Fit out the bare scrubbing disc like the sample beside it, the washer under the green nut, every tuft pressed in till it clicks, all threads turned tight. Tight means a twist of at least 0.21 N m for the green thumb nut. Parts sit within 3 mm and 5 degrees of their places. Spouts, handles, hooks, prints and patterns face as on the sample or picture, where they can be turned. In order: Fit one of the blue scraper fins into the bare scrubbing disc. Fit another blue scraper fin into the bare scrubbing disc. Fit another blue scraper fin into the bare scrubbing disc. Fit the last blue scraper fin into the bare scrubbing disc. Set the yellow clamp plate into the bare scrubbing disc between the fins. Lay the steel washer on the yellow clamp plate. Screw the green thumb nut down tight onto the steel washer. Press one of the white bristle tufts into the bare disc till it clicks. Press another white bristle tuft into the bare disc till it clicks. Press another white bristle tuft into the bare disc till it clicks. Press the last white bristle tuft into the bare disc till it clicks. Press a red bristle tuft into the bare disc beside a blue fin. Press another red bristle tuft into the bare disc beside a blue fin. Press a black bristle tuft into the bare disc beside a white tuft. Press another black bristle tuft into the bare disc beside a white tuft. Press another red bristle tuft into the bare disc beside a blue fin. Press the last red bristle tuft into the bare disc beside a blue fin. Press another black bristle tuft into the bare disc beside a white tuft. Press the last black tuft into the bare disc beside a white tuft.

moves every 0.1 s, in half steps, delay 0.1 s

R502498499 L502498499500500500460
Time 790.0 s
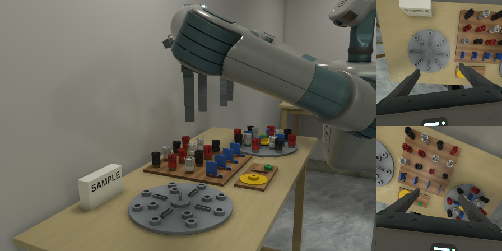C514 R537559581500600500528500596128e588505648 L506552491500600500528500596128e510500408

R513500516 L505510509500500500460
R526502543 L511530526500502500460
R544504574 L520556548500506500460
R557506599 L526578570500510500460
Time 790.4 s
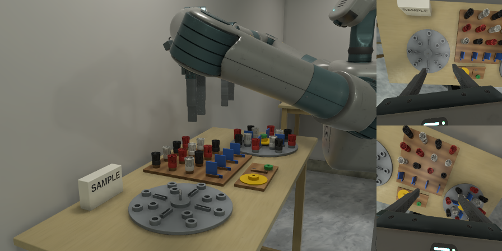C514 R540559586500600500528500596128e593507651 L507556494500600500529500596056e509501411

R567508614e614542557 L530592581500512500468e464534574
R571508621e621544553 L530598586500512500500
R571508623e625546547 L532600585501514502500
R572508620e623548539 L534602584501514502500
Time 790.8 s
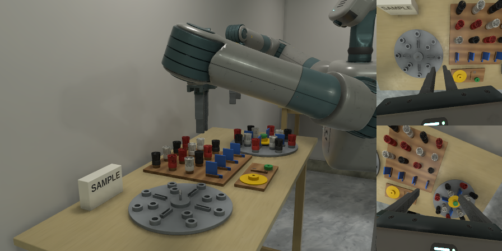C514 R551561605500600499528501596128e612515660 L512571507500600499535501594024e503506423

R572508620 L532602585503514501500
R570508619 L532602585502514499500
R571508621 L529594579502512499500
R571508621 L527586571500510500500
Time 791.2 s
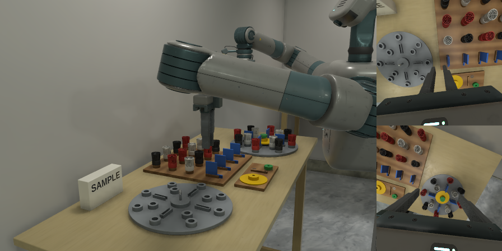C514 R562563625500600499528501596128e632523665 L516588521500600499542501591024e499515439

R569508613 L520562553501508502500
R562506601 L513536529
R546504573 L505514511
R527500540
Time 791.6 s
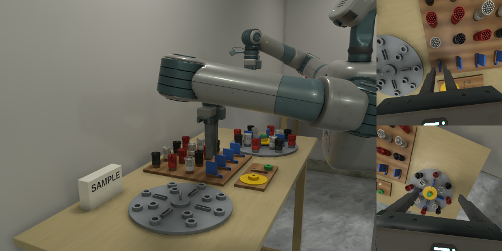C514 R572564642500600499528501596128e647530665 L519596528499600499545501589024e498520447

L501500497502500499500
R504498503
hold
R502498499
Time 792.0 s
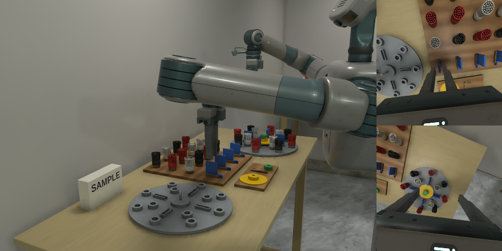C514 R573564644500600499528501596128e648531665 L519596528500600500545500589024e497520446

hold
hold
R502496495 L503496496
R502494495 L502496495
hold
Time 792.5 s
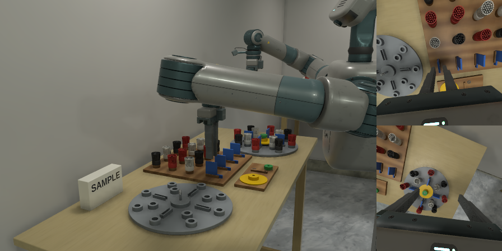C514 R573564644500600499528500596128e648531665 L519596528500600500545500589024e497520446

hold
L503498496
hold
hold
L501516497
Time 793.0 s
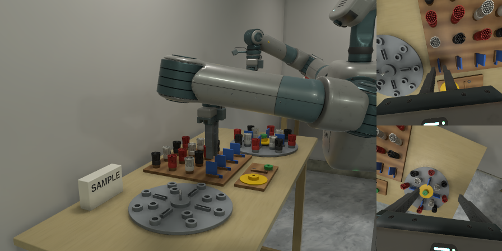C514 R573564644500600499528500596128e648531665 L519596528500600500545500589024e497520446

L499534498
L499550498
L499552498e496530511
L499544498
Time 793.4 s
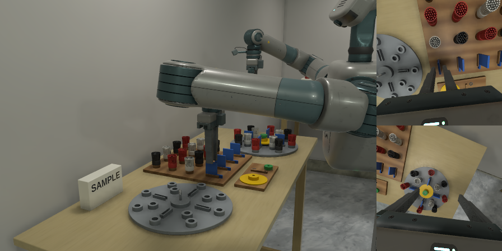C514 R573564644500600499528500596128e648531665 L519602528500600500545500589024e497524447

L501534497
L502520499
hold
hold
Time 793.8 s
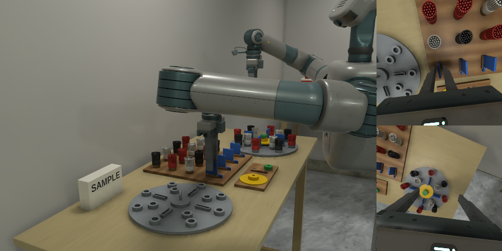C514 R573564644500600499528500596128e648531665 L519607528500600500545500589024e497526447

L501500497500498500476
hold
hold
hold
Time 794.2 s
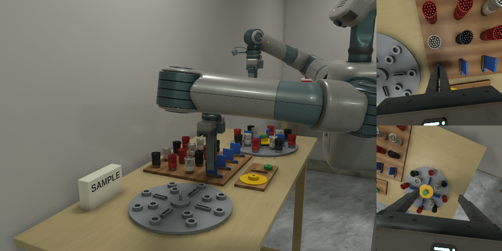C514 R573564644500600499528500596128e648531665 L519607528500600500545500590004e497527447

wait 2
L503490496
L503480496
L502464499
L502446499
L502422499
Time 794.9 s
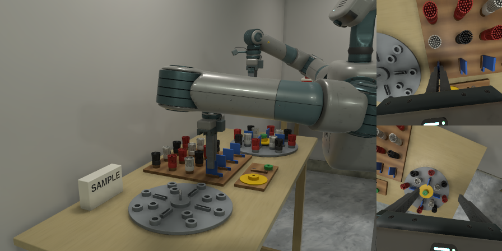C514 R573564644500600499528500596128e648531665 L519604528500600500545500590004e497524447

L498404492500498500500
L483404462500480500500e512440458
L465418426500458500500e515448419
L445444387500436500500e517464379
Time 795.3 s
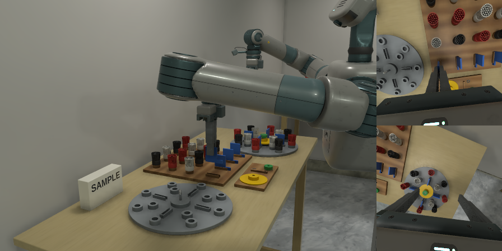C514 R573564644500600499528501596128e648531665 L517590526500600500540500592004e499515441

L433470364500420500500e521484357
L428488350500412500500e528498351
L427496347500408500500e536506350
L426498345498406501500e542512353
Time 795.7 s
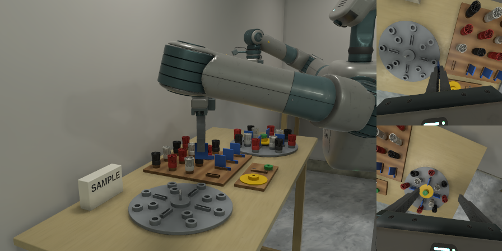C514 R573564644500600499528500596128e648531665 L507585505500600500498500600004e503513417

L424498346498406501500e548512361
L424498346498406501500e553514370
L426504349500408500500e556518380
L432528362500408500500e551526398
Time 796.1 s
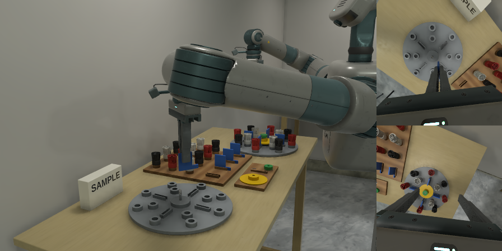C514 R573564644500600499528501596128e648531665 L494584481500600500448500586004e511516394

L444556380498412501500e542536418
L463582418498434501500
L480590456498462501500
L495568485
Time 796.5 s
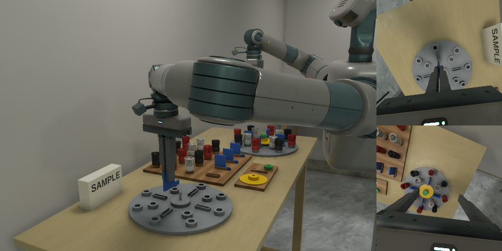C514 R573564644500600500528500596128e648531665 L485593463500600500416500555004e516522384

L501538497
L502512499501498502500
hold
hold
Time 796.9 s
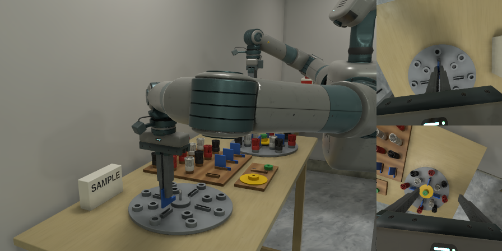C514 R573564644500600499528500596128e648531665 L485600462500600500414500551004e516524383

hold
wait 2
L501500502
hold
hold
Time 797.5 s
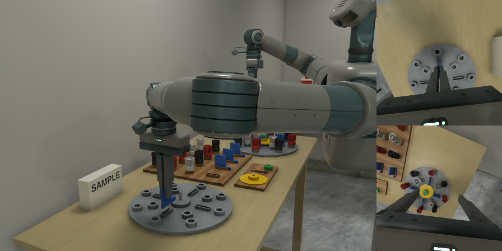C514 R573564644500600500528500596128e648531665 L485600462500600500414500551004e516524383

hold
hold
L501508497
L501520497498502501500
L501526497
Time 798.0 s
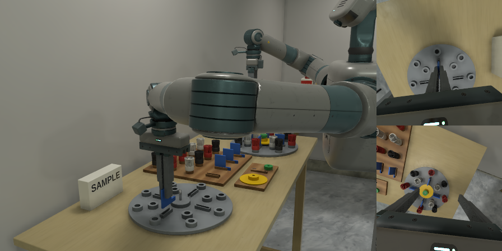C514 R573564644500600500528500596128e648531665 L484601462500600500414500551004e515525384

L502524499
L502520499500500500500
L503518496
L501514497
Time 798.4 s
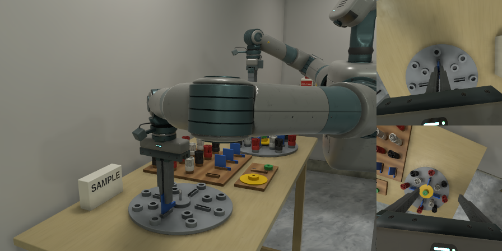C514 R573564644500600500528500596128e648531665 L484605462500600499414500552004e515527384

hold
hold
hold
L502498499500500500515
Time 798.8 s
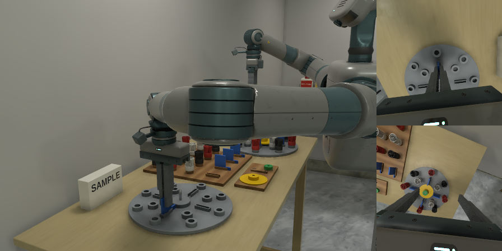C514 R573564644500600500528500596128e648531665 L484607462500600499414500551004e515527384

hold
hold
hold
L502496499
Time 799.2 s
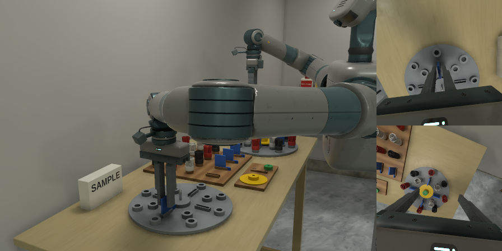C514 R573564644500600500528500596128e648531665 L484607462500600499414500551019e515527384

L502488499
L504474498
L504450498
L504430503500498500500e504466503
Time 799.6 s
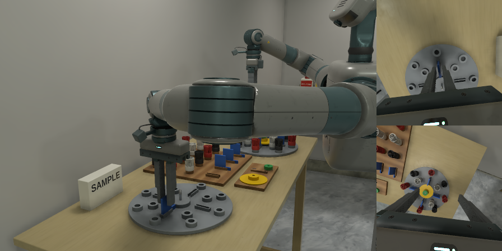C514 R573564644500600500528500596128e648531665 L484604462500600499414500551019e515526384

L517424529500484500500e493456522
L533432562500468500504e479454547
L552456597500448500500e464456574
L564478622500432500500
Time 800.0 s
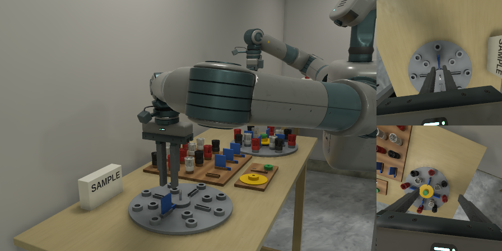C514 R573564644500600500528500596128e648531665 L488593470500600499408500539023e513519389

L572494636500424500500
L576504641500420500500
L576506641502418499500e454472635
L578508640503418501500
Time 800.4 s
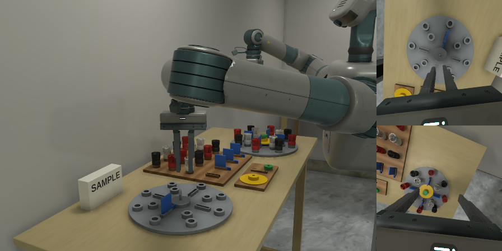C514 R573564644500600500528500596128e648531665 L500593492500600499400500497023e505514409

L578506640503418501500
L576506641503418501500
L576506641503418501500e486476658
L576506641502418499500e496476659
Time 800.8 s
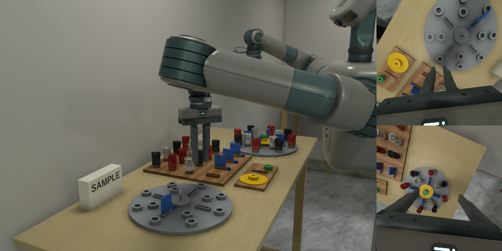C514 R573564644500600500528500596128e648531665 L512594515500600499411499454023e501509433

L576506641503418501500
L574506637503420501500
L567506623503428501500
L556504602502440499500
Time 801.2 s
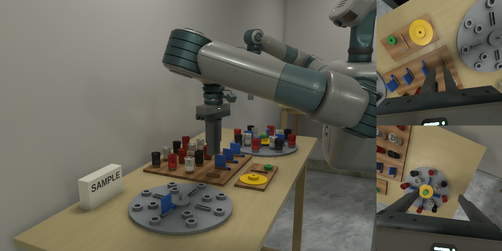C514 R573564644500600500528500596128e648531665 L524595537500600499440499420023e502506458

L537502564502460499500
L519500533
hold
hold
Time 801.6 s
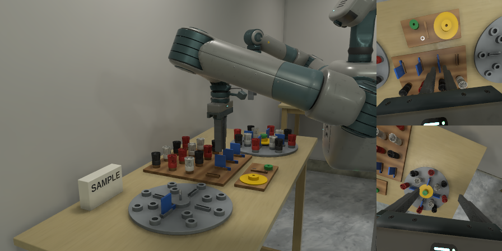C514 R573564644500600499528500596128e648531665 L528596546500600499454499411023e504505468

hold
hold
L501516497
L498534496
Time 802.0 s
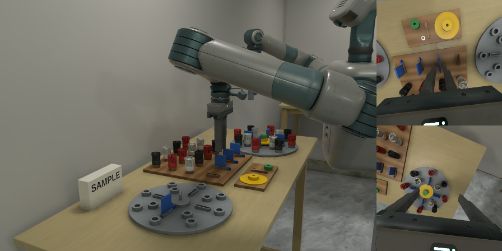C514 R573564644500600499528500596128e648531665 L528596546500600500454500411023e504506468

L499550494
L500552496
L501544497
L501534497
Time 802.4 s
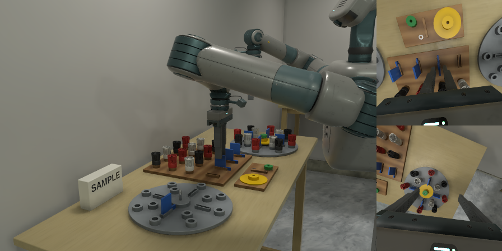C514 R573564644500600499528500596128e648531665 L528604546500600500454500411023e503511469

L501520497
hold
hold
L502498499501500502476
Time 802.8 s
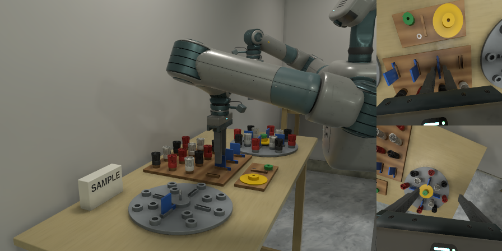C514 R573564644500600499528500596128e648531665 L528607546500600500454500411023e502512469

L502498499
hold
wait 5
L502498495
hold
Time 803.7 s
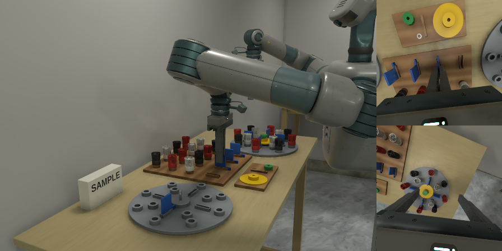C514 R573564644500600499528500596128e648531665 L528607546500600500454500411004e503512469

hold
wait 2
L501490497
L501482497e504484500
L502464499e506476499
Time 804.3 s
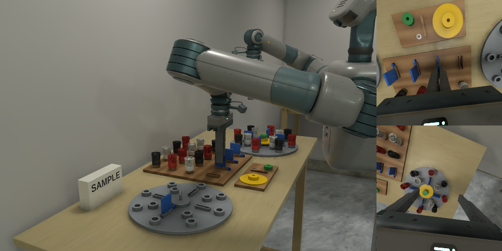C514 R573564644500600499528500596128e648531665 L528606546499600500454500411004e503511469

L502448499
L502422499
L496404493
L477404469
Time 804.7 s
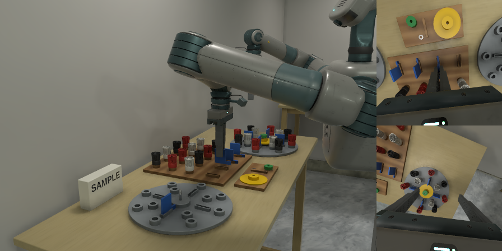C514 R573564644500600499528500596128e648531665 L528598546499600500454500411004e504505467

L456416439
L432446411499502498500
L417470394
L410488384499504498500
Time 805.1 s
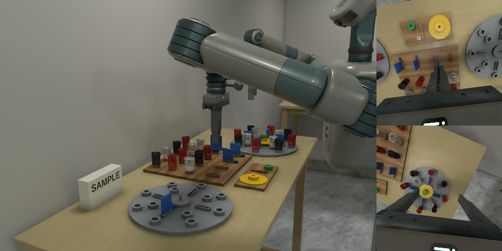C514 R573564644500600499528501596128e648531665 L520585537500600500454500411004e503501452

L407496383e495514375
L408498381498504501500
L408498381
L408498381498504501500
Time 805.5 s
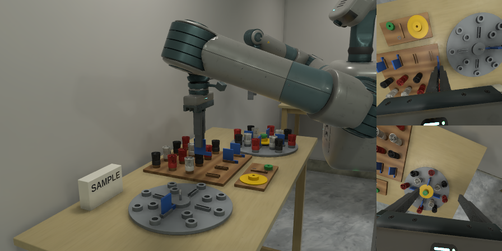C514 R573564644500600499528501596128e648531665 L505585519500600500452500412004e503503432

L405498380
L406500382500504500500
L407506383e517526406
L417528394499504503500
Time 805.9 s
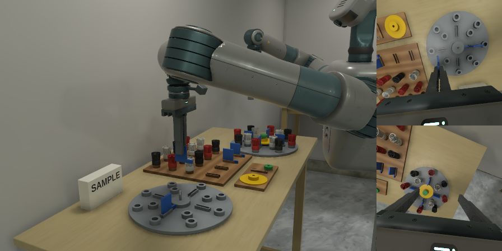C514 R573564644500600499528501596128e648531665 L490585500501600500450500413004e505508415

L431554409
L456580439
L477588469
L492570488
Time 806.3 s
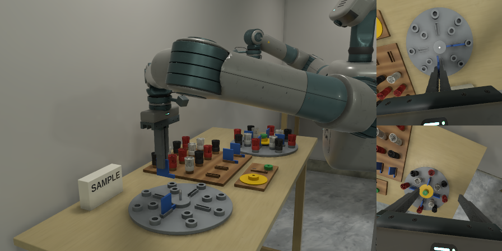C514 R573564644500600499528500596128e648531665 L479593487500600500449500414004e505515407

hold
hold
hold
hold
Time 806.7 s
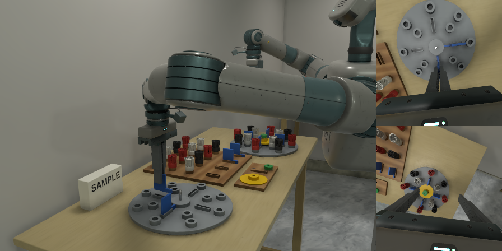C514 R573564644500600499528500596128e648531665 L478600486500600499449499414004e505518407

hold
L501512497502502499500
L502524499501502497500
L502528499
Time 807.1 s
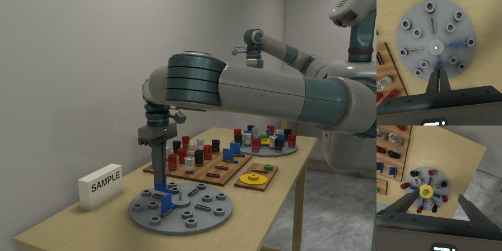C514 R573564644500600499528500596128e648531665 L478602486500600500449500414004e505519407

L500526500
L500520500
L501520497
L503514496
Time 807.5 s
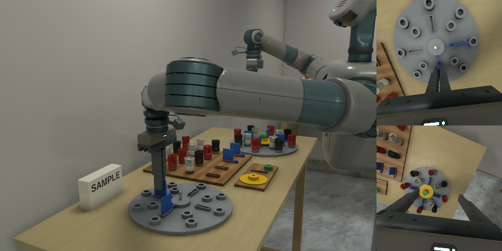C514 R573564644500600499528500596128e648531665 L478606486501600500449500414004e504521407

hold
hold
hold
hold
L501500497500500500515
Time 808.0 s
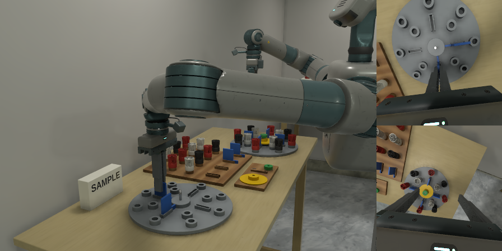C514 R573564644500600499528500596128e648531665 L478607486500600500449500414004e504521407

hold
hold
hold
L502492499
L502482499e502486504
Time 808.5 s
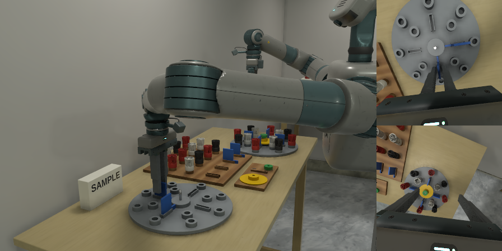C514 R573564644500600499528500596128e648531665 L478607486501600500449500414019e504521407

L502460499
L501436497
L513424512
L532424536
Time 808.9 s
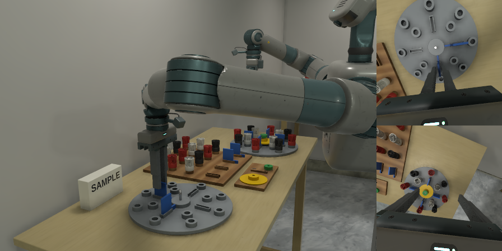C514 R573564644500600499528500596128e648531665 L478601486500600500448500414019e505517407

L554442567500498500504
L571466592e484466575
L582486604500496500500
L586498611
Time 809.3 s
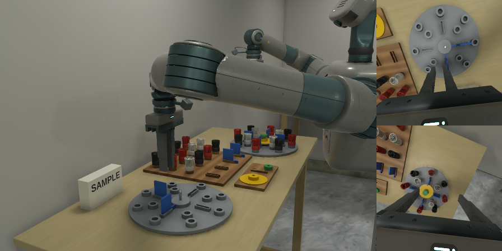C514 R573564644500600500528500596128e648531665 L486592497500600500449500414023e503511417

L588504612
L588506612500498500500
L590506611e490486617
L588506612502496499500
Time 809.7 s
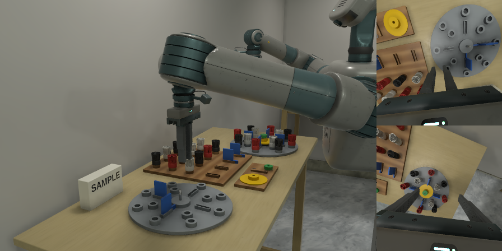C514 R573564644500600500528500596128e648531665 L500593515500600499451499413023e501509434

L588506612
L588506612502496499500
L588506612
L588504612500496500500
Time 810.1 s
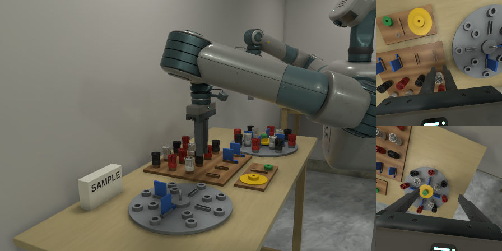C514 R573564644500600500528500596128e648531665 L514594534500600499452500412023e501507454

L588504612
L588504612e531500632
L585506605503498501500e536500623
L576506596
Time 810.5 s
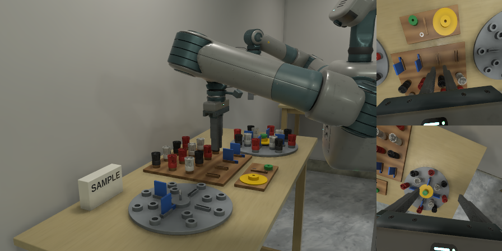C514 R573564644500600500528500596128e648531665 L528595552500600499453499411023e506507476

L559504573503498501500
L535500543
hold
hold
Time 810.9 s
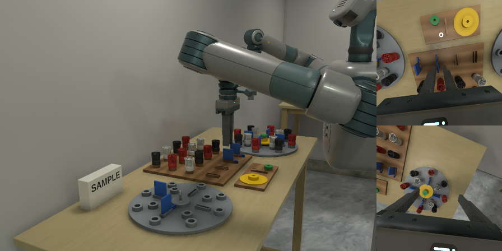C514 R573564644500600499528500596128e648531665 L537596563499600499454499411023e510507486

L502498499
hold
L502502499
L501516497
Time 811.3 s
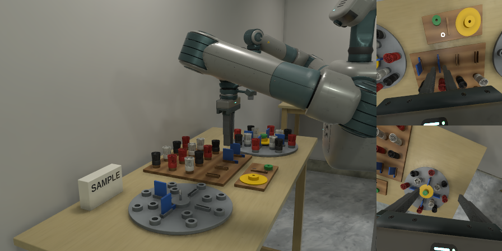C514 R573564644500600500528500596128e648531665 L537596564500600500454500411023e510507486

L500534496499500498500
L500548496
L499552498
L499544498
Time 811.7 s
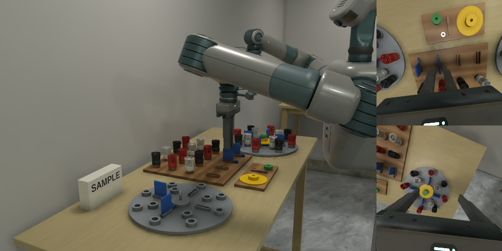C514 R573564644500600499528500596128e648531665 L537601563500600499454500411023e509511487

L502534499
hold
hold
hold
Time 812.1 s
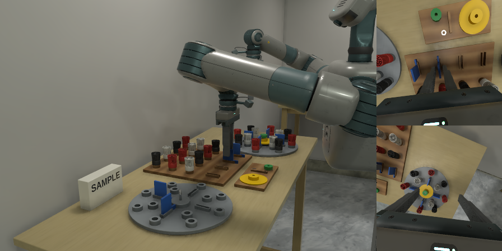C514 R573564644500600499528500596128e648531665 L537607564501600499454500411023e509514488

L501500497500498500476
hold
L501498497
hold
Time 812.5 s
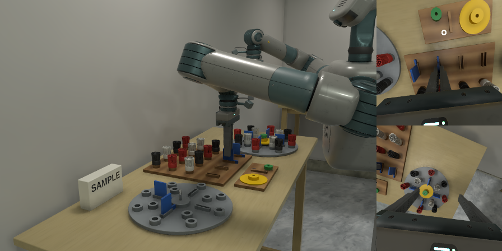C514 R573564644500600499528500596128e648531665 L537607564501600499455500411004e509514488

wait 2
L501490497
L501480497
L501464497
L501448497
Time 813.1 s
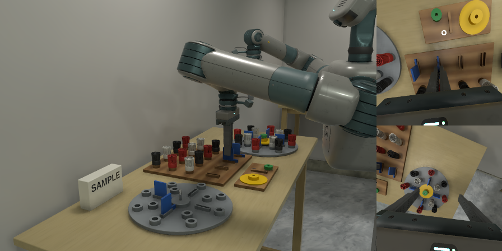C514 R573564644500600499528500596128e648531665 L537605564501600499455500411004e509513487

L501424497
L500406491500504500500
L484402459500524500500
L466416421500546500500
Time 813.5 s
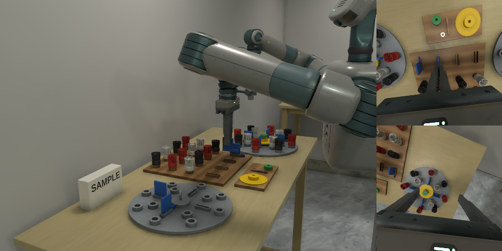C514 R573564644500600499528501596128e648531665 L536592563500600499453500412004e510505484

L445444378500572500500
L434470352500588500500
L427488339499596498500e459524335
L427496338499600498500e468532330
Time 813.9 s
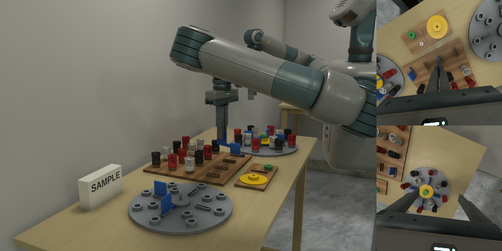C514 R573564644500600499528501596128e648531665 L526585542500600500420500440004e503505461

L427498338499600498500e480534328
L427500335498602501500
L426500336498602501500
L426504336498602501500
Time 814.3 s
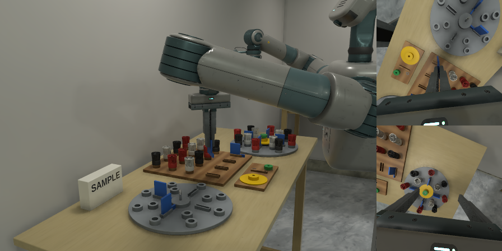C514 R573564644500600499528501596128e648531665 L514585516500600500400500492004e500511432

L431524347498602501500
L441552366498596501500e521562368
L460580408498572501500e513564415
L479592450498546501500e502560461
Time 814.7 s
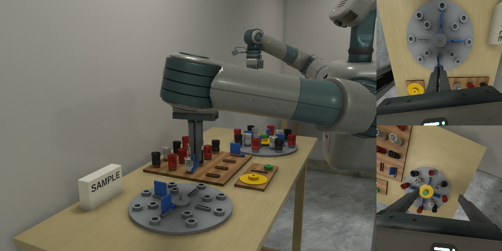C514 R573564644500600500528500596128e648531665 L504591494500600500410500543004e503520409

L494572483e496542488
L500542496
hold
hold
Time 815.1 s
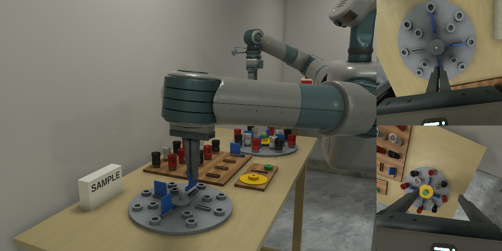C514 R573564644500600499528501596128e648531665 L503601492500600499414500551004e503526408

hold
hold
L500510500
L498522501502500499500
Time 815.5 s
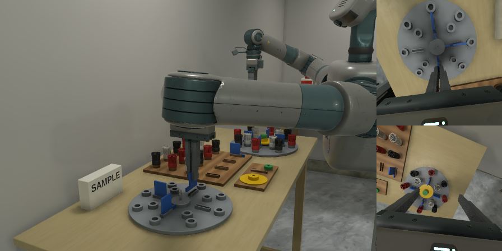C514 R573564644500600499528500596128e648531665 L503601492500600499414500551004e503526408

L500528500
L499526498
L501522497
L501518497
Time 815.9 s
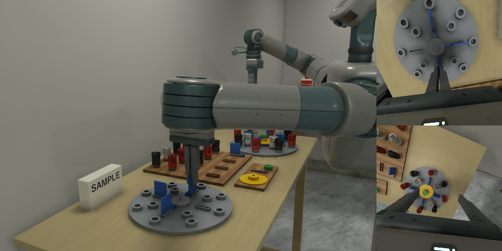C514 R573564644500600499528500596128e648531665 L502605493500600500414500551004e502529408

L502512499
hold
hold
hold
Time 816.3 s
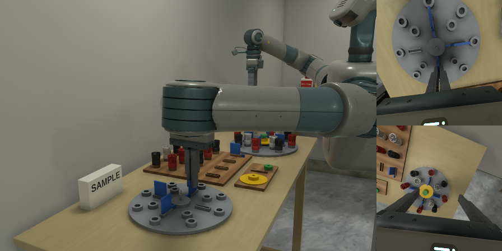C514 R573564644500600499528500596128e648531665 L502607493500600500414500551004e502530408

L501500497500500500515
hold
hold
hold
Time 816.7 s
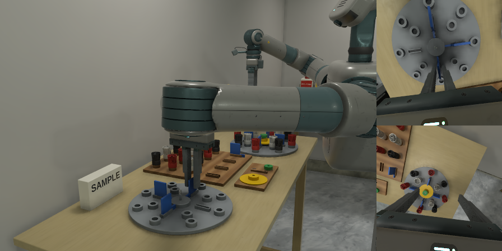C514 R573564644500600499528500596128e648531665 L502607493500600500414500551019e502530408

L502492499
L502482499
L501462497
L501438497
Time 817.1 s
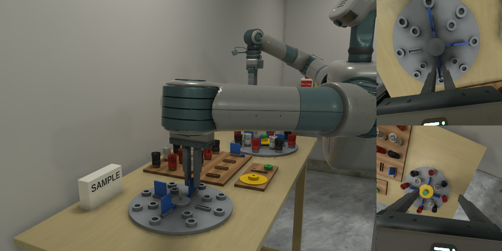C514 R573564644500600499528500596128e648531665 L502605493500600500414500551019e502529408

L510424515500508500500
L526422547500522500500
L546442586500540500504e479460591
L561466619500556500500e472470626
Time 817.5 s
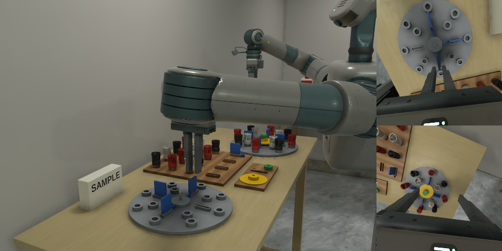C514 R573564644500600500528500596128e648531665 L505593498500600500419500559023e501522414

L571488639500568500500
L575500648500572500500
L575506648500574500500
L575508648502574499500
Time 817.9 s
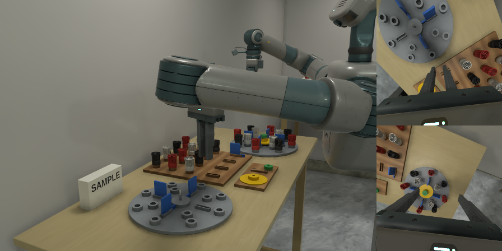C514 R573564644500600500528500596128e648531665 L516592522500600499447501585023e498520439

L575508648502574499500e506510667
L576506650502574499500
L579506651503574501500
L579506651503574501500
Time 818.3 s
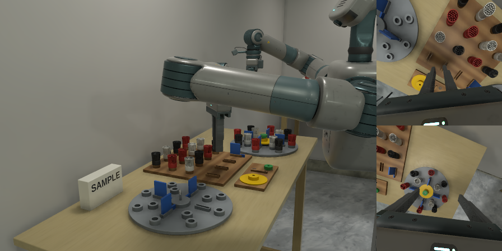C514 R573564644500600500528500596128e648531665 L528594546500600499486501599023e500522467

L578506649502574499500
L576506650502574499500
L571506639502570499500
L562506623503562501500
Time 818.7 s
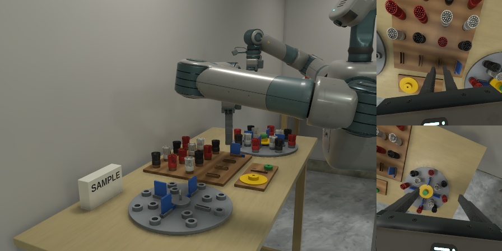C514 R573564644500600500528500596128e648531665 L541595570501600499527501596023e508525492

L546504591503546501500
L526502552
L511498521503512501500
hold
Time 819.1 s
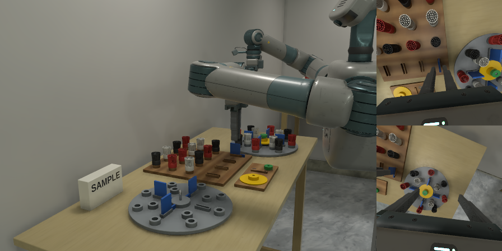C514 R573564644500600499528500596128e648531665 L546596582500600499546501589023e515526503

L501498497
hold
L501502497
L498516496500498500500
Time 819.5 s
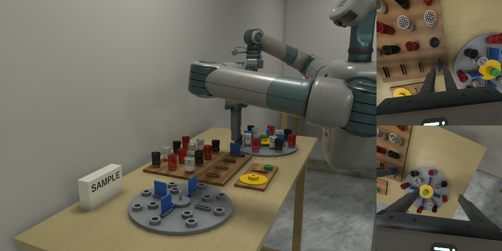C514 R573564644500600500528500596128e648531665 L547596582500600500546500589023e514527503

L497532495
L497546495
L500550496
L501544497
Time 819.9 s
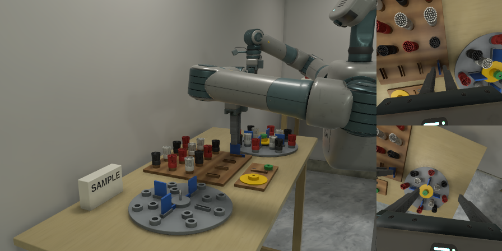C514 R573564644500600499528500596128e648531665 L546602582500600500545500589023e514530503

L501534497
L501518497
L501508497
hold
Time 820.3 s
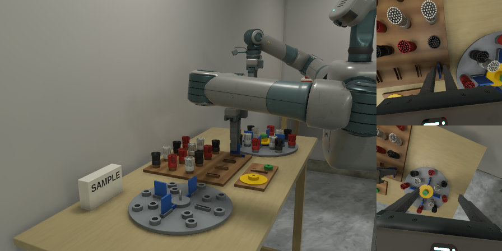C514 R573564644500600499528500596128e648531665 L546607582500600500545500589023e514533503

L501500497500498500476
hold
hold
hold
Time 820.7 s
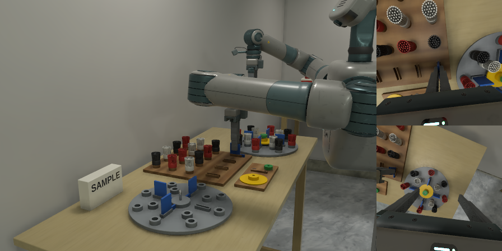C514 R573564644500600499528500596128e648531665 L546607581500600500545500589004e514533503

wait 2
L501490497
L501480497
L502464499
L502446499
L501422497
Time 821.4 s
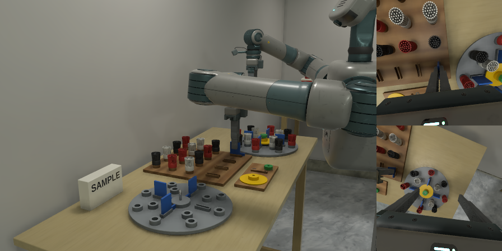C514 R573564644500600499528500596128e648531665 L546604582500600500545500589004e514531503

L500404491500496500500
L492404462500476500500
L480418425500450500500e473438433
L465444388500422500500
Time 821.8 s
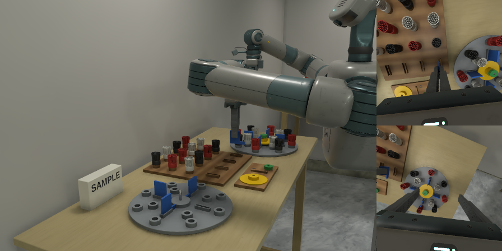C514 R573564644500600499528501596128e648531665 L545590579500600500539500592004e512521498

L457470363500404500500
L455486350500392500500
L454496348500388500500
L455498346499386498500
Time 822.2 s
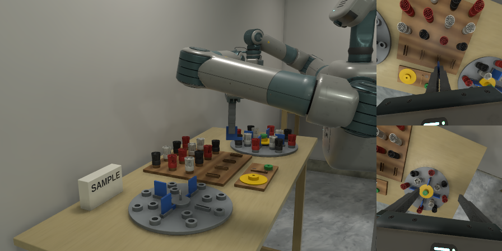C514 R573564644500600499528501596128e648531665 L538585558499600501488499599004e504515477

L455500346499386498500
L453498346499386498500e479480344
L453498346497386499500e490478344
L453498346499388498500e500480341
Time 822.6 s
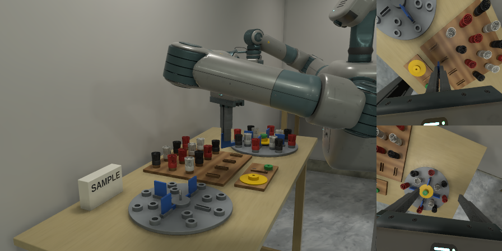C514 R573564644500600499528501596128e648531665 L530585534500600501432499573004e500512452

L453498346500388500500e510484338
L453498346500388500500e519492338
L455500346498386501500e528496338
L456498347497386499500e537498340
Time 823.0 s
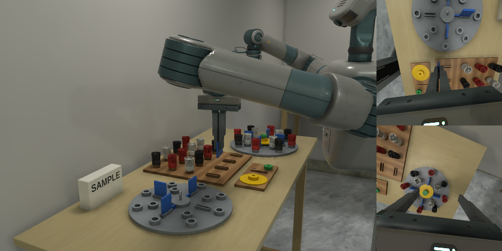C514 R573564644500600499528501596128e648531665 L522585510500600501402499519004e502510424

L456500347497386499500e547502341
L454498348500388500500e558508345
L455506350500388500500e564518348
L458528364498388501500e558530367
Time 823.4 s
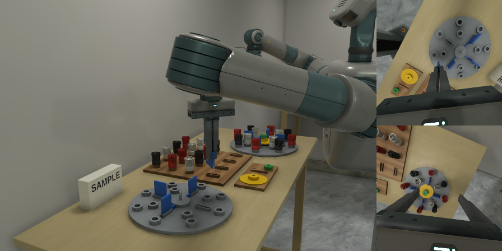C514 R573564644500600499528501596128e648531665 L515585486500600500409500458004e510511398

L465554383498392501500e549542397
L476580422498420501500e526548437
L488590459498452501500
L497570486
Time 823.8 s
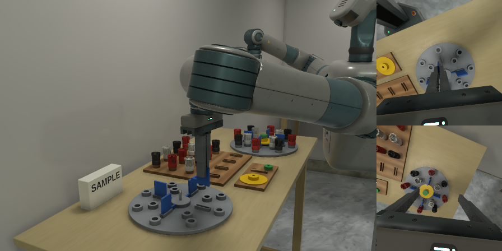C514 R573564644500600500528500596128e648531665 L509593469500600500445500417004e516518385

hold
hold
L504502498
hold
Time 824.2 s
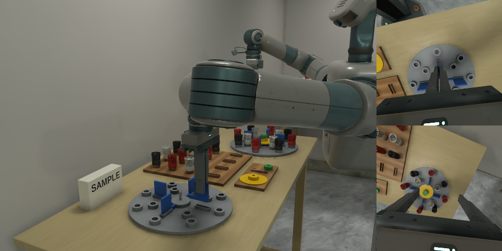C514 R573564644500600499528500596128e648531665 L509600468500600499449499414004e516520385

hold
L500512500
L500522500502502499500
L500528500
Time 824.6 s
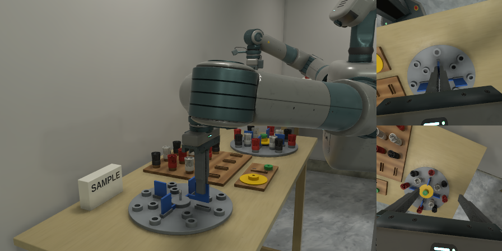C514 R573564644500600500528500596128e648531665 L509601468500600499449499414004e515521385

L500524500
L502522499
L502518499
L502514499
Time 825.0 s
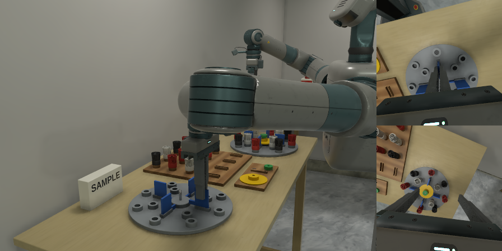C514 R573564644500600500528500596128e648531665 L509606468500600500448500414004e515524385

hold
hold
hold
hold
hold
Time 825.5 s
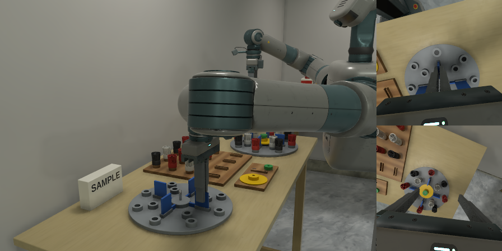C514 R573564644500600500528500596128e648531665 L509607469500600500448500414004e515524385

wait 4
L501500497500500500515
hold
hold
hold
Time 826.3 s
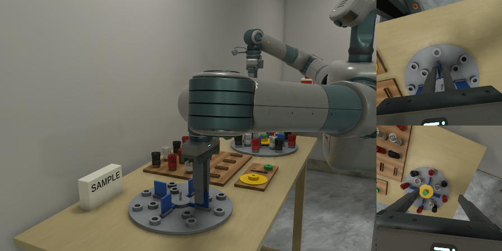C514 R573564644500600499528500596128e648531665 L508607468500600500448500414019e515524385

hold
L502488499
L502476499
L502452499
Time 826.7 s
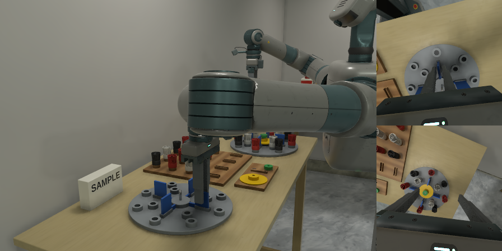C514 R573564644500600500528500596128e648531665 L508606468500600500448500414019e515524385

L504432500e509460500
L521422519
L543426545500500500530
L569446575
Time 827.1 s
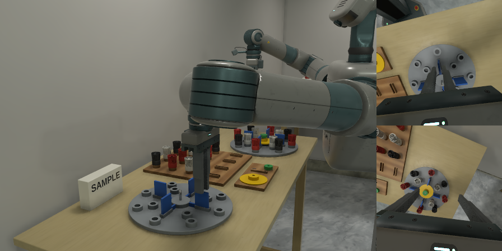C514 R573564644500600500528500596128e648531665 L510596470500600500448500414021e515517386

L586468595
L596486606e448456627
L600494609
L601498610
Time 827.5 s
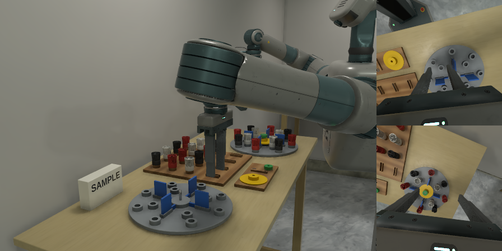C514 R573564644500600500528500596128e648531665 L523591485500600500448500414049e508509405

L603500609
L603500609e474466670
L603502609
L599514607
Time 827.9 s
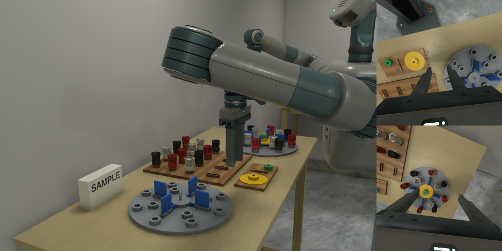C514 R573564644500600500528500596128e648531665 L539591503500600500448499414049e503503432

L594530600
L569556575
L541578542
L516570514
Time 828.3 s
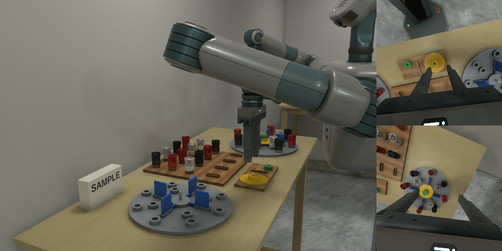C514 R573564645500600499528500596128e648531665 L553597518500600499448499414049e502506456

hold
L503516496
hold
hold
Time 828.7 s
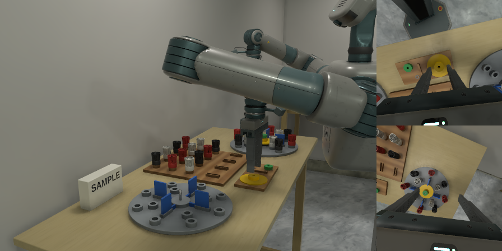C514 R573564644500600500528500596128e648531665 L554604519500600500448500414049e501510458

hold
L500524500498500501500
L498546501e494530519
L498552501
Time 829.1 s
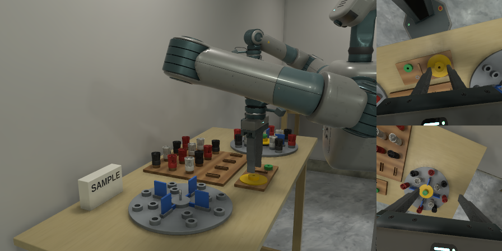C514 R573564644500600499528500596128e648531665 L554606519500600500448500414049e500513459

L500538500
L502520499
hold
hold
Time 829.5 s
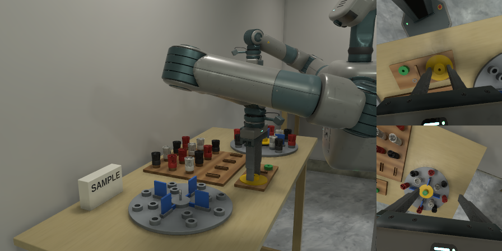C514 R573564644500600499528500596128e648531665 L553612519500600499448499414049e500516461

L501498497500500500460
L501498497500500500460
L501498497500500500465
hold
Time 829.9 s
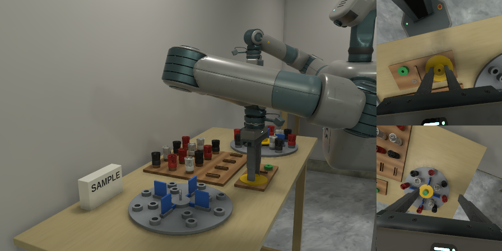C514 R573564644500600499528500596128e648531665 L553612519500600499448499414034e500516461

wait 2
L501490497
L501480497
L501464497
L502448499
L502422499
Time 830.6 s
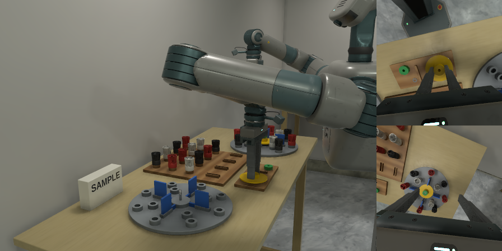C514 R573564644500600499528500596128e648531665 L553609519500600499448499414034e500513460

L497404495e518430469
L473406478
L446422456
L416454437
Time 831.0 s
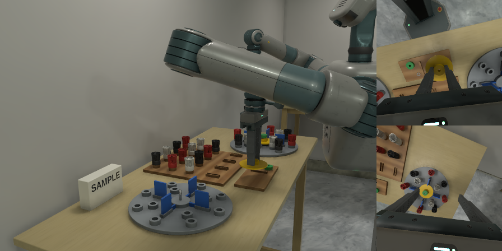C514 R573564644500600499528501596128e648531665 L551595518500600499448499414034e503503451

L398480424
L390498417
L388506416
L388508416501500502500e514532369
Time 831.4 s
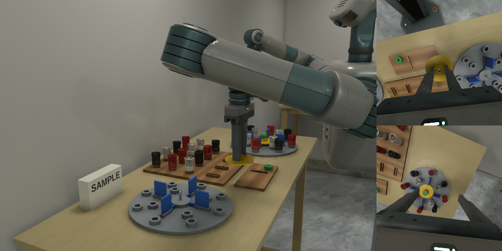C514 R573564644500600499528500596128e648531665 L533592505501600500448500414034e502507428

L388510416e519532378
L388510416e523530387
L388510416
L388510416
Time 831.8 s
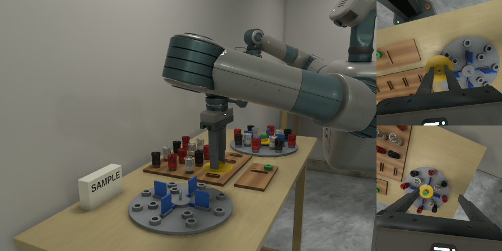C514 R573564644500600499528501596128e648531665 L517593494501600500448500414034e505512409

L388510416
L398510422
L412508433
L441504454
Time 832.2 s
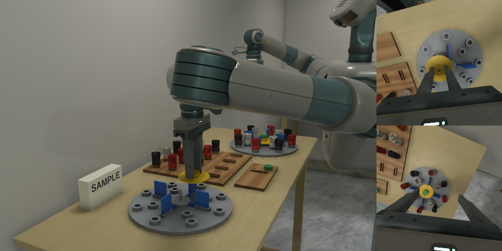C514 R573564644500600499528500596128e648531665 L499595481501600500448500414034e509517396

hold
hold
hold
hold
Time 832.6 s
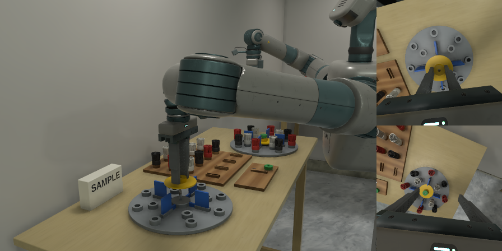C514 R573564644500600499528500596128e648531665 L493596477500600500448500414034e510518394

hold
L502518499e496504506
L503534501
L503542501
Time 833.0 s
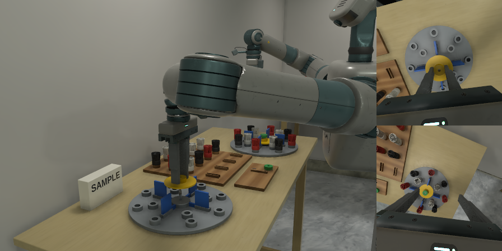C514 R573564644500600500528500596128e648531665 L493597477500600500448500414034e510518395

L502538499
L499540498
L501546497
L502544499
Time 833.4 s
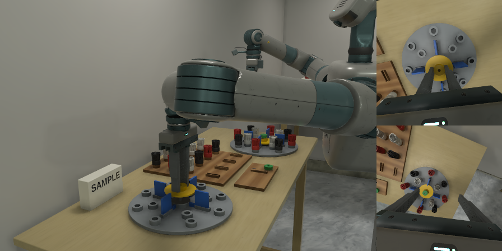C514 R573564644500600499528500596128e648531665 L494604477500600500448500414034e509522395

L502536499
hold
L501510497
hold
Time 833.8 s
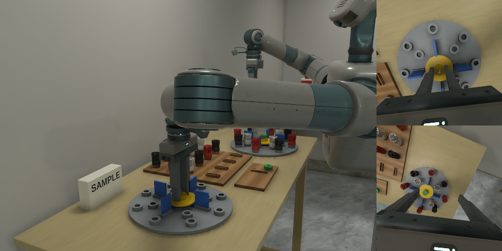C514 R573564644500600500528500596128e648531665 L493609478500600500448500414034e508524396

hold
hold
L501500497500500500511
hold
hold
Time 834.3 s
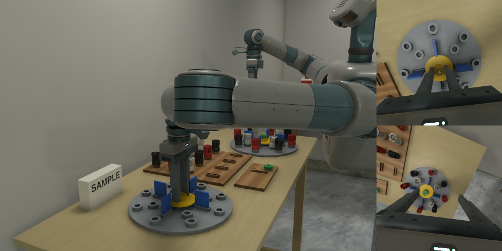C514 R573564644500600499528500596128e648531665 L493609477500600499448499414045e508525396

hold
hold
L502492499
L502482499
L502466499
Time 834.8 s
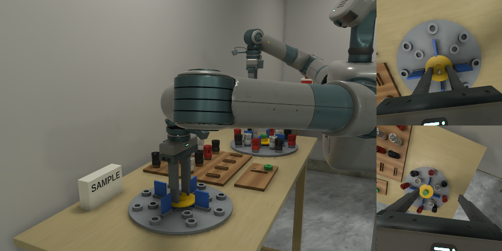C514 R573564644500600500528500596128e648531665 L493609478500600500448500414045e508524396

L502452499
L501438497e507468496
L505428502e507460501
L522428518500508500500e502454517
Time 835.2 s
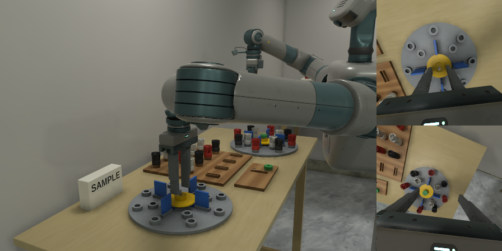C514 R573564644500600500528500596128e648531665 L493600478500600500448500414045e510520395

L543434541500520500477
L567452565500532500500
L582470582500542500500
L594486592500546500500
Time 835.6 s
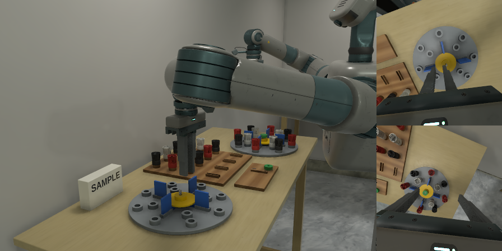C514 R573564644500600500528500596128e648531665 L502591486499600500437499422022e508513402

L597496594499550498500
L598498596501550497500e468484610
L597500594501550497500e473486619
L597498594502548499500e478484621
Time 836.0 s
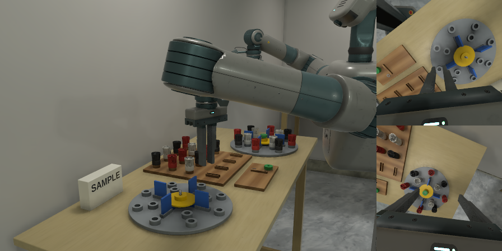C514 R573564644500600500528500596128e648531665 L517591502500600499418499443022e503510420

L597500594502548499500e483490630
L597500594502550499500e488490632
L598500596502550499500
L597500594502550499500
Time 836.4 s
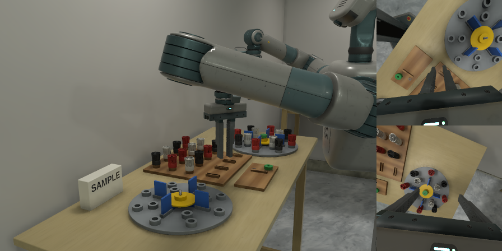C514 R573564644500600500528500596128e648531665 L533591517499600499406499467022e501508441

L597498594502548499500
L597500594502548499500
L597504594500548500500
L591520591500550500500
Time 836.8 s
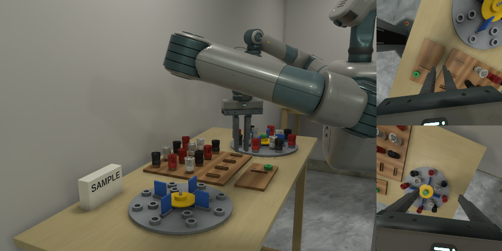C514 R573564644500600500528500596128e648531665 L548591533499600500400499494022e502508463

L581538580500548500500
L557562554502542499500e514546589
L531574527502532499500e502554553
L513560507502520499500e496542522
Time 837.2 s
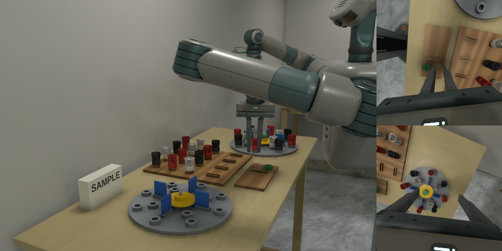C514 R573564645500600499528501596128e648531665 L558600543499600499402499518022e505514480

hold
L502512499502504499500
hold
hold
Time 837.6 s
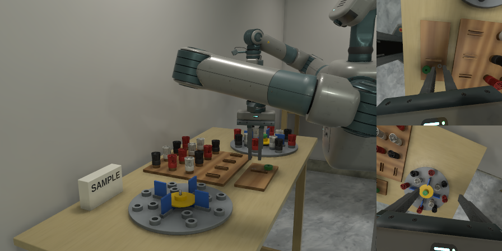C514 R573564644500600500528500596128e648531665 L559604544500600500403500522022e505517481

L501498497
L499506498500504500500
L499522498500512500500
L500536500500514500500
L500546500500512500500
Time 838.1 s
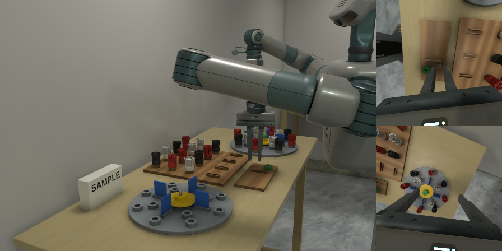C514 R573564644500600499528500596128e648531665 L559606544500600500403500526022e505519482

L499542498
L501534497
L501522497
hold
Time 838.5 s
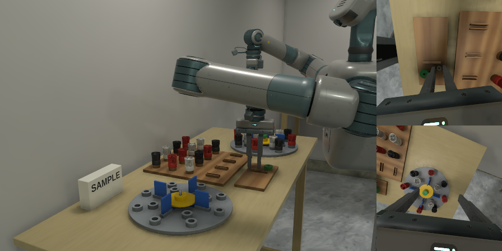C514 R573564644500600499528500596128e648531665 L558613544500600499404500529022e504524483

hold
hold
L501498497500500500490
hold
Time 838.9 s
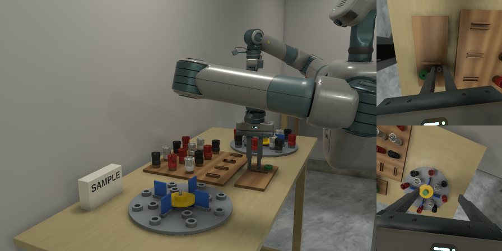C514 R573564644500600500528500596128e648531665 L558614544500600500404500529021e504524483

hold
L502500499500500500495
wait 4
L501492497
L501482497
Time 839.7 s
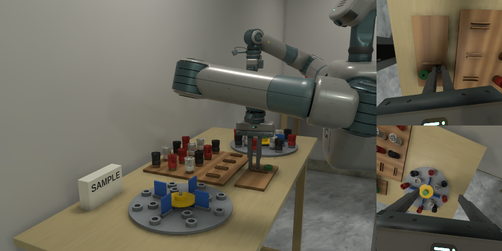C514 R573564644500600499528500596128e648531665 L558614544500600499404500529015e504524483

L501464497
L501446497
L501420497
L496402493
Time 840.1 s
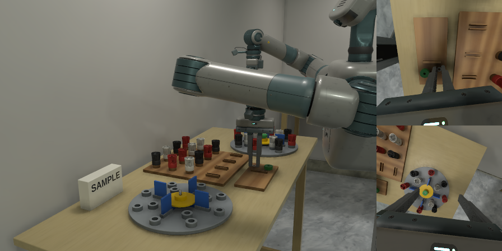C514 R573564644500600499528500596128e648531665 L558608544500600499404500530015e505519482

L476406470e497438445
L448422441
L423452414
L407478397
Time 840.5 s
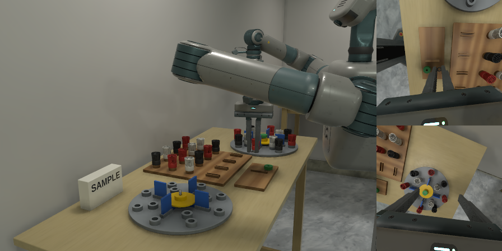C514 R574564644500600499528501596128e648531665 L554594539500600500404500529015e503511469

L398496388
L396506387
L396508387e490520344
L396510387e499520343
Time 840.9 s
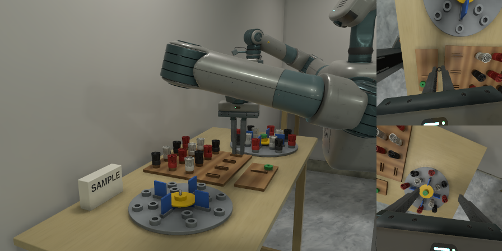C514 R573564644500600499528501596128e648531665 L537593522501600500404501529015e499514444

L396510384
L395508385
L395508385
L395508385
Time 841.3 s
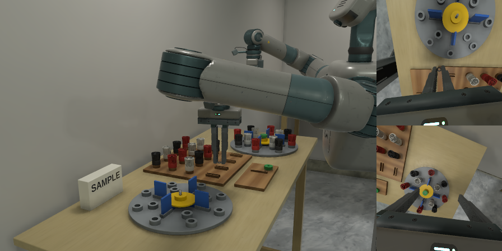C514 R573564644500600499528501596128e648531665 L520595505501600500404501530015e501518420

L395508385e535526375
L396508389e538520389
L405508396e537518405
L418506409e533514423
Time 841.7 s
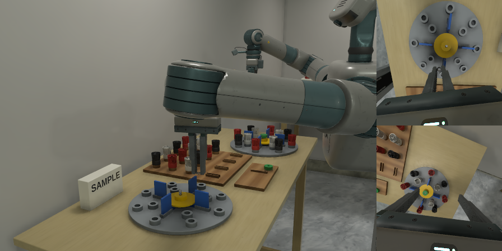C514 R573564644500600499528501596128e648531665 L503596487501600500404501530015e506522400

L443504437
hold
hold
hold
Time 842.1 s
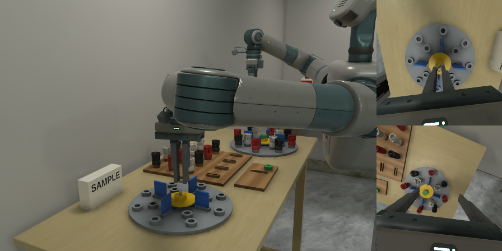C514 R573564644500600500528500596128e648531665 L494597477500600500404500530015e509523394

hold
hold
L502516499
L503534501
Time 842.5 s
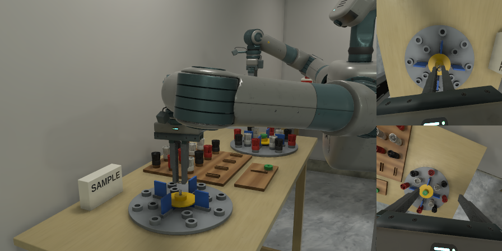C514 R573564644500600499528500596128e648531665 L493597477500600499404500529015e509523394

L503542501
L502536499
L501530497
L501530497
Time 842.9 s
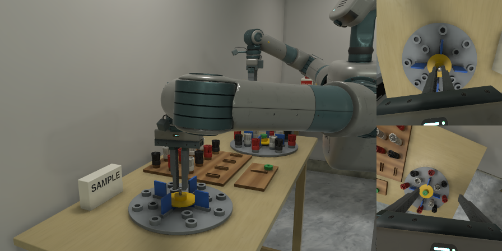C514 R573564644500600499528500596128e648531665 L494603478500600499404500529015e508527395

hold
L502512499
hold
hold
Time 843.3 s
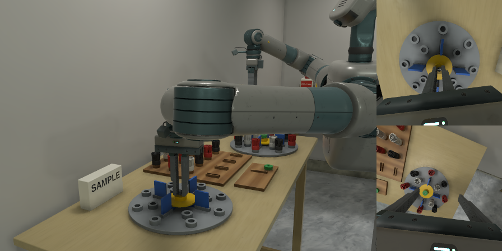C514 R573564644500600500528500596128e648531665 L493607478500600499404500529015e508528395

hold
L501500497500500500510
L501500497500500500507
hold
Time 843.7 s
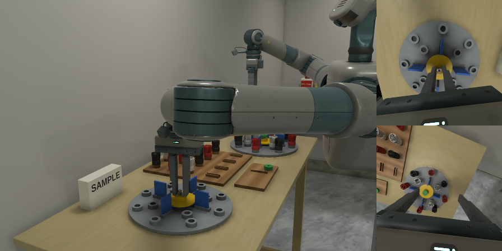C514 R573564644500600500528500596128e648531665 L494607478500600499404500529024e508528395

hold
L501494497
L501482497
L502462499
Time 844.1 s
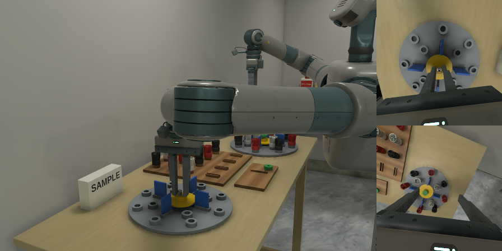C514 R573564644500600499528500596128e648531665 L493606477500600499404500529022e508528395

L502438499
L514424511503498501500
L540424529500494500500e496454522
L567438553500488500520e486452547
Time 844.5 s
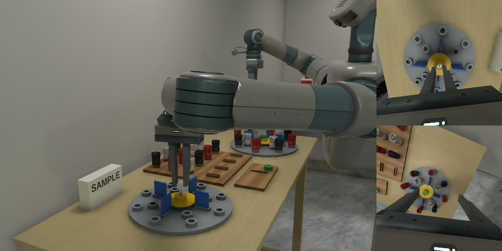C514 R573564644500600500528500596128e648531665 L495596479500600500404500528022e509523395

L592462575500484500500e475458571
L606482585500480500500e470466587
L611494591500480500500e467470598
L613496591502480499500
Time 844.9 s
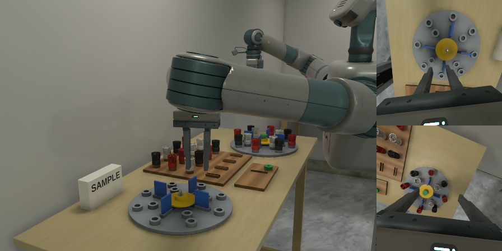C514 R573564644500600500528500596128e648531665 L510591492499600500402499519042e505516408

L615498590501480497500
L616498591501480497500
L616500591502480499500
L614500592500480500500e488470645
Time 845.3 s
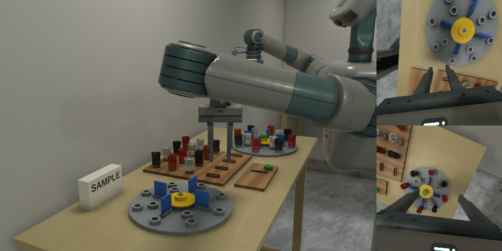C514 R573564644500600500528500596128e648531665 L529591507500600499400500508042e500512428

L614500592502480499500e499468648
L613498591502480499500
L613498591502478499500
L615500590502478499500
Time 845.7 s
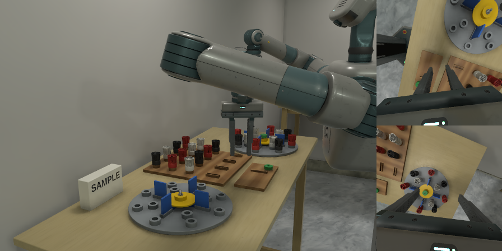C514 R573564644500600500528500596128e648531665 L547591522499600499400499497042e501507453

L614500592502478499500
L612510589502480499500
L608524584502480499500
L586548568502482499500
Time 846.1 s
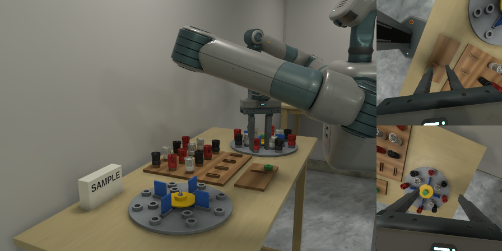C514 R573564644500600500528500596128e648531665 L564592537499600500401499485042e508504478

L555572542502484499500e521536586
L525572519
L507550501
L503524496
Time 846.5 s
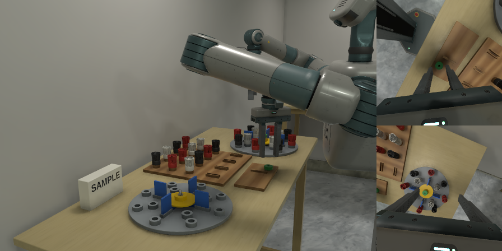C514 R573564644500600499528500596128e648531665 L571603542500600500403500478042e510510489

L503506496500500500500
hold
hold
L500520500
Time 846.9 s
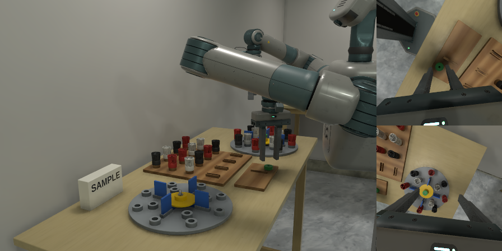C514 R573564644500600499528500596128e648531665 L571604542500600500403500478042e510510490

L500540500
L500546500
L500534500
L499518498
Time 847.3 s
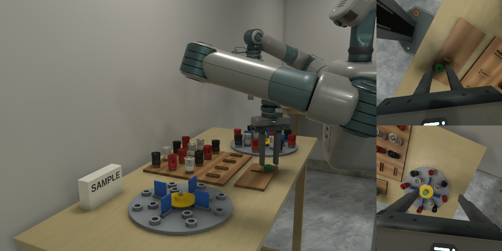C514 R573564644500600499528500596128e648531665 L571610542500600499403500478042e510515491

hold
hold
L501500497500500500483
hold
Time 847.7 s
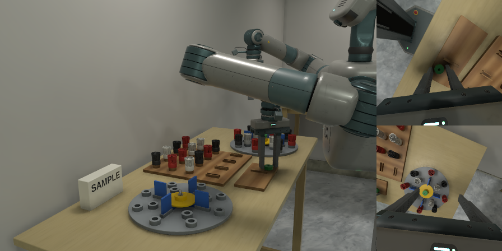C514 R573564644500600500528500596128e648531665 L571611542500600500402500478030e510515491

hold
hold
L501498497500500500494
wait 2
L503490496
L504482498
L502464499
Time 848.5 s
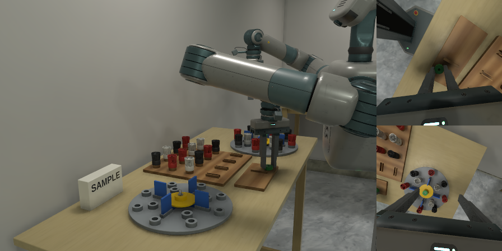C514 R573564644500600499528500596128e648531665 L571611542500600499403500478029e510515491

L502448499
L502422499
L496406493500496500500
L473406473500476500500e496434439
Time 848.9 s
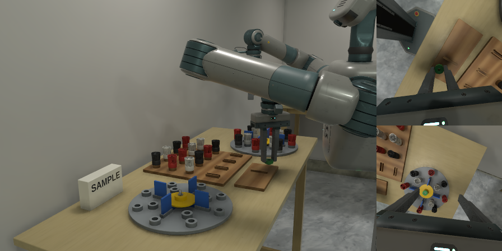C514 R573564644500600499528500596128e648531665 L571602542500600499403500478029e511508488

L445422449500448500500
L416450424500420500500
L400478409500402500500
L390496403500392500500
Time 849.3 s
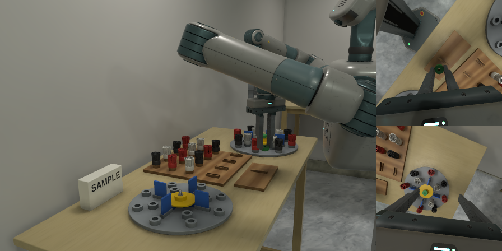C514 R573564644500600499528501596128e648531665 L562590535500600500413500451029e507500470

L389504401500388500500
L389506401498386501500e489490351
L388506400498386501500
L388506400498386501500
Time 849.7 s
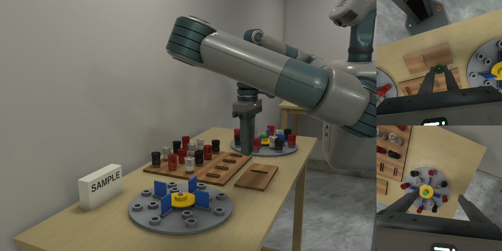C514 R573564644500600499528501596128e648531665 L544591520501600500458501409029e504499445

L387508401499386503500
L387508401499386503500
L387508401499386503500e520508376
L388506400498386501500e525508382
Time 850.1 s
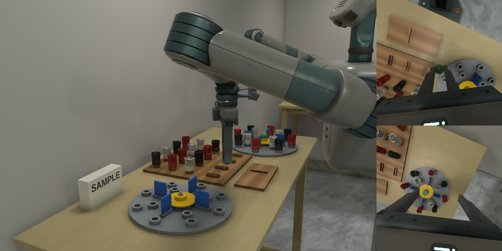C514 R573564644500600499528501596128e648531665 L525592504501600500520500402029e506500423

L388506400498386501500e528510392
L388506400498386501500e529514402
L389508401498388501500e529516411
L400506409499398503500e526514428
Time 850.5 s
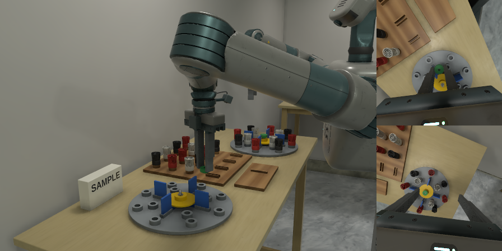C514 R573564644500600499528501596128e648531665 L507594489501600500575500433029e510502405

L416504424499416503500e521512444
L445502449499444503500
hold
hold
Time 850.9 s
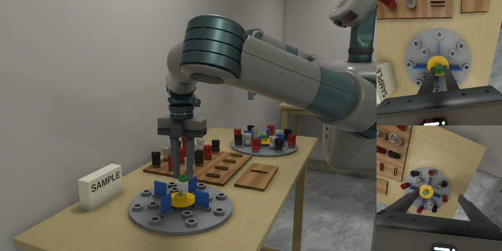C514 R573564644500600500528500596128e648531665 L494595478500600500596500472029e513504398

hold
hold
hold
L502518499
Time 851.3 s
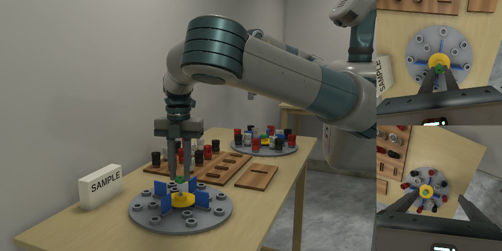C514 R573564644500600499528500596128e648531665 L494595477500600500597500475029e513504398

L500534500
L500540500
L500532500
L502526499
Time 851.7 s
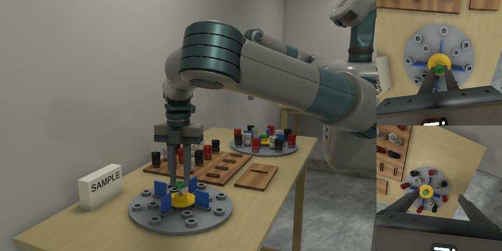C514 R573564644500600499528500596128e648531665 L493600477500600500597500475029e512506398

L502522499
hold
L501506497
hold
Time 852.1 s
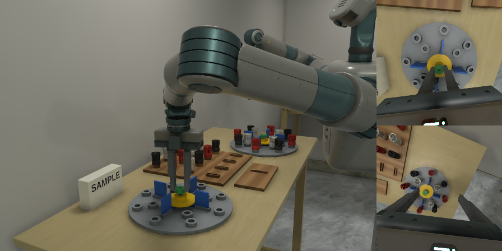C514 R573564644500600500528500596128e648531665 L493603477500600500597500474029e511508399

hold
L502502499502544499500
L502502499502590499500e498512496
L502502499502628499500
L502502499500642500500
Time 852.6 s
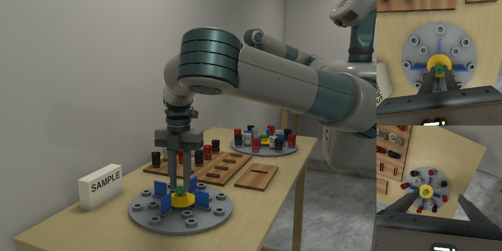C514 R573564644500600499528500596128e648531665 L493603477500600500587500450029e511509398

L502502499500648500500e496518496
L502502499500648500500
L502502499500650500500
L501502497500648500500e497518495
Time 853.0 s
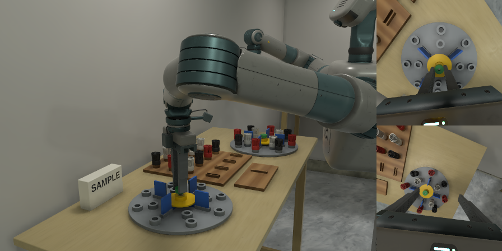C514 R573564644500600500528500596128e648531665 L493603477500600500524500403029e510512397

L503502496500650500500
L503502496500648500500e498512496
L503502496500648500500
L503502496500648500500
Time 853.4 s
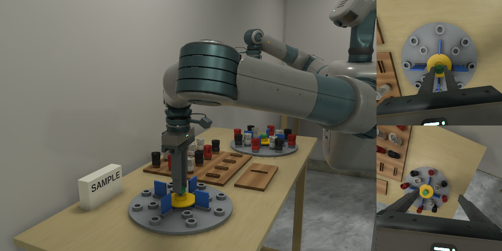C514 R573564644500600499528501596128e648531665 L493603478500600500446500416029e510514397

L503502496500650500500e496518497
L503502496500650500500
L501504497500650500500e496512502
L501504497500648500500
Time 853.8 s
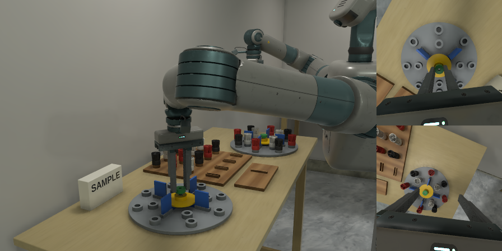C514 R573564644500600499528500596128e648531665 L493603478500600500402500482029e510516396

L501502497500648500500
L500502496500648500500e497514499
L500502496500648500500
L500502496498648501500
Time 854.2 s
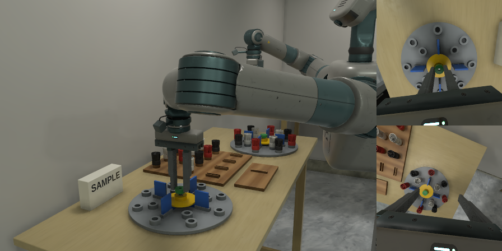C514 R573564644500600499528500596128e648531665 L493603478500600501419500559029e510518395

L500502496498650501500e496512502
L500502496501650502500
L501502497501650502500
L501502497501648502500e497508504
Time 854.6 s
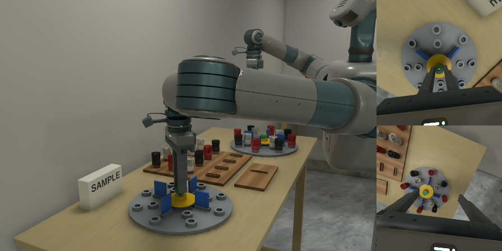C514 R573564644500600499528501596128e648531665 L494603477500600501488500599029e510520395

L501502497501648502500
L501502497501648502500
L501502497501648502500
L501502497501642502500e498510501
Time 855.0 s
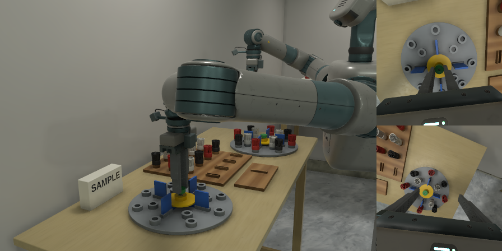C514 R573564644500600500528500596128e648531665 L494603477500600500564500577029e509522395

L501502497500604500500
L501502497500560500500
hold
hold
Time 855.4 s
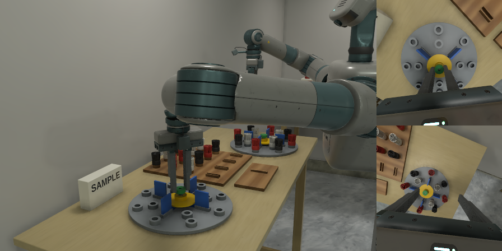C514 R573564644500600500528500596128e648531665 L493603477500600500594500533029e509522395

hold
hold
L501502497500500500512
hold
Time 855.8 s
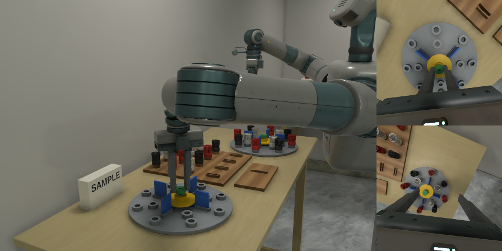C514 R573564644500600499528500596128e648531665 L493603477500600500595500532034e509522395

hold
hold
L502498499501478502500
L502500499500436500500
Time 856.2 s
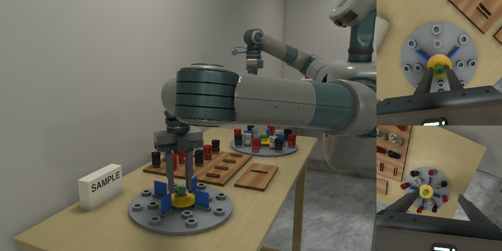C514 R573564644500600500528500596128e648531665 L493603477500600500594500533041e509522395

L502500499500396500500
L502500499500372500500e498494505
L501500497500362500500
L501500497500360500500e500488504
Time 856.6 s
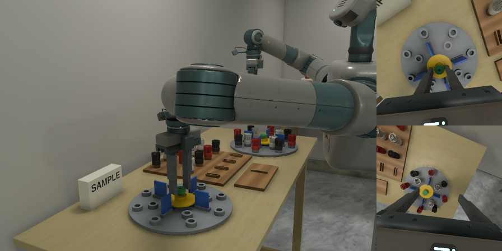C514 R573564644500600500528500596128e648531665 L493604477500600500557500582041e509522395

L501500497500358500500
L502500499500358500500
L502498499500358500500e500488504
L502498499500358500500
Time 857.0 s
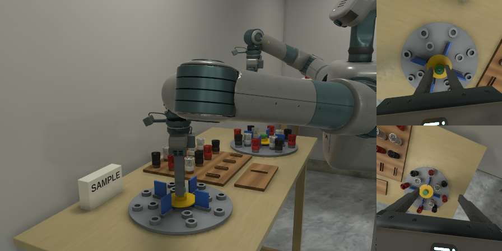C514 R573564644500600499528500596128e648531665 L493604477500600500483500598041e509520395

L501498497500358500500
L501500497502358499500e501490502
L501500497502358499500
L501500497500358500500
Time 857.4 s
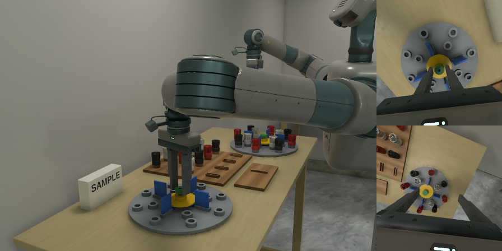C514 R573564644500600499528500596128e648531665 L493604477500600500418500557041e510518396

L502500499500358500500e500490504
L502500499500358500500
L502500499500358500500
L501500497500360500500e500488504
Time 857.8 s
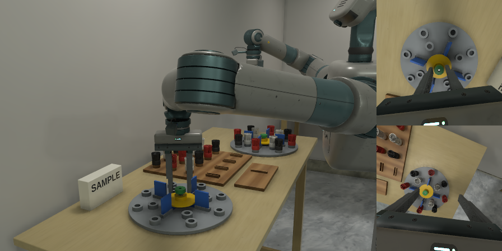C514 R573564644500600499528500596128e648531665 L493604478500600500402500482041e510517396

L501500497500360500500
L501500497500360500500
L504500498500358500500e500490504
L502500499500358500500
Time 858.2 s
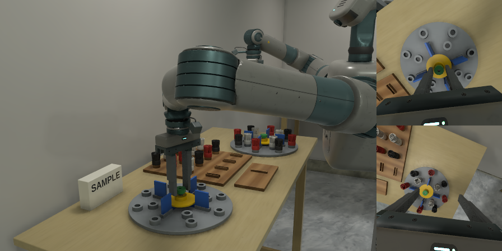C514 R573564644500600500528500596128e648531665 L493604477500600500442500418041e510515397

L502500499500358500500e501484506
L501500497500358500500
L501498497500358500500
L501500497500358500500e501486506
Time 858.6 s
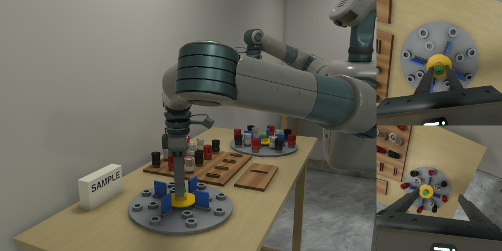C514 R573564644500600499528500596128e648531665 L493604477500600500517500401041e510513397

L502500499500358500500
L502500499500358500500
L504498498500382500500
L503500496500424500500
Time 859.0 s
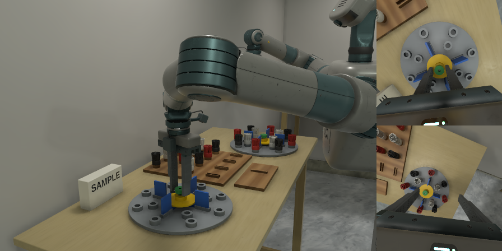C514 R573564644500600499528500596128e648531665 L493605478500600500581500441041e510511398

hold
hold
L501498497500498500484
hold
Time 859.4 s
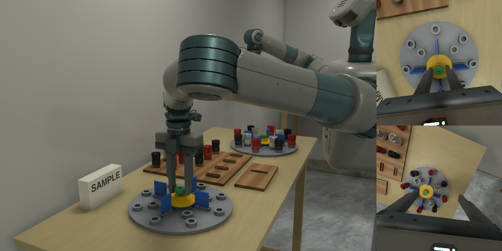C514 R573564644500600500528500596128e648531665 L493605477500600500589500454029e510511398

L502498499500500500500
hold
L502498499500524500494e498498505
L502498499500566500500
L502498499500606500500
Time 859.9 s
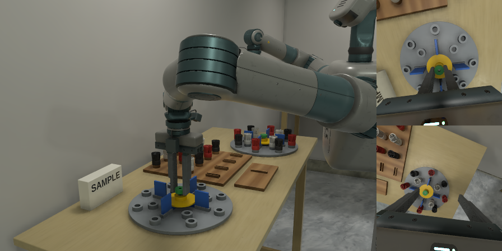C514 R573564644500600500528500596128e648531665 L493605477500600500583500444029e510511398

L502498499500628500500e496512497
L502498499500638500500
L502498499500640500500
L502498499500642500500e496516497
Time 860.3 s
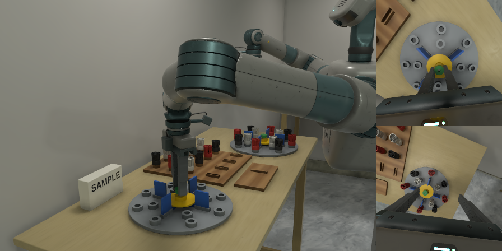C514 R573564644500600500528500596128e648531665 L493605477500600500525500403028e510513397

L503498496501642502500
L503498496501644502500e499510498
L503498496500644500500
L503498496500642500500
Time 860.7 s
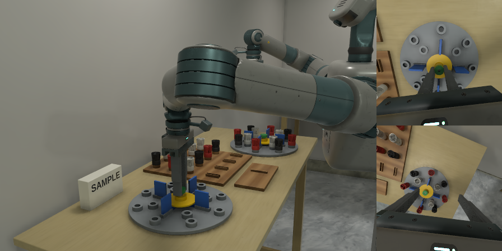C514 R573564644500600499528500596128e648531665 L493605478500600500449500414028e510515397

L503498496500642500500e497512499
L503498496501642502500
L501498497501642502500
L501498497500642500500e498510496
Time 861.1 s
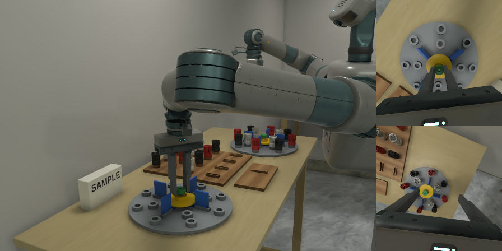C514 R573564644500600499528500596128e648531665 L493605478500600500403500476028e509517396

L501498497500642500500
L501498497500642500500e498510496
L500498496501642502500
L500498496501642502500e499510498
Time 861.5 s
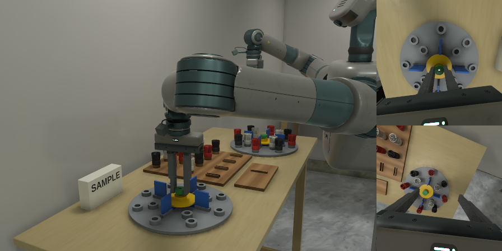C514 R573564644500600499528500596128e648531665 L493605478500600500414500551028e509519396

L500498496500644500500
L500498496500644500500e499506498
L500498496500642500500
L501498497501642502500
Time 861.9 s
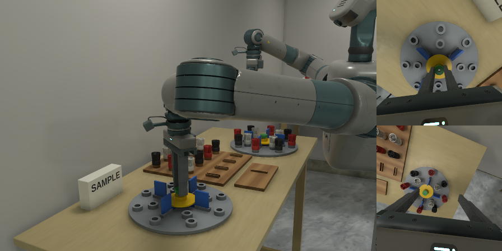C514 R573564644500600499528500596128e648531665 L494605478500600500476500597028e509520395

L501498497500642500500e499506498
L499498498500642500500
L499498498500642500500
L499498498500642500500e498510496
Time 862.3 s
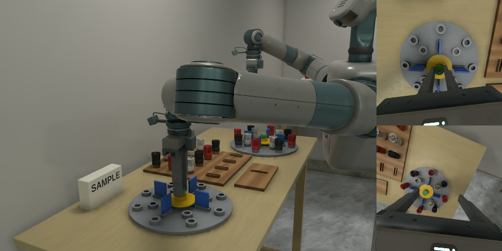C514 R573564644500600499528500596128e648531665 L494605477500600500552500586028e509522395

L499498498500642500500
L499498498500620500500e498504501
L501498497500578500500
hold
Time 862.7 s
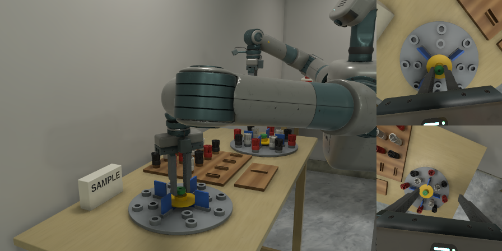C514 R573564644500600500528500596128e648531665 L493605477500600500594500534028e509523395

hold
hold
hold
L502498499500500500512
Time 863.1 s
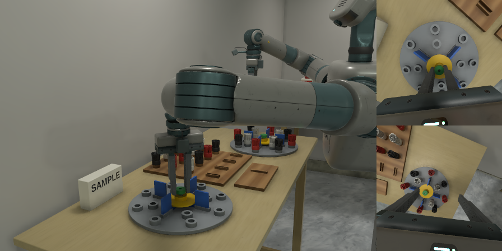C514 R573564644500600499528500596128e648531665 L493605477500600500596500529028e509523395

hold
hold
hold
L501498497500494500500
L501498497500456500500
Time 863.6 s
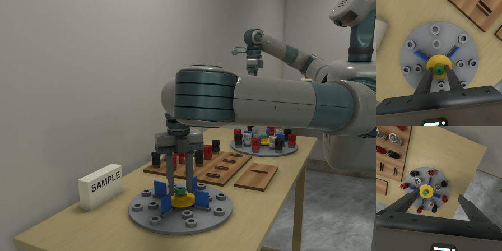C514 R573564644500600500528500596128e648531665 L493605477500600500596500529040e509523395

L501498497500414500500e500496500
L502500499502380499500
L502500499502366499500e501492502
L502500499500362500500
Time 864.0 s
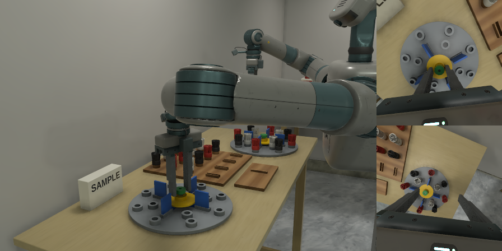C514 R573564644500600499528500596128e648531665 L493605477500600500567500574040e509522395

L501498497500360500500
L501498497500360500500e500490504
L501498497500360500500
L501498497500360500500
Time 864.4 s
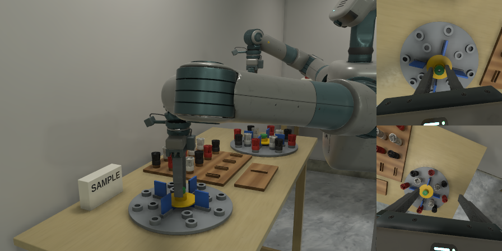C514 R573564644500600499528500596128e648531665 L493605477500600500496500600040e509521395

L502498499500360500500e499492503
L502500499500358500500
L502500499500358500500e500486504
L501500497500358500500
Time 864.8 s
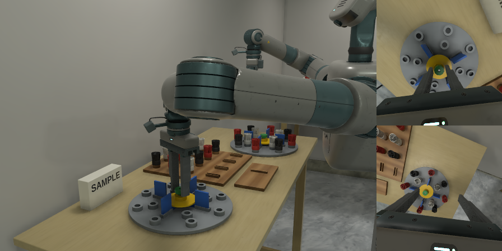C514 R573564644500600500528500596128e648531665 L493605478500600500427500568040e509519396

L501498497500360500500
L501498497500360500500e501490502
L501498497500360500500
L502498499501360502500
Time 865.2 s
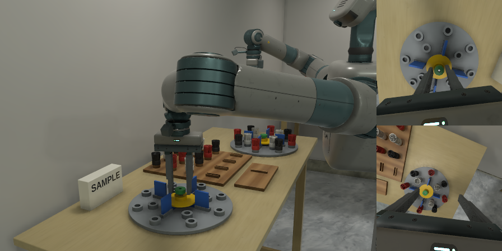C514 R573564644500600499528500596128e648531665 L493605477500600500400500497040e509517396

L502498499501360502500e501488502
L504498498500358500500
L501498497500358500500
L501498497502358499500e502486504
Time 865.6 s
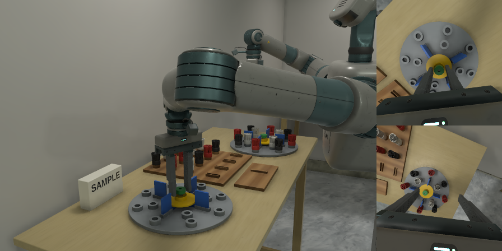C514 R573564644500600500528500596128e648531665 L493605477500600500431500427040e510516397

L501498497500360500500
L502498499500360500500
L502498499500360500500
L502498499500360500500e500490504
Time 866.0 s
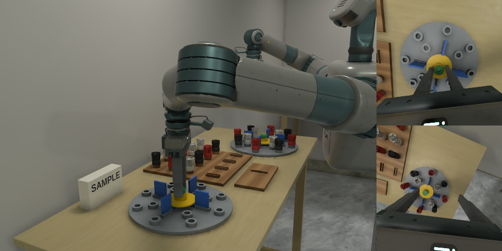C514 R573564644500600500528500596128e648531665 L493605477500600500502500400040e510514397

L501500497500360500500
L501500497500360500500e501484506
L501500497500366500500
L501498497500402500500
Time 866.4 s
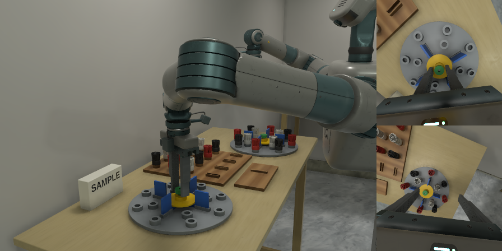C514 R573564644500600500528500596128e648531665 L493605477500600500571500430040e510512398

L504498498500444500500
hold
L502498499500494500484
hold
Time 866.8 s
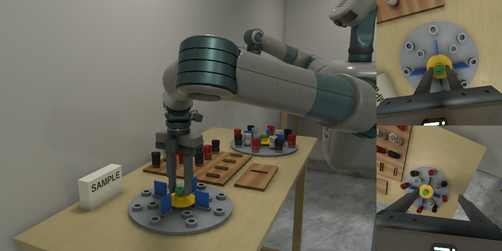C514 R573564644500600499528500596128e648531665 L493605477500600500586500449029e510511398

L501498497
hold
L501498497500508500494
L501498497500544500500
L501498497500586500500e498504501
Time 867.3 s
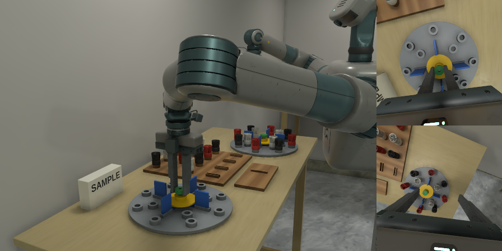C514 R573564644500600499528500596128e648531665 L493605477500600500583500444029e510511398

L501498497501618502500
L501498497501634502500
L501498497501638502500
L501498497500640500500e496514497
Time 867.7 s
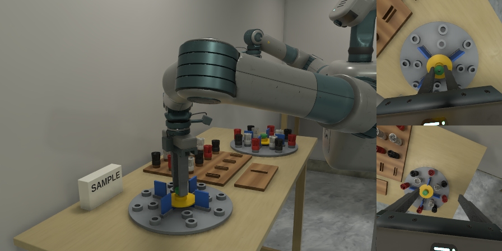C514 R573564644500600499528500596128e648531665 L493605477500600500529500404029e510513397

L501498497500640500500
L501498497500642500500e497510499
L501498497501642502500
L501498497501642502500e499510498
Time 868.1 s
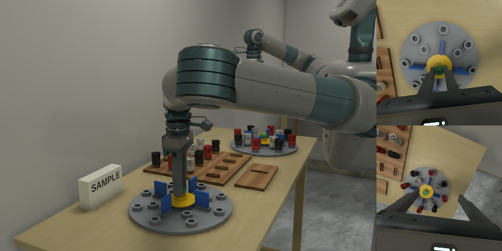C514 R573564644500600499528500596128e648531665 L493605477500600500454500411029e510515397

L501498497500640500500
L501498497500640500500
L501498497500640500500e497512499
L501498497500642500500
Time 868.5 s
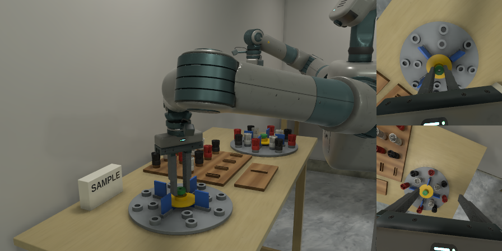C514 R573564644500600499528500596128e648531665 L493605477500600500405500469029e509517396

L501498497500642500500e499506498
L501498497500642500500
L501498497500640500500
L501498497500640500500e497510499
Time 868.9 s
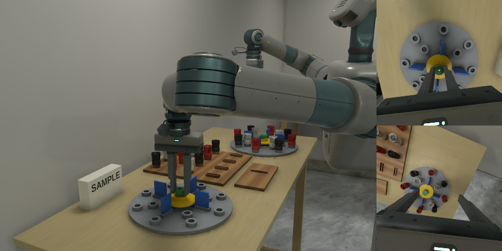C514 R573564644500600499528500596128e648531665 L493605477500600500411500545029e509519396

L501498497500640500500
L501498497500642500500
L501498497501642502500e499510498
L501498497501642502500
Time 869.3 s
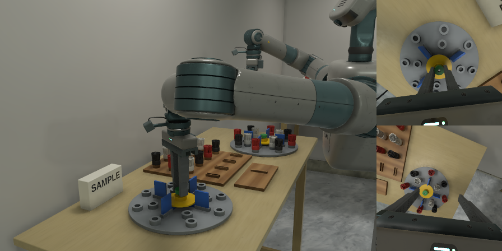C514 R573564644500600499528500596128e648531665 L493605477500600500469500595029e509521395

L501498497501642502500
L501498497500640500500e498508501
L501498497500640500500
L501498497500640500500e498504501
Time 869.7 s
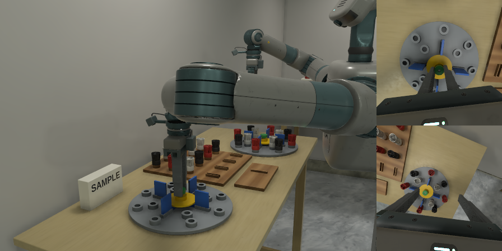C514 R573564644500600499528500596128e648531665 L493605477500600500544500590029e509522395

L501498497500642500500
L501498497500634500500
L501498497500598500500
L501498497500556500500
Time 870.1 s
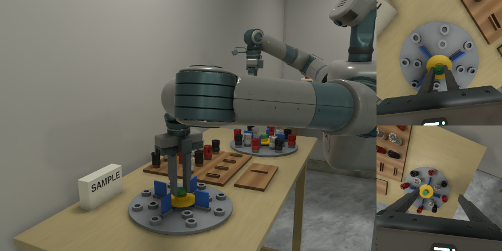C514 R573564644500600499528500596128e648531665 L493605477500600500593500538029e509523395

hold
hold
hold
hold
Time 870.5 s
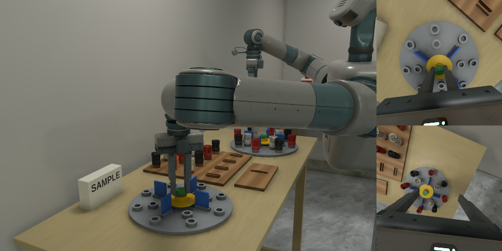C514 R573564644500600499528500596128e648531665 L493605477500600500596500528029e509524395

L501498497500500500512
hold
hold
hold
L502500499500476500500e499494503
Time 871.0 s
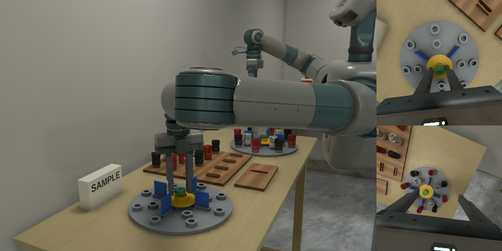C514 R573564644500600500528500596128e648531665 L493605477500600500596500528041e509524395

L502500499500434500500
L502498499500394500500
L502498499500370500500e500492500
L501498497500362500500
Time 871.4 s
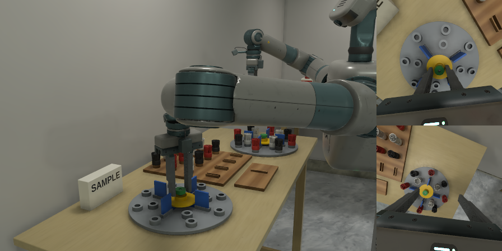C514 R573564644500600499528500596128e648531665 L493605477500600500574500568041e509523395

L501498497500358500500e500488504
L503500496500358500500
L502498499500358500500e500488504
L502498499502358499500
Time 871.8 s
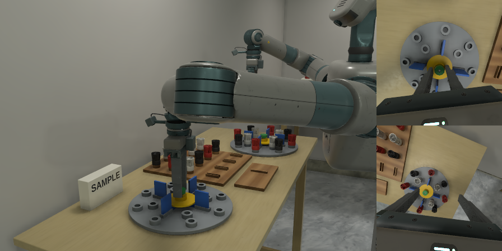C514 R573564644500600499528500596128e648531665 L493605477500600500504500600041e509521395

L502498499502358499500
L501500497500358500500e500494500
L501500497500358500500
L501498497500358500500e500488504
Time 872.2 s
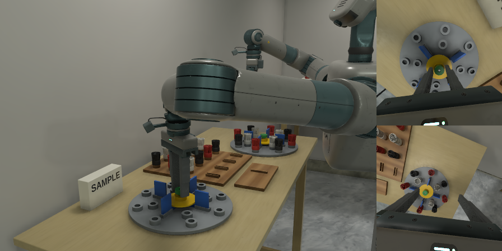C514 R573564644500600500528500596128e648531665 L493605477500600500432500574041e509520396

L502498499500356500500
L502498499500356500500e500486504
L502498499500356500500
L501498497500358500500
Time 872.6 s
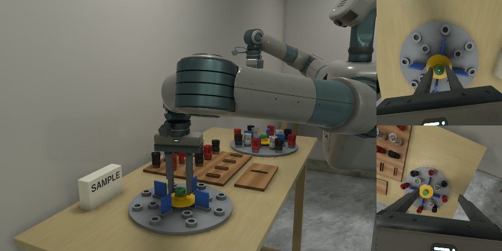C514 R573564644500600500528500596128e648531665 L493605477500600500400500503041e509518396

L501498497500358500500e502486504
L503500496500358500500
L503498496500358500500
L502498499500358500500
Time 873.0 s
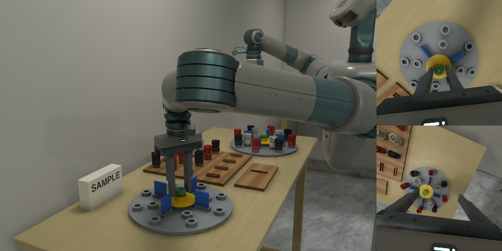C514 R573564644500600499528500596128e648531665 L493605477500600500427500432041e510516396

L502498499500358500500e500488504
L502500499500358500500
L501498497500358500500
L501498497500356500500e500486509
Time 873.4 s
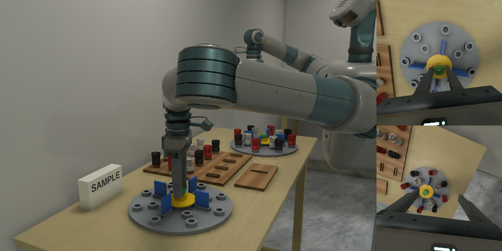C514 R573564644500600500528500596128e648531665 L493605477500600500497500400041e510515397

L501498497500356500500
L502498499500356500500
L502500499500358500500e500486509
L502498499500382500500
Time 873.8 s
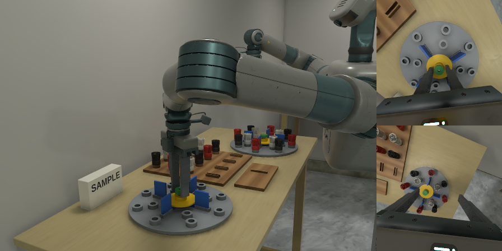C514 R573564644500600500528500596128e648531665 L493605477500600500569500428041e510512398

L501498497500424500500
hold
L501500497500488500500
L501500497500496500484
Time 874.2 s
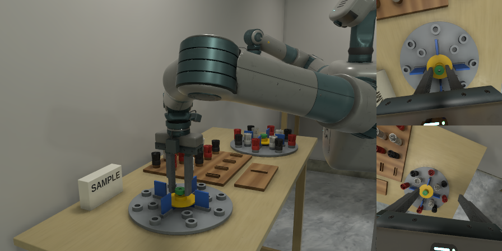C514 R573564644500600499528500596128e648531665 L493605477500600500589500454041e510511398

hold
hold
hold
L502498499500524500500
L502498499500566500494
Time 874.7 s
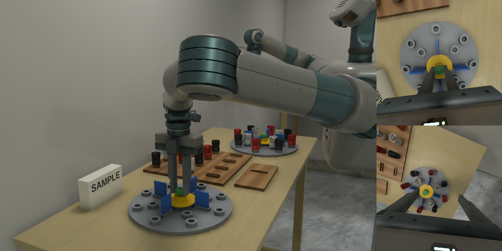C514 R573564644500600500528500596128e648531665 L493605477500600500589500455029e510511398

L502498499500606500500e496512497
L502498499500630500500
L502498499500640500500e497508499
L502498499501642502500
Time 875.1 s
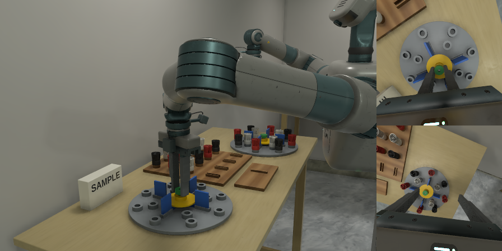C514 R573564644500600500528500596128e648531665 L493605477500600500552500415028e510513397

L502498499501642502500
L501498497501642502500e497514499
L503498496501642502500
L503498496501644502500
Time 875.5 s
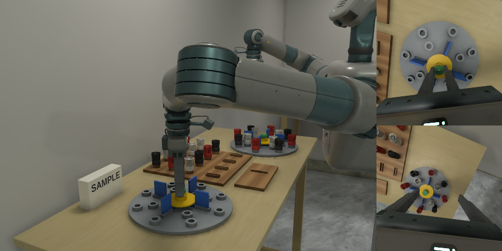C514 R573564644500600499528500596128e648531665 L493605478500600500477500403028e510515397

L503498496501644502500e499510498
L503498496500644500500
L501498497500642500500
L501498497500642500500
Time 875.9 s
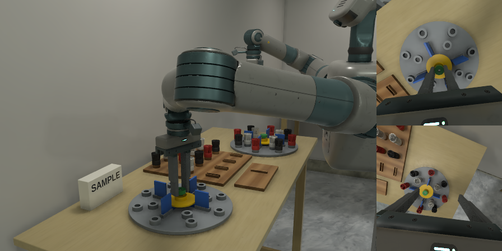C514 R573564644500600499528500596128e648531665 L493605478500600500414500449028e509517396

L501498497500642500500e497510499
L501498497500642500500
L501498497500642500500
L501498497500642500500e498512496
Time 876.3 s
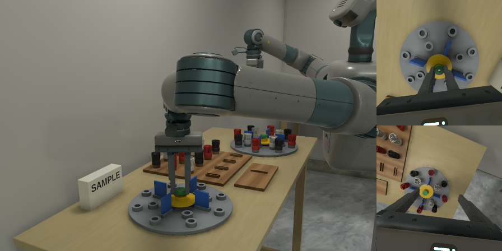C514 R573564644500600499528500596128e648531665 L493605478500600500403500524028e509519396

L500498496500644500500
L500498496500644500500e499506498
L500498496500644500500
L501498497500642500500
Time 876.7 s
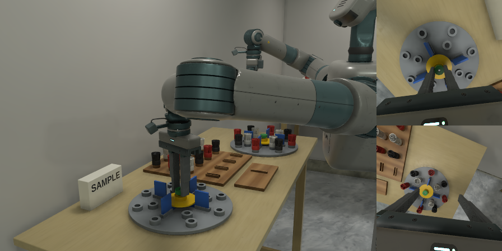C514 R573564644500600499528500596128e648531665 L494605478500600500449500586028e509520396

L501498497500642500500e499506498
L501498497500642500500
L499498498500642500500
L499498498500642500500e498510496
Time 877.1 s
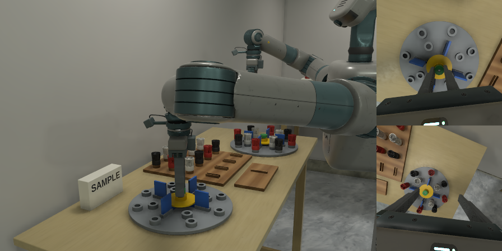C514 R573564644500600499528500596128e648531665 L494605477500600500525500597028e509522395

L499498498500642500500
L499498498500644500500e498504501
L499498498500620500500
L501498497500578500500
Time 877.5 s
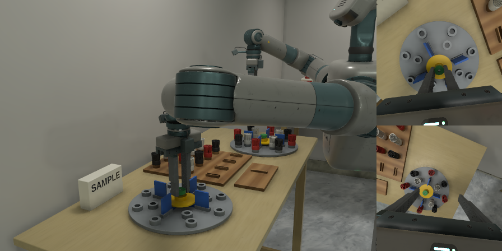C514 R573564644500600500528500596128e648531665 L493606477500600500586500551028e509523395

hold
hold
hold
hold
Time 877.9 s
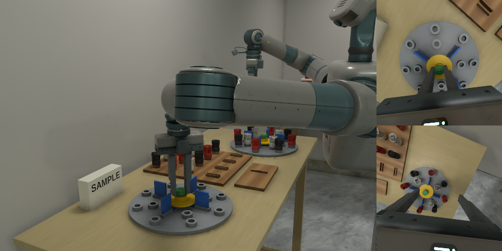C514 R573564644500600499528500596128e648531665 L493606477500600500596500528028e509523395

L502498499500500500512
hold
hold
hold
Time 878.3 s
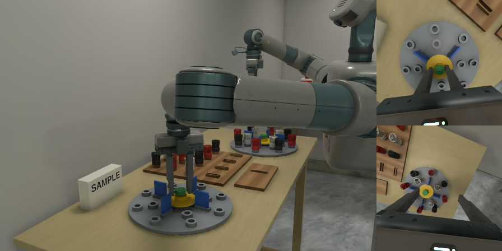C514 R573564644500600500528500596128e648531665 L493605477500600500596500528040e509523395

L501500497500494500500
L501500497500456500500
L501500497500414500500e499496503
L501498497502380499500
L502498499502366499500e501490502
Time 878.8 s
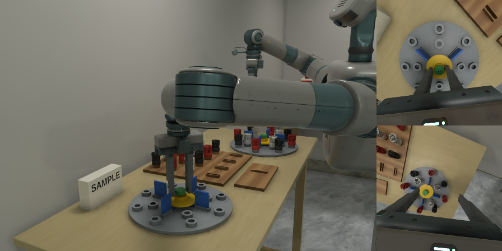C514 R573564644500600500528500596128e648531665 L493606477500600500585500553040e509523395

L502498499500360500500
L502498499500358500500
L502498499500358500500e499494503
L501498497500358500500
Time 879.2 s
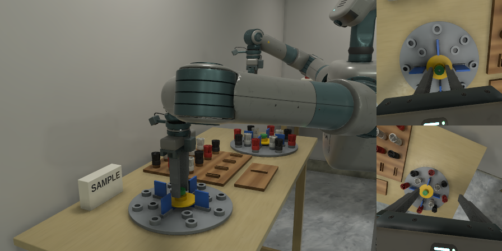C514 R573564644500600500528500596128e648531665 L493605477500600500524500597040e509522395

L501498497500358500500e500488504
L501498497500358500500
L502498499500358500500
L502500499500358500500e500492500
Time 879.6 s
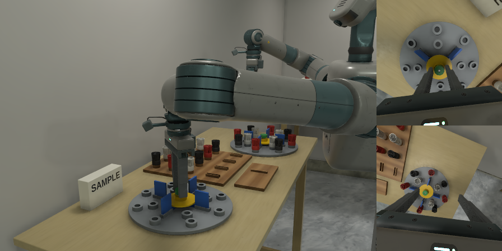C514 R573564644500600500528500596128e648531665 L493605477500600500449500586040e509520396

L501500497500358500500
L501500497500358500500e500488504
L501498497500358500500
L502498499501358502500
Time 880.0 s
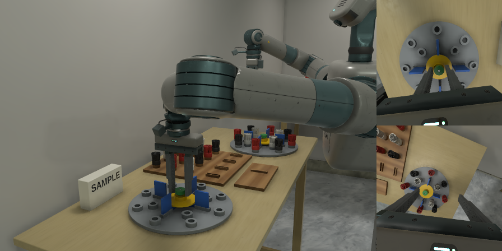C514 R573564644500600500528500596128e648531665 L493606477500600500403500524040e509518396

L502498499501358502500e501488502
L504498498501358502500
L501498497502358499500
L501500497502366499500e501488506
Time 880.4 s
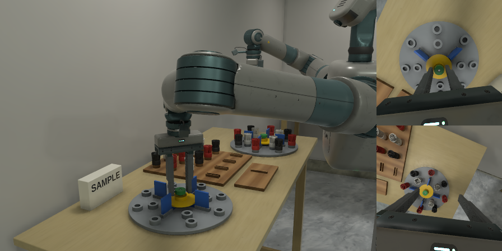C514 R573564644500600500528500596128e648531665 L493605477500600500414500448040e509517396

L501500497500402500500
L501498497500444500500
hold
L502498499500494500480
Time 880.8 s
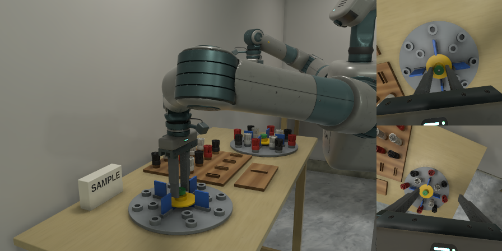C514 R573564644500600499528500596128e648531665 L493606477500600500451500413040e510515397

hold
hold
hold
L501498497500508500500
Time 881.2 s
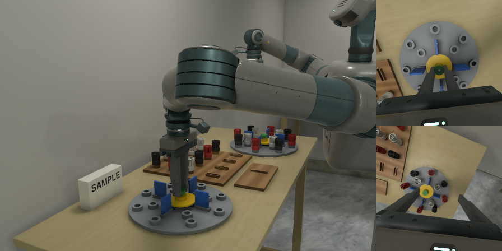C514 R573564644500600500528500596128e648531665 L493605477500600500453500412028e510515397

L501500497500544500490
L501500497500588500500
L501500497500622500500
L501500497500636500500e497510499
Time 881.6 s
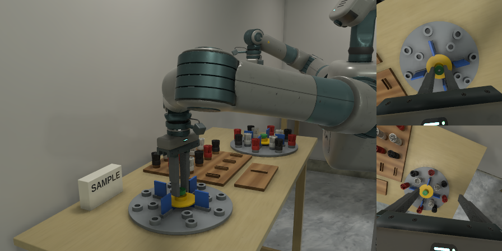C514 R573564644500600499528500596128e648531665 L493605477500600500424500435028e509517396

L501500497501642502500
L501500497501642502500
L501500497501644502500e498510501
L501500497501644502500
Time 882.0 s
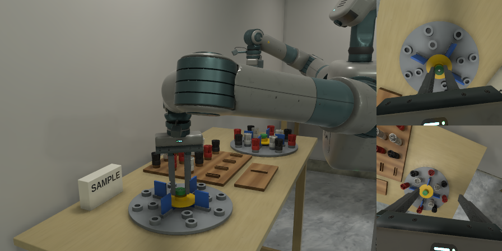C514 R573564644500600499528500596128e648531665 L493606477500600500400500507028e509518396

L501500497501644502500
L501500497501644502500e499510498
L501500497501644502500
L501500497501644502500
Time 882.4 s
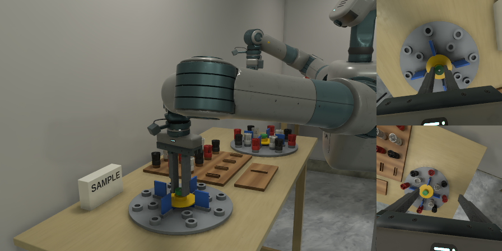C514 R573564644500600499528500596128e648531665 L493606477500600500436500577028e509520396

L501500497501644502500e499510498
L501500497501644502500
L501500497501644502500
L501498497501636502500e499508498
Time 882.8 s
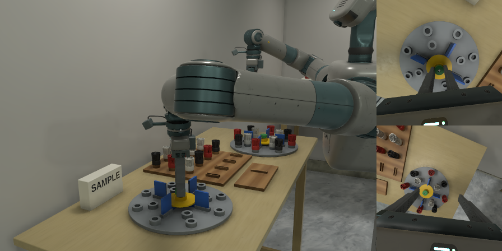C514 R573564644500600499528501596128e648531665 L493606477500600500510500600028e509521395

L501498497502600499500
hold
hold
hold
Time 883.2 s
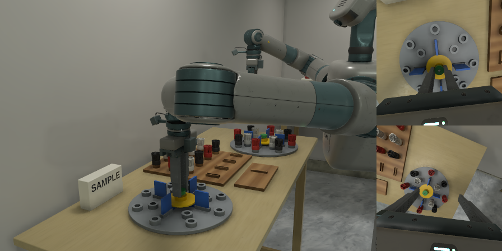C514 R573564644500600499528500596128e648531665 L493606477500600500549500587028e509522395

hold
hold
L501498497500504500513
hold
hold
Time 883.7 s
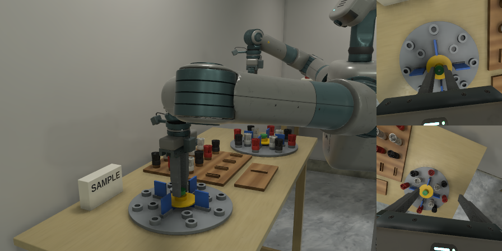C514 R573564644500600499528500596128e648531665 L493606477500600500550500586041e509522395

hold
L502494499
L502484499
L502466499
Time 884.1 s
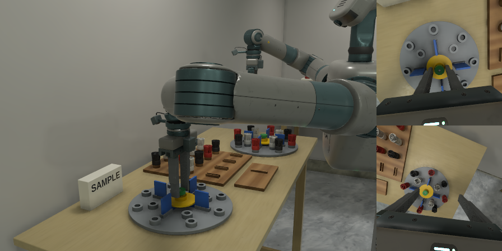C514 R573564644500600500528500596128e648531665 L493605477500600500551500586041e509522395

L502446499
L503434514501500502509
L507432544
L510446578e475464574
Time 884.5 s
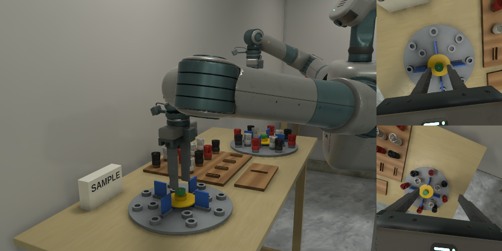C514 R573564644500600500528500596128e648531665 L494596479500600500551500586050e509517396

L512470608e462468607
L515490627e458478625
L517502635e459488635
L518508637e464496642
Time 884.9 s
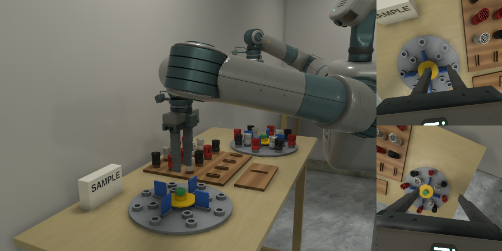C514 R573564644500600500528500596128e648531665 L495593498500600500551500586050e503513414

L518510637e470500641
L518510637e478504641
L516508638e485506642
L517508630e492508634
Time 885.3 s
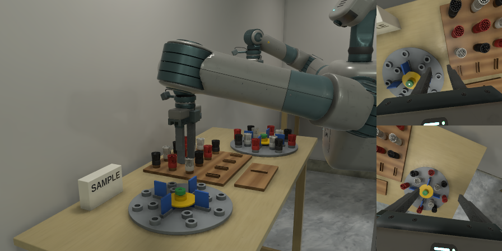C514 R573564644500600500528500596128e648531665 L498594520500600499551501586050e499513437

L515508618
L511506588
L507502553
hold
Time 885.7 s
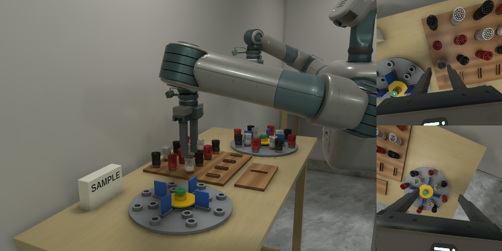C514 R573564644500600499528500596128e648531665 L500596537500600499551501586050e499514453

hold
L501498497500500500500
hold
hold
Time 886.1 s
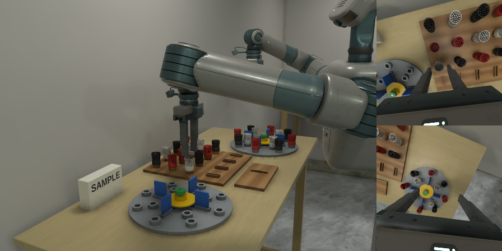C514 R573564644500600500528500596128e648531665 L500596538500600500551500586050e499514454

hold
L499498489500498500500 B500499498
L496498479 B499496495
L490498467500496500500 B499493492
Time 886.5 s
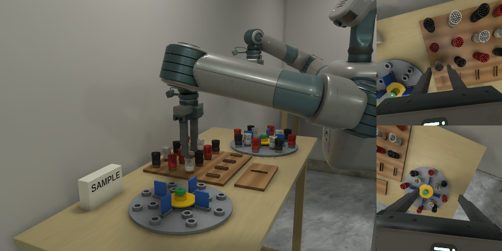C514 R574564645500600500528500596128e649531666 L500596538500600500551500586050e499514454

L486498455500494500500 B498491489
L480498443500492500500 B498489486
L476498431500492500500 B497487484
L474498423500492500500e500496428 B497486482
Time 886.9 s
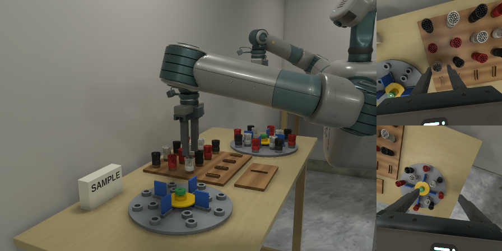C514 R582564651500600499532500595128e658531669 L501596539500600500551500586050e499514455

L472498418500490500500 B496485481
L471498416500490500500 B496485480
L470498414500490500500 B496485481
L471498416500490500500 B497486481
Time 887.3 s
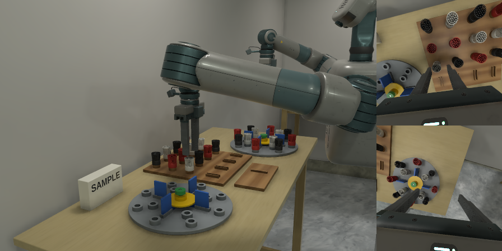C514 R594564660500600499537501593128e671531673 L501595540500600500552500586050e500514456

L471500421500490500500 B497486483
L475500428500492500500 B498488485
L478500439500494500500 B498490487
L484498450500496500500 B498492489
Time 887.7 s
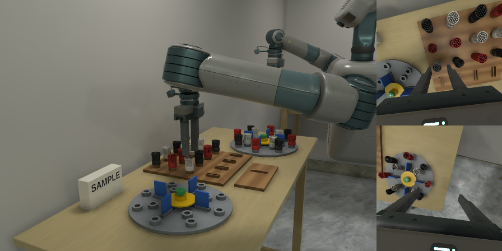C514 R604564666500600499541501591128e681531676 L501596539500600500551500586050e500515455

L488498463500496500500 B498494493
L493498477
L496498488
hold
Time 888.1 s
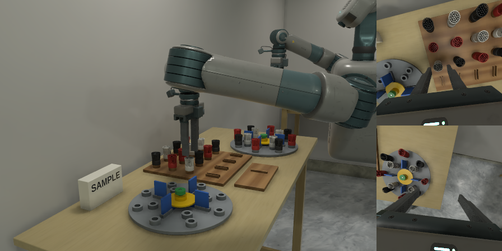C514 R607564668500600499543501591128e684531677 L500595538500600500551500586050e501515453

hold
hold
hold
hold
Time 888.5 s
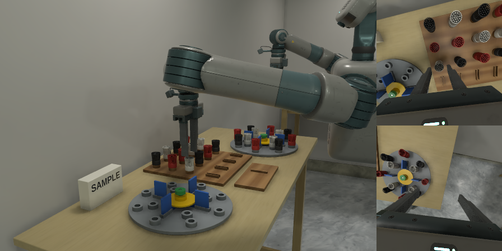C514 R607564668500600499542500591128e684531677 L500596538500600500551500586050e501515453

hold
L498518496
L498536496
L498552496
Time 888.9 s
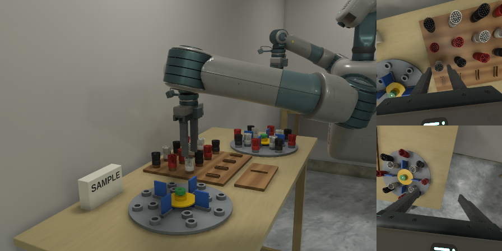C514 R607564668500600499542500591128e684531677 L500598538500600500551500586050e501517454

L499556498
L501548497
L501536497
L501520497
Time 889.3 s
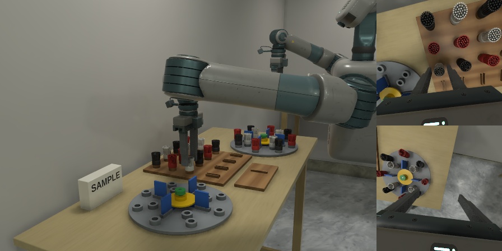C514 R607564668500600499542500591128e684531677 L500606538500600500551500586050e500521454

hold
hold
L501500497500500500460
L501498497500500500460
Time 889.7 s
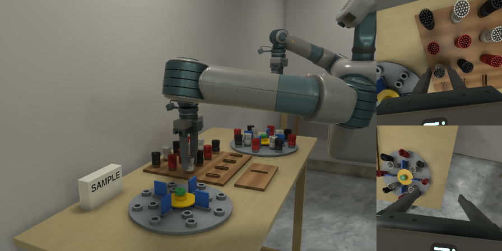C514 R607564668500600499542500591128e684531677 L500607538500600500551500586038e500522454

L501498497500500500461
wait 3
L501490497
L501478497
L501458497
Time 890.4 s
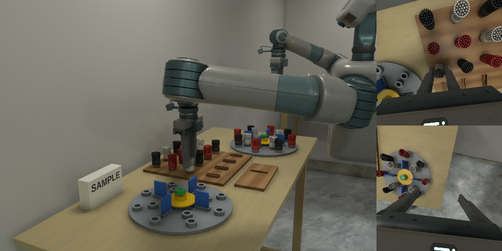C514 R607564668500600499542500591128e684531677 L500607538500600500551500586032e500522454

L502440499e506466499
L502426499e509458500
L501418493e511456490
L502424463e514462466
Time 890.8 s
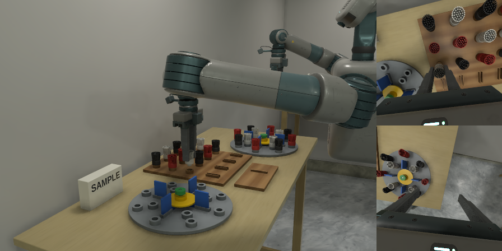C514 R607564668500600499542500591128e684531677 L500598538500600500551500586032e501516453

L500432426500502500500
L498456386
L501478360500504500500
L499496348e538518359
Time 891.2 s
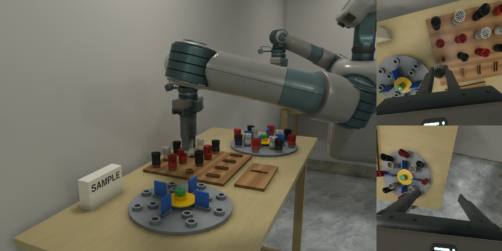C514 R607564668500600499542501591128e684531677 L499588526499600500552500586032e505513438

L500504345499504498500e547524357
L500508345e555526360
L502508344497504499500
L502508344
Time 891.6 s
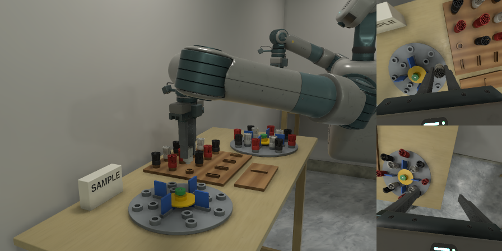C514 R607564668500600499542501591128e684531677 L499588502500600501553500585032e513517415

L502508344498504501500
L500508345
L499508348500504500500
L500506359
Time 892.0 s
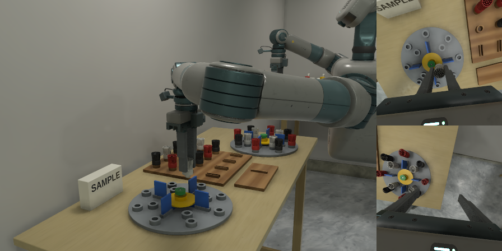C514 R607564667500600499542501591128e684531677 L499590477500600500555500584032e526525393

L500504377
L502502416497502499500
L502502454
hold
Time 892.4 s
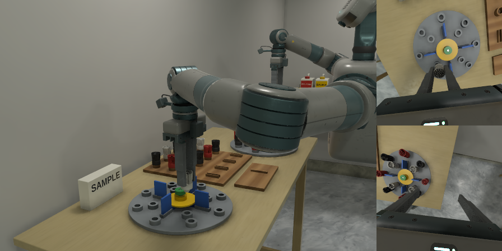C514 R607564667500600500542500591128e684531677 L498591459500600501556499583032e536531383

hold
hold
hold
hold
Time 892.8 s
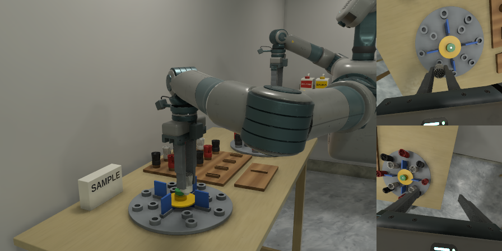C514 R607564667500600500542500591128e684531677 L498591458500600500556500583032e537531383

hold
hold
L503498501
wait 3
L502520499501500502500
L500542500
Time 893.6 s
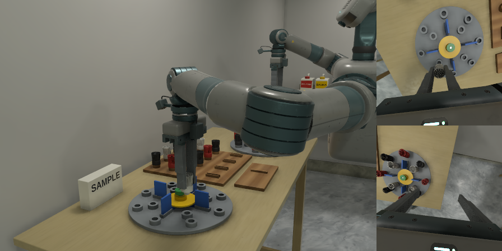C514 R607564667500600500542500591128e684531677 L498591458500600500556500583032e537531383

L502560499e503510496
L501564497e500506500
L502556499e498510501
L502546499e498508501
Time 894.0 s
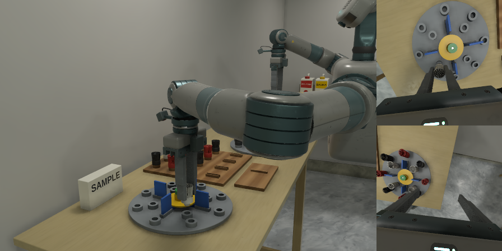C514 R607564667500600500542500591128e684531677 L498601458500600500556500583032e537532382

L502540499
L501536497
L502538499
L502538499
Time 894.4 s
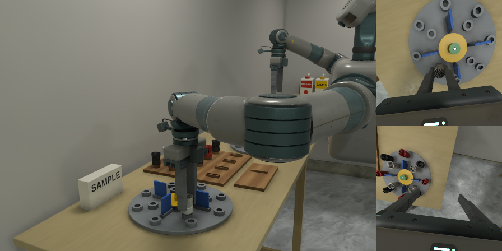C514 R607564667500600500542500591128e684531677 L498607458499600500556500583032e537534382

L502536499
hold
L504524498
L503510496
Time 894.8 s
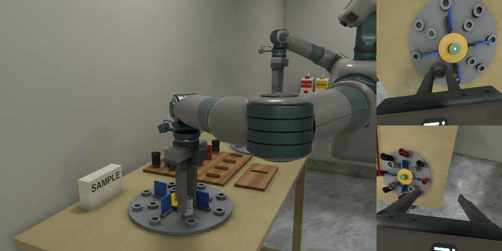C514 R608564668500600499542501591128e684531677 L498607458498600500556501583032e537534382

L503502496
L504494498
hold
L502494499
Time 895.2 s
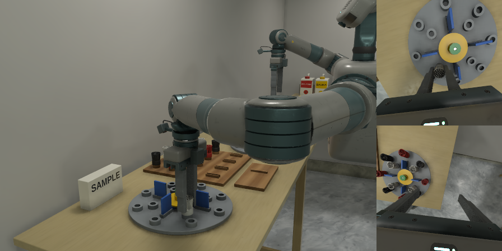C514 R607564667500600500543500591128e684531677 L498607458499600500556501583032e537534382

hold
hold
hold
L502494499500500500516
hold
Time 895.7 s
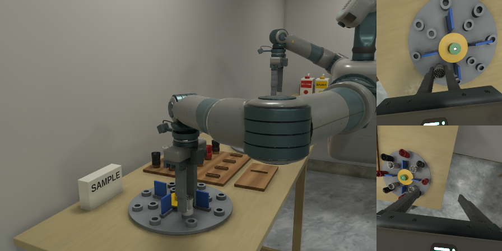C514 R607564667500600500542500591128e684531677 L498607458499600500556500583046e537534382

hold
hold
L502494499
L502482499
L502462499
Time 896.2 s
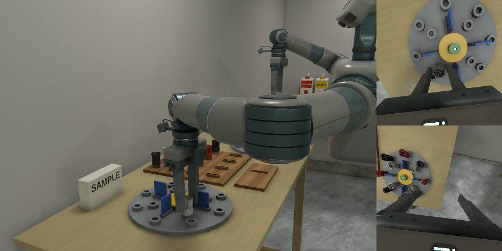C514 R607564667500600500542500591128e684531677 L498606458499600500556500583048e537534382

L502440499
L498428519500500500503
L492426551
L484442589e432450568
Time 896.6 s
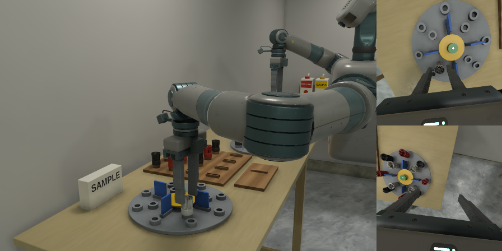C514 R607564667500600500542500591128e684531677 L498598459499600500556500583051e535531384

L479466618e415444593
L478488637e408448610
L475498645e408456623
L476502647e413464629
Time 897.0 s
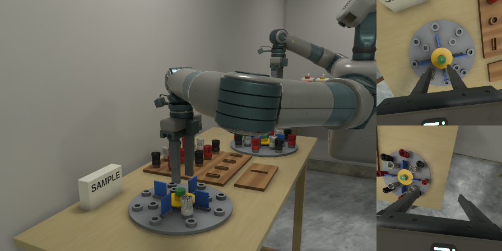C514 R607564668500600500542500591128e684531677 L495592478500600499556501583051e521523400

L474504648e419474636
L474506648e427480636
L474506648e436480640
L474504648503500501500
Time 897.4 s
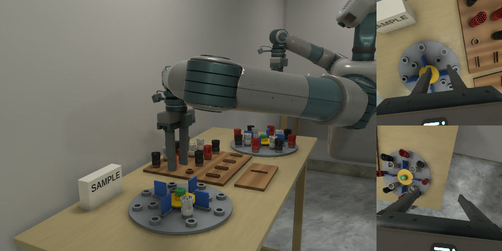C514 R607564667500600500542500591128e684531677 L490593501500600499556501583051e509518422

L474504648
L474504648
L476506647
L476504647
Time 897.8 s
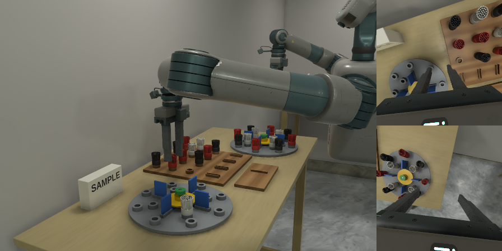C514 R607564668500600500542500591128e684531677 L486594526500600499556501583051e502517446

L474504648e483506652
L473504646e491508655
L473504646e500510655
L476506638e507518647
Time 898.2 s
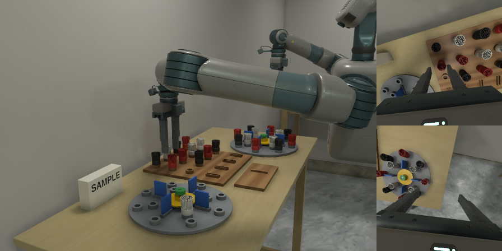C514 R607564668500600500542500591128e684531677 L482595550500600499556500583051e500518470

L477504626e514516639
L482502597
L489500557
hold
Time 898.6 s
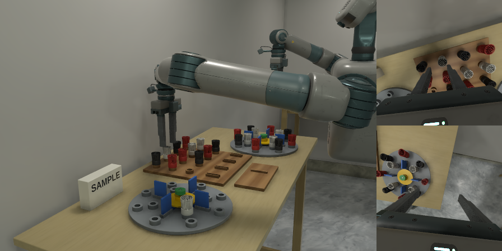C514 R607564668500600499542500591128e684531677 L479596570500600499556500583051e502520489

hold
hold
hold
L501498497500500500500
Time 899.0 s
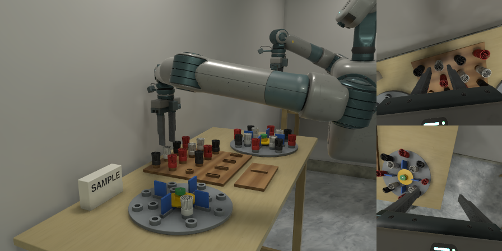C514 R607564667500600500542500591128e684531677 L478596571500600500556500583051e502520489

hold
L499508498
L497524499
L497542499
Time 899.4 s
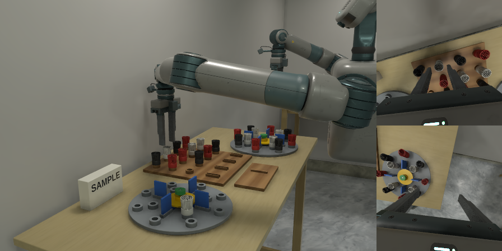C514 R607564668500600499542500591128e684531677 L478596571500600500556500583051e502521490

L497552499
L498552496
L501542497
L501528497
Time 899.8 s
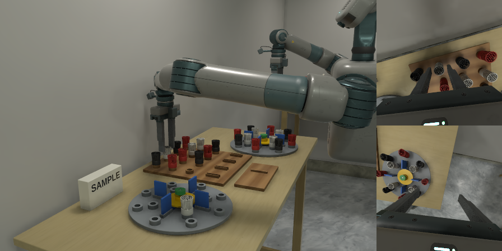C514 R607564668500600499542500591128e684531677 L477604572500600500556500583051e502526490

hold
hold
hold
L501498497500500500460
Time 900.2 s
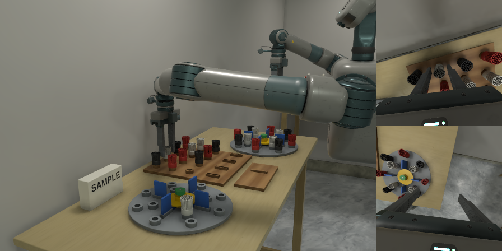C514 R607564668500600499542500591128e684531677 L478607572500600500556500583051e502527490

L503498496500500500460
L503498496500500500460
L501498497500500500490
L501498497500500500490
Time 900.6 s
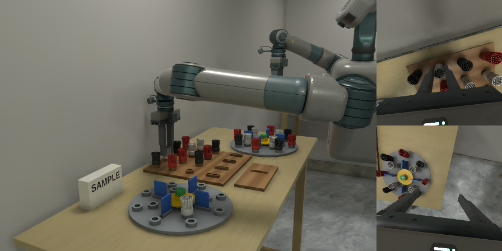C514 R607564668500600499542500591128e684531677 L478607571500600500556500583032e502527490

L501498497500500500490
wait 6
L500498496
hold
hold
L501490497
L501478497
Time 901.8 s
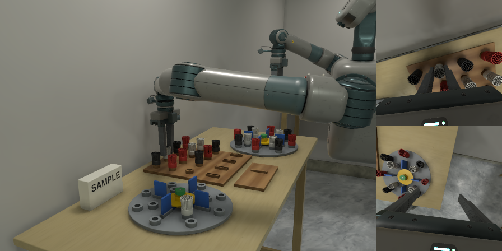C514 R607564668500600499542500591128e684531677 L477607571500600499556500583032e502527490

L501458497
L501440497
L501426497
L504420494
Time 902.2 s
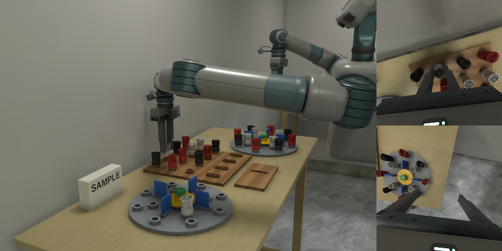C514 R607564668500600499542500591128e684531677 L477601571500600500556500583032e502523490

L513422469
L526432437
L539454404500502500500e492462401
L548476382e492472378
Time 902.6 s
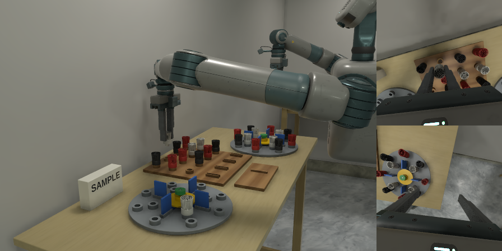C514 R607564668500600499542501591128e684531677 L479589566499600500556501583032e502516481

L553492370501504497500e495482370
L556502366
L556504366
L556506366499502498500
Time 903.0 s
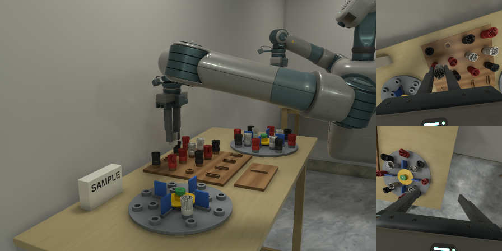C514 R607564668500600499542501591128e684531677 L487588546499600500558500582032e501513459

L556506366499504498500
L556506364e523506374
L556506364e531506375
L556506364499502498500
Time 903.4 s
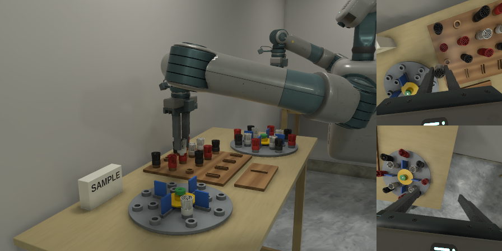C514 R607564668500600499542501591128e684531677 L496589525499600501559500581032e504514438

L557506365
L556508366499504498500
L555508365
L554506367
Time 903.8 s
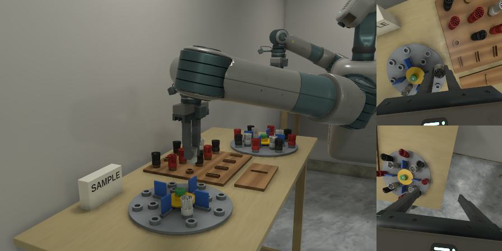C514 R607564668500600499542501591128e684531677 L504590504500600501560500580032e512517416

L550506378497502499500e565524389
L545504394497502499500
L531502428
hold
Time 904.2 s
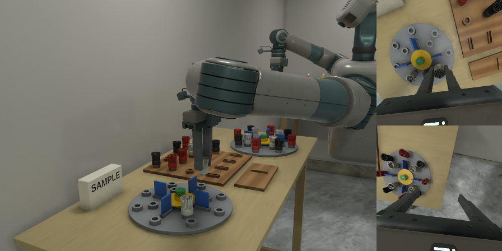C514 R607564667500600499542500591128e684531677 L512591485499600500561500579032e522521399

hold
L503500496
hold
hold
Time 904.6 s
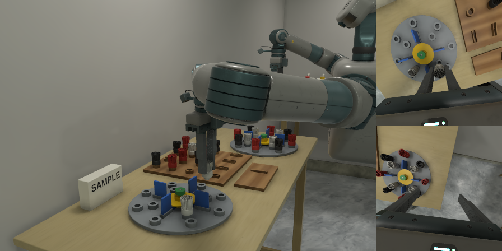C514 R607564668500600499543500591128e684531677 L513591482500600500561500579032e523522398

hold
L500520500
L500542500503500501500
L500562500
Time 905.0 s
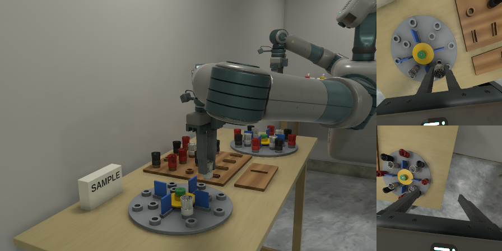C514 R607564667500600500542500591128e684531677 L513592482500600500561500579032e523523398

L500566500
L500558500
L502548499
L502540499
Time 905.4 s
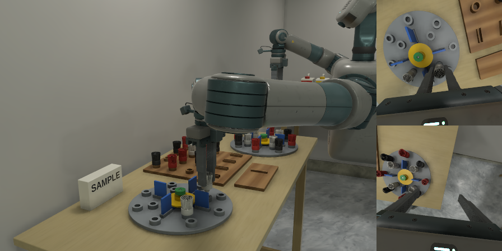C514 R607564667500600500542500591128e684531677 L513602483500600500561500579032e522527398

L502536499
L501536497e496510504
L501536497e495506507
L501536497e495506507
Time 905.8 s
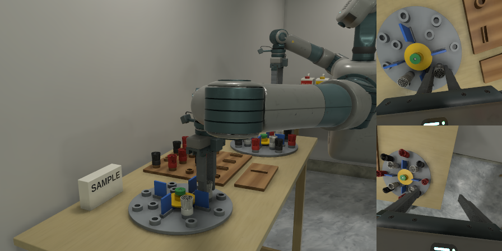C514 R607564667500600500542500591128e684531677 L512607483499600501561500579032e522529398

L501536497e495510507
L503524496e496510506
L503512496
L503504496
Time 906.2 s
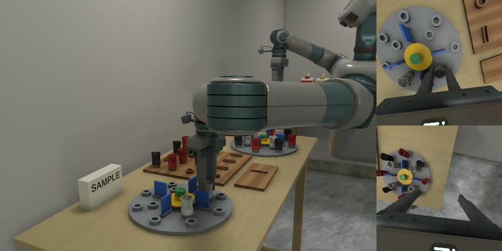C514 R607564668500600499542501591128e684531677 L512607483499600501561500579032e521528398

L503498496
L503496496
hold
hold
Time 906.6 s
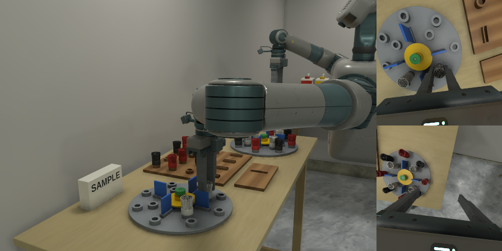C514 R607564668500600499543500591128e684531677 L512607483499600501561500579032e522528398

hold
L502496499499500498516
hold
L502496499
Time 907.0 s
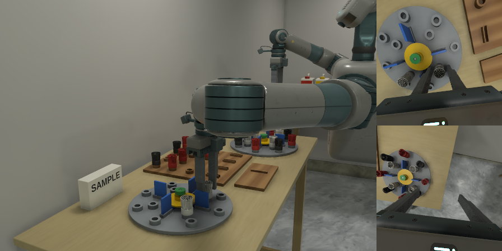C514 R607564667500600500542500591128e684531677 L513607483500600500561500579048e521528398

hold
hold
L501488497
L501474497
L501450497
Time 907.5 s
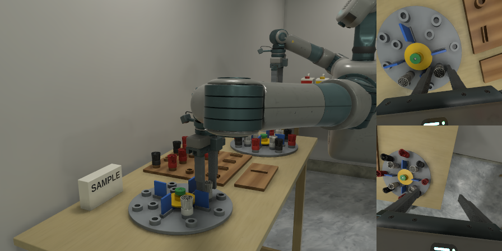C514 R607564667500600500542500591128e684531677 L513606482500600500561500579048e522528398

L500432504
L498426532
L493434566e460450567
L490456604
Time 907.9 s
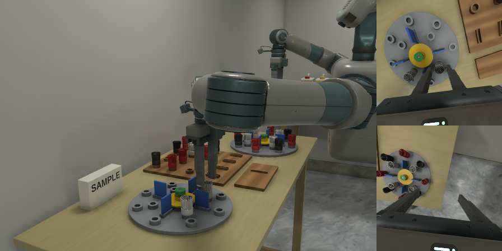C514 R607564667500600500542500591128e684531677 L512596485500600500561500579048e520523402

L486478628
L487494641
L486502644e436476647
L486504644e445478649
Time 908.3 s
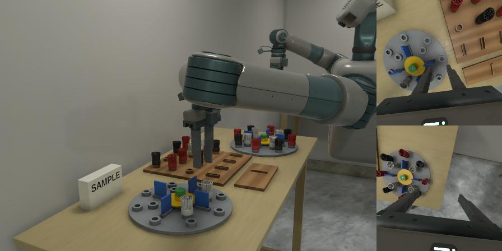C514 R607564668500600500542500591128e684531677 L510592505500600499561500579048e509517423

L486506644e454484649
L487506646e462492650
L487506646e470498648
L484506645e479500648
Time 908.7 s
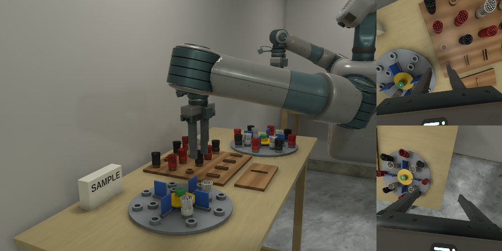C514 R607564668500600500542500591128e684531677 L508593528501600499561500579048e502514447

L484506645
L483504643
L485504642
L485506642
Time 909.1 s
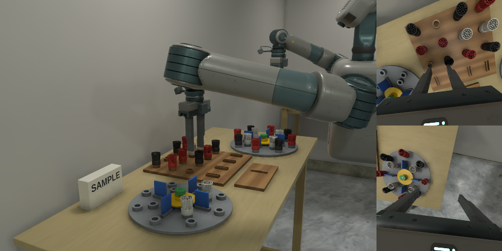C514 R607564668500600500542500591128e684531677 L505594552501600499561500579048e501515471

L485506642
L486506631e521514635
L487504612
L491500574
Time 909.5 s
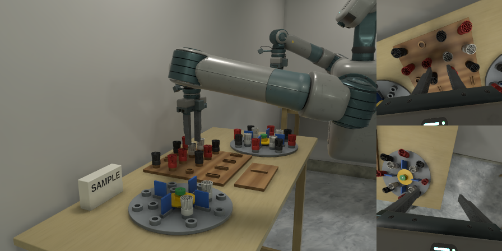C514 R607564668500600500542500591128e684531677 L503596575501600499561500579048e504517492

hold
hold
hold
hold
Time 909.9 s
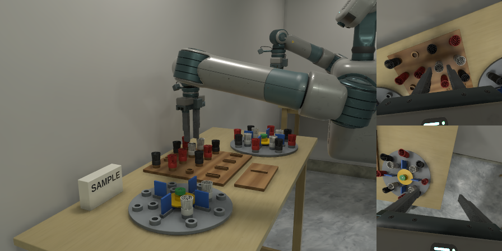C514 R607564668500600500542500591128e684531677 L502596582500600500561500579048e505518497

hold
L503516496
L504536494
L503552492
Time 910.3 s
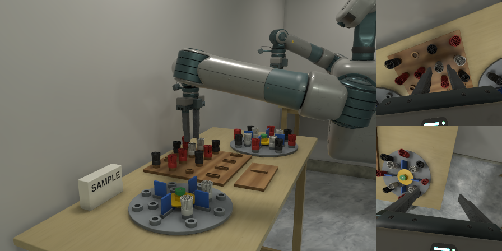C514 R607564668500600499542500591128e684531677 L502597582500600500561500579048e505519497

L502554495
L501546497
L501534497
L501520497
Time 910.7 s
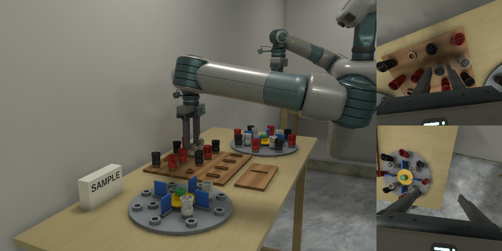C514 R607564668500600499542500591128e684531677 L502605581500600500561500579048e504524497

hold
hold
L501498497500500500460
L501498497500500500460
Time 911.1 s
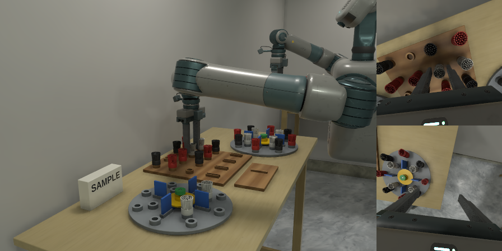C514 R607564668500600499542500591128e684531677 L502607581500600500561500579043e504524497

L501498497500500500467
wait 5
L501488497
L501478497
L501458497
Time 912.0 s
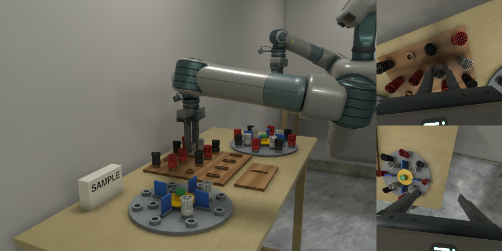C514 R607564668500600499542500591128e684531677 L502606581500600500561500579032e504524497

L501440497
L502424499
L501418493
L498424465
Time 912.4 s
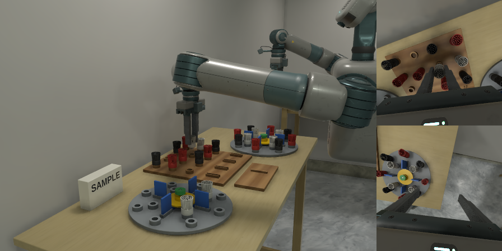C514 R607564668500600499542500591128e684531677 L502596581500600500561500579032e505519496

L491432433500502500500e494456440
L486454397
L480476373500504500500
L480494360
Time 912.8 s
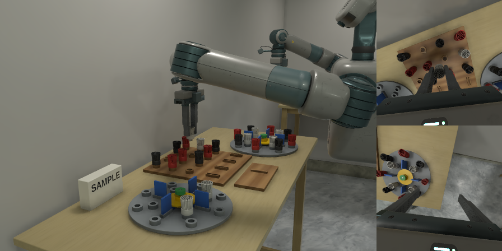C514 R607564668500600499542501591128e684531677 L500588568500600500562500578032e503513483

L479502356
L480506355497502499500e495506366
L480506355497504499500e502506367
L480506355e509506368
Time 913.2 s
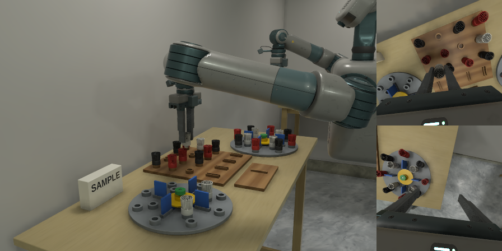C514 R607564668500600499542501591128e684531677 L496588546500600500563500577032e501513461

L480506355
L480506355499502498500
L480506355500504500500
L479506356
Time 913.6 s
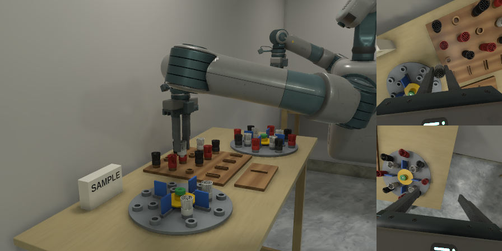C514 R607564668500600499542501591128e684531677 L493590523500600500565500576032e504516438

L479506358e539520377
L480506369499502498500e540518390
L485504386
L490502422
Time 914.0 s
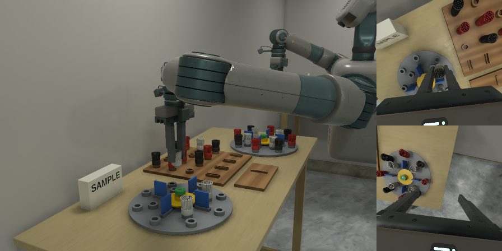C514 R607564667500600499542500591128e684531677 L489591502500600501566499575032e510519419

L497500459498502501500
hold
hold
hold
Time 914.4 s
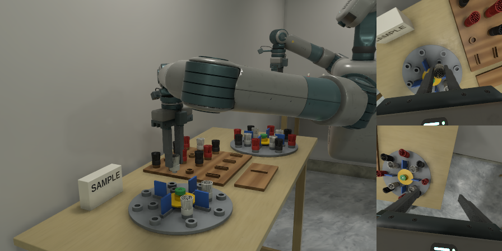C514 R607564668500600499542500591128e684531677 L489591497500600500567500575032e512520415

hold
L499520498
L497542499
L499562498
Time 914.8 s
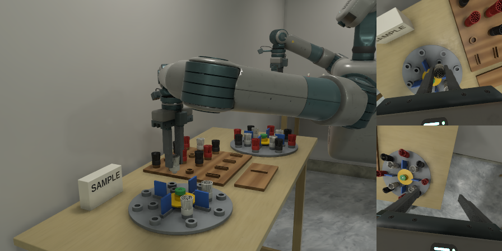C514 R607564667500600500542500591128e684531677 L488593497500600500567500575032e512521415

L500566500501500502500
L502558499
L504548498
L502538499e496514504
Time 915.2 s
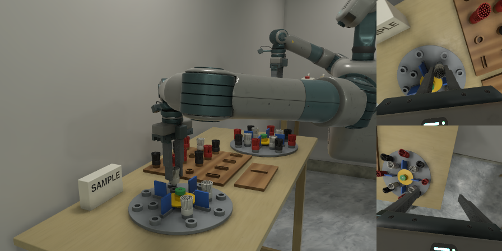C514 R607564668500600500542500591128e684531677 L488603497499600500567501575032e511526415

L501536497e496512504
L501538497e495514507
L502538499e495514507
L501538497
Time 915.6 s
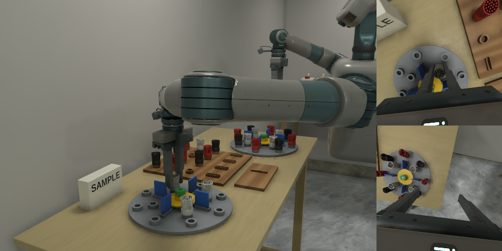C514 R607564667500600500542500591128e684531677 L488607497499600500566501575032e510527416

hold
L501524497
L503510496
L503502496
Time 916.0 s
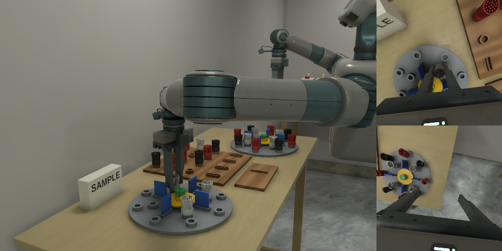C514 R607564668500600499542501591128e684531677 L488607497498600500566501575032e510527416

L503496496
L501494497
hold
hold
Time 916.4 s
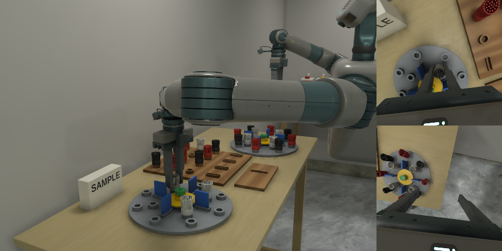C514 R607564668500600499543500591128e684531677 L488607497499600500566501575032e511527415

hold
hold
L502494499499500498515
hold
hold
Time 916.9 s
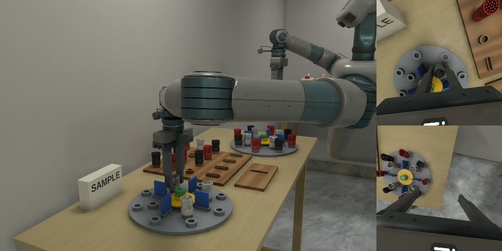C514 R607564668500600500542500591128e684531677 L488607497499600500566501575047e510527416

hold
L501494497
L501482497
L501462497
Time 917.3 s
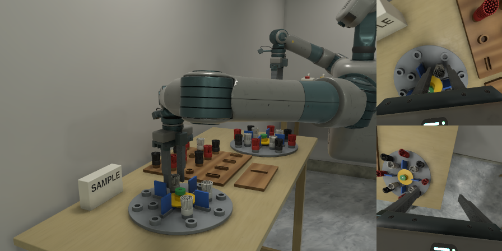C514 R607564668500600500542500591128e684531677 L488606497500600499566501575047e510526416

L502440499
L506428517500498500503
L515426551500494500500e486458543
L521442590500492500500e471458580
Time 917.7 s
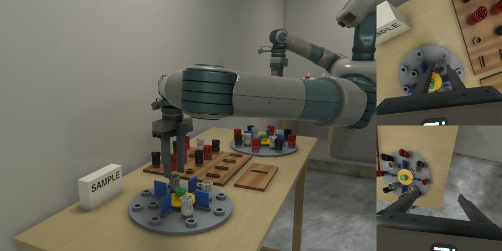C514 R607564667500600500542500591128e684531677 L489596499499600500566501575047e510522417

L528466621500488500500e461462609
L532488638500488500500e457476627
L534500646500486500500e459482640
L535504648502486499500e465488643
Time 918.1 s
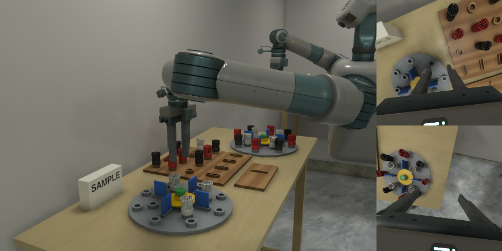C514 R607564668500600500542500591128e684531677 L493592520499600499561501580050e504517436

L537506647502484499500e472492649
L535506648503484501500e481494649
L535506648503486501500e488496649
L535506648503486501500e496500652
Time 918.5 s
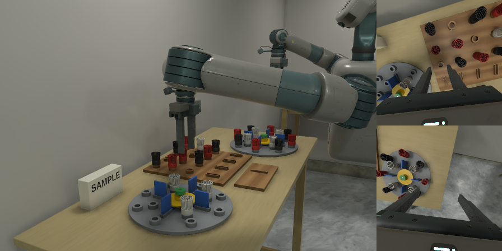C514 R607564668500600500542500591128e684531677 L499593544500600499553501585050e501515460

L535504648502486499500e505502650
L535504648502484499500
L535504648503486501500
L535504648503486501500
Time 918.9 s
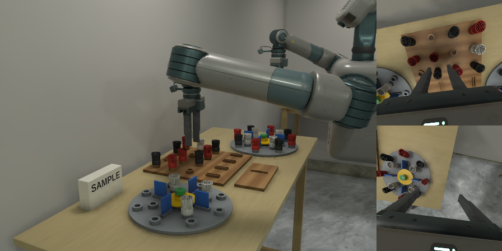C514 R607564668500600500542500591128e684531677 L504594568500600499546500589050e502515484

L535506648501486502500
L533506640501486502500
L531504628501486502500
L525502597503490501500e541512598
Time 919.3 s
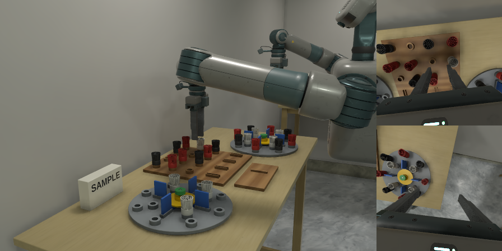C514 R607564668500600500542500591128e684531677 L510595591500600499539501592050e509518507

L516500557
hold
hold
hold
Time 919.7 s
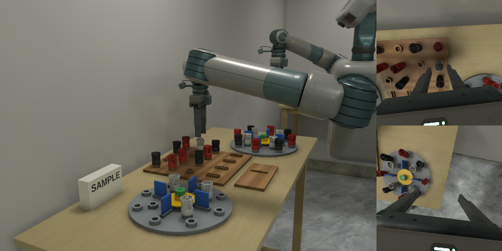C514 R607564668500600500542500591128e684531677 L512596599500600500537500593050e512518514

hold
L500516500
L500534500
L499552498
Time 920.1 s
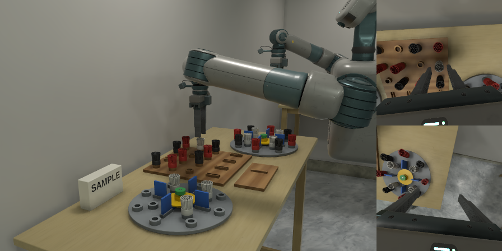C514 R607564668500600499542500591128e684531677 L511598599500600500537500593050e512520514

L499554498
L500548496
L501534497
L503520496
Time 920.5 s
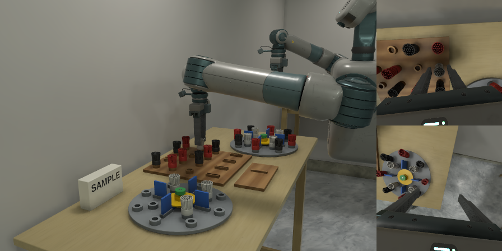C514 R607564668500600499542500591128e684531677 L511606599500600500537500593050e511524515

hold
hold
L501498497500500500460
L499498498500500500460
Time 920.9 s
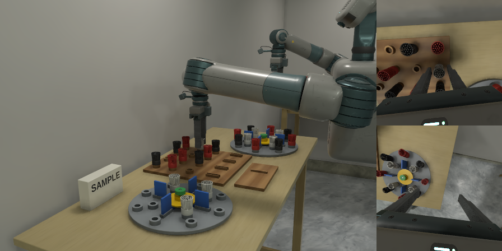C514 R607564668500600499542500591128e684531677 L511607599500600500537500593034e511525515

L501498497500500500466
L501498497
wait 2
L501488497
L501478497
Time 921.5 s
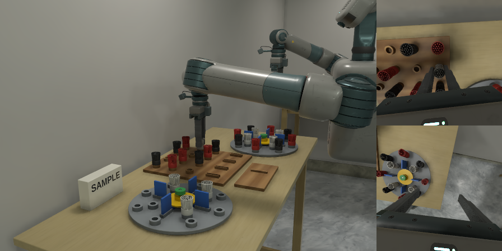C514 R607564668500600499542500591128e684531677 L511607599500600500537500593032e511525515

L501456497
L501440497
L501426497
L501418493
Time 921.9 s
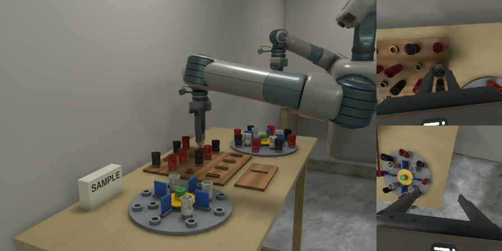C514 R607564668500600499542500591128e684531677 L511599599500600500537500593032e512521514

L493422468
L485430436e484454443
L473454399e470464410
L466474376e463474387
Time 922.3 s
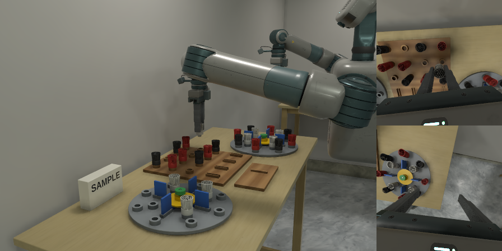C514 R607564668500600499542501591128e684531677 L509588592499600500537500593032e509513506

L462492362499502498500
L462498360
L462502358
L462502360498502501500
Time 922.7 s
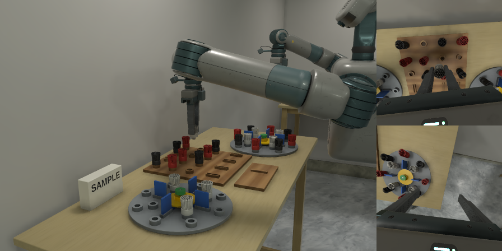C514 R607564668500600499542501591128e684531677 L503587570500600500538500593032e503512485

L462502358e486504370
L462504360500502500500e493504371
L462504358499502498500e499504370
L462504358499502498500
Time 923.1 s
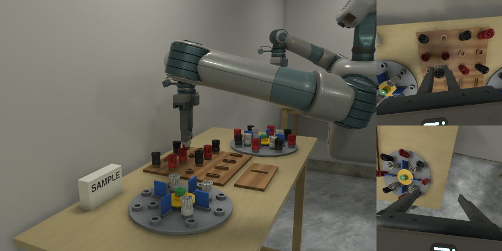C514 R607564668500600499542501591128e684531677 L496588548500600501539500592032e501513463

L462502358
L462502358498502501500
L462502360498502501500
L462504360e527518381
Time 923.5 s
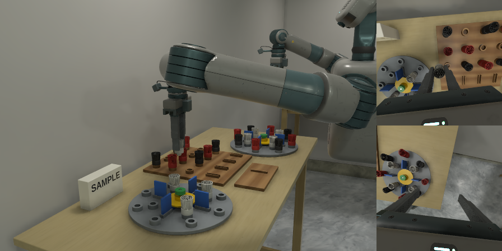C514 R607564668500600499542501591128e684531677 L489589526500600500540500592032e503515441

L462504360499502498500e532518383
L462504358e537520387
L462504358500504500500e541520392
L462504358
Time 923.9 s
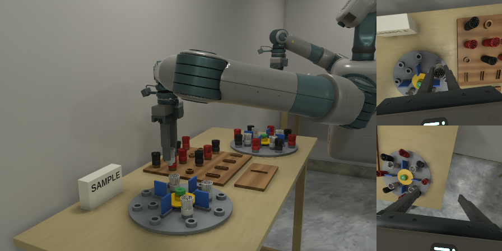C514 R607564668500600499542501591128e684531677 L482590501500600500541499591032e509518422

L462502360
L463504362498502501500
L466504371
L471504389
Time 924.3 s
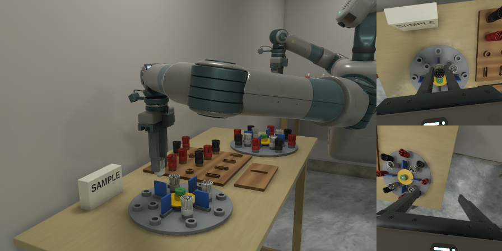C514 R607564667500600499542500591128e684531677 L477590482500600500542500591032e517523406

L482500424
hold
hold
hold
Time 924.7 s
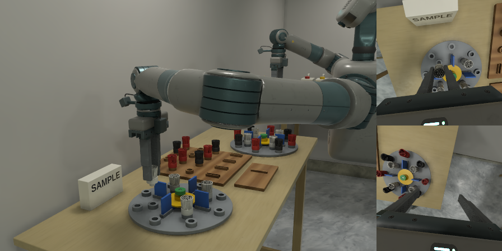C514 R607564667500600500542500591128e684531677 L474591472500600500542500591032e520525401

hold
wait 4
L501500502
hold
hold
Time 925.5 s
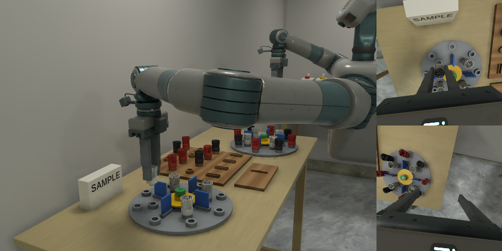C514 R607564667500600500542500591128e684531677 L474591472500600500542500591032e520525401

L502498499
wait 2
L502520499e498504501
L502542499502500499500e496512502
L502562499e497518499
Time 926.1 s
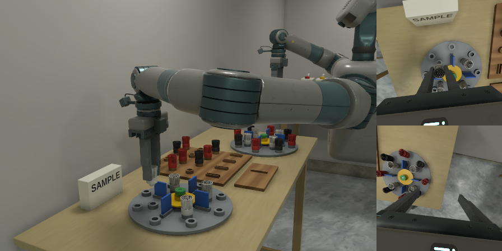C514 R607564667500600500542500591128e684531677 L474592473500600500542500591032e520525401

L502566499e497520499
L504558498
L503546496
L502538499
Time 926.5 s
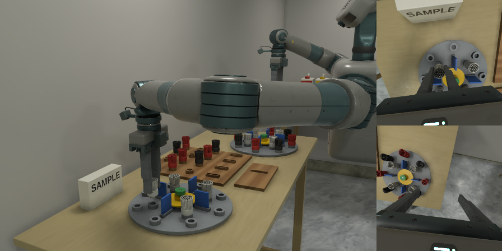C514 R607564667500600500542500591128e684531677 L474602473500600500542500591032e520528401

L502536499
L502538499
L502540499
L503538496
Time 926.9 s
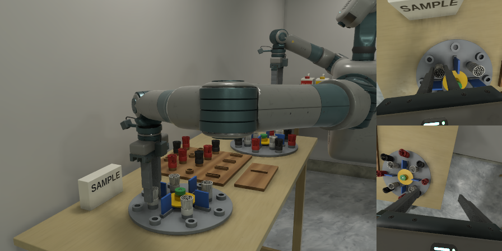C514 R607564667500600500542500591128e684531677 L474607473500600501542500591032e519530401

L503538496
L503526496
L504510498
L504500498
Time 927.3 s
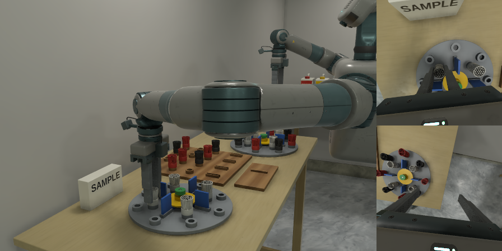C514 R607564668500600499542501591128e684531677 L474607473499600501542500591032e519530401

L504494498
hold
hold
hold
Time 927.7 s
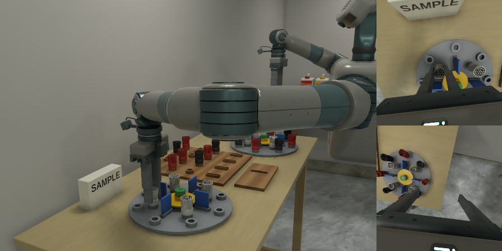C514 R607564667500600500542500591128e684531677 L474607473500600500542500591032e519530401

hold
hold
L502494499500500500516
hold
hold
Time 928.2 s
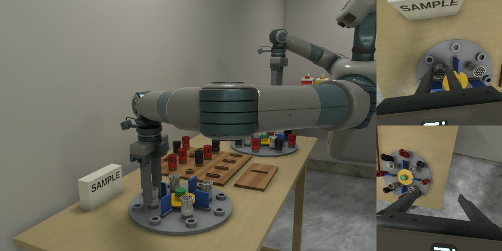C514 R607564667500600500542500591128e684531677 L474607473500600500542500591048e519530401

L502498499
L502494499
L502484499
L502462499
L502440499e503474501
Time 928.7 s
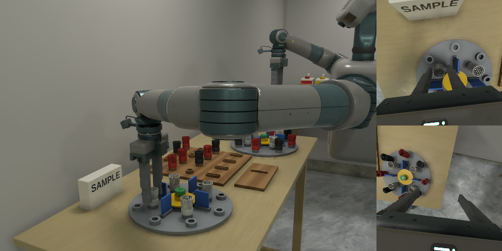C514 R607564667500600500542500591128e684531677 L474605473500600500542500591048e520529401

L504426516500500500503
L507426546
L513444583
L517468613
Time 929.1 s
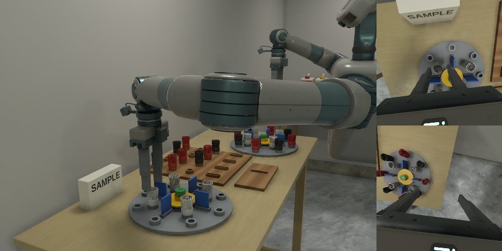C514 R607564667500600500542500591128e684531677 L475595476500600500542500591051e518524404

L520488629e446474597
L522502637e446478606
L523506638e448480614
L521508639e452486617
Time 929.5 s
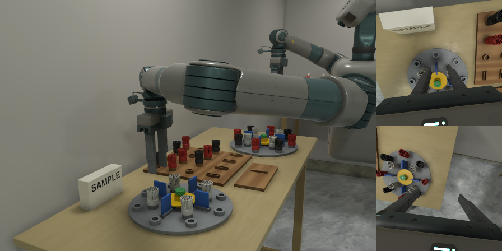C514 R607564668500600500542500591128e684531677 L477593497500600500542500591051e509520420

L521508639e456490621
L521508639e461492625
L521506639
L523506638
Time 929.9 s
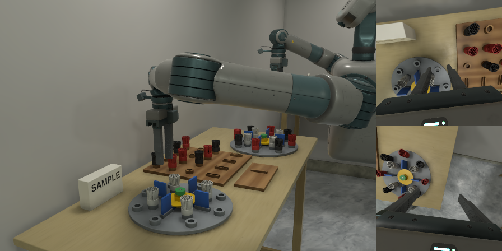C514 R607564668500600500542500591128e684531677 L481594519500600500542500591051e503518440

L521508630
L520506618
L514504589
L509502554
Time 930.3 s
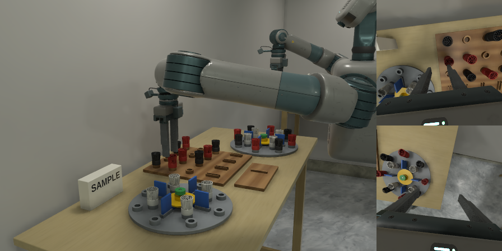C514 R607564668500600500542500591128e684531677 L484595540500600500542500591051e500519459

hold
hold
hold
hold
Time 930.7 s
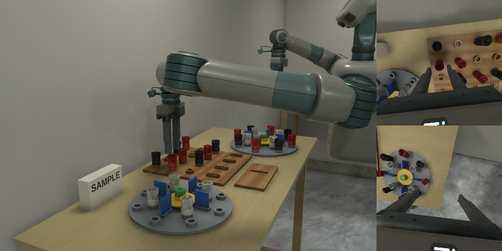C514 R607564668500600500542500591128e684531677 L485596545500600500542500591051e500519461

L498516501500502500500
L497536504e497514515
L496552502
L500556500
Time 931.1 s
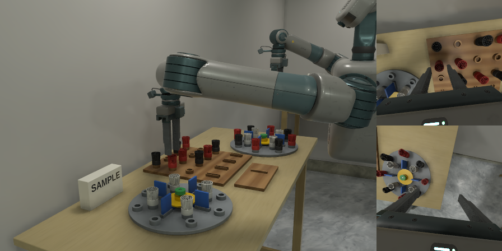C514 R607564668500600499542500591128e684531677 L484599546500600500543500590051e499521463

L501548497
L501534497501500502500
L501520497
hold
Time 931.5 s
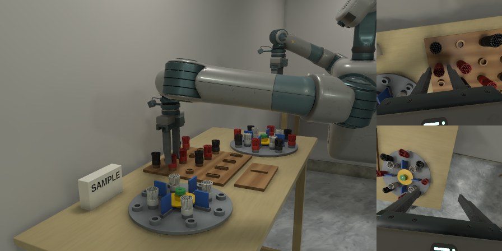C514 R607564668500600499542500591128e684531677 L484606546500600500543500590051e499524463

hold
L501498497500500500460
L501498497500500500460
L501498497500500500464
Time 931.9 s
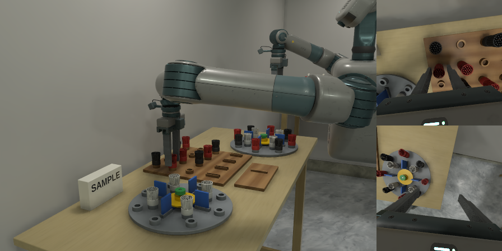C514 R607564668500600499542500591128e684531677 L484607546500600500543500590033e499524463

hold
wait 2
L501488497
L501478497
L501458497
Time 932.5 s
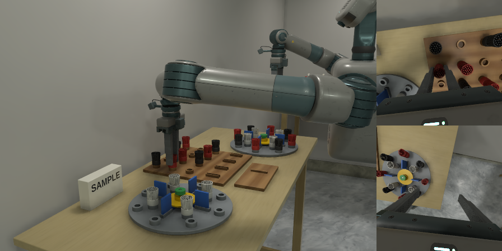C514 R607564668500600499542500591128e684531677 L484605546500600500543500590032e499524463

L501442497
L501426497
L504418494
L514422466
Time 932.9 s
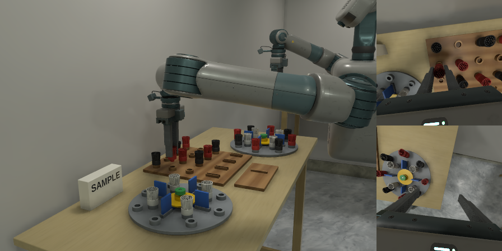C514 R607564668500600499542500591128e684531677 L484596546500600500543500590032e500519462

L531432433
L544454397500502500500e517472402
L555476374e523482381
L560494362499504498500
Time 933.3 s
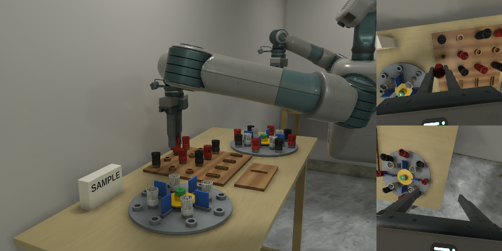C514 R607564668500600499542501591128e684531677 L490587533499600500543500590032e502514448

L563502358
L564506357
L564508357499502498500
L564508356499504498500e556522364
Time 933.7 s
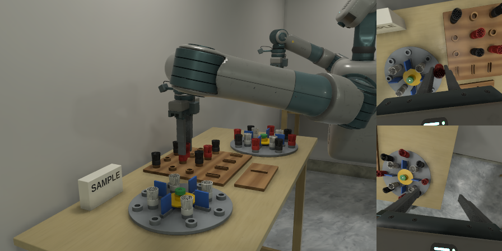C514 R607564668500600499542501591128e684531677 L499588511499600500545500589032e508516426

L564508356e564526366
L564508356499504498500e574528368
L564508357
L564508357
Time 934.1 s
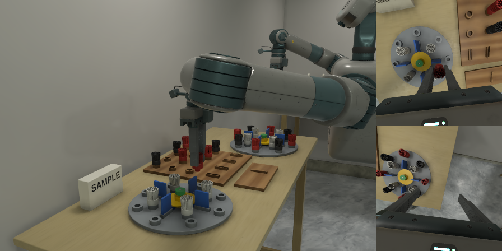C514 R607564667500600499542501591128e684531677 L509589488499600501547500589032e520520403

L564508360499504498500
L559506369
L551506384
L534504422
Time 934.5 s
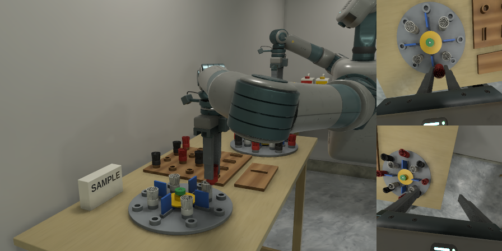C514 R607564667500600499542500591128e684531677 L518590467499600501548499588032e536529383

hold
L508500485
hold
hold
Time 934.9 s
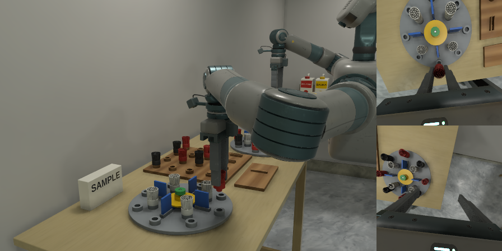C514 R607564668500600499543500591128e684531677 L520591462500600500548500588032e540532380

hold
L502520499502500499500
L502544499
L502564499
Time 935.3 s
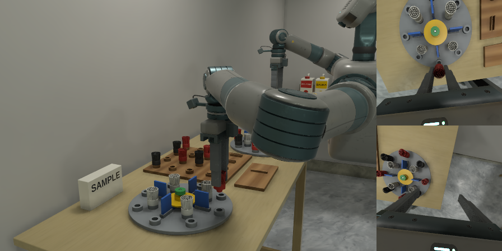C514 R607564667500600500542500591128e684531677 L520593462501600501548499588032e541533379

L502568499502500499500
L502558499
L502546499
L502538499
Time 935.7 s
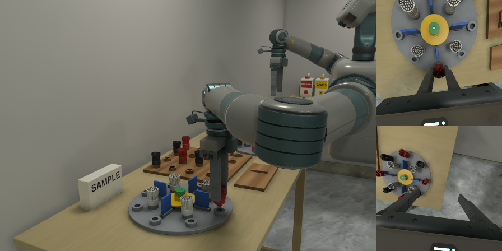C514 R607564667500600500542500591128e684531677 L520603462501600501548499588032e541535379

L502536499
L502536499
L502536499
L502536499
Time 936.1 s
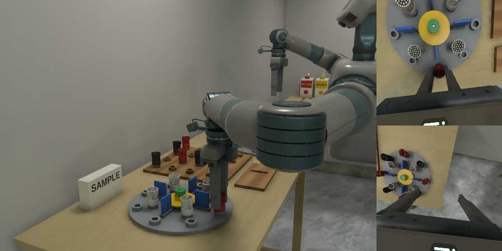C514 R607564668500600500542500591128e684531677 L520607462500600501548499588032e541536379

hold
L504524498
L504510498
L504502498
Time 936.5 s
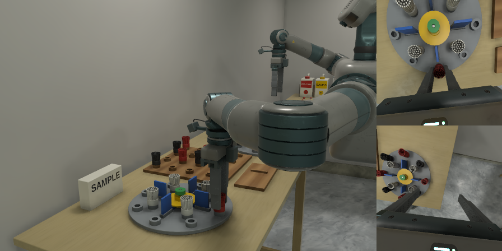C514 R607564668500600499542501591128e684531677 L520607462500600501548499588032e541536379

L504496498e502492499
L504494498
hold
hold
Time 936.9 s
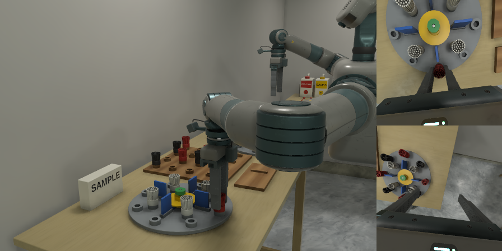C514 R607564667500600500543500591128e684531677 L520607462501600501548499588032e541536379

hold
hold
L502494499500500500516
hold
hold
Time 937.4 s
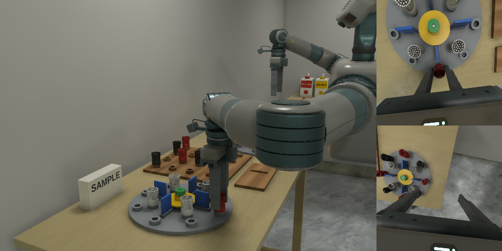C514 R607564667500600500542500591128e684531677 L520607462501600501548499588048e541535379

hold
L502494499
L502484499
L502464499
L502440499
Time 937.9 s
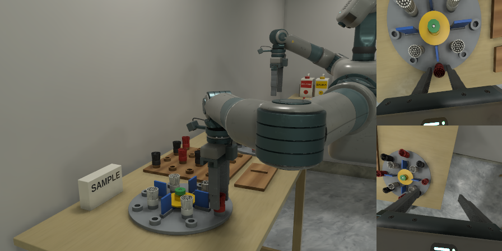C514 R607564667500600500542500591128e684531677 L520605462501600501548499588048e541535379

L497426515500500500503
L490426543
L481444577500498500500
L471466607500496500500e405438595
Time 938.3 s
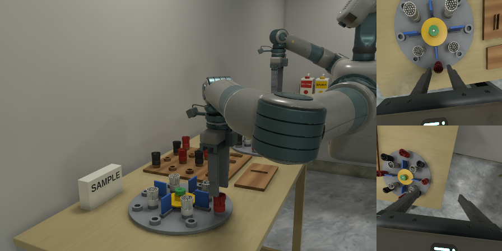C514 R607564667500600500542500591128e684531677 L519595465501600501548499588051e536530383

L467486625500494500500
L466498632
L467504633500494500500
L467506633
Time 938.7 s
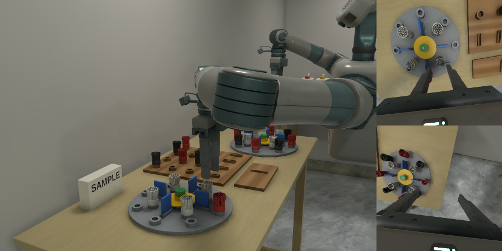C514 R607564668500600500542500591128e684531677 L514592485501600500546499589051e520521402

L467504633501494502500e424470637
L467504633e434476635
L465504634501494502500e442478637
L465504634e450486635
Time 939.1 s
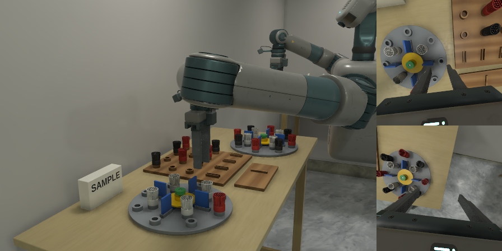C514 R607564668500600500542500591128e684531677 L508593506501600500543500590051e508517424

L465506634501494502500e457490636
L466504632e465494634
L464504633501494502500e471498633
L464504633503494501500e478502634
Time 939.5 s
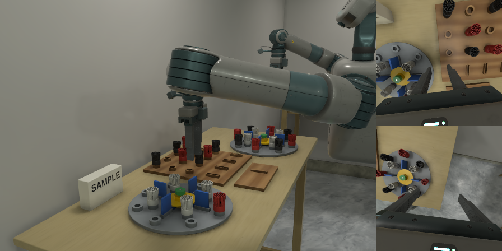C514 R607564668500600500542500591128e684531677 L503594528501600499540500591051e502515447

L464504633503494501500
L463506631501494502500
L466506623
L469504612501496502500
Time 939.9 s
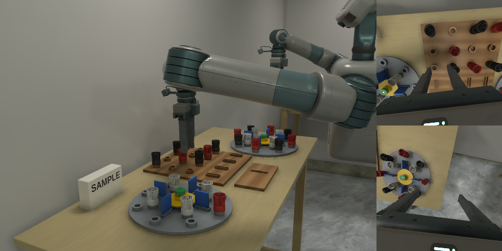C514 R607564668500600500542500591128e684531677 L497595550501600499537500593051e500516468

L478502585
L487500549
hold
hold
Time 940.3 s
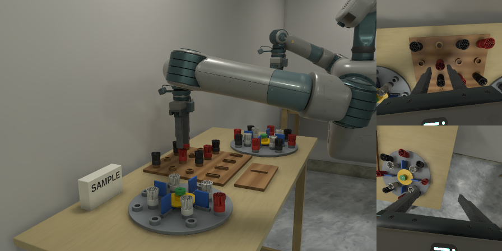C514 R607564668500600499542500591128e684531677 L494596563501600499536501593051e501518479

hold
hold
hold
hold
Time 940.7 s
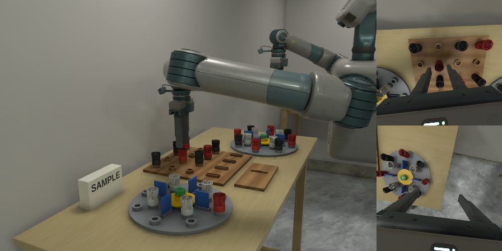C514 R607564668500600500542500591128e684531677 L493596564500600500536500593051e501518479

hold
L500498496
hold
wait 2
L501516497
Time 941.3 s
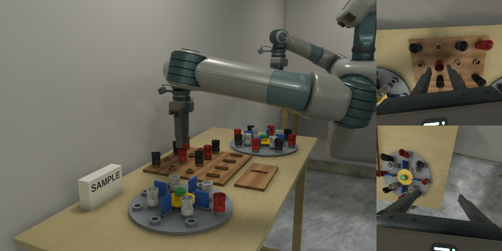C514 R607564668500600499542500591128e684531677 L493596563500600500536500593051e501518479

L501534497500498500500
L501552497
L501554497
L501546497501500502500e497522508
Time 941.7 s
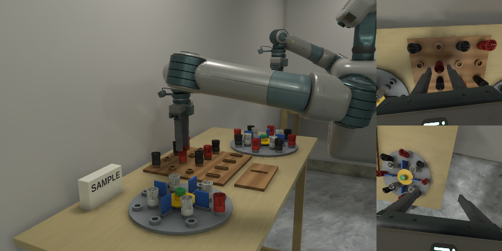C514 R607564668500600499542500591128e684531677 L493601563500600500535500594051e500522479

L501534497
L501520497
hold
hold
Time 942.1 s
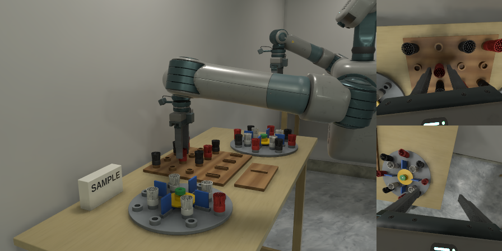C514 R607564668500600499542500591128e684531677 L493607563500600500535500594051e500523480

L501500497500500500460
L501498497500500500460
L501498497500500500466
hold
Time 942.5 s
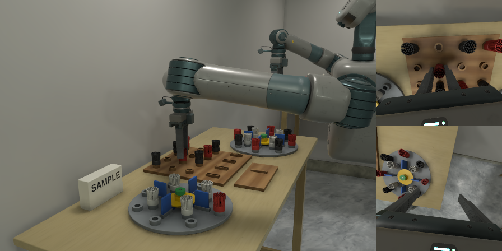C514 R607564668500600499542500591128e684531677 L493607563500600500535500594032e500523480

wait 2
L502490499
L502478499
L502458499
L501440497
L501426497
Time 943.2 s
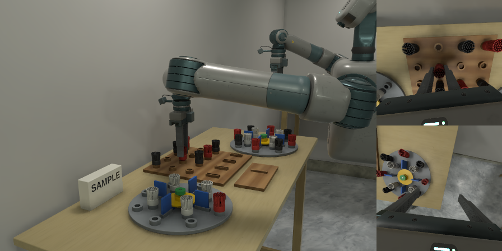C514 R607564668500600499542500591128e684531677 L493604564500600500535500594032e500521480

L500420491
L490424467
L478434435500502500500
L465454401e499478411
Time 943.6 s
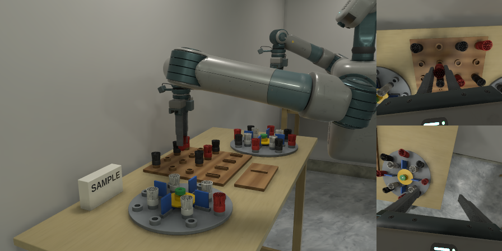C514 R607564668500600499542501591128e684531677 L492591562499600500535500594032e501515475

L458478378500504500500e499490393
L454494364
L452504361499504498500
L452506361
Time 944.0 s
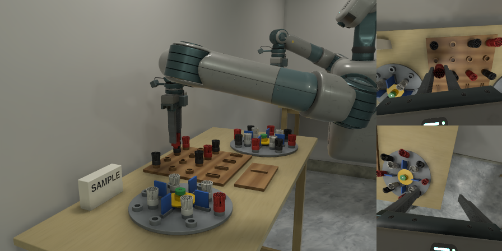C514 R607564667500600499542500591128e684531677 L485588543499600500537500593032e501514456

L450508362499504498500
L453508363e519514392
L452508361498504501500
L452506361498504501500
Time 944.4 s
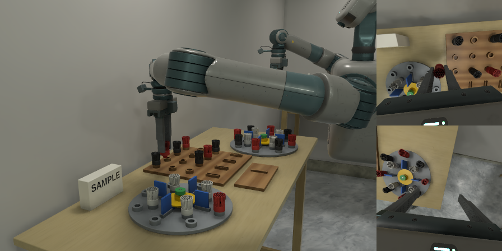C514 R607564668500600499542501591128e684531677 L477589521500600500539500592032e504517438

L453506363498504501500
L456506374
L463506391500502500500
L474504426500502500500
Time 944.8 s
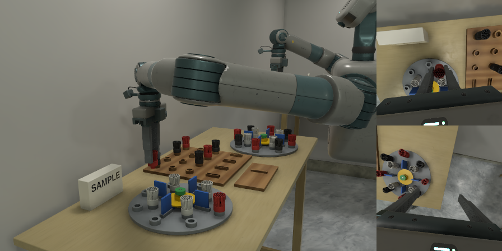C514 R607564667500600499542501591128e684531677 L469590500500600500541500591032e508521423

L486500460
hold
hold
hold
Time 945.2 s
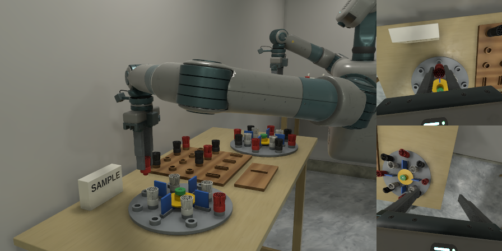C514 R607564667500600500542500591128e684531677 L467591493500600500542500591032e509521419

hold
hold
L501520497e497504504
L501542497499500503500e496512504
L501562497e494520505
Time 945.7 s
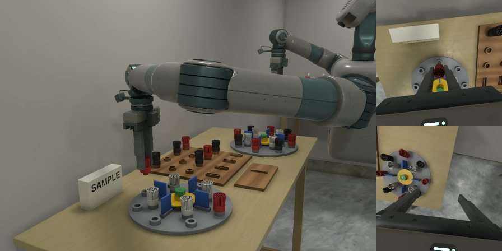C514 R607564667500600500542500591128e684531677 L467592493500600500541500591032e509522420

L502566499
L502558499
L501546497
L502538499
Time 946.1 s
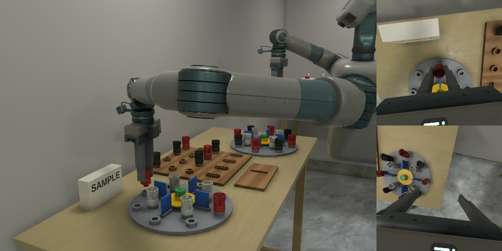C514 R607564668500600500542500591128e684531677 L467602493499600499542501591032e509526420

L501536497
L502538499
L502540499
L501538497
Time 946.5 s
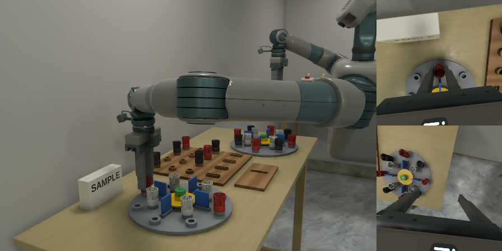C514 R607564667500600500542500591128e684531677 L467607493499600499541501591032e508528420

hold
L503526496
L503512496
L503502496
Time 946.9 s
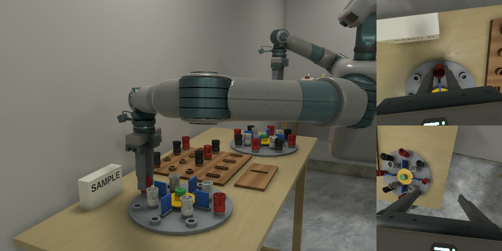C514 R608564668500600499542501591128e684531677 L466607493498600500541501591032e508528420

L503496496
hold
hold
hold
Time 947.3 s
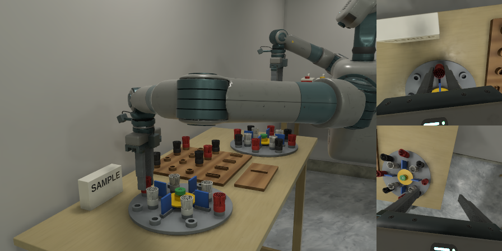C514 R607564668500600499543500591128e684531677 L466607493499600500541501591032e508528420

hold
L502494499499500498516
hold
hold
hold
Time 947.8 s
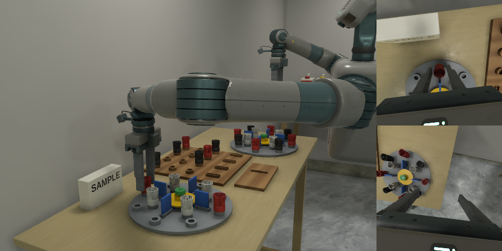C514 R607564667500600500542500591128e684531677 L467607493499600499541501591048e508528420

hold
L501490497
L503476496
L501450497e503478501
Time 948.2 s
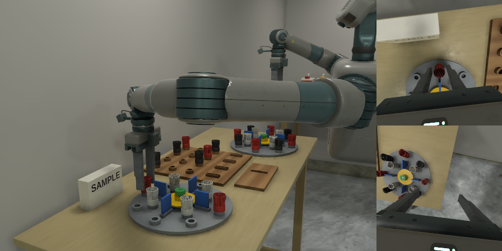C514 R607564668500600500542500591128e684531677 L466605493500600499541501591048e508527420

L505432502e504468503
L520426526500498500500e499460516
L540434556500496500500
L560456586500492500500
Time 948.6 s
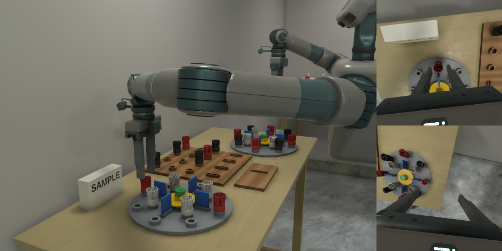C514 R607564667500600500542500591128e684531677 L469595496499600499541501591048e509522421

L571478605500490500500
L579496615502488499500
L580504618502488499500e474482590
L581508620502488499500
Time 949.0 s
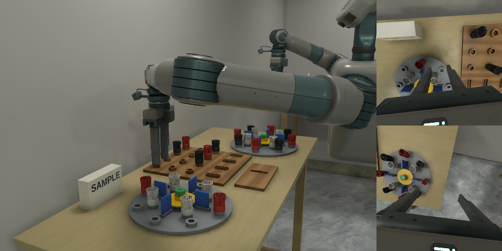C514 R607564668500600500542500591128e684531677 L480593514499600499535501594048e505519433

L583508619502488499500
L583506619502488499500
L583506619502488499500
L582508618502490499500e486492619
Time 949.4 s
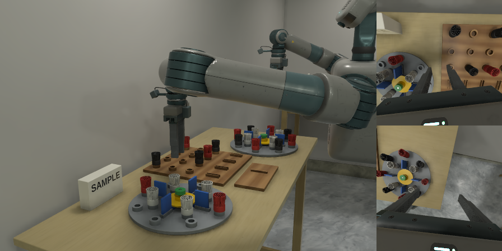C514 R607564668500600500542500591128e684531677 L493594533499600499529501596048e501516449

L581508616502490499500e492490621
L575508608502490499500e497492614
L565506593502490499500e501496598
L542504561
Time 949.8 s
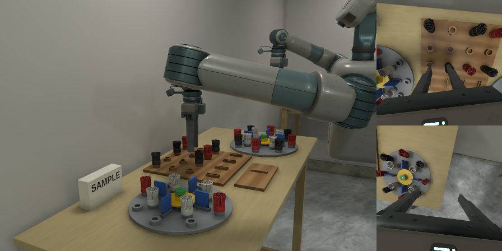C514 R607564668500600499542500591128e684531677 L506595551500600499523501597048e501515468

L523500531
hold
hold
hold
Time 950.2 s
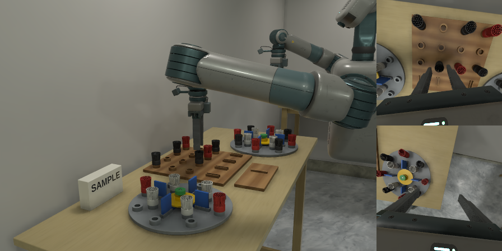C514 R607564668500600500542500591128e684531677 L508596556500600500522500598048e501514472

hold
L504518498
L504536496
L504552496
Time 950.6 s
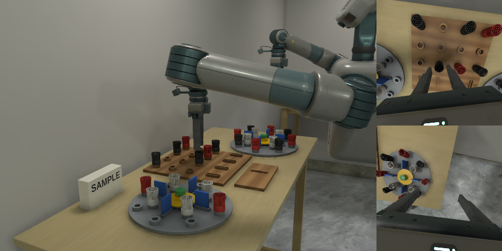C514 R607564668500600499542500591128e684531677 L509598556500600500522500598048e501516472

L503554496
L501546497
L501534497
L501520497
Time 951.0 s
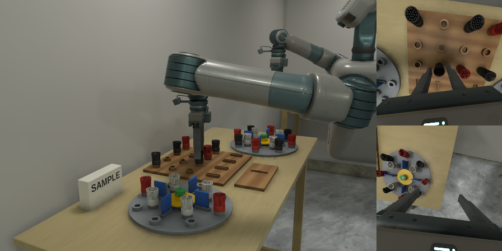C514 R607564668500600499542500591128e684531677 L509606556500600500522500598048e500521473

hold
L501502497
L501500497500500500460
L501498497500500500460
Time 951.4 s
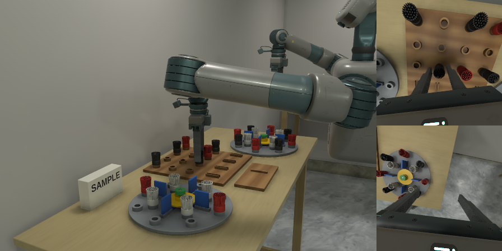C514 R607564668500600499542500591128e684531677 L509607556500600500522500598034e500521473

L501498497500500500466
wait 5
L501490497
L501478497
L501458497
L502440499
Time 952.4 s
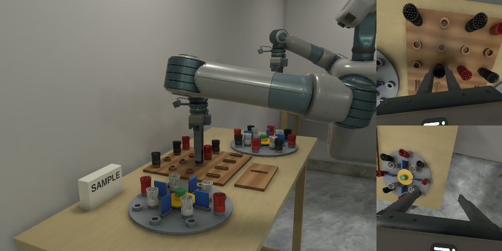C514 R607564668500600499542500591128e684531677 L509606555500600500522500598032e500520472

L502426499e509458500
L499420494e511452495
L486422469
L471432438500502500500
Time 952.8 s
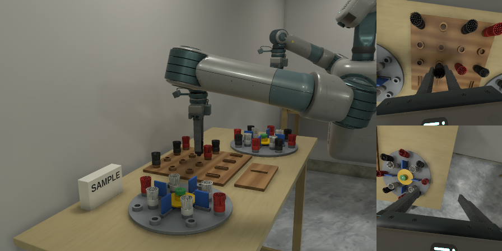C514 R607564668500600499542500591128e684531677 L509594555500600500522500598032e501513471

L455454406
L442476386500502500500
L438494374500502500500e507512386
L437502371e513514384
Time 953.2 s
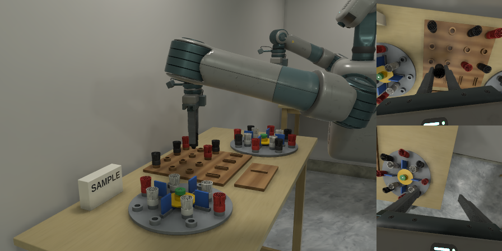C514 R607564667500600499542501591128e684531677 L501587542500600500523500597032e502512454

L437504371498502501500
L437504371498504501500
L434504370
L433506368e528524396
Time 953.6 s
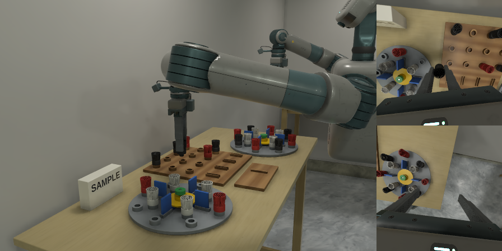C514 R607564668500600499542501591128e684531677 L491588521500600500524500597032e505515435

L434506370500502500500e532520403
L436506369
L436504369500502500500
L436504369498502501500
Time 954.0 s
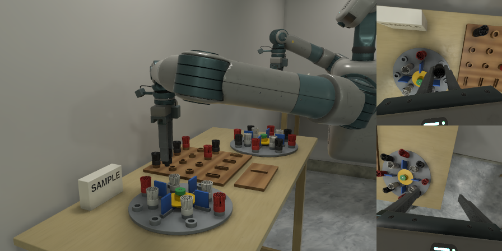C514 R607564668500600499542501591128e684531677 L480589501500600500525499597032e510519419

L434506370498504501500
L436506373e532520439
L440506382e528514450
L450504397
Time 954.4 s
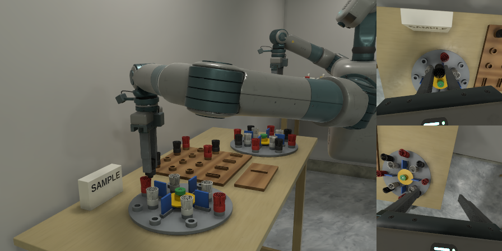C514 R607564667500600499542500591128e684531677 L469590480500600500527500596032e516523408

L467502431
L484500463
hold
L501498497500502500500
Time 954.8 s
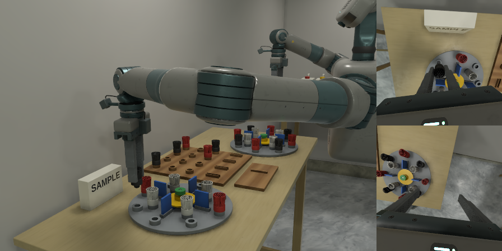C514 R607564667500600500542500591128e684531677 L463591470500600500527500596032e518524404

hold
hold
hold
L502520499
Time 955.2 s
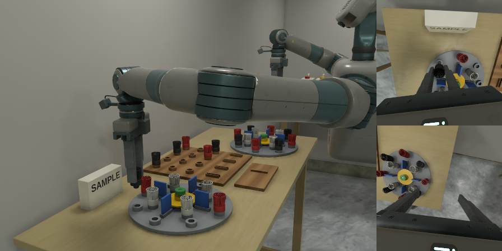C514 R607564667500600500542500591128e684531677 L463591470500600500528500596032e518524404

L502542499
L502560499
L502566499
L502556499
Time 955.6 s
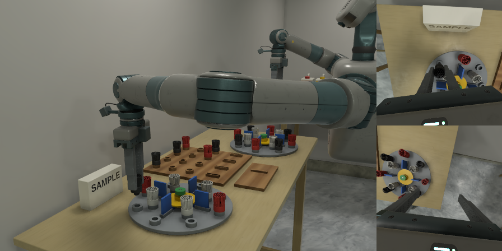C514 R607564667500600500542500591128e684531677 L463599470500600500528500596032e517527404

L502546499
L502538499
L502536499
L502540499
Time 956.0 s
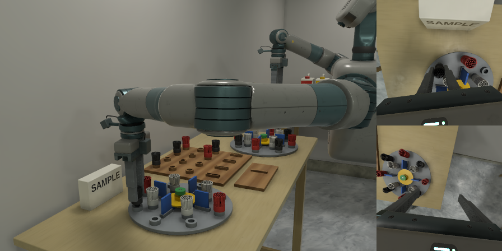C514 R607564667500600500542500591128e684531677 L463606470500600500528500596032e517530404

L502540499e495506507
L502540499e495506507
Le495508507
L504526498
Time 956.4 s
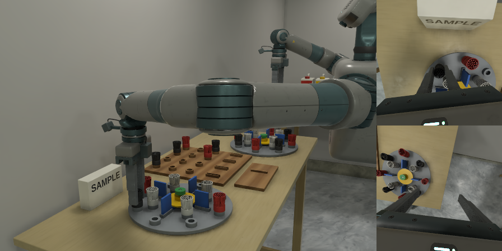C514 R608564668500600499542501591128e684531677 L463607470499600500528501596032e517529405

L503510496
L503502496
L504496498
L504494498
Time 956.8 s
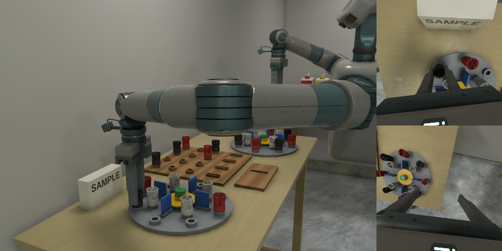C514 R607564668500600499542500591128e684531677 L463607470500600500528500596032e517530404

hold
hold
L502494499
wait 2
L502494499500500500515
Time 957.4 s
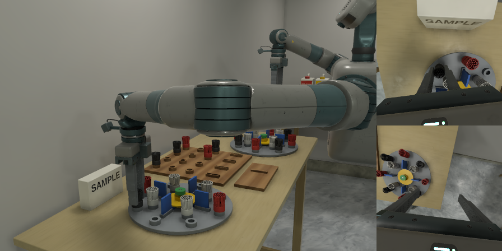C514 R607564667500600500542500591128e684531677 L463607470500600500528500596032e517529404

hold
hold
hold
L502494499
L502484499
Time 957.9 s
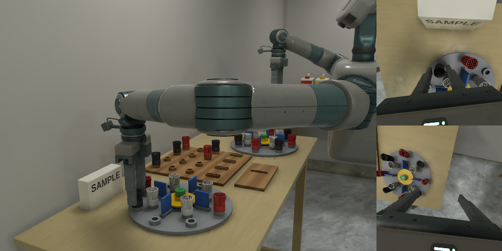C514 R607564667500600500542500591128e684531677 L463607470500600500528500596047e517529404

L502462499
L502440499
L504426516500500500503
L505426545
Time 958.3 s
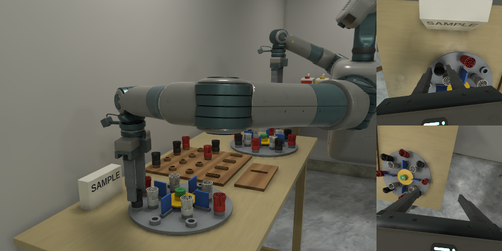C514 R607564667500600500542500591128e684531677 L463601470500600500528500596047e517527404

L506444582500498500500
L508466613e456470581
L508488631500496500500e451472594
L509500637
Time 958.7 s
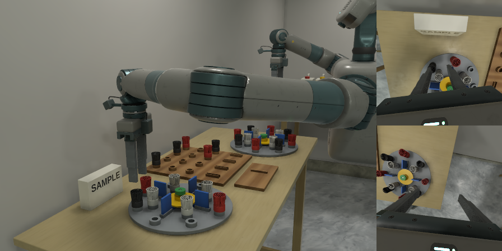C514 R607564667500600500543500591128e684531677 L464592483500600500527500596050e512522415

L510504639500496500500
L510506639
L510506639502496499500
L510508639
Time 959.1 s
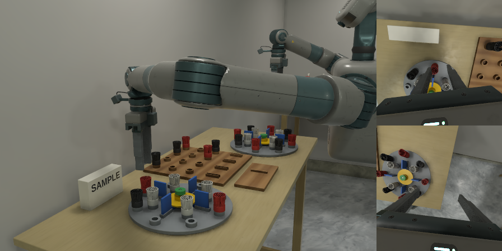C514 R607564668500600500542500591128e684531677 L465593505500600499525501597050e505520433

L511506640503496501500e469496625
L511506640501496502500e476496629
L510506639e481500631
L510506639501496502500e486506635
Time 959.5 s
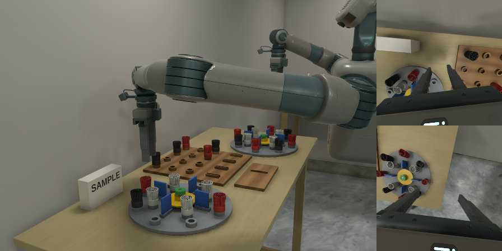C514 R607564668500600500542500591128e684531677 L467594528500600499523500597050e500520453

L509506632e493508627
L509504619e498506620
L507504589
L504502552
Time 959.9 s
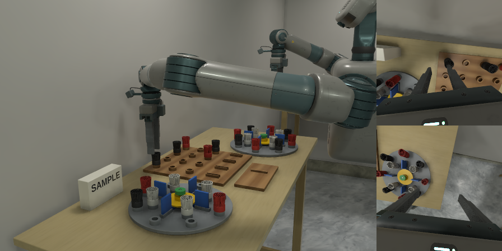C514 R607564668500600500542500591128e684531677 L468595549500600499522501598050e500520472

hold
hold
hold
hold
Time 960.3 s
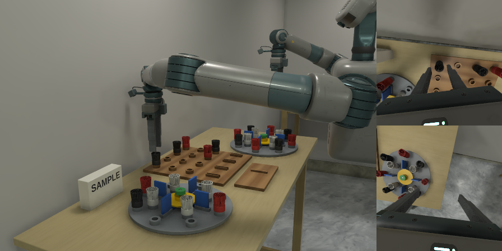C514 R607564668500600500542500591128e684531677 L468596553500600500522500598050e500521474

L502516499500498500500
L502534499
L503550496
L501554497
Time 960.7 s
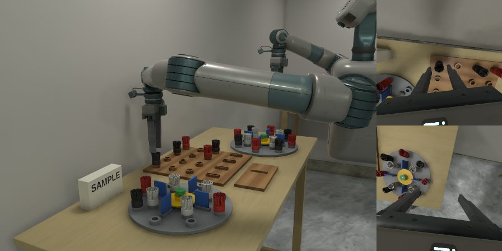C514 R607564668500600499542500591128e684531677 L469599554500600500521500598050e499523475

L503546496
L501534497
L502520499
hold
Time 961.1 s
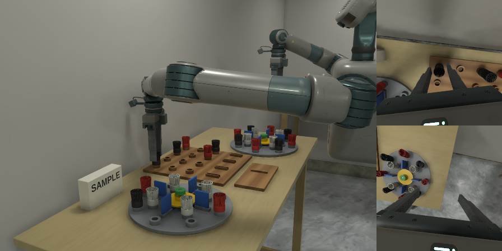C514 R607564668500600499542500591128e684531677 L469606554500600500521500598050e499527475

L501502497
L501498497502500499460
L501498497502500499460
L501498497500500500460
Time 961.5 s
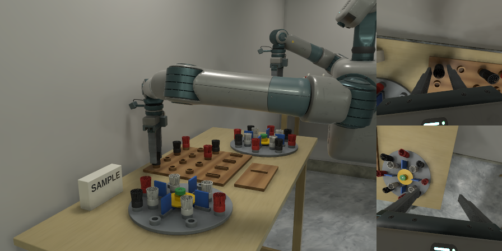C514 R607564668500600499542500591128e684531677 L469607554500600500521500598034e499527475

L501498497500500500490
L501498497500500500490
L501498497500500500490
hold
hold
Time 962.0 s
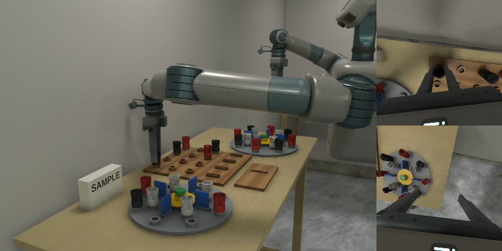C514 R607564668500600499542500591128e684531677 L468607554500600500521500598032e499527475

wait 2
L503488496
L503478496
L501458497
L501442497
L501426497
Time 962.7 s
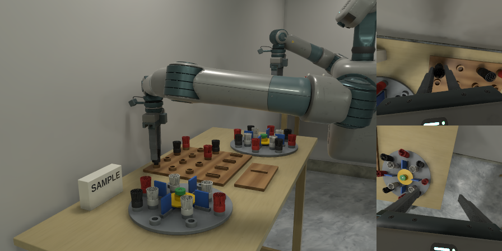C514 R607564668500600499542500591128e684531677 L469602554500600500521500598032e499524474

L505420493
L522422473
L544432446e507456438
L567454416500502500500e507462404
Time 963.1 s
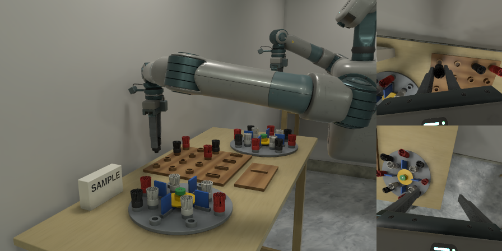C514 R607564668500600499542501591128e684531677 L471590551500600500521500598032e500518470

L582476396e509472385
L591496387499504498500e512488377
L593504383499504498500e515498376
L595508382499504498500e521502377
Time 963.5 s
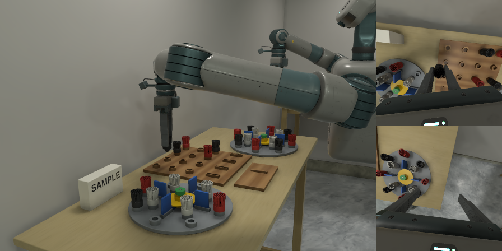C514 R607564667500600499542501591128e684531677 L484588534499600500522500597032e502514451

L597506381499504498500e526504379
L597508381e531506381
L597508381498504496500e535508384
L597508381e540510385
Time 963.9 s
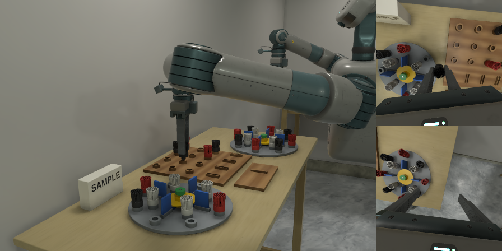C514 R607564668500600499543501591128e684531677 L499589516499600500524500597032e507514431

L595508382499504498500
L595506382499504498500
L593508383
L589506392
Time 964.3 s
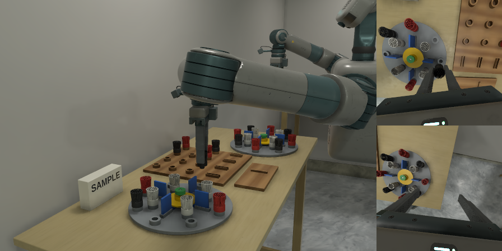C514 R607564668500600499542501591128e684531677 L514590497499600500526500596032e514517412

L576506407499502498500e554522412
L553504437
L529502465
hold
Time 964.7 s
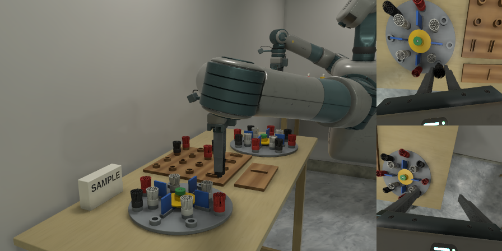C514 R607564667500600500542500591128e684531677 L523591485500600500527500596032e522520400

hold
hold
hold
L502520499502500499500
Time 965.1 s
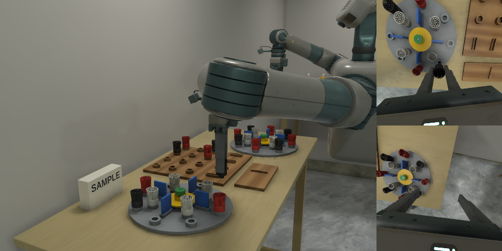C514 R607564668500600499542500591128e684531677 L523591485500600500527500596032e522520400

L501544502504500498500
L500564500
L500568500
L502558499503500501500
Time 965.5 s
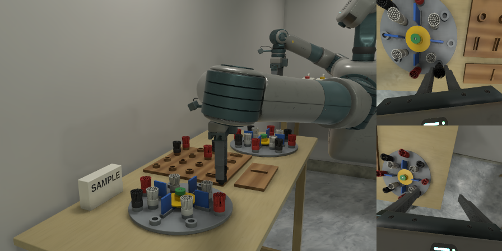C514 R607564668500600500542500591128e684531677 L523599485501600501527499596032e521525400

L502546499
L502538499
L501536497e496508502
L501536497e496510504
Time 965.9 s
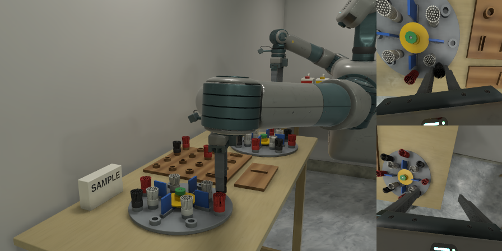C514 R607564667500600500542500591128e684531677 L523606485501600502527498596032e520528400

L502536499
L501534497
hold
L501524497
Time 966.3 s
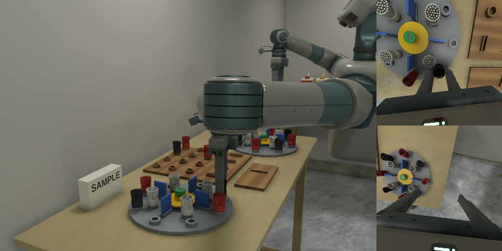C514 R608564668500600500542501591128e684531677 L523607485500600502527498596032e520528400

L503512496
L503504496
L503498496
L503496496
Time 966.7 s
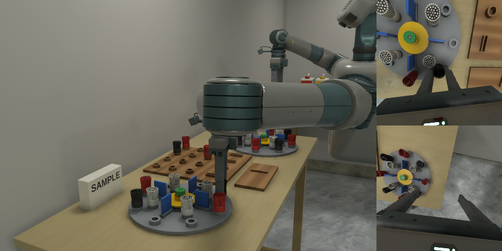C514 R607564668500600499542500591128e684531677 L523607485500600502527498596032e520528400

hold
hold
hold
L502496499499500498516
hold
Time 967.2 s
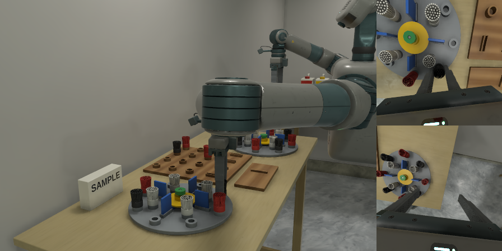C514 R607564668500600500542500591128e684531677 L523607485500600502527498596035e520528400

hold
hold
L501496497
L501488497
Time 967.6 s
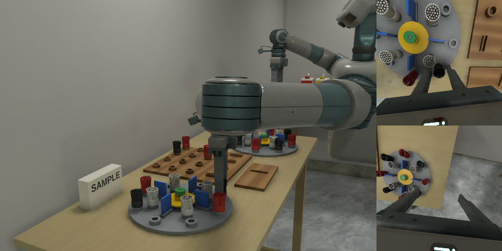C514 R607564668500600500542500591128e684531677 L523607485501600502527498596048e520528400

L501474497
L502452499
L501432506
L500426531500494500500e484452535
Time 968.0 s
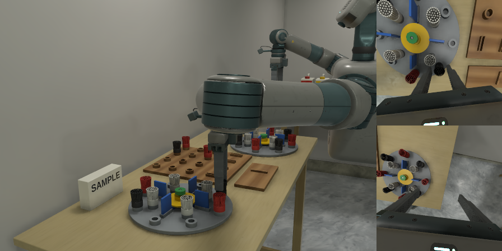C514 R607564667500600500542500591128e684531677 L523601485501600502527498596048e521526400

L498432566500488500500
L496456603500480500500
L494478629500474500500
L493496640500470500500e430462654
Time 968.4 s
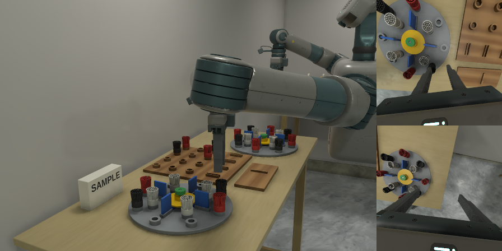C514 R607564667500600500543500591128e684531677 L522592499501600501518498598048e513517414

L493504645500470500500e438466661
L493506645500470500500
L493506645500470500500
L491506646501470502500
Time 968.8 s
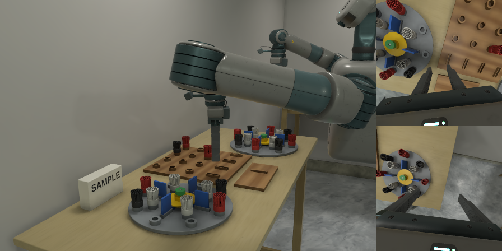C514 R607564668500600500542500591128e684531677 L521593522501600500502500600048e504512440

L491506646501470502500e478492655
L491508646501470502500e487494650
L490506644501470502500e495496649
L492506643501470502500e502502645
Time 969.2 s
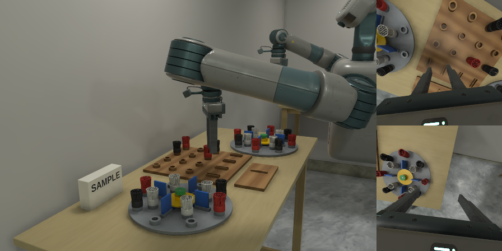C514 R607564668500600500542500591128e684531677 L520594546500600499485501599048e502511465

L491506641503470501500e509506641
L493506632503472501500
L493506614503476501500
L496502576501484502500
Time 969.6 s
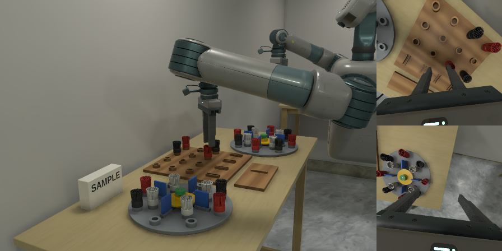C514 R607564668500600500542500591128e684531677 L519595568500600499469501595048e504512486

hold
hold
hold
hold
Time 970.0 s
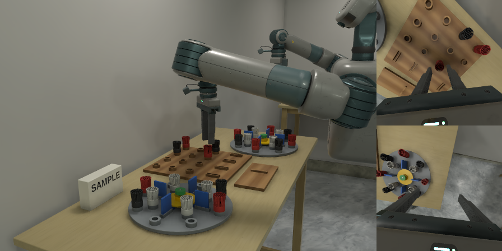C514 R607564668500600500542500591128e684531677 L518596573500600499466501594048e505512491

L499500498
L499510498
L497526499502498499500
L497542499
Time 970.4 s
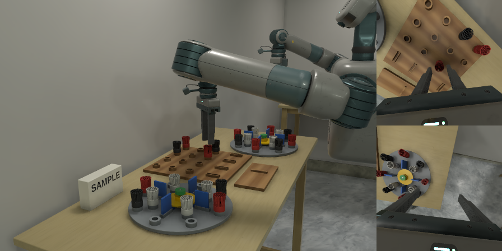C514 R607564668500600499542500591128e684531677 L518597573500600500466500594048e504513491

L497552499
L499552498
L501542497
L501528497
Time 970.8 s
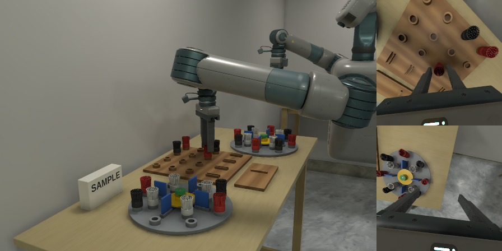C514 R607564668500600499542500591128e684531677 L518605573500600500465500594048e503518491

L503514496
hold
hold
L501498497501500502460
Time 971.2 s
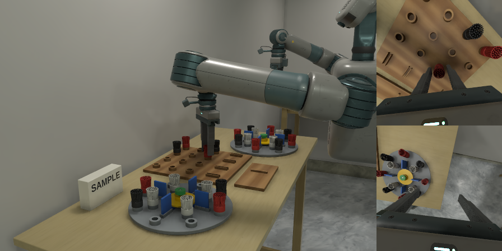C514 R607564668500600499542500591128e684531677 L518607573500600500465500594048e503519492

L501498497500500500460
L501498497500500500461
hold
hold
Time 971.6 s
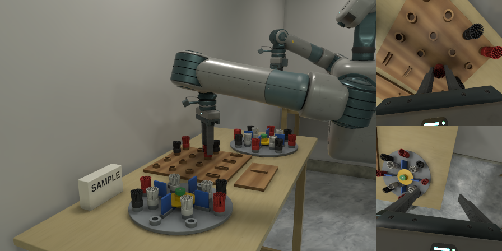C514 R607564668500600499542500591128e684531677 L518607573500600500465500594032e503519492

hold
L501488497
L501478497
L501458497
L501440497e508464498
L502426499
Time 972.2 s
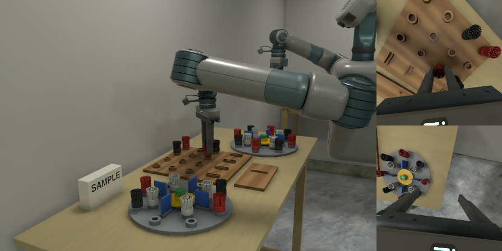C514 R607564668500600499542500591128e684531677 L518604573500600500465500594032e503517491

L499418494
L491422464
L480430429500502500500
L468452393
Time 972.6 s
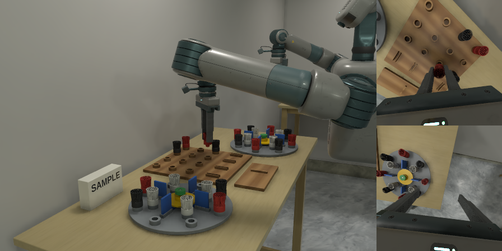C514 R607564668500600499542501591128e684531677 L517592571500600500465500594032e504509486

L460474368e488488371
L455494354500502500500e491500363
L454500353e497506358
L456504352498502501500e503514360
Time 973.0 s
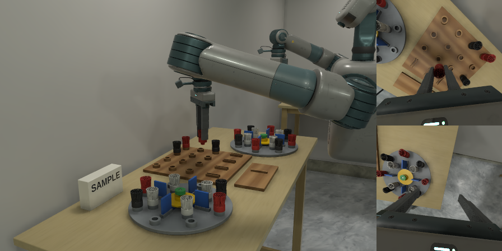C514 R607564667500600499542501591128e684531677 L510587551500600501466499594032e502508463

L456504352497502499500e509520359
L455504350e518518359
L453504351497502499500
L453504351
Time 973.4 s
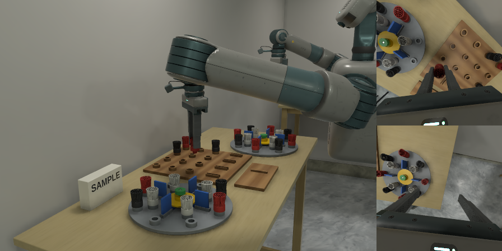C514 R607564668500600499542501591128e684531677 L503588528500600500467500595032e505511440

L453504351498502501500
L455504350e546530369
L455504350500504500500e551532375
L455504350e557532382
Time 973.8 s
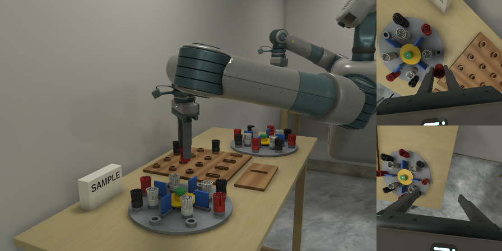C514 R607564668500600499542501591128e684531677 L495589504500600500468500595032e512516418

L456504352e558536390
L454504353498502501500e559536400
L454504353e562536406
L454504353498502501500e562534415
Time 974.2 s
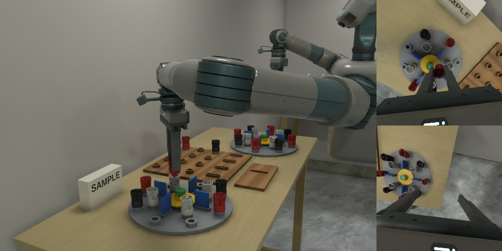C514 R607564667500600499542501591128e684531677 L487590481500600501470499595032e521522400

L455504354498502501500e563532421
L460504363
L464504381498502501500
L477502420
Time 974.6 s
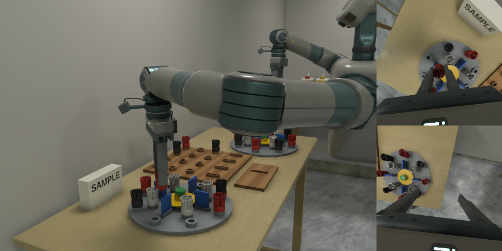C514 R607564667500600500542500591128e684531677 L480591458500600501471499596032e531527388

L489500456
hold
hold
hold
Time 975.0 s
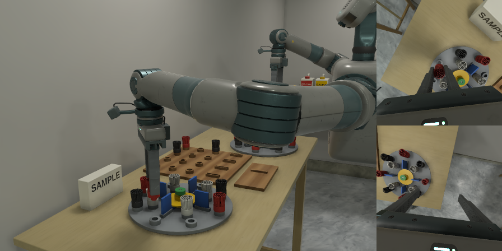C514 R607564667500600500542500591128e684531677 L477591450500600500472500596032e533528386

hold
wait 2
L501498502
hold
hold
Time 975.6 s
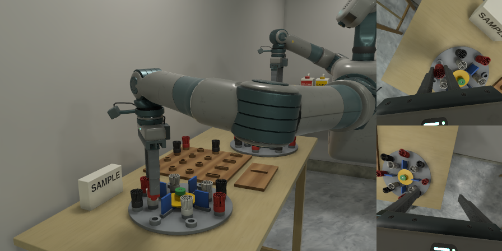C514 R607564667500600500542500591128e684531677 L477591451500600500472500596032e533528386

L503498501
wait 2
L503520501
L503542501502500499500
L502562499
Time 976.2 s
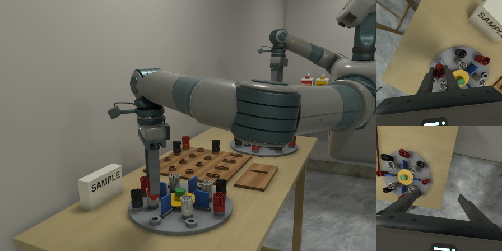C514 R607564667500600500542500591128e684531677 L478592451500600500472500596032e533529386

L504566498
L502556499
L504546498
L502538499
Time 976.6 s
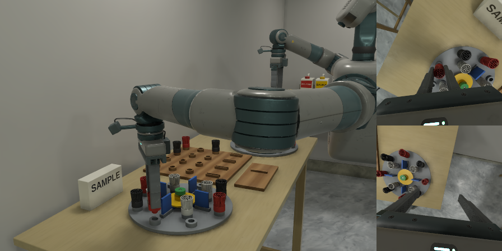C514 R607564667500600500542500591128e684531677 L478602451501600500472500596032e533532386

L502536499
L502538499
L502540499e496500504
L502536499e494502505
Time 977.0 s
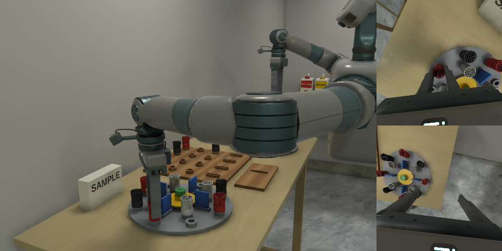C514 R607564667500600500542500591128e684531677 L478607451500600501472499596032e533533386

hold
L504524498
L504510498
L504500498
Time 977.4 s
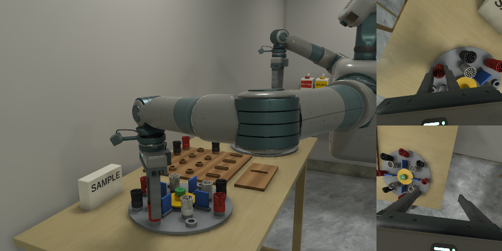C514 R607564668500600499542501591128e684531677 L477607451499600501471499596032e532532386

L504494500
hold
hold
hold
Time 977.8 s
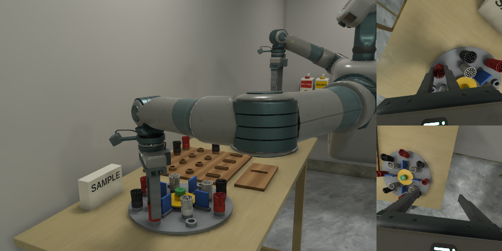C514 R607564667500600500542500591128e684531677 L477607451500600501471499596032e533533386

hold
L503494501500500500516
hold
hold
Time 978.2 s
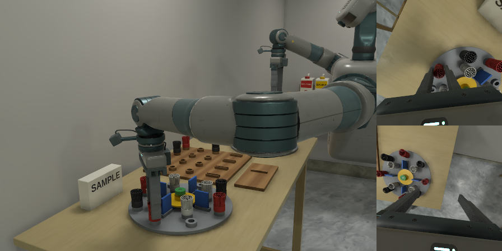C514 R607564667500600500542500591128e684531677 L478607451500600501471499596048e533532386

hold
L502496499
L502488499
L502474499
L502450499
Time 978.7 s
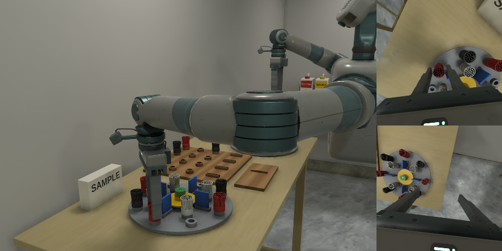C514 R607564667500600500542500591128e684531677 L478606451500600501471499596048e533532386

L502430504500500500503
L505424531
L508432565e464460540
L512452604
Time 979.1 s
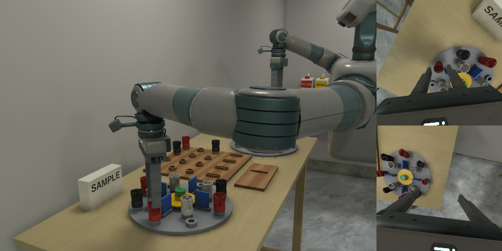C514 R607564667500600500542500591128e684531677 L478596453500600501471499596051e531529388

L515474627
L519490639
L519500643
L520502645500500500500e430470605
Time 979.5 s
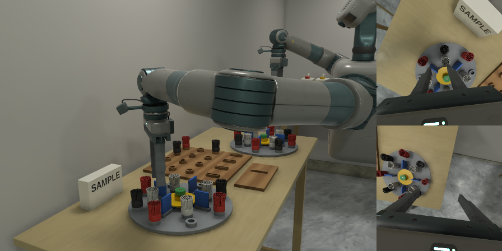C514 R607564668500600500542500591128e684531677 L480592473500600500471500596051e521523401

L520502645e432472613
L520502645e436474618
L517504644e442480619
L517504644e447480626
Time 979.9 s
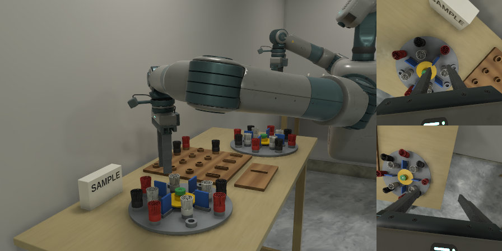C514 R607564667500600500542500591128e684531677 L483592496500600499471501596051e510518419

L517504644e452486627
L519502643e459488631
L519502643e465490634
L519502643e471492638
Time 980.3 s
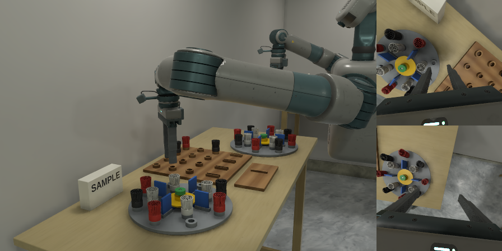C514 R607564668500600500542500591128e684531677 L486593520500600499471501596051e503516440

L517502644e478494639
L517502644
L517502644
L518504641
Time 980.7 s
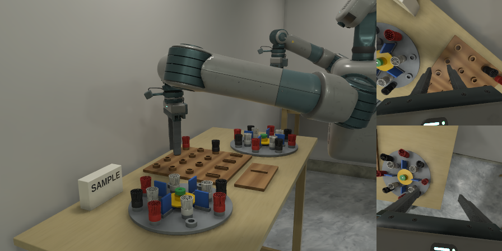C514 R607564668500600500542500591128e684531677 L488594543501600499471501596051e501515462

L518504641
L518504641
L517502644e522510646
L519504643
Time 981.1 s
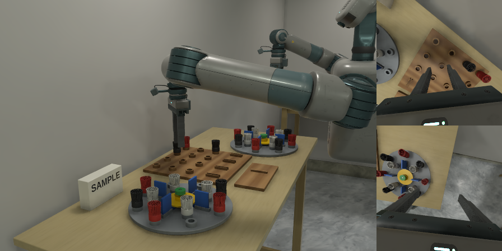C514 R607564668500600500542500591128e684531677 L491594566501600499471501596051e502517485

L517502644
L516502642
L517502639
L516502629
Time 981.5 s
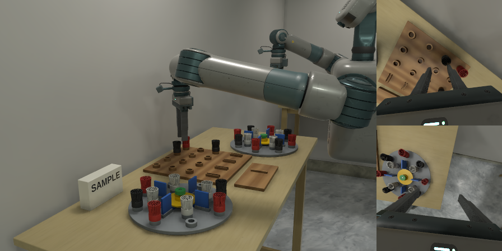C514 R607564668500600500542500591128e684531677 L494595590501600499471501596051e509520509

L514500612
L510500573
hold
hold
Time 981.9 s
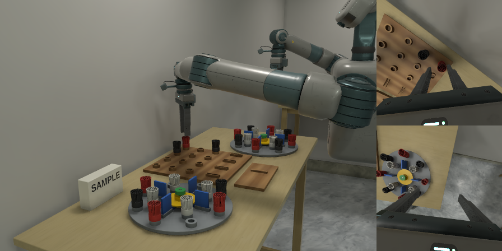C514 R607564668500600499542500591128e684531677 L496596607501600499471501596051e517523525

hold
hold
hold
hold
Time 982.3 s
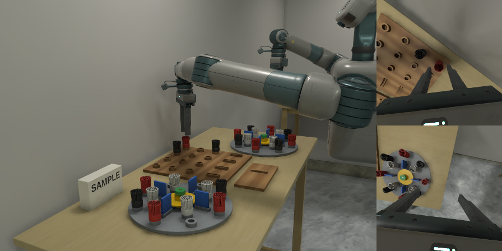C514 R607564667500600500542500591128e684531677 L496596607500600500471500596051e517523525

hold
hold
L500498496
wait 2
L502516495
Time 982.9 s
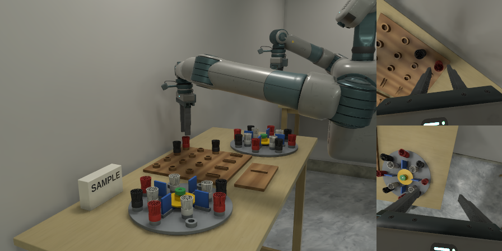C514 R607564668500600499542500591128e684531677 L496596607500600500471500596051e517523524

L501534493
L501550493498500501500
L500554496
L501546497
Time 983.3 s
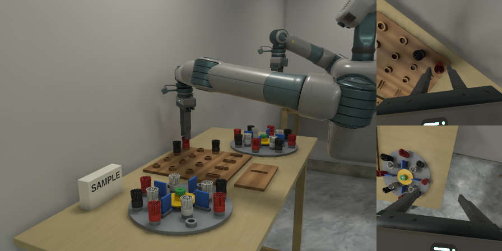C514 R607564668500600499542500591128e684531677 L496602607500600499471501596051e517527525

L502534499
hold
L503508496
hold
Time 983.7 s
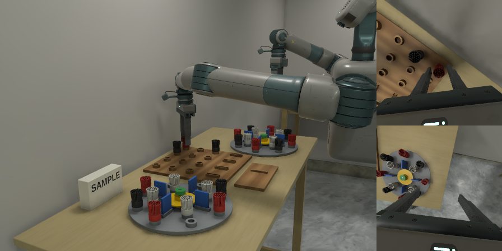C514 R607564668500600499542500591128e684531677 L496607607500600499471501596051e517529525

L500498496500500500460
L500498496500500500460
L501498497500500500460
L501498497500500500490
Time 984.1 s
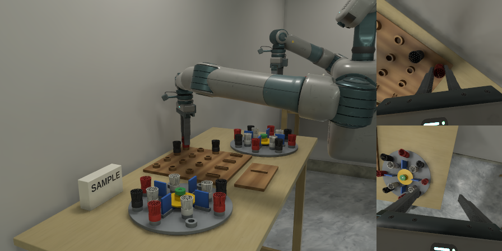C514 R607564668500600499542500591128e684531677 L496607607500600499471501596032e517530525

L501498497501500502490
L503498496503500501490
hold
hold
L501498497500500500500
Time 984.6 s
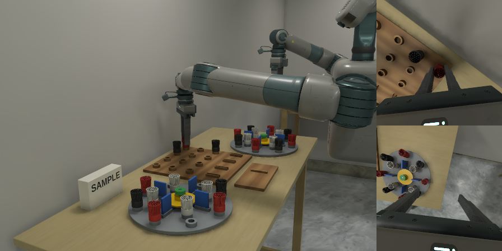C514 R607564668500600499542500591128e684531677 L496607607500600500471500596032e516529524

hold
hold
hold
hold
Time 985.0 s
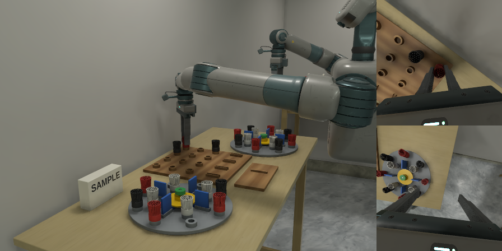C514 R607564668500600499542500591128e684531677 L496607607500600500471500596032e516529524

L501490497
L501478497
L501458497
L503440496
L503426496
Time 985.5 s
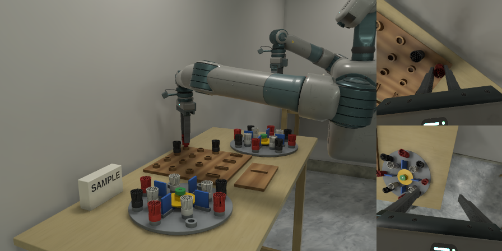C514 R607564668500600499542500591128e684531677 L496602607499600500471500596032e516527524

L503418492
L506420463
L510432427500502500500e470444428
L515454389
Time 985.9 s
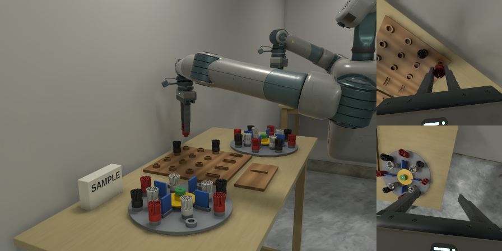C514 R607564668500600499542501591128e684531677 L496590603499600500472500596032e515519519

L520476362499504498500
L522494350
L524502344
L524504344498502496500
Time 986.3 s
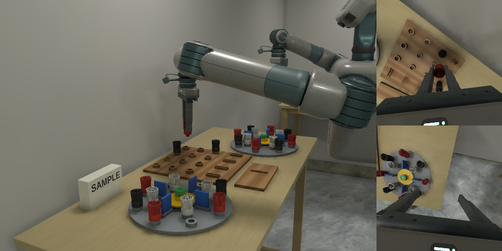C514 R607564667500600499542501591128e684531677 L499587581499600500473499596032e506512496

L524504344e473488354
L524506344499504498500e481490357
L523506342e489492355
L524506344e496498354
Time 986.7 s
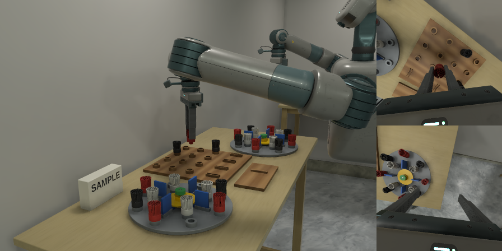C514 R607564668500600499542501591128e684531677 L502588557499600500475499597032e502510472

L524506344499502498500e503504355
L524508344e510510351
L523506342499504498500e519512356
L523506342e527516354
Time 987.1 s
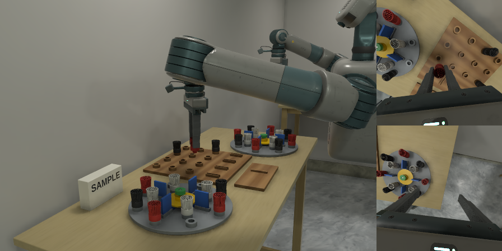C514 R607564668500600499542501591128e684531677 L505589533499600501476499597032e503511448

L522506345e535520352
L521506357499502498500e539522366
L518506376
L514504417497502499500
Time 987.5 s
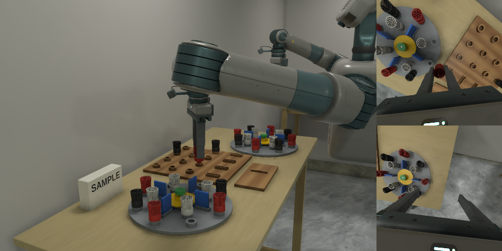C514 R607564667500600499542501591128e684531677 L509590510500600501477499597032e509514424

L508502453
hold
hold
L502498499
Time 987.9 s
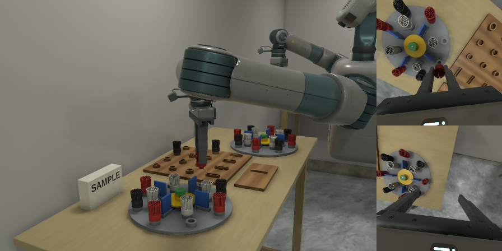C514 R607564668500600499543500591128e684531677 L509591504500600500478500598032e511515420

hold
L502510499
L499532498
L499552498
L499564498
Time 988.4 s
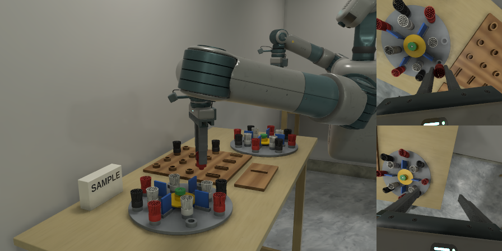C514 R607564668500600500542500591128e684531677 L509593504500600500478500597032e510517420

L499562498
L501552497e493522504
L503542496
L504536498
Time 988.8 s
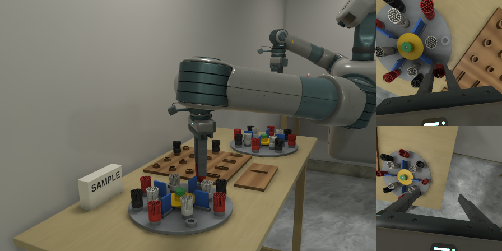C514 R607564668500600500542500591128e684531677 L509603504500600499478501597032e509521421

L502536499
L502538499
L501534497
L501538497
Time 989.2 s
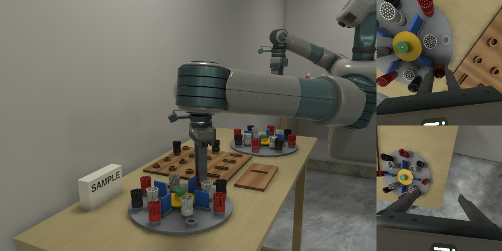C514 R607564667500600500542500591128e684531677 L509607504499600500478500597032e508523421

L501532497
L501516497
L501504497
L501498497
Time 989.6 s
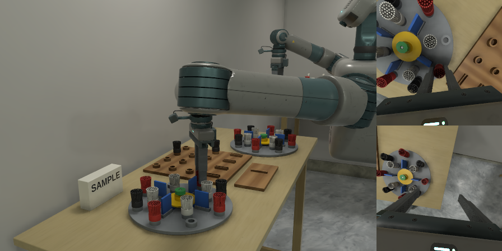C514 R607564668500600499542500591128e684531677 L509607504499600500478500597032e509523421

L501494497
hold
hold
hold
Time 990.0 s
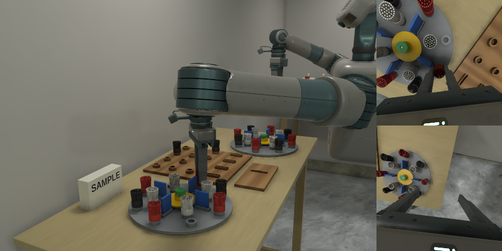C514 R607564668500600500542500591128e684531677 L509607504500600500478500598032e509524421

L502494499500500500516
hold
hold
hold
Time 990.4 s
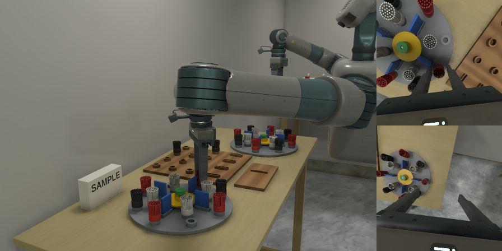C514 R607564668500600500542500591128e684531677 L509607504500600500478500598048e509523420

L501498497
L501488497
L501474497
L501450497e506472499
L501432502500498500503e507462501
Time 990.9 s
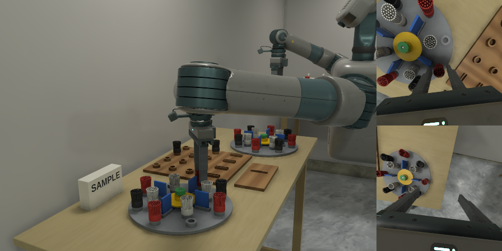C514 R607564668500600500542500591128e684531677 L509604504500600500478500597048e509522420

L494426528500490500500e498452530
L488434556500480500500
L477456588500468500500
L471478607500460500500
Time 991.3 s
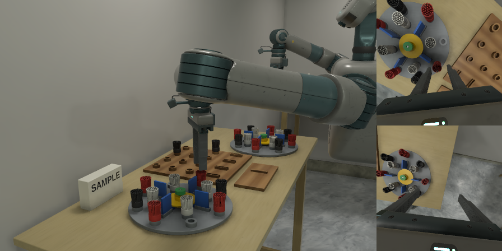C514 R607564667500600500543500591128e684531677 L508594509500600500472500596051e508514427

L470494618500456500500
L469502621500454500500
L468504622501452502500e476490629
L468506622501452502500e481494626
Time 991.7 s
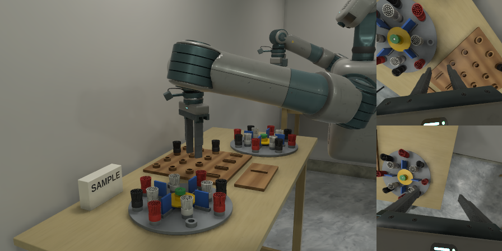C514 R607564668500600500542500591128e684531677 L503592528500600499449501586051e503512447

L468506622501452502500e487496625
L468504622503452501500e492502625
L468504622503452501500e498506624
L468506622503452501500e503510624
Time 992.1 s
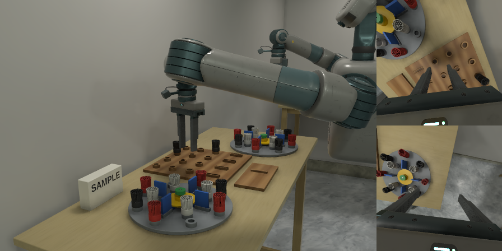C514 R607564668500600500542500591128e684531677 L497593548500600499428501570051e501512467

L469506621501452502500e509512628
L468506622501452502500e514514630
L468504622501452502500
L469506619503454501500
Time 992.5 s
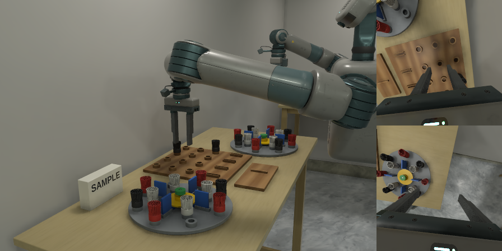C514 R607564668500600500542500591128e684531677 L492594568501600499412501548051e503513488

L470504609504458503500
L476504593504464503500
L484502562502476504500
L491500531501486502500
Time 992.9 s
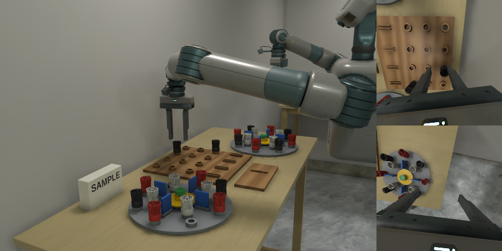C514 R607564668500600500542500591128e684531677 L488596586501600500404501526051e508517504

hold
hold
hold
hold
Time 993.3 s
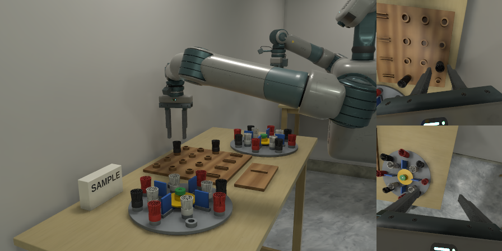C514 R607564668500600500542500591128e684531677 L487596588500600500403500522051e508517506

L500516500
L497534504501502502500
L499550503
L498554501
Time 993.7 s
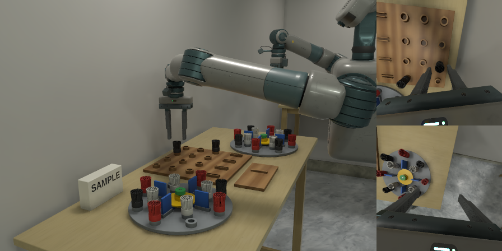C514 R607564668500600499542500591128e684531677 L487599589500600500403500523051e508520507

L502546499
L501534497
L503520496
L501508497
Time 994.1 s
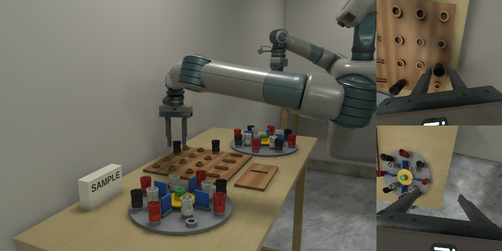C514 R607564668500600499542500591128e684531677 L487606589500600500403500523051e508524507

hold
L501498497500500500460
L501498497500500500460
L501498497500500500460
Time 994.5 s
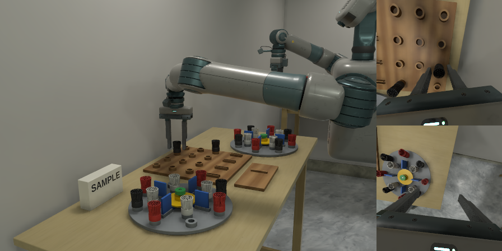C514 R607564668500600499542500591128e684531677 L487607589500600500403500523033e508524507

L502498499500500500490
L502498499500500500490
L503498496500500500490
L503498496
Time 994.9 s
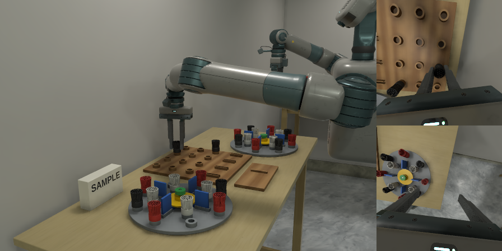C514 R607564668500600499542500591128e684531677 L487607589500600500403500523032e508524508

hold
L501498497
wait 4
L501490497
L501478497
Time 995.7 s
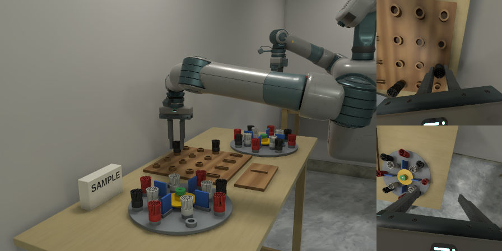C514 R607564668500600499542500591128e684531677 L487607589500600500403500523032e508524508

L501458497
L501440497
L501424497
L503418492
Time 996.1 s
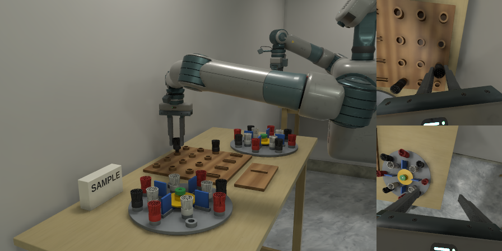C514 R607564668500600499542500591128e684531677 L487601589500600500403500523032e508520507

L505422466
L509432433
L510452396e478454399
L514474372e476460378
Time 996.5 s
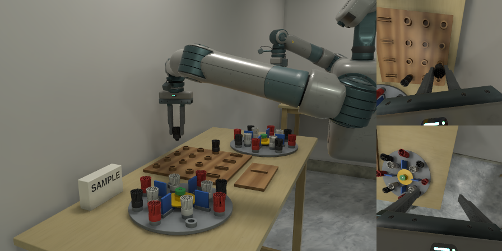C514 R607564668500600499542501591128e684531677 L487589584499600500403499523032e507512498

L516490359499502498500e477472366
L519500356
L518502354
L518504354499502498500
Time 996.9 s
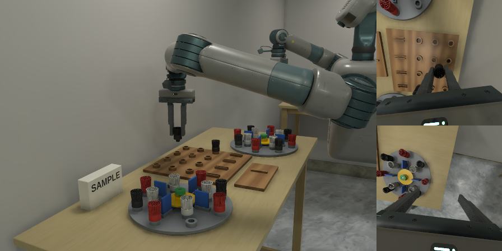C514 R607564668500600499542501591128e684531677 L489587562499600500403499524032e503508476

L518504354
L518504354499502498500
L516502355e513502366
L516502355499502498500e520504367
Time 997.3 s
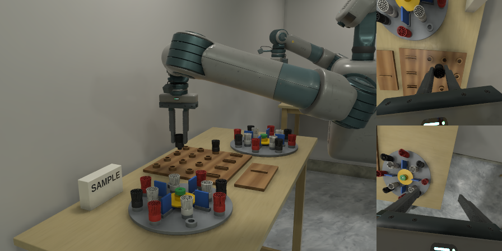C514 R607564668500600499542501591128e684531677 L492588539499600500403499525032e503508452

L516504355e527508367
L518504354e533514367
L516504355499502498500
L516502355
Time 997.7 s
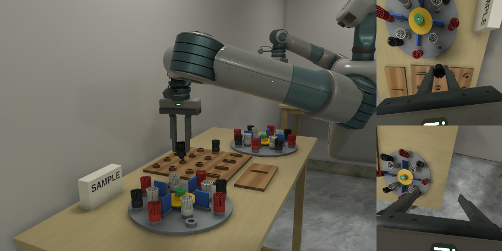C514 R607564668500600499542501591128e684531677 L494589516500600500403499526032e508509430

L516504355
L519504356497502499500
L519504356e566536374
L519502356498502501500e573540380
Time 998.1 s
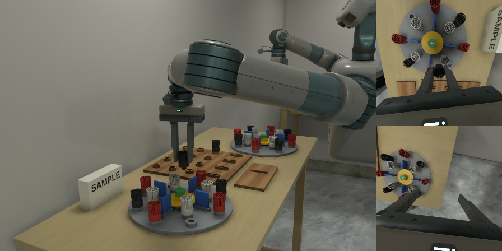C514 R607564667500600499542501591128e684531677 L496589493500600500404500527032e517515408

L517502357e580546383
L517504357500502500500e588550386
L517504357499502498500
L518504359
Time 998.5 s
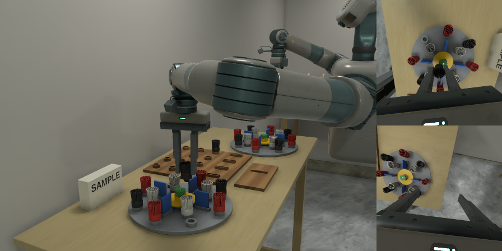C514 R607564667500600499542501591128e684531677 L498590471500600501404499528032e531523389

L517504370497502499500
L515502387
L509500426
L504500460
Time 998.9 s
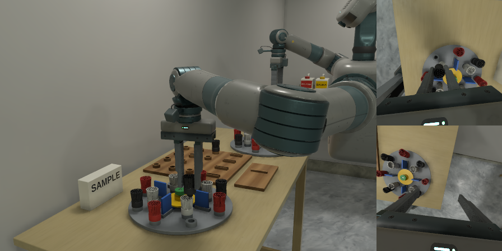C514 R607564667500600500542500591128e684531677 L501591450500600500404500529032e544533377

hold
hold
L502498499
hold
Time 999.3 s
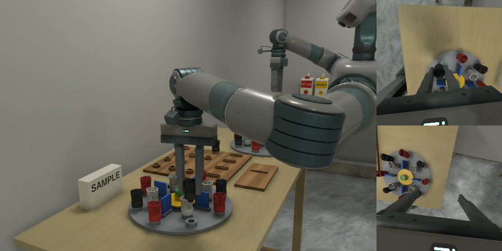C514 R607564667500600500542500591128e684531677 L501591447500600499404500529032e545533376

L502510499501500502500
L503530501502500504500
L503552501503500505500
L503564501
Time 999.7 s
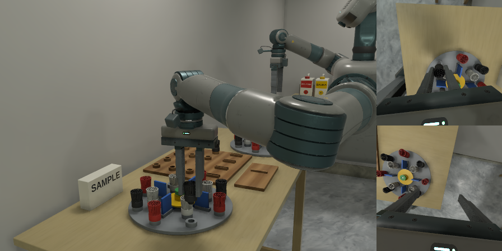C514 R607564667500600500542500591128e684531677 L501595447499600500404499529032e546535375

L502562499
L502552499
L502542499
L502536499
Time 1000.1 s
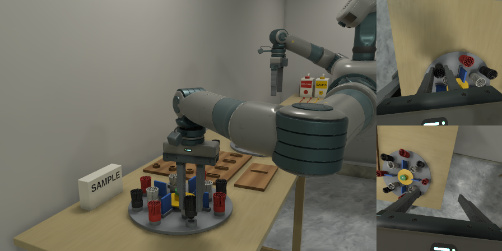C514 R607564667500600500542500591128e684531677 L501604447498600501404498529032e547537375

L502536499
L502538499
L502534499
L502536499
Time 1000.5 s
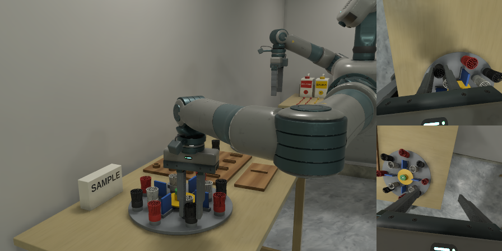C514 R607564667500600500542500591128e684531677 L501607447497600501404497529032e547537375

L502530499
L504516498
L504506498
L504498498
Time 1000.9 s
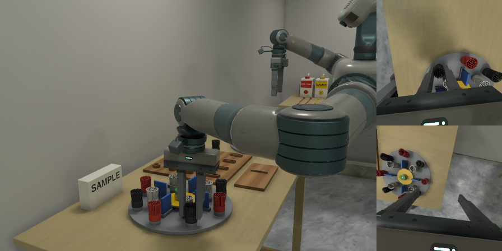C514 R607564668500600499542500591128e684531677 L501607447497600501404497529032e547537374

L504494498
hold
hold
hold
hold
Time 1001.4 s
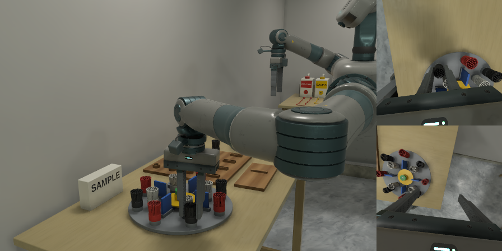C514 R607564667500600500543500591128e684531677 L501607447497600501404497529032e547538374

L502494499499500498515
hold
hold
hold
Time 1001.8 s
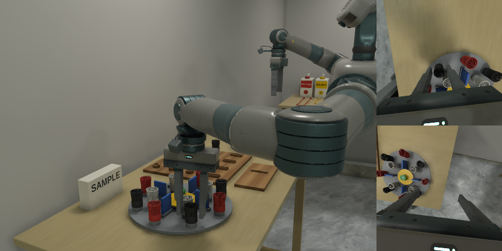C514 R607564667500600500542500591128e684531677 L501606447497600500404497529047e547537375

L502494499
L502482499
L502462499
L503440501
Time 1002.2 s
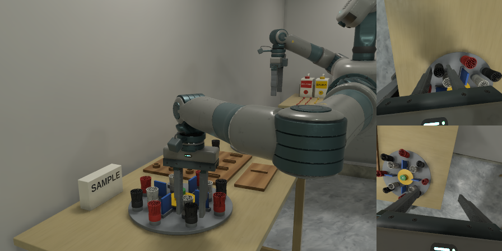C514 R607564667500600500542500591128e684531677 L501604447498600500404498529047e547537375

L505428518500500500503
L511428548e464458527
L516442584
L522464614500498500500
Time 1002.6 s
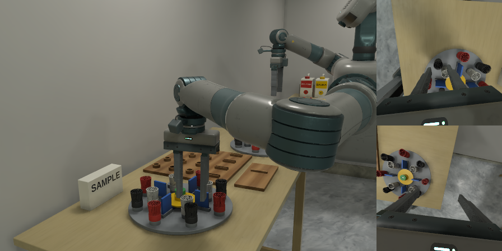C514 R607564667500600500542500591128e684531677 L502594453498600501404498529050e543532378

L525484633
L529496640
L528502643502498499500e405432613
L529504645
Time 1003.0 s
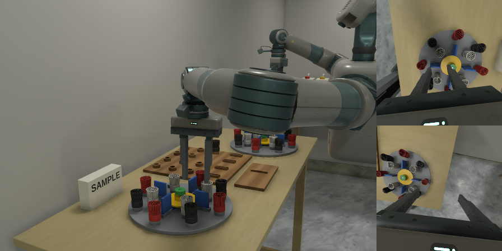C514 R607564667500600500542500591128e684531677 L506592475498600500404498528050e528521393

L529504645502498499500
L529504645502498499500
L527504646e425458644
L527504646502498499500e434462648
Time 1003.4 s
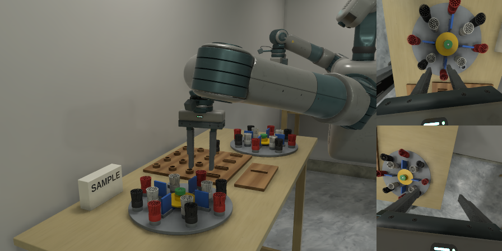C514 R607564668500600500542500591128e684531677 L510593498498600499404498527050e514513414

L526504644e443468652
L528504643502498499500e452476652
L528502643502498499500e461480652
L528504643e468486653
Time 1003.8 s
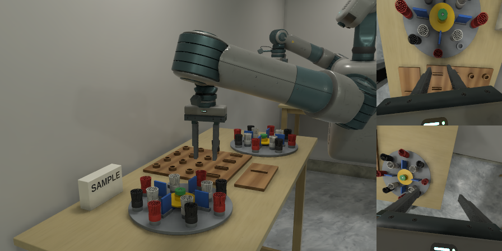C514 R607564668500600500542500591128e684531677 L514593521499600499403499526050e506507439

L526502644502498499500e477490653
L526504644e485496651
L528504643502498499500e493500649
L527504641e501504648
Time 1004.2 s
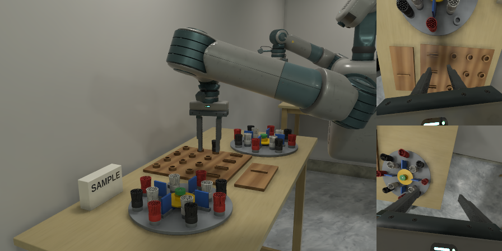C514 R607564668500600500542500591128e684531677 L518594545499600499403500525050e503506464

L527504641502498499500e509506646
L527502641
L525502642503498501500
L526502644503498501500
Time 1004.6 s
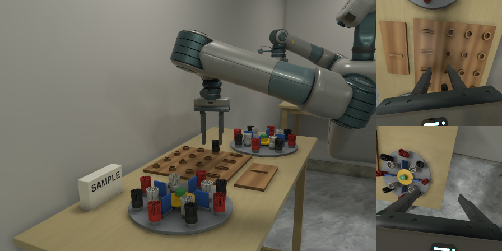C514 R607564668500600500542500591128e684531677 L522595568500600499403500524050e505507488

L526504635
L524502622
L518502592503498501500
L510500555
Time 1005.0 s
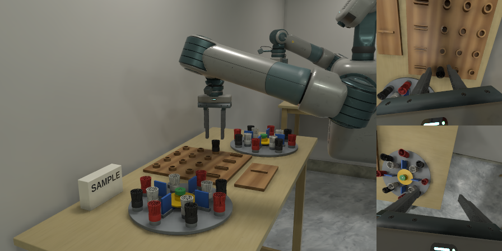C514 R607564668500600500542500591128e684531677 L526596589500600499403500523050e511510507

hold
hold
hold
hold
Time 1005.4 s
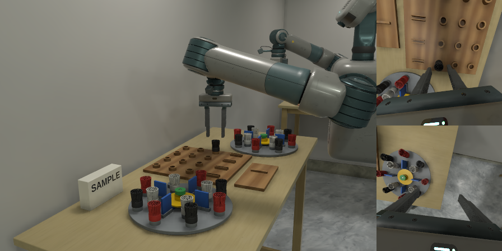C514 R607564667500600500542500591128e684531677 L527596592500600500402500522050e512511509

L503516496
L504534494
L503550492
L501554493499500498500e496530511
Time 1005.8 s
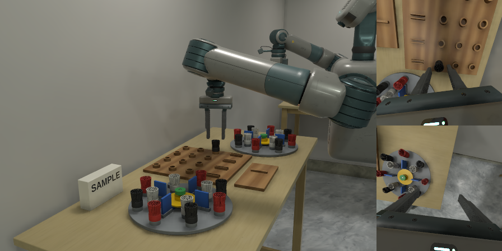C514 R607564668500600499542500591128e684531677 L527600591500600500402500522050e511513510

L500546496
L501536497
hold
L501510497
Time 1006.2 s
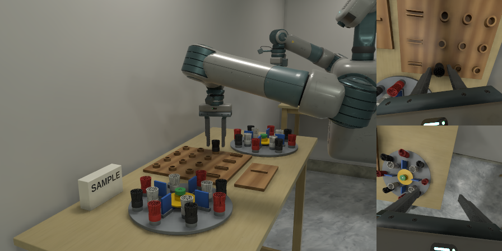C514 R607564668500600499542500591128e684531677 L527607591501600499402501522050e511516511

hold
L501498497501500502460
L501498497501500502460
L501498497500500500460
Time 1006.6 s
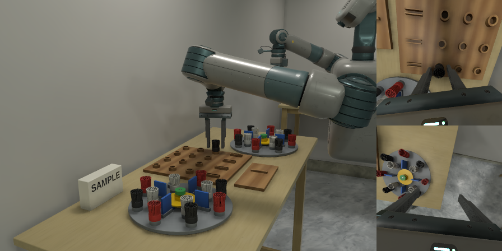C514 R607564668500600499542500591128e684531677 L527607591500600500402500522033e511516511

L501498497500500500490
L501498497500500500490
L501498497500500500490
hold
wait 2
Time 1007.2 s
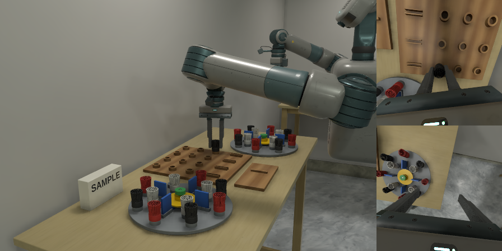C514 R607564668500600499542500591128e684531677 L527607591500600499402500522032e511516511

hold
L501488497
L501478497
L501458497
L503442496
L501426497
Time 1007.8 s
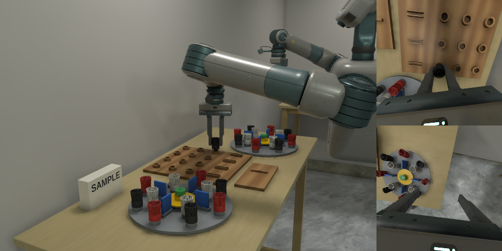C514 R607564668500600499542500591128e684531677 L527602591500600500402500522032e511514510

L499418494
L487422471500502500500
L475432443
L459454411
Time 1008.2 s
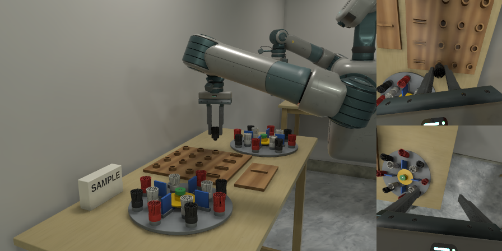C514 R607564668500600499542501591128e684531677 L525590588500600500403500523032e511507505

L450476389500502500500e469486395
L442492377e468494384
L442500372500502500500e472498379
L442504372499502498500e477504379
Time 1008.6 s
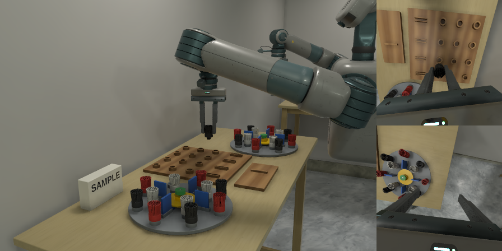C514 R607564667500600499542501591128e684531677 L516588570500600500403500524032e506505487

L442504372499504498500
L442504372
L440506373
L440506373498502501500
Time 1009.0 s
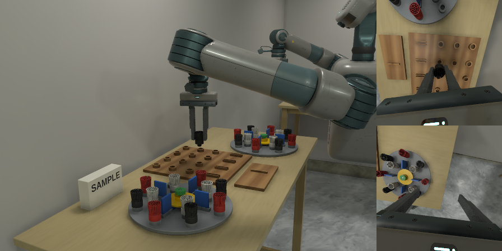C514 R607564668500600499542501591128e684531677 L507588550501600500403500525032e503507466

L440506373498502501500e503516382
L442504372e508516384
L442504372498502501500e514514383
L442506372500504500500
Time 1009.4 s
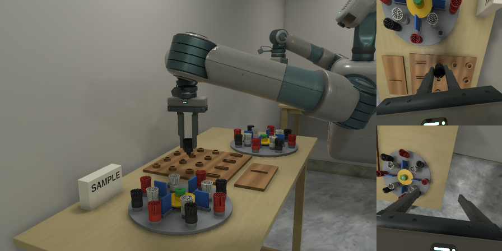C514 R607564668500600499542501591128e684531677 L497589530500600500404500526032e504509446

L443506374
L447506383
L456504399498502501500
L470502432
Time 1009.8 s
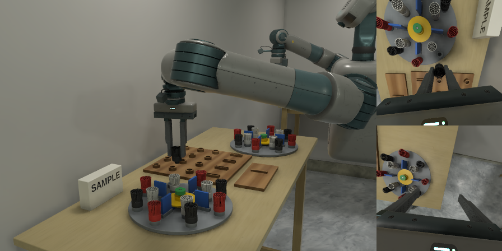C514 R607564667500600499542500591128e684531677 L488591512500600500404500528032e507513429

hold
hold
hold
L501498497
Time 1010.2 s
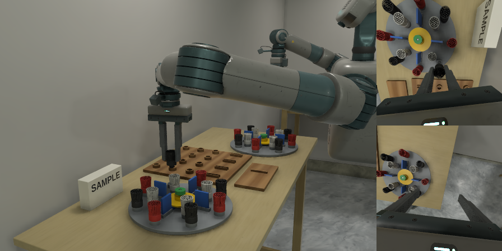C514 R607564668500600499543500591128e684531677 L486591508500600499404500528032e508514426

L501498497
L501510497
L500532500e496510504
L500552500e492520506
L500564500e491526505
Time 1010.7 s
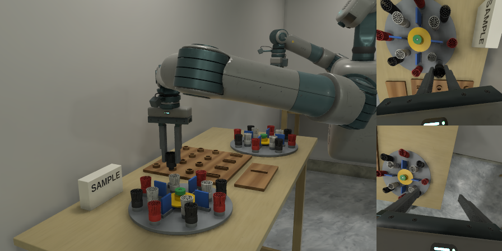C514 R607564668500600500542500591128e684531677 L486595508500600499404500528032e508515426

L502562499e491528505
L503552496e493524504
L501542497e495520503
L502536499e495518503
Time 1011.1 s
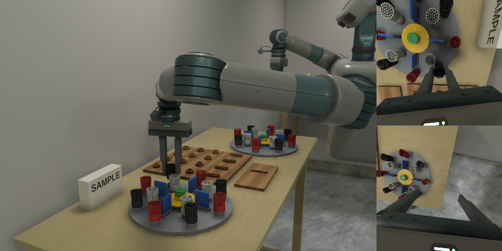C514 R607564668500600500542500591128e684531677 L486604508500600499404500528032e507519427

L502538499e494518505
L502540499501500502500
L501536497
L501540497
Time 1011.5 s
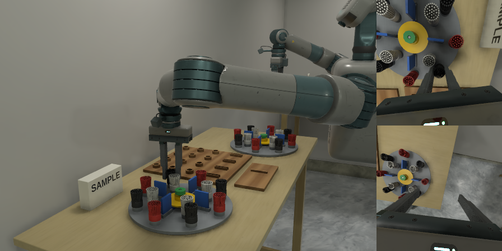C514 R608564667500600500542500591128e684531677 L486607508499600500404499528032e506521427

L501532497501500497500
L501516497
L501506497
L503498496
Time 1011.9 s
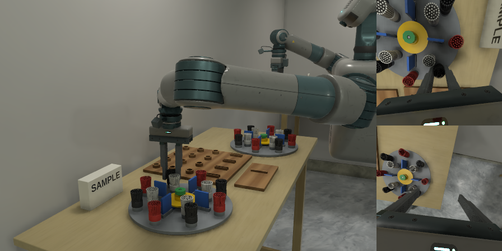C514 R607564668500600499542500591128e684531677 L486607508499600500404499528032e506521427

L503494496
hold
L502494499
hold
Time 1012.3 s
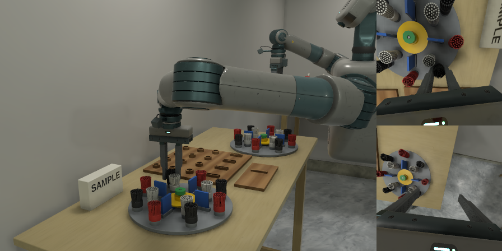C514 R607564668500600499543500591128e684531677 L486607508499600500404499528032e506521426

L502494499
hold
L502494499499500498515
hold
hold
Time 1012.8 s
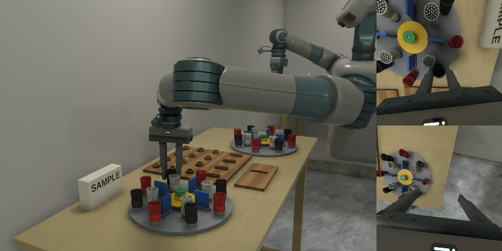C514 R607564668500600500542500591128e684531677 L486607508499600500404499528047e506521427

hold
L501498497
L501488497
L501474497
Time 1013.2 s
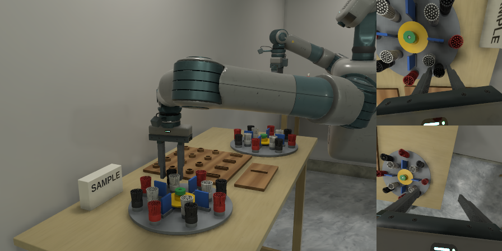C514 R607564668500600500542500591128e684531677 L486607508500600500404500528047e506521427

L501450497
L504428498500500500532
L504404498e513452498
L509390495
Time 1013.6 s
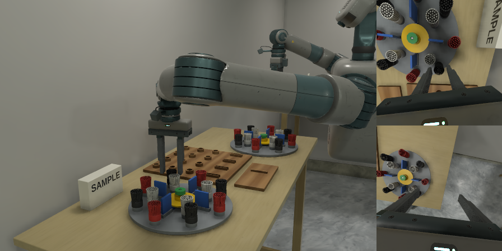C514 R607564668500600500542500591128e684531677 L486599508500600500404500528068e508517426

L522378491
L543380483
L571394473
L592414465e535460458
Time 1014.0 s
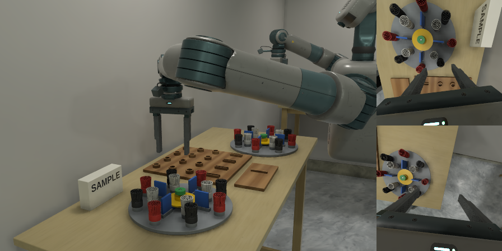C514 R607564668500600499542500591128e684531677 L489580506499600500404499528079e512508423

L600436463e534468456
L594456464
L565474474
L537488485
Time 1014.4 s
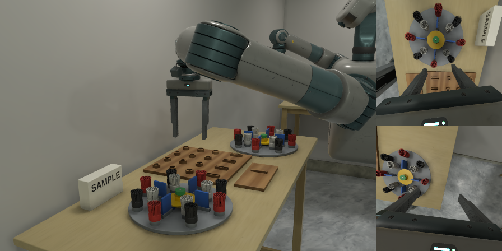C514 R607564667500600499542500591128e684531677 L504570501499600500404499528079e517504416

hold
hold
hold
hold
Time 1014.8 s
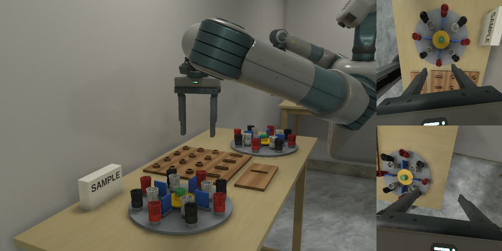C514 R607564668500600499542500591128e684531677 L507569500499600500404500528079e517504415

hold
hold
hold
hold
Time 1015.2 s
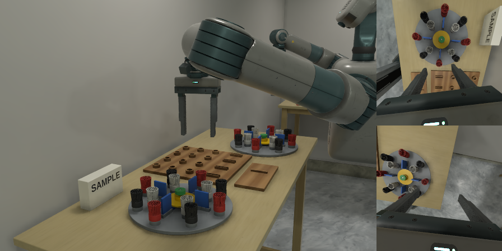C514 R607564668500600500542500591128e684531677 L507569500500600500404500528079e517504415

hold
hold
hold
hold
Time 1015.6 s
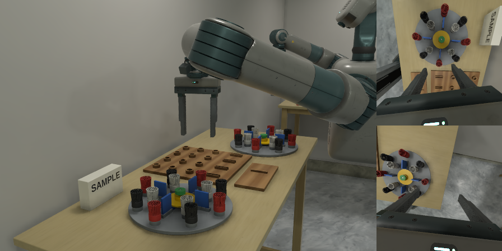C514 R607564668500600500542500591128e684531677 L507569500500600500404500528079e517504415

done
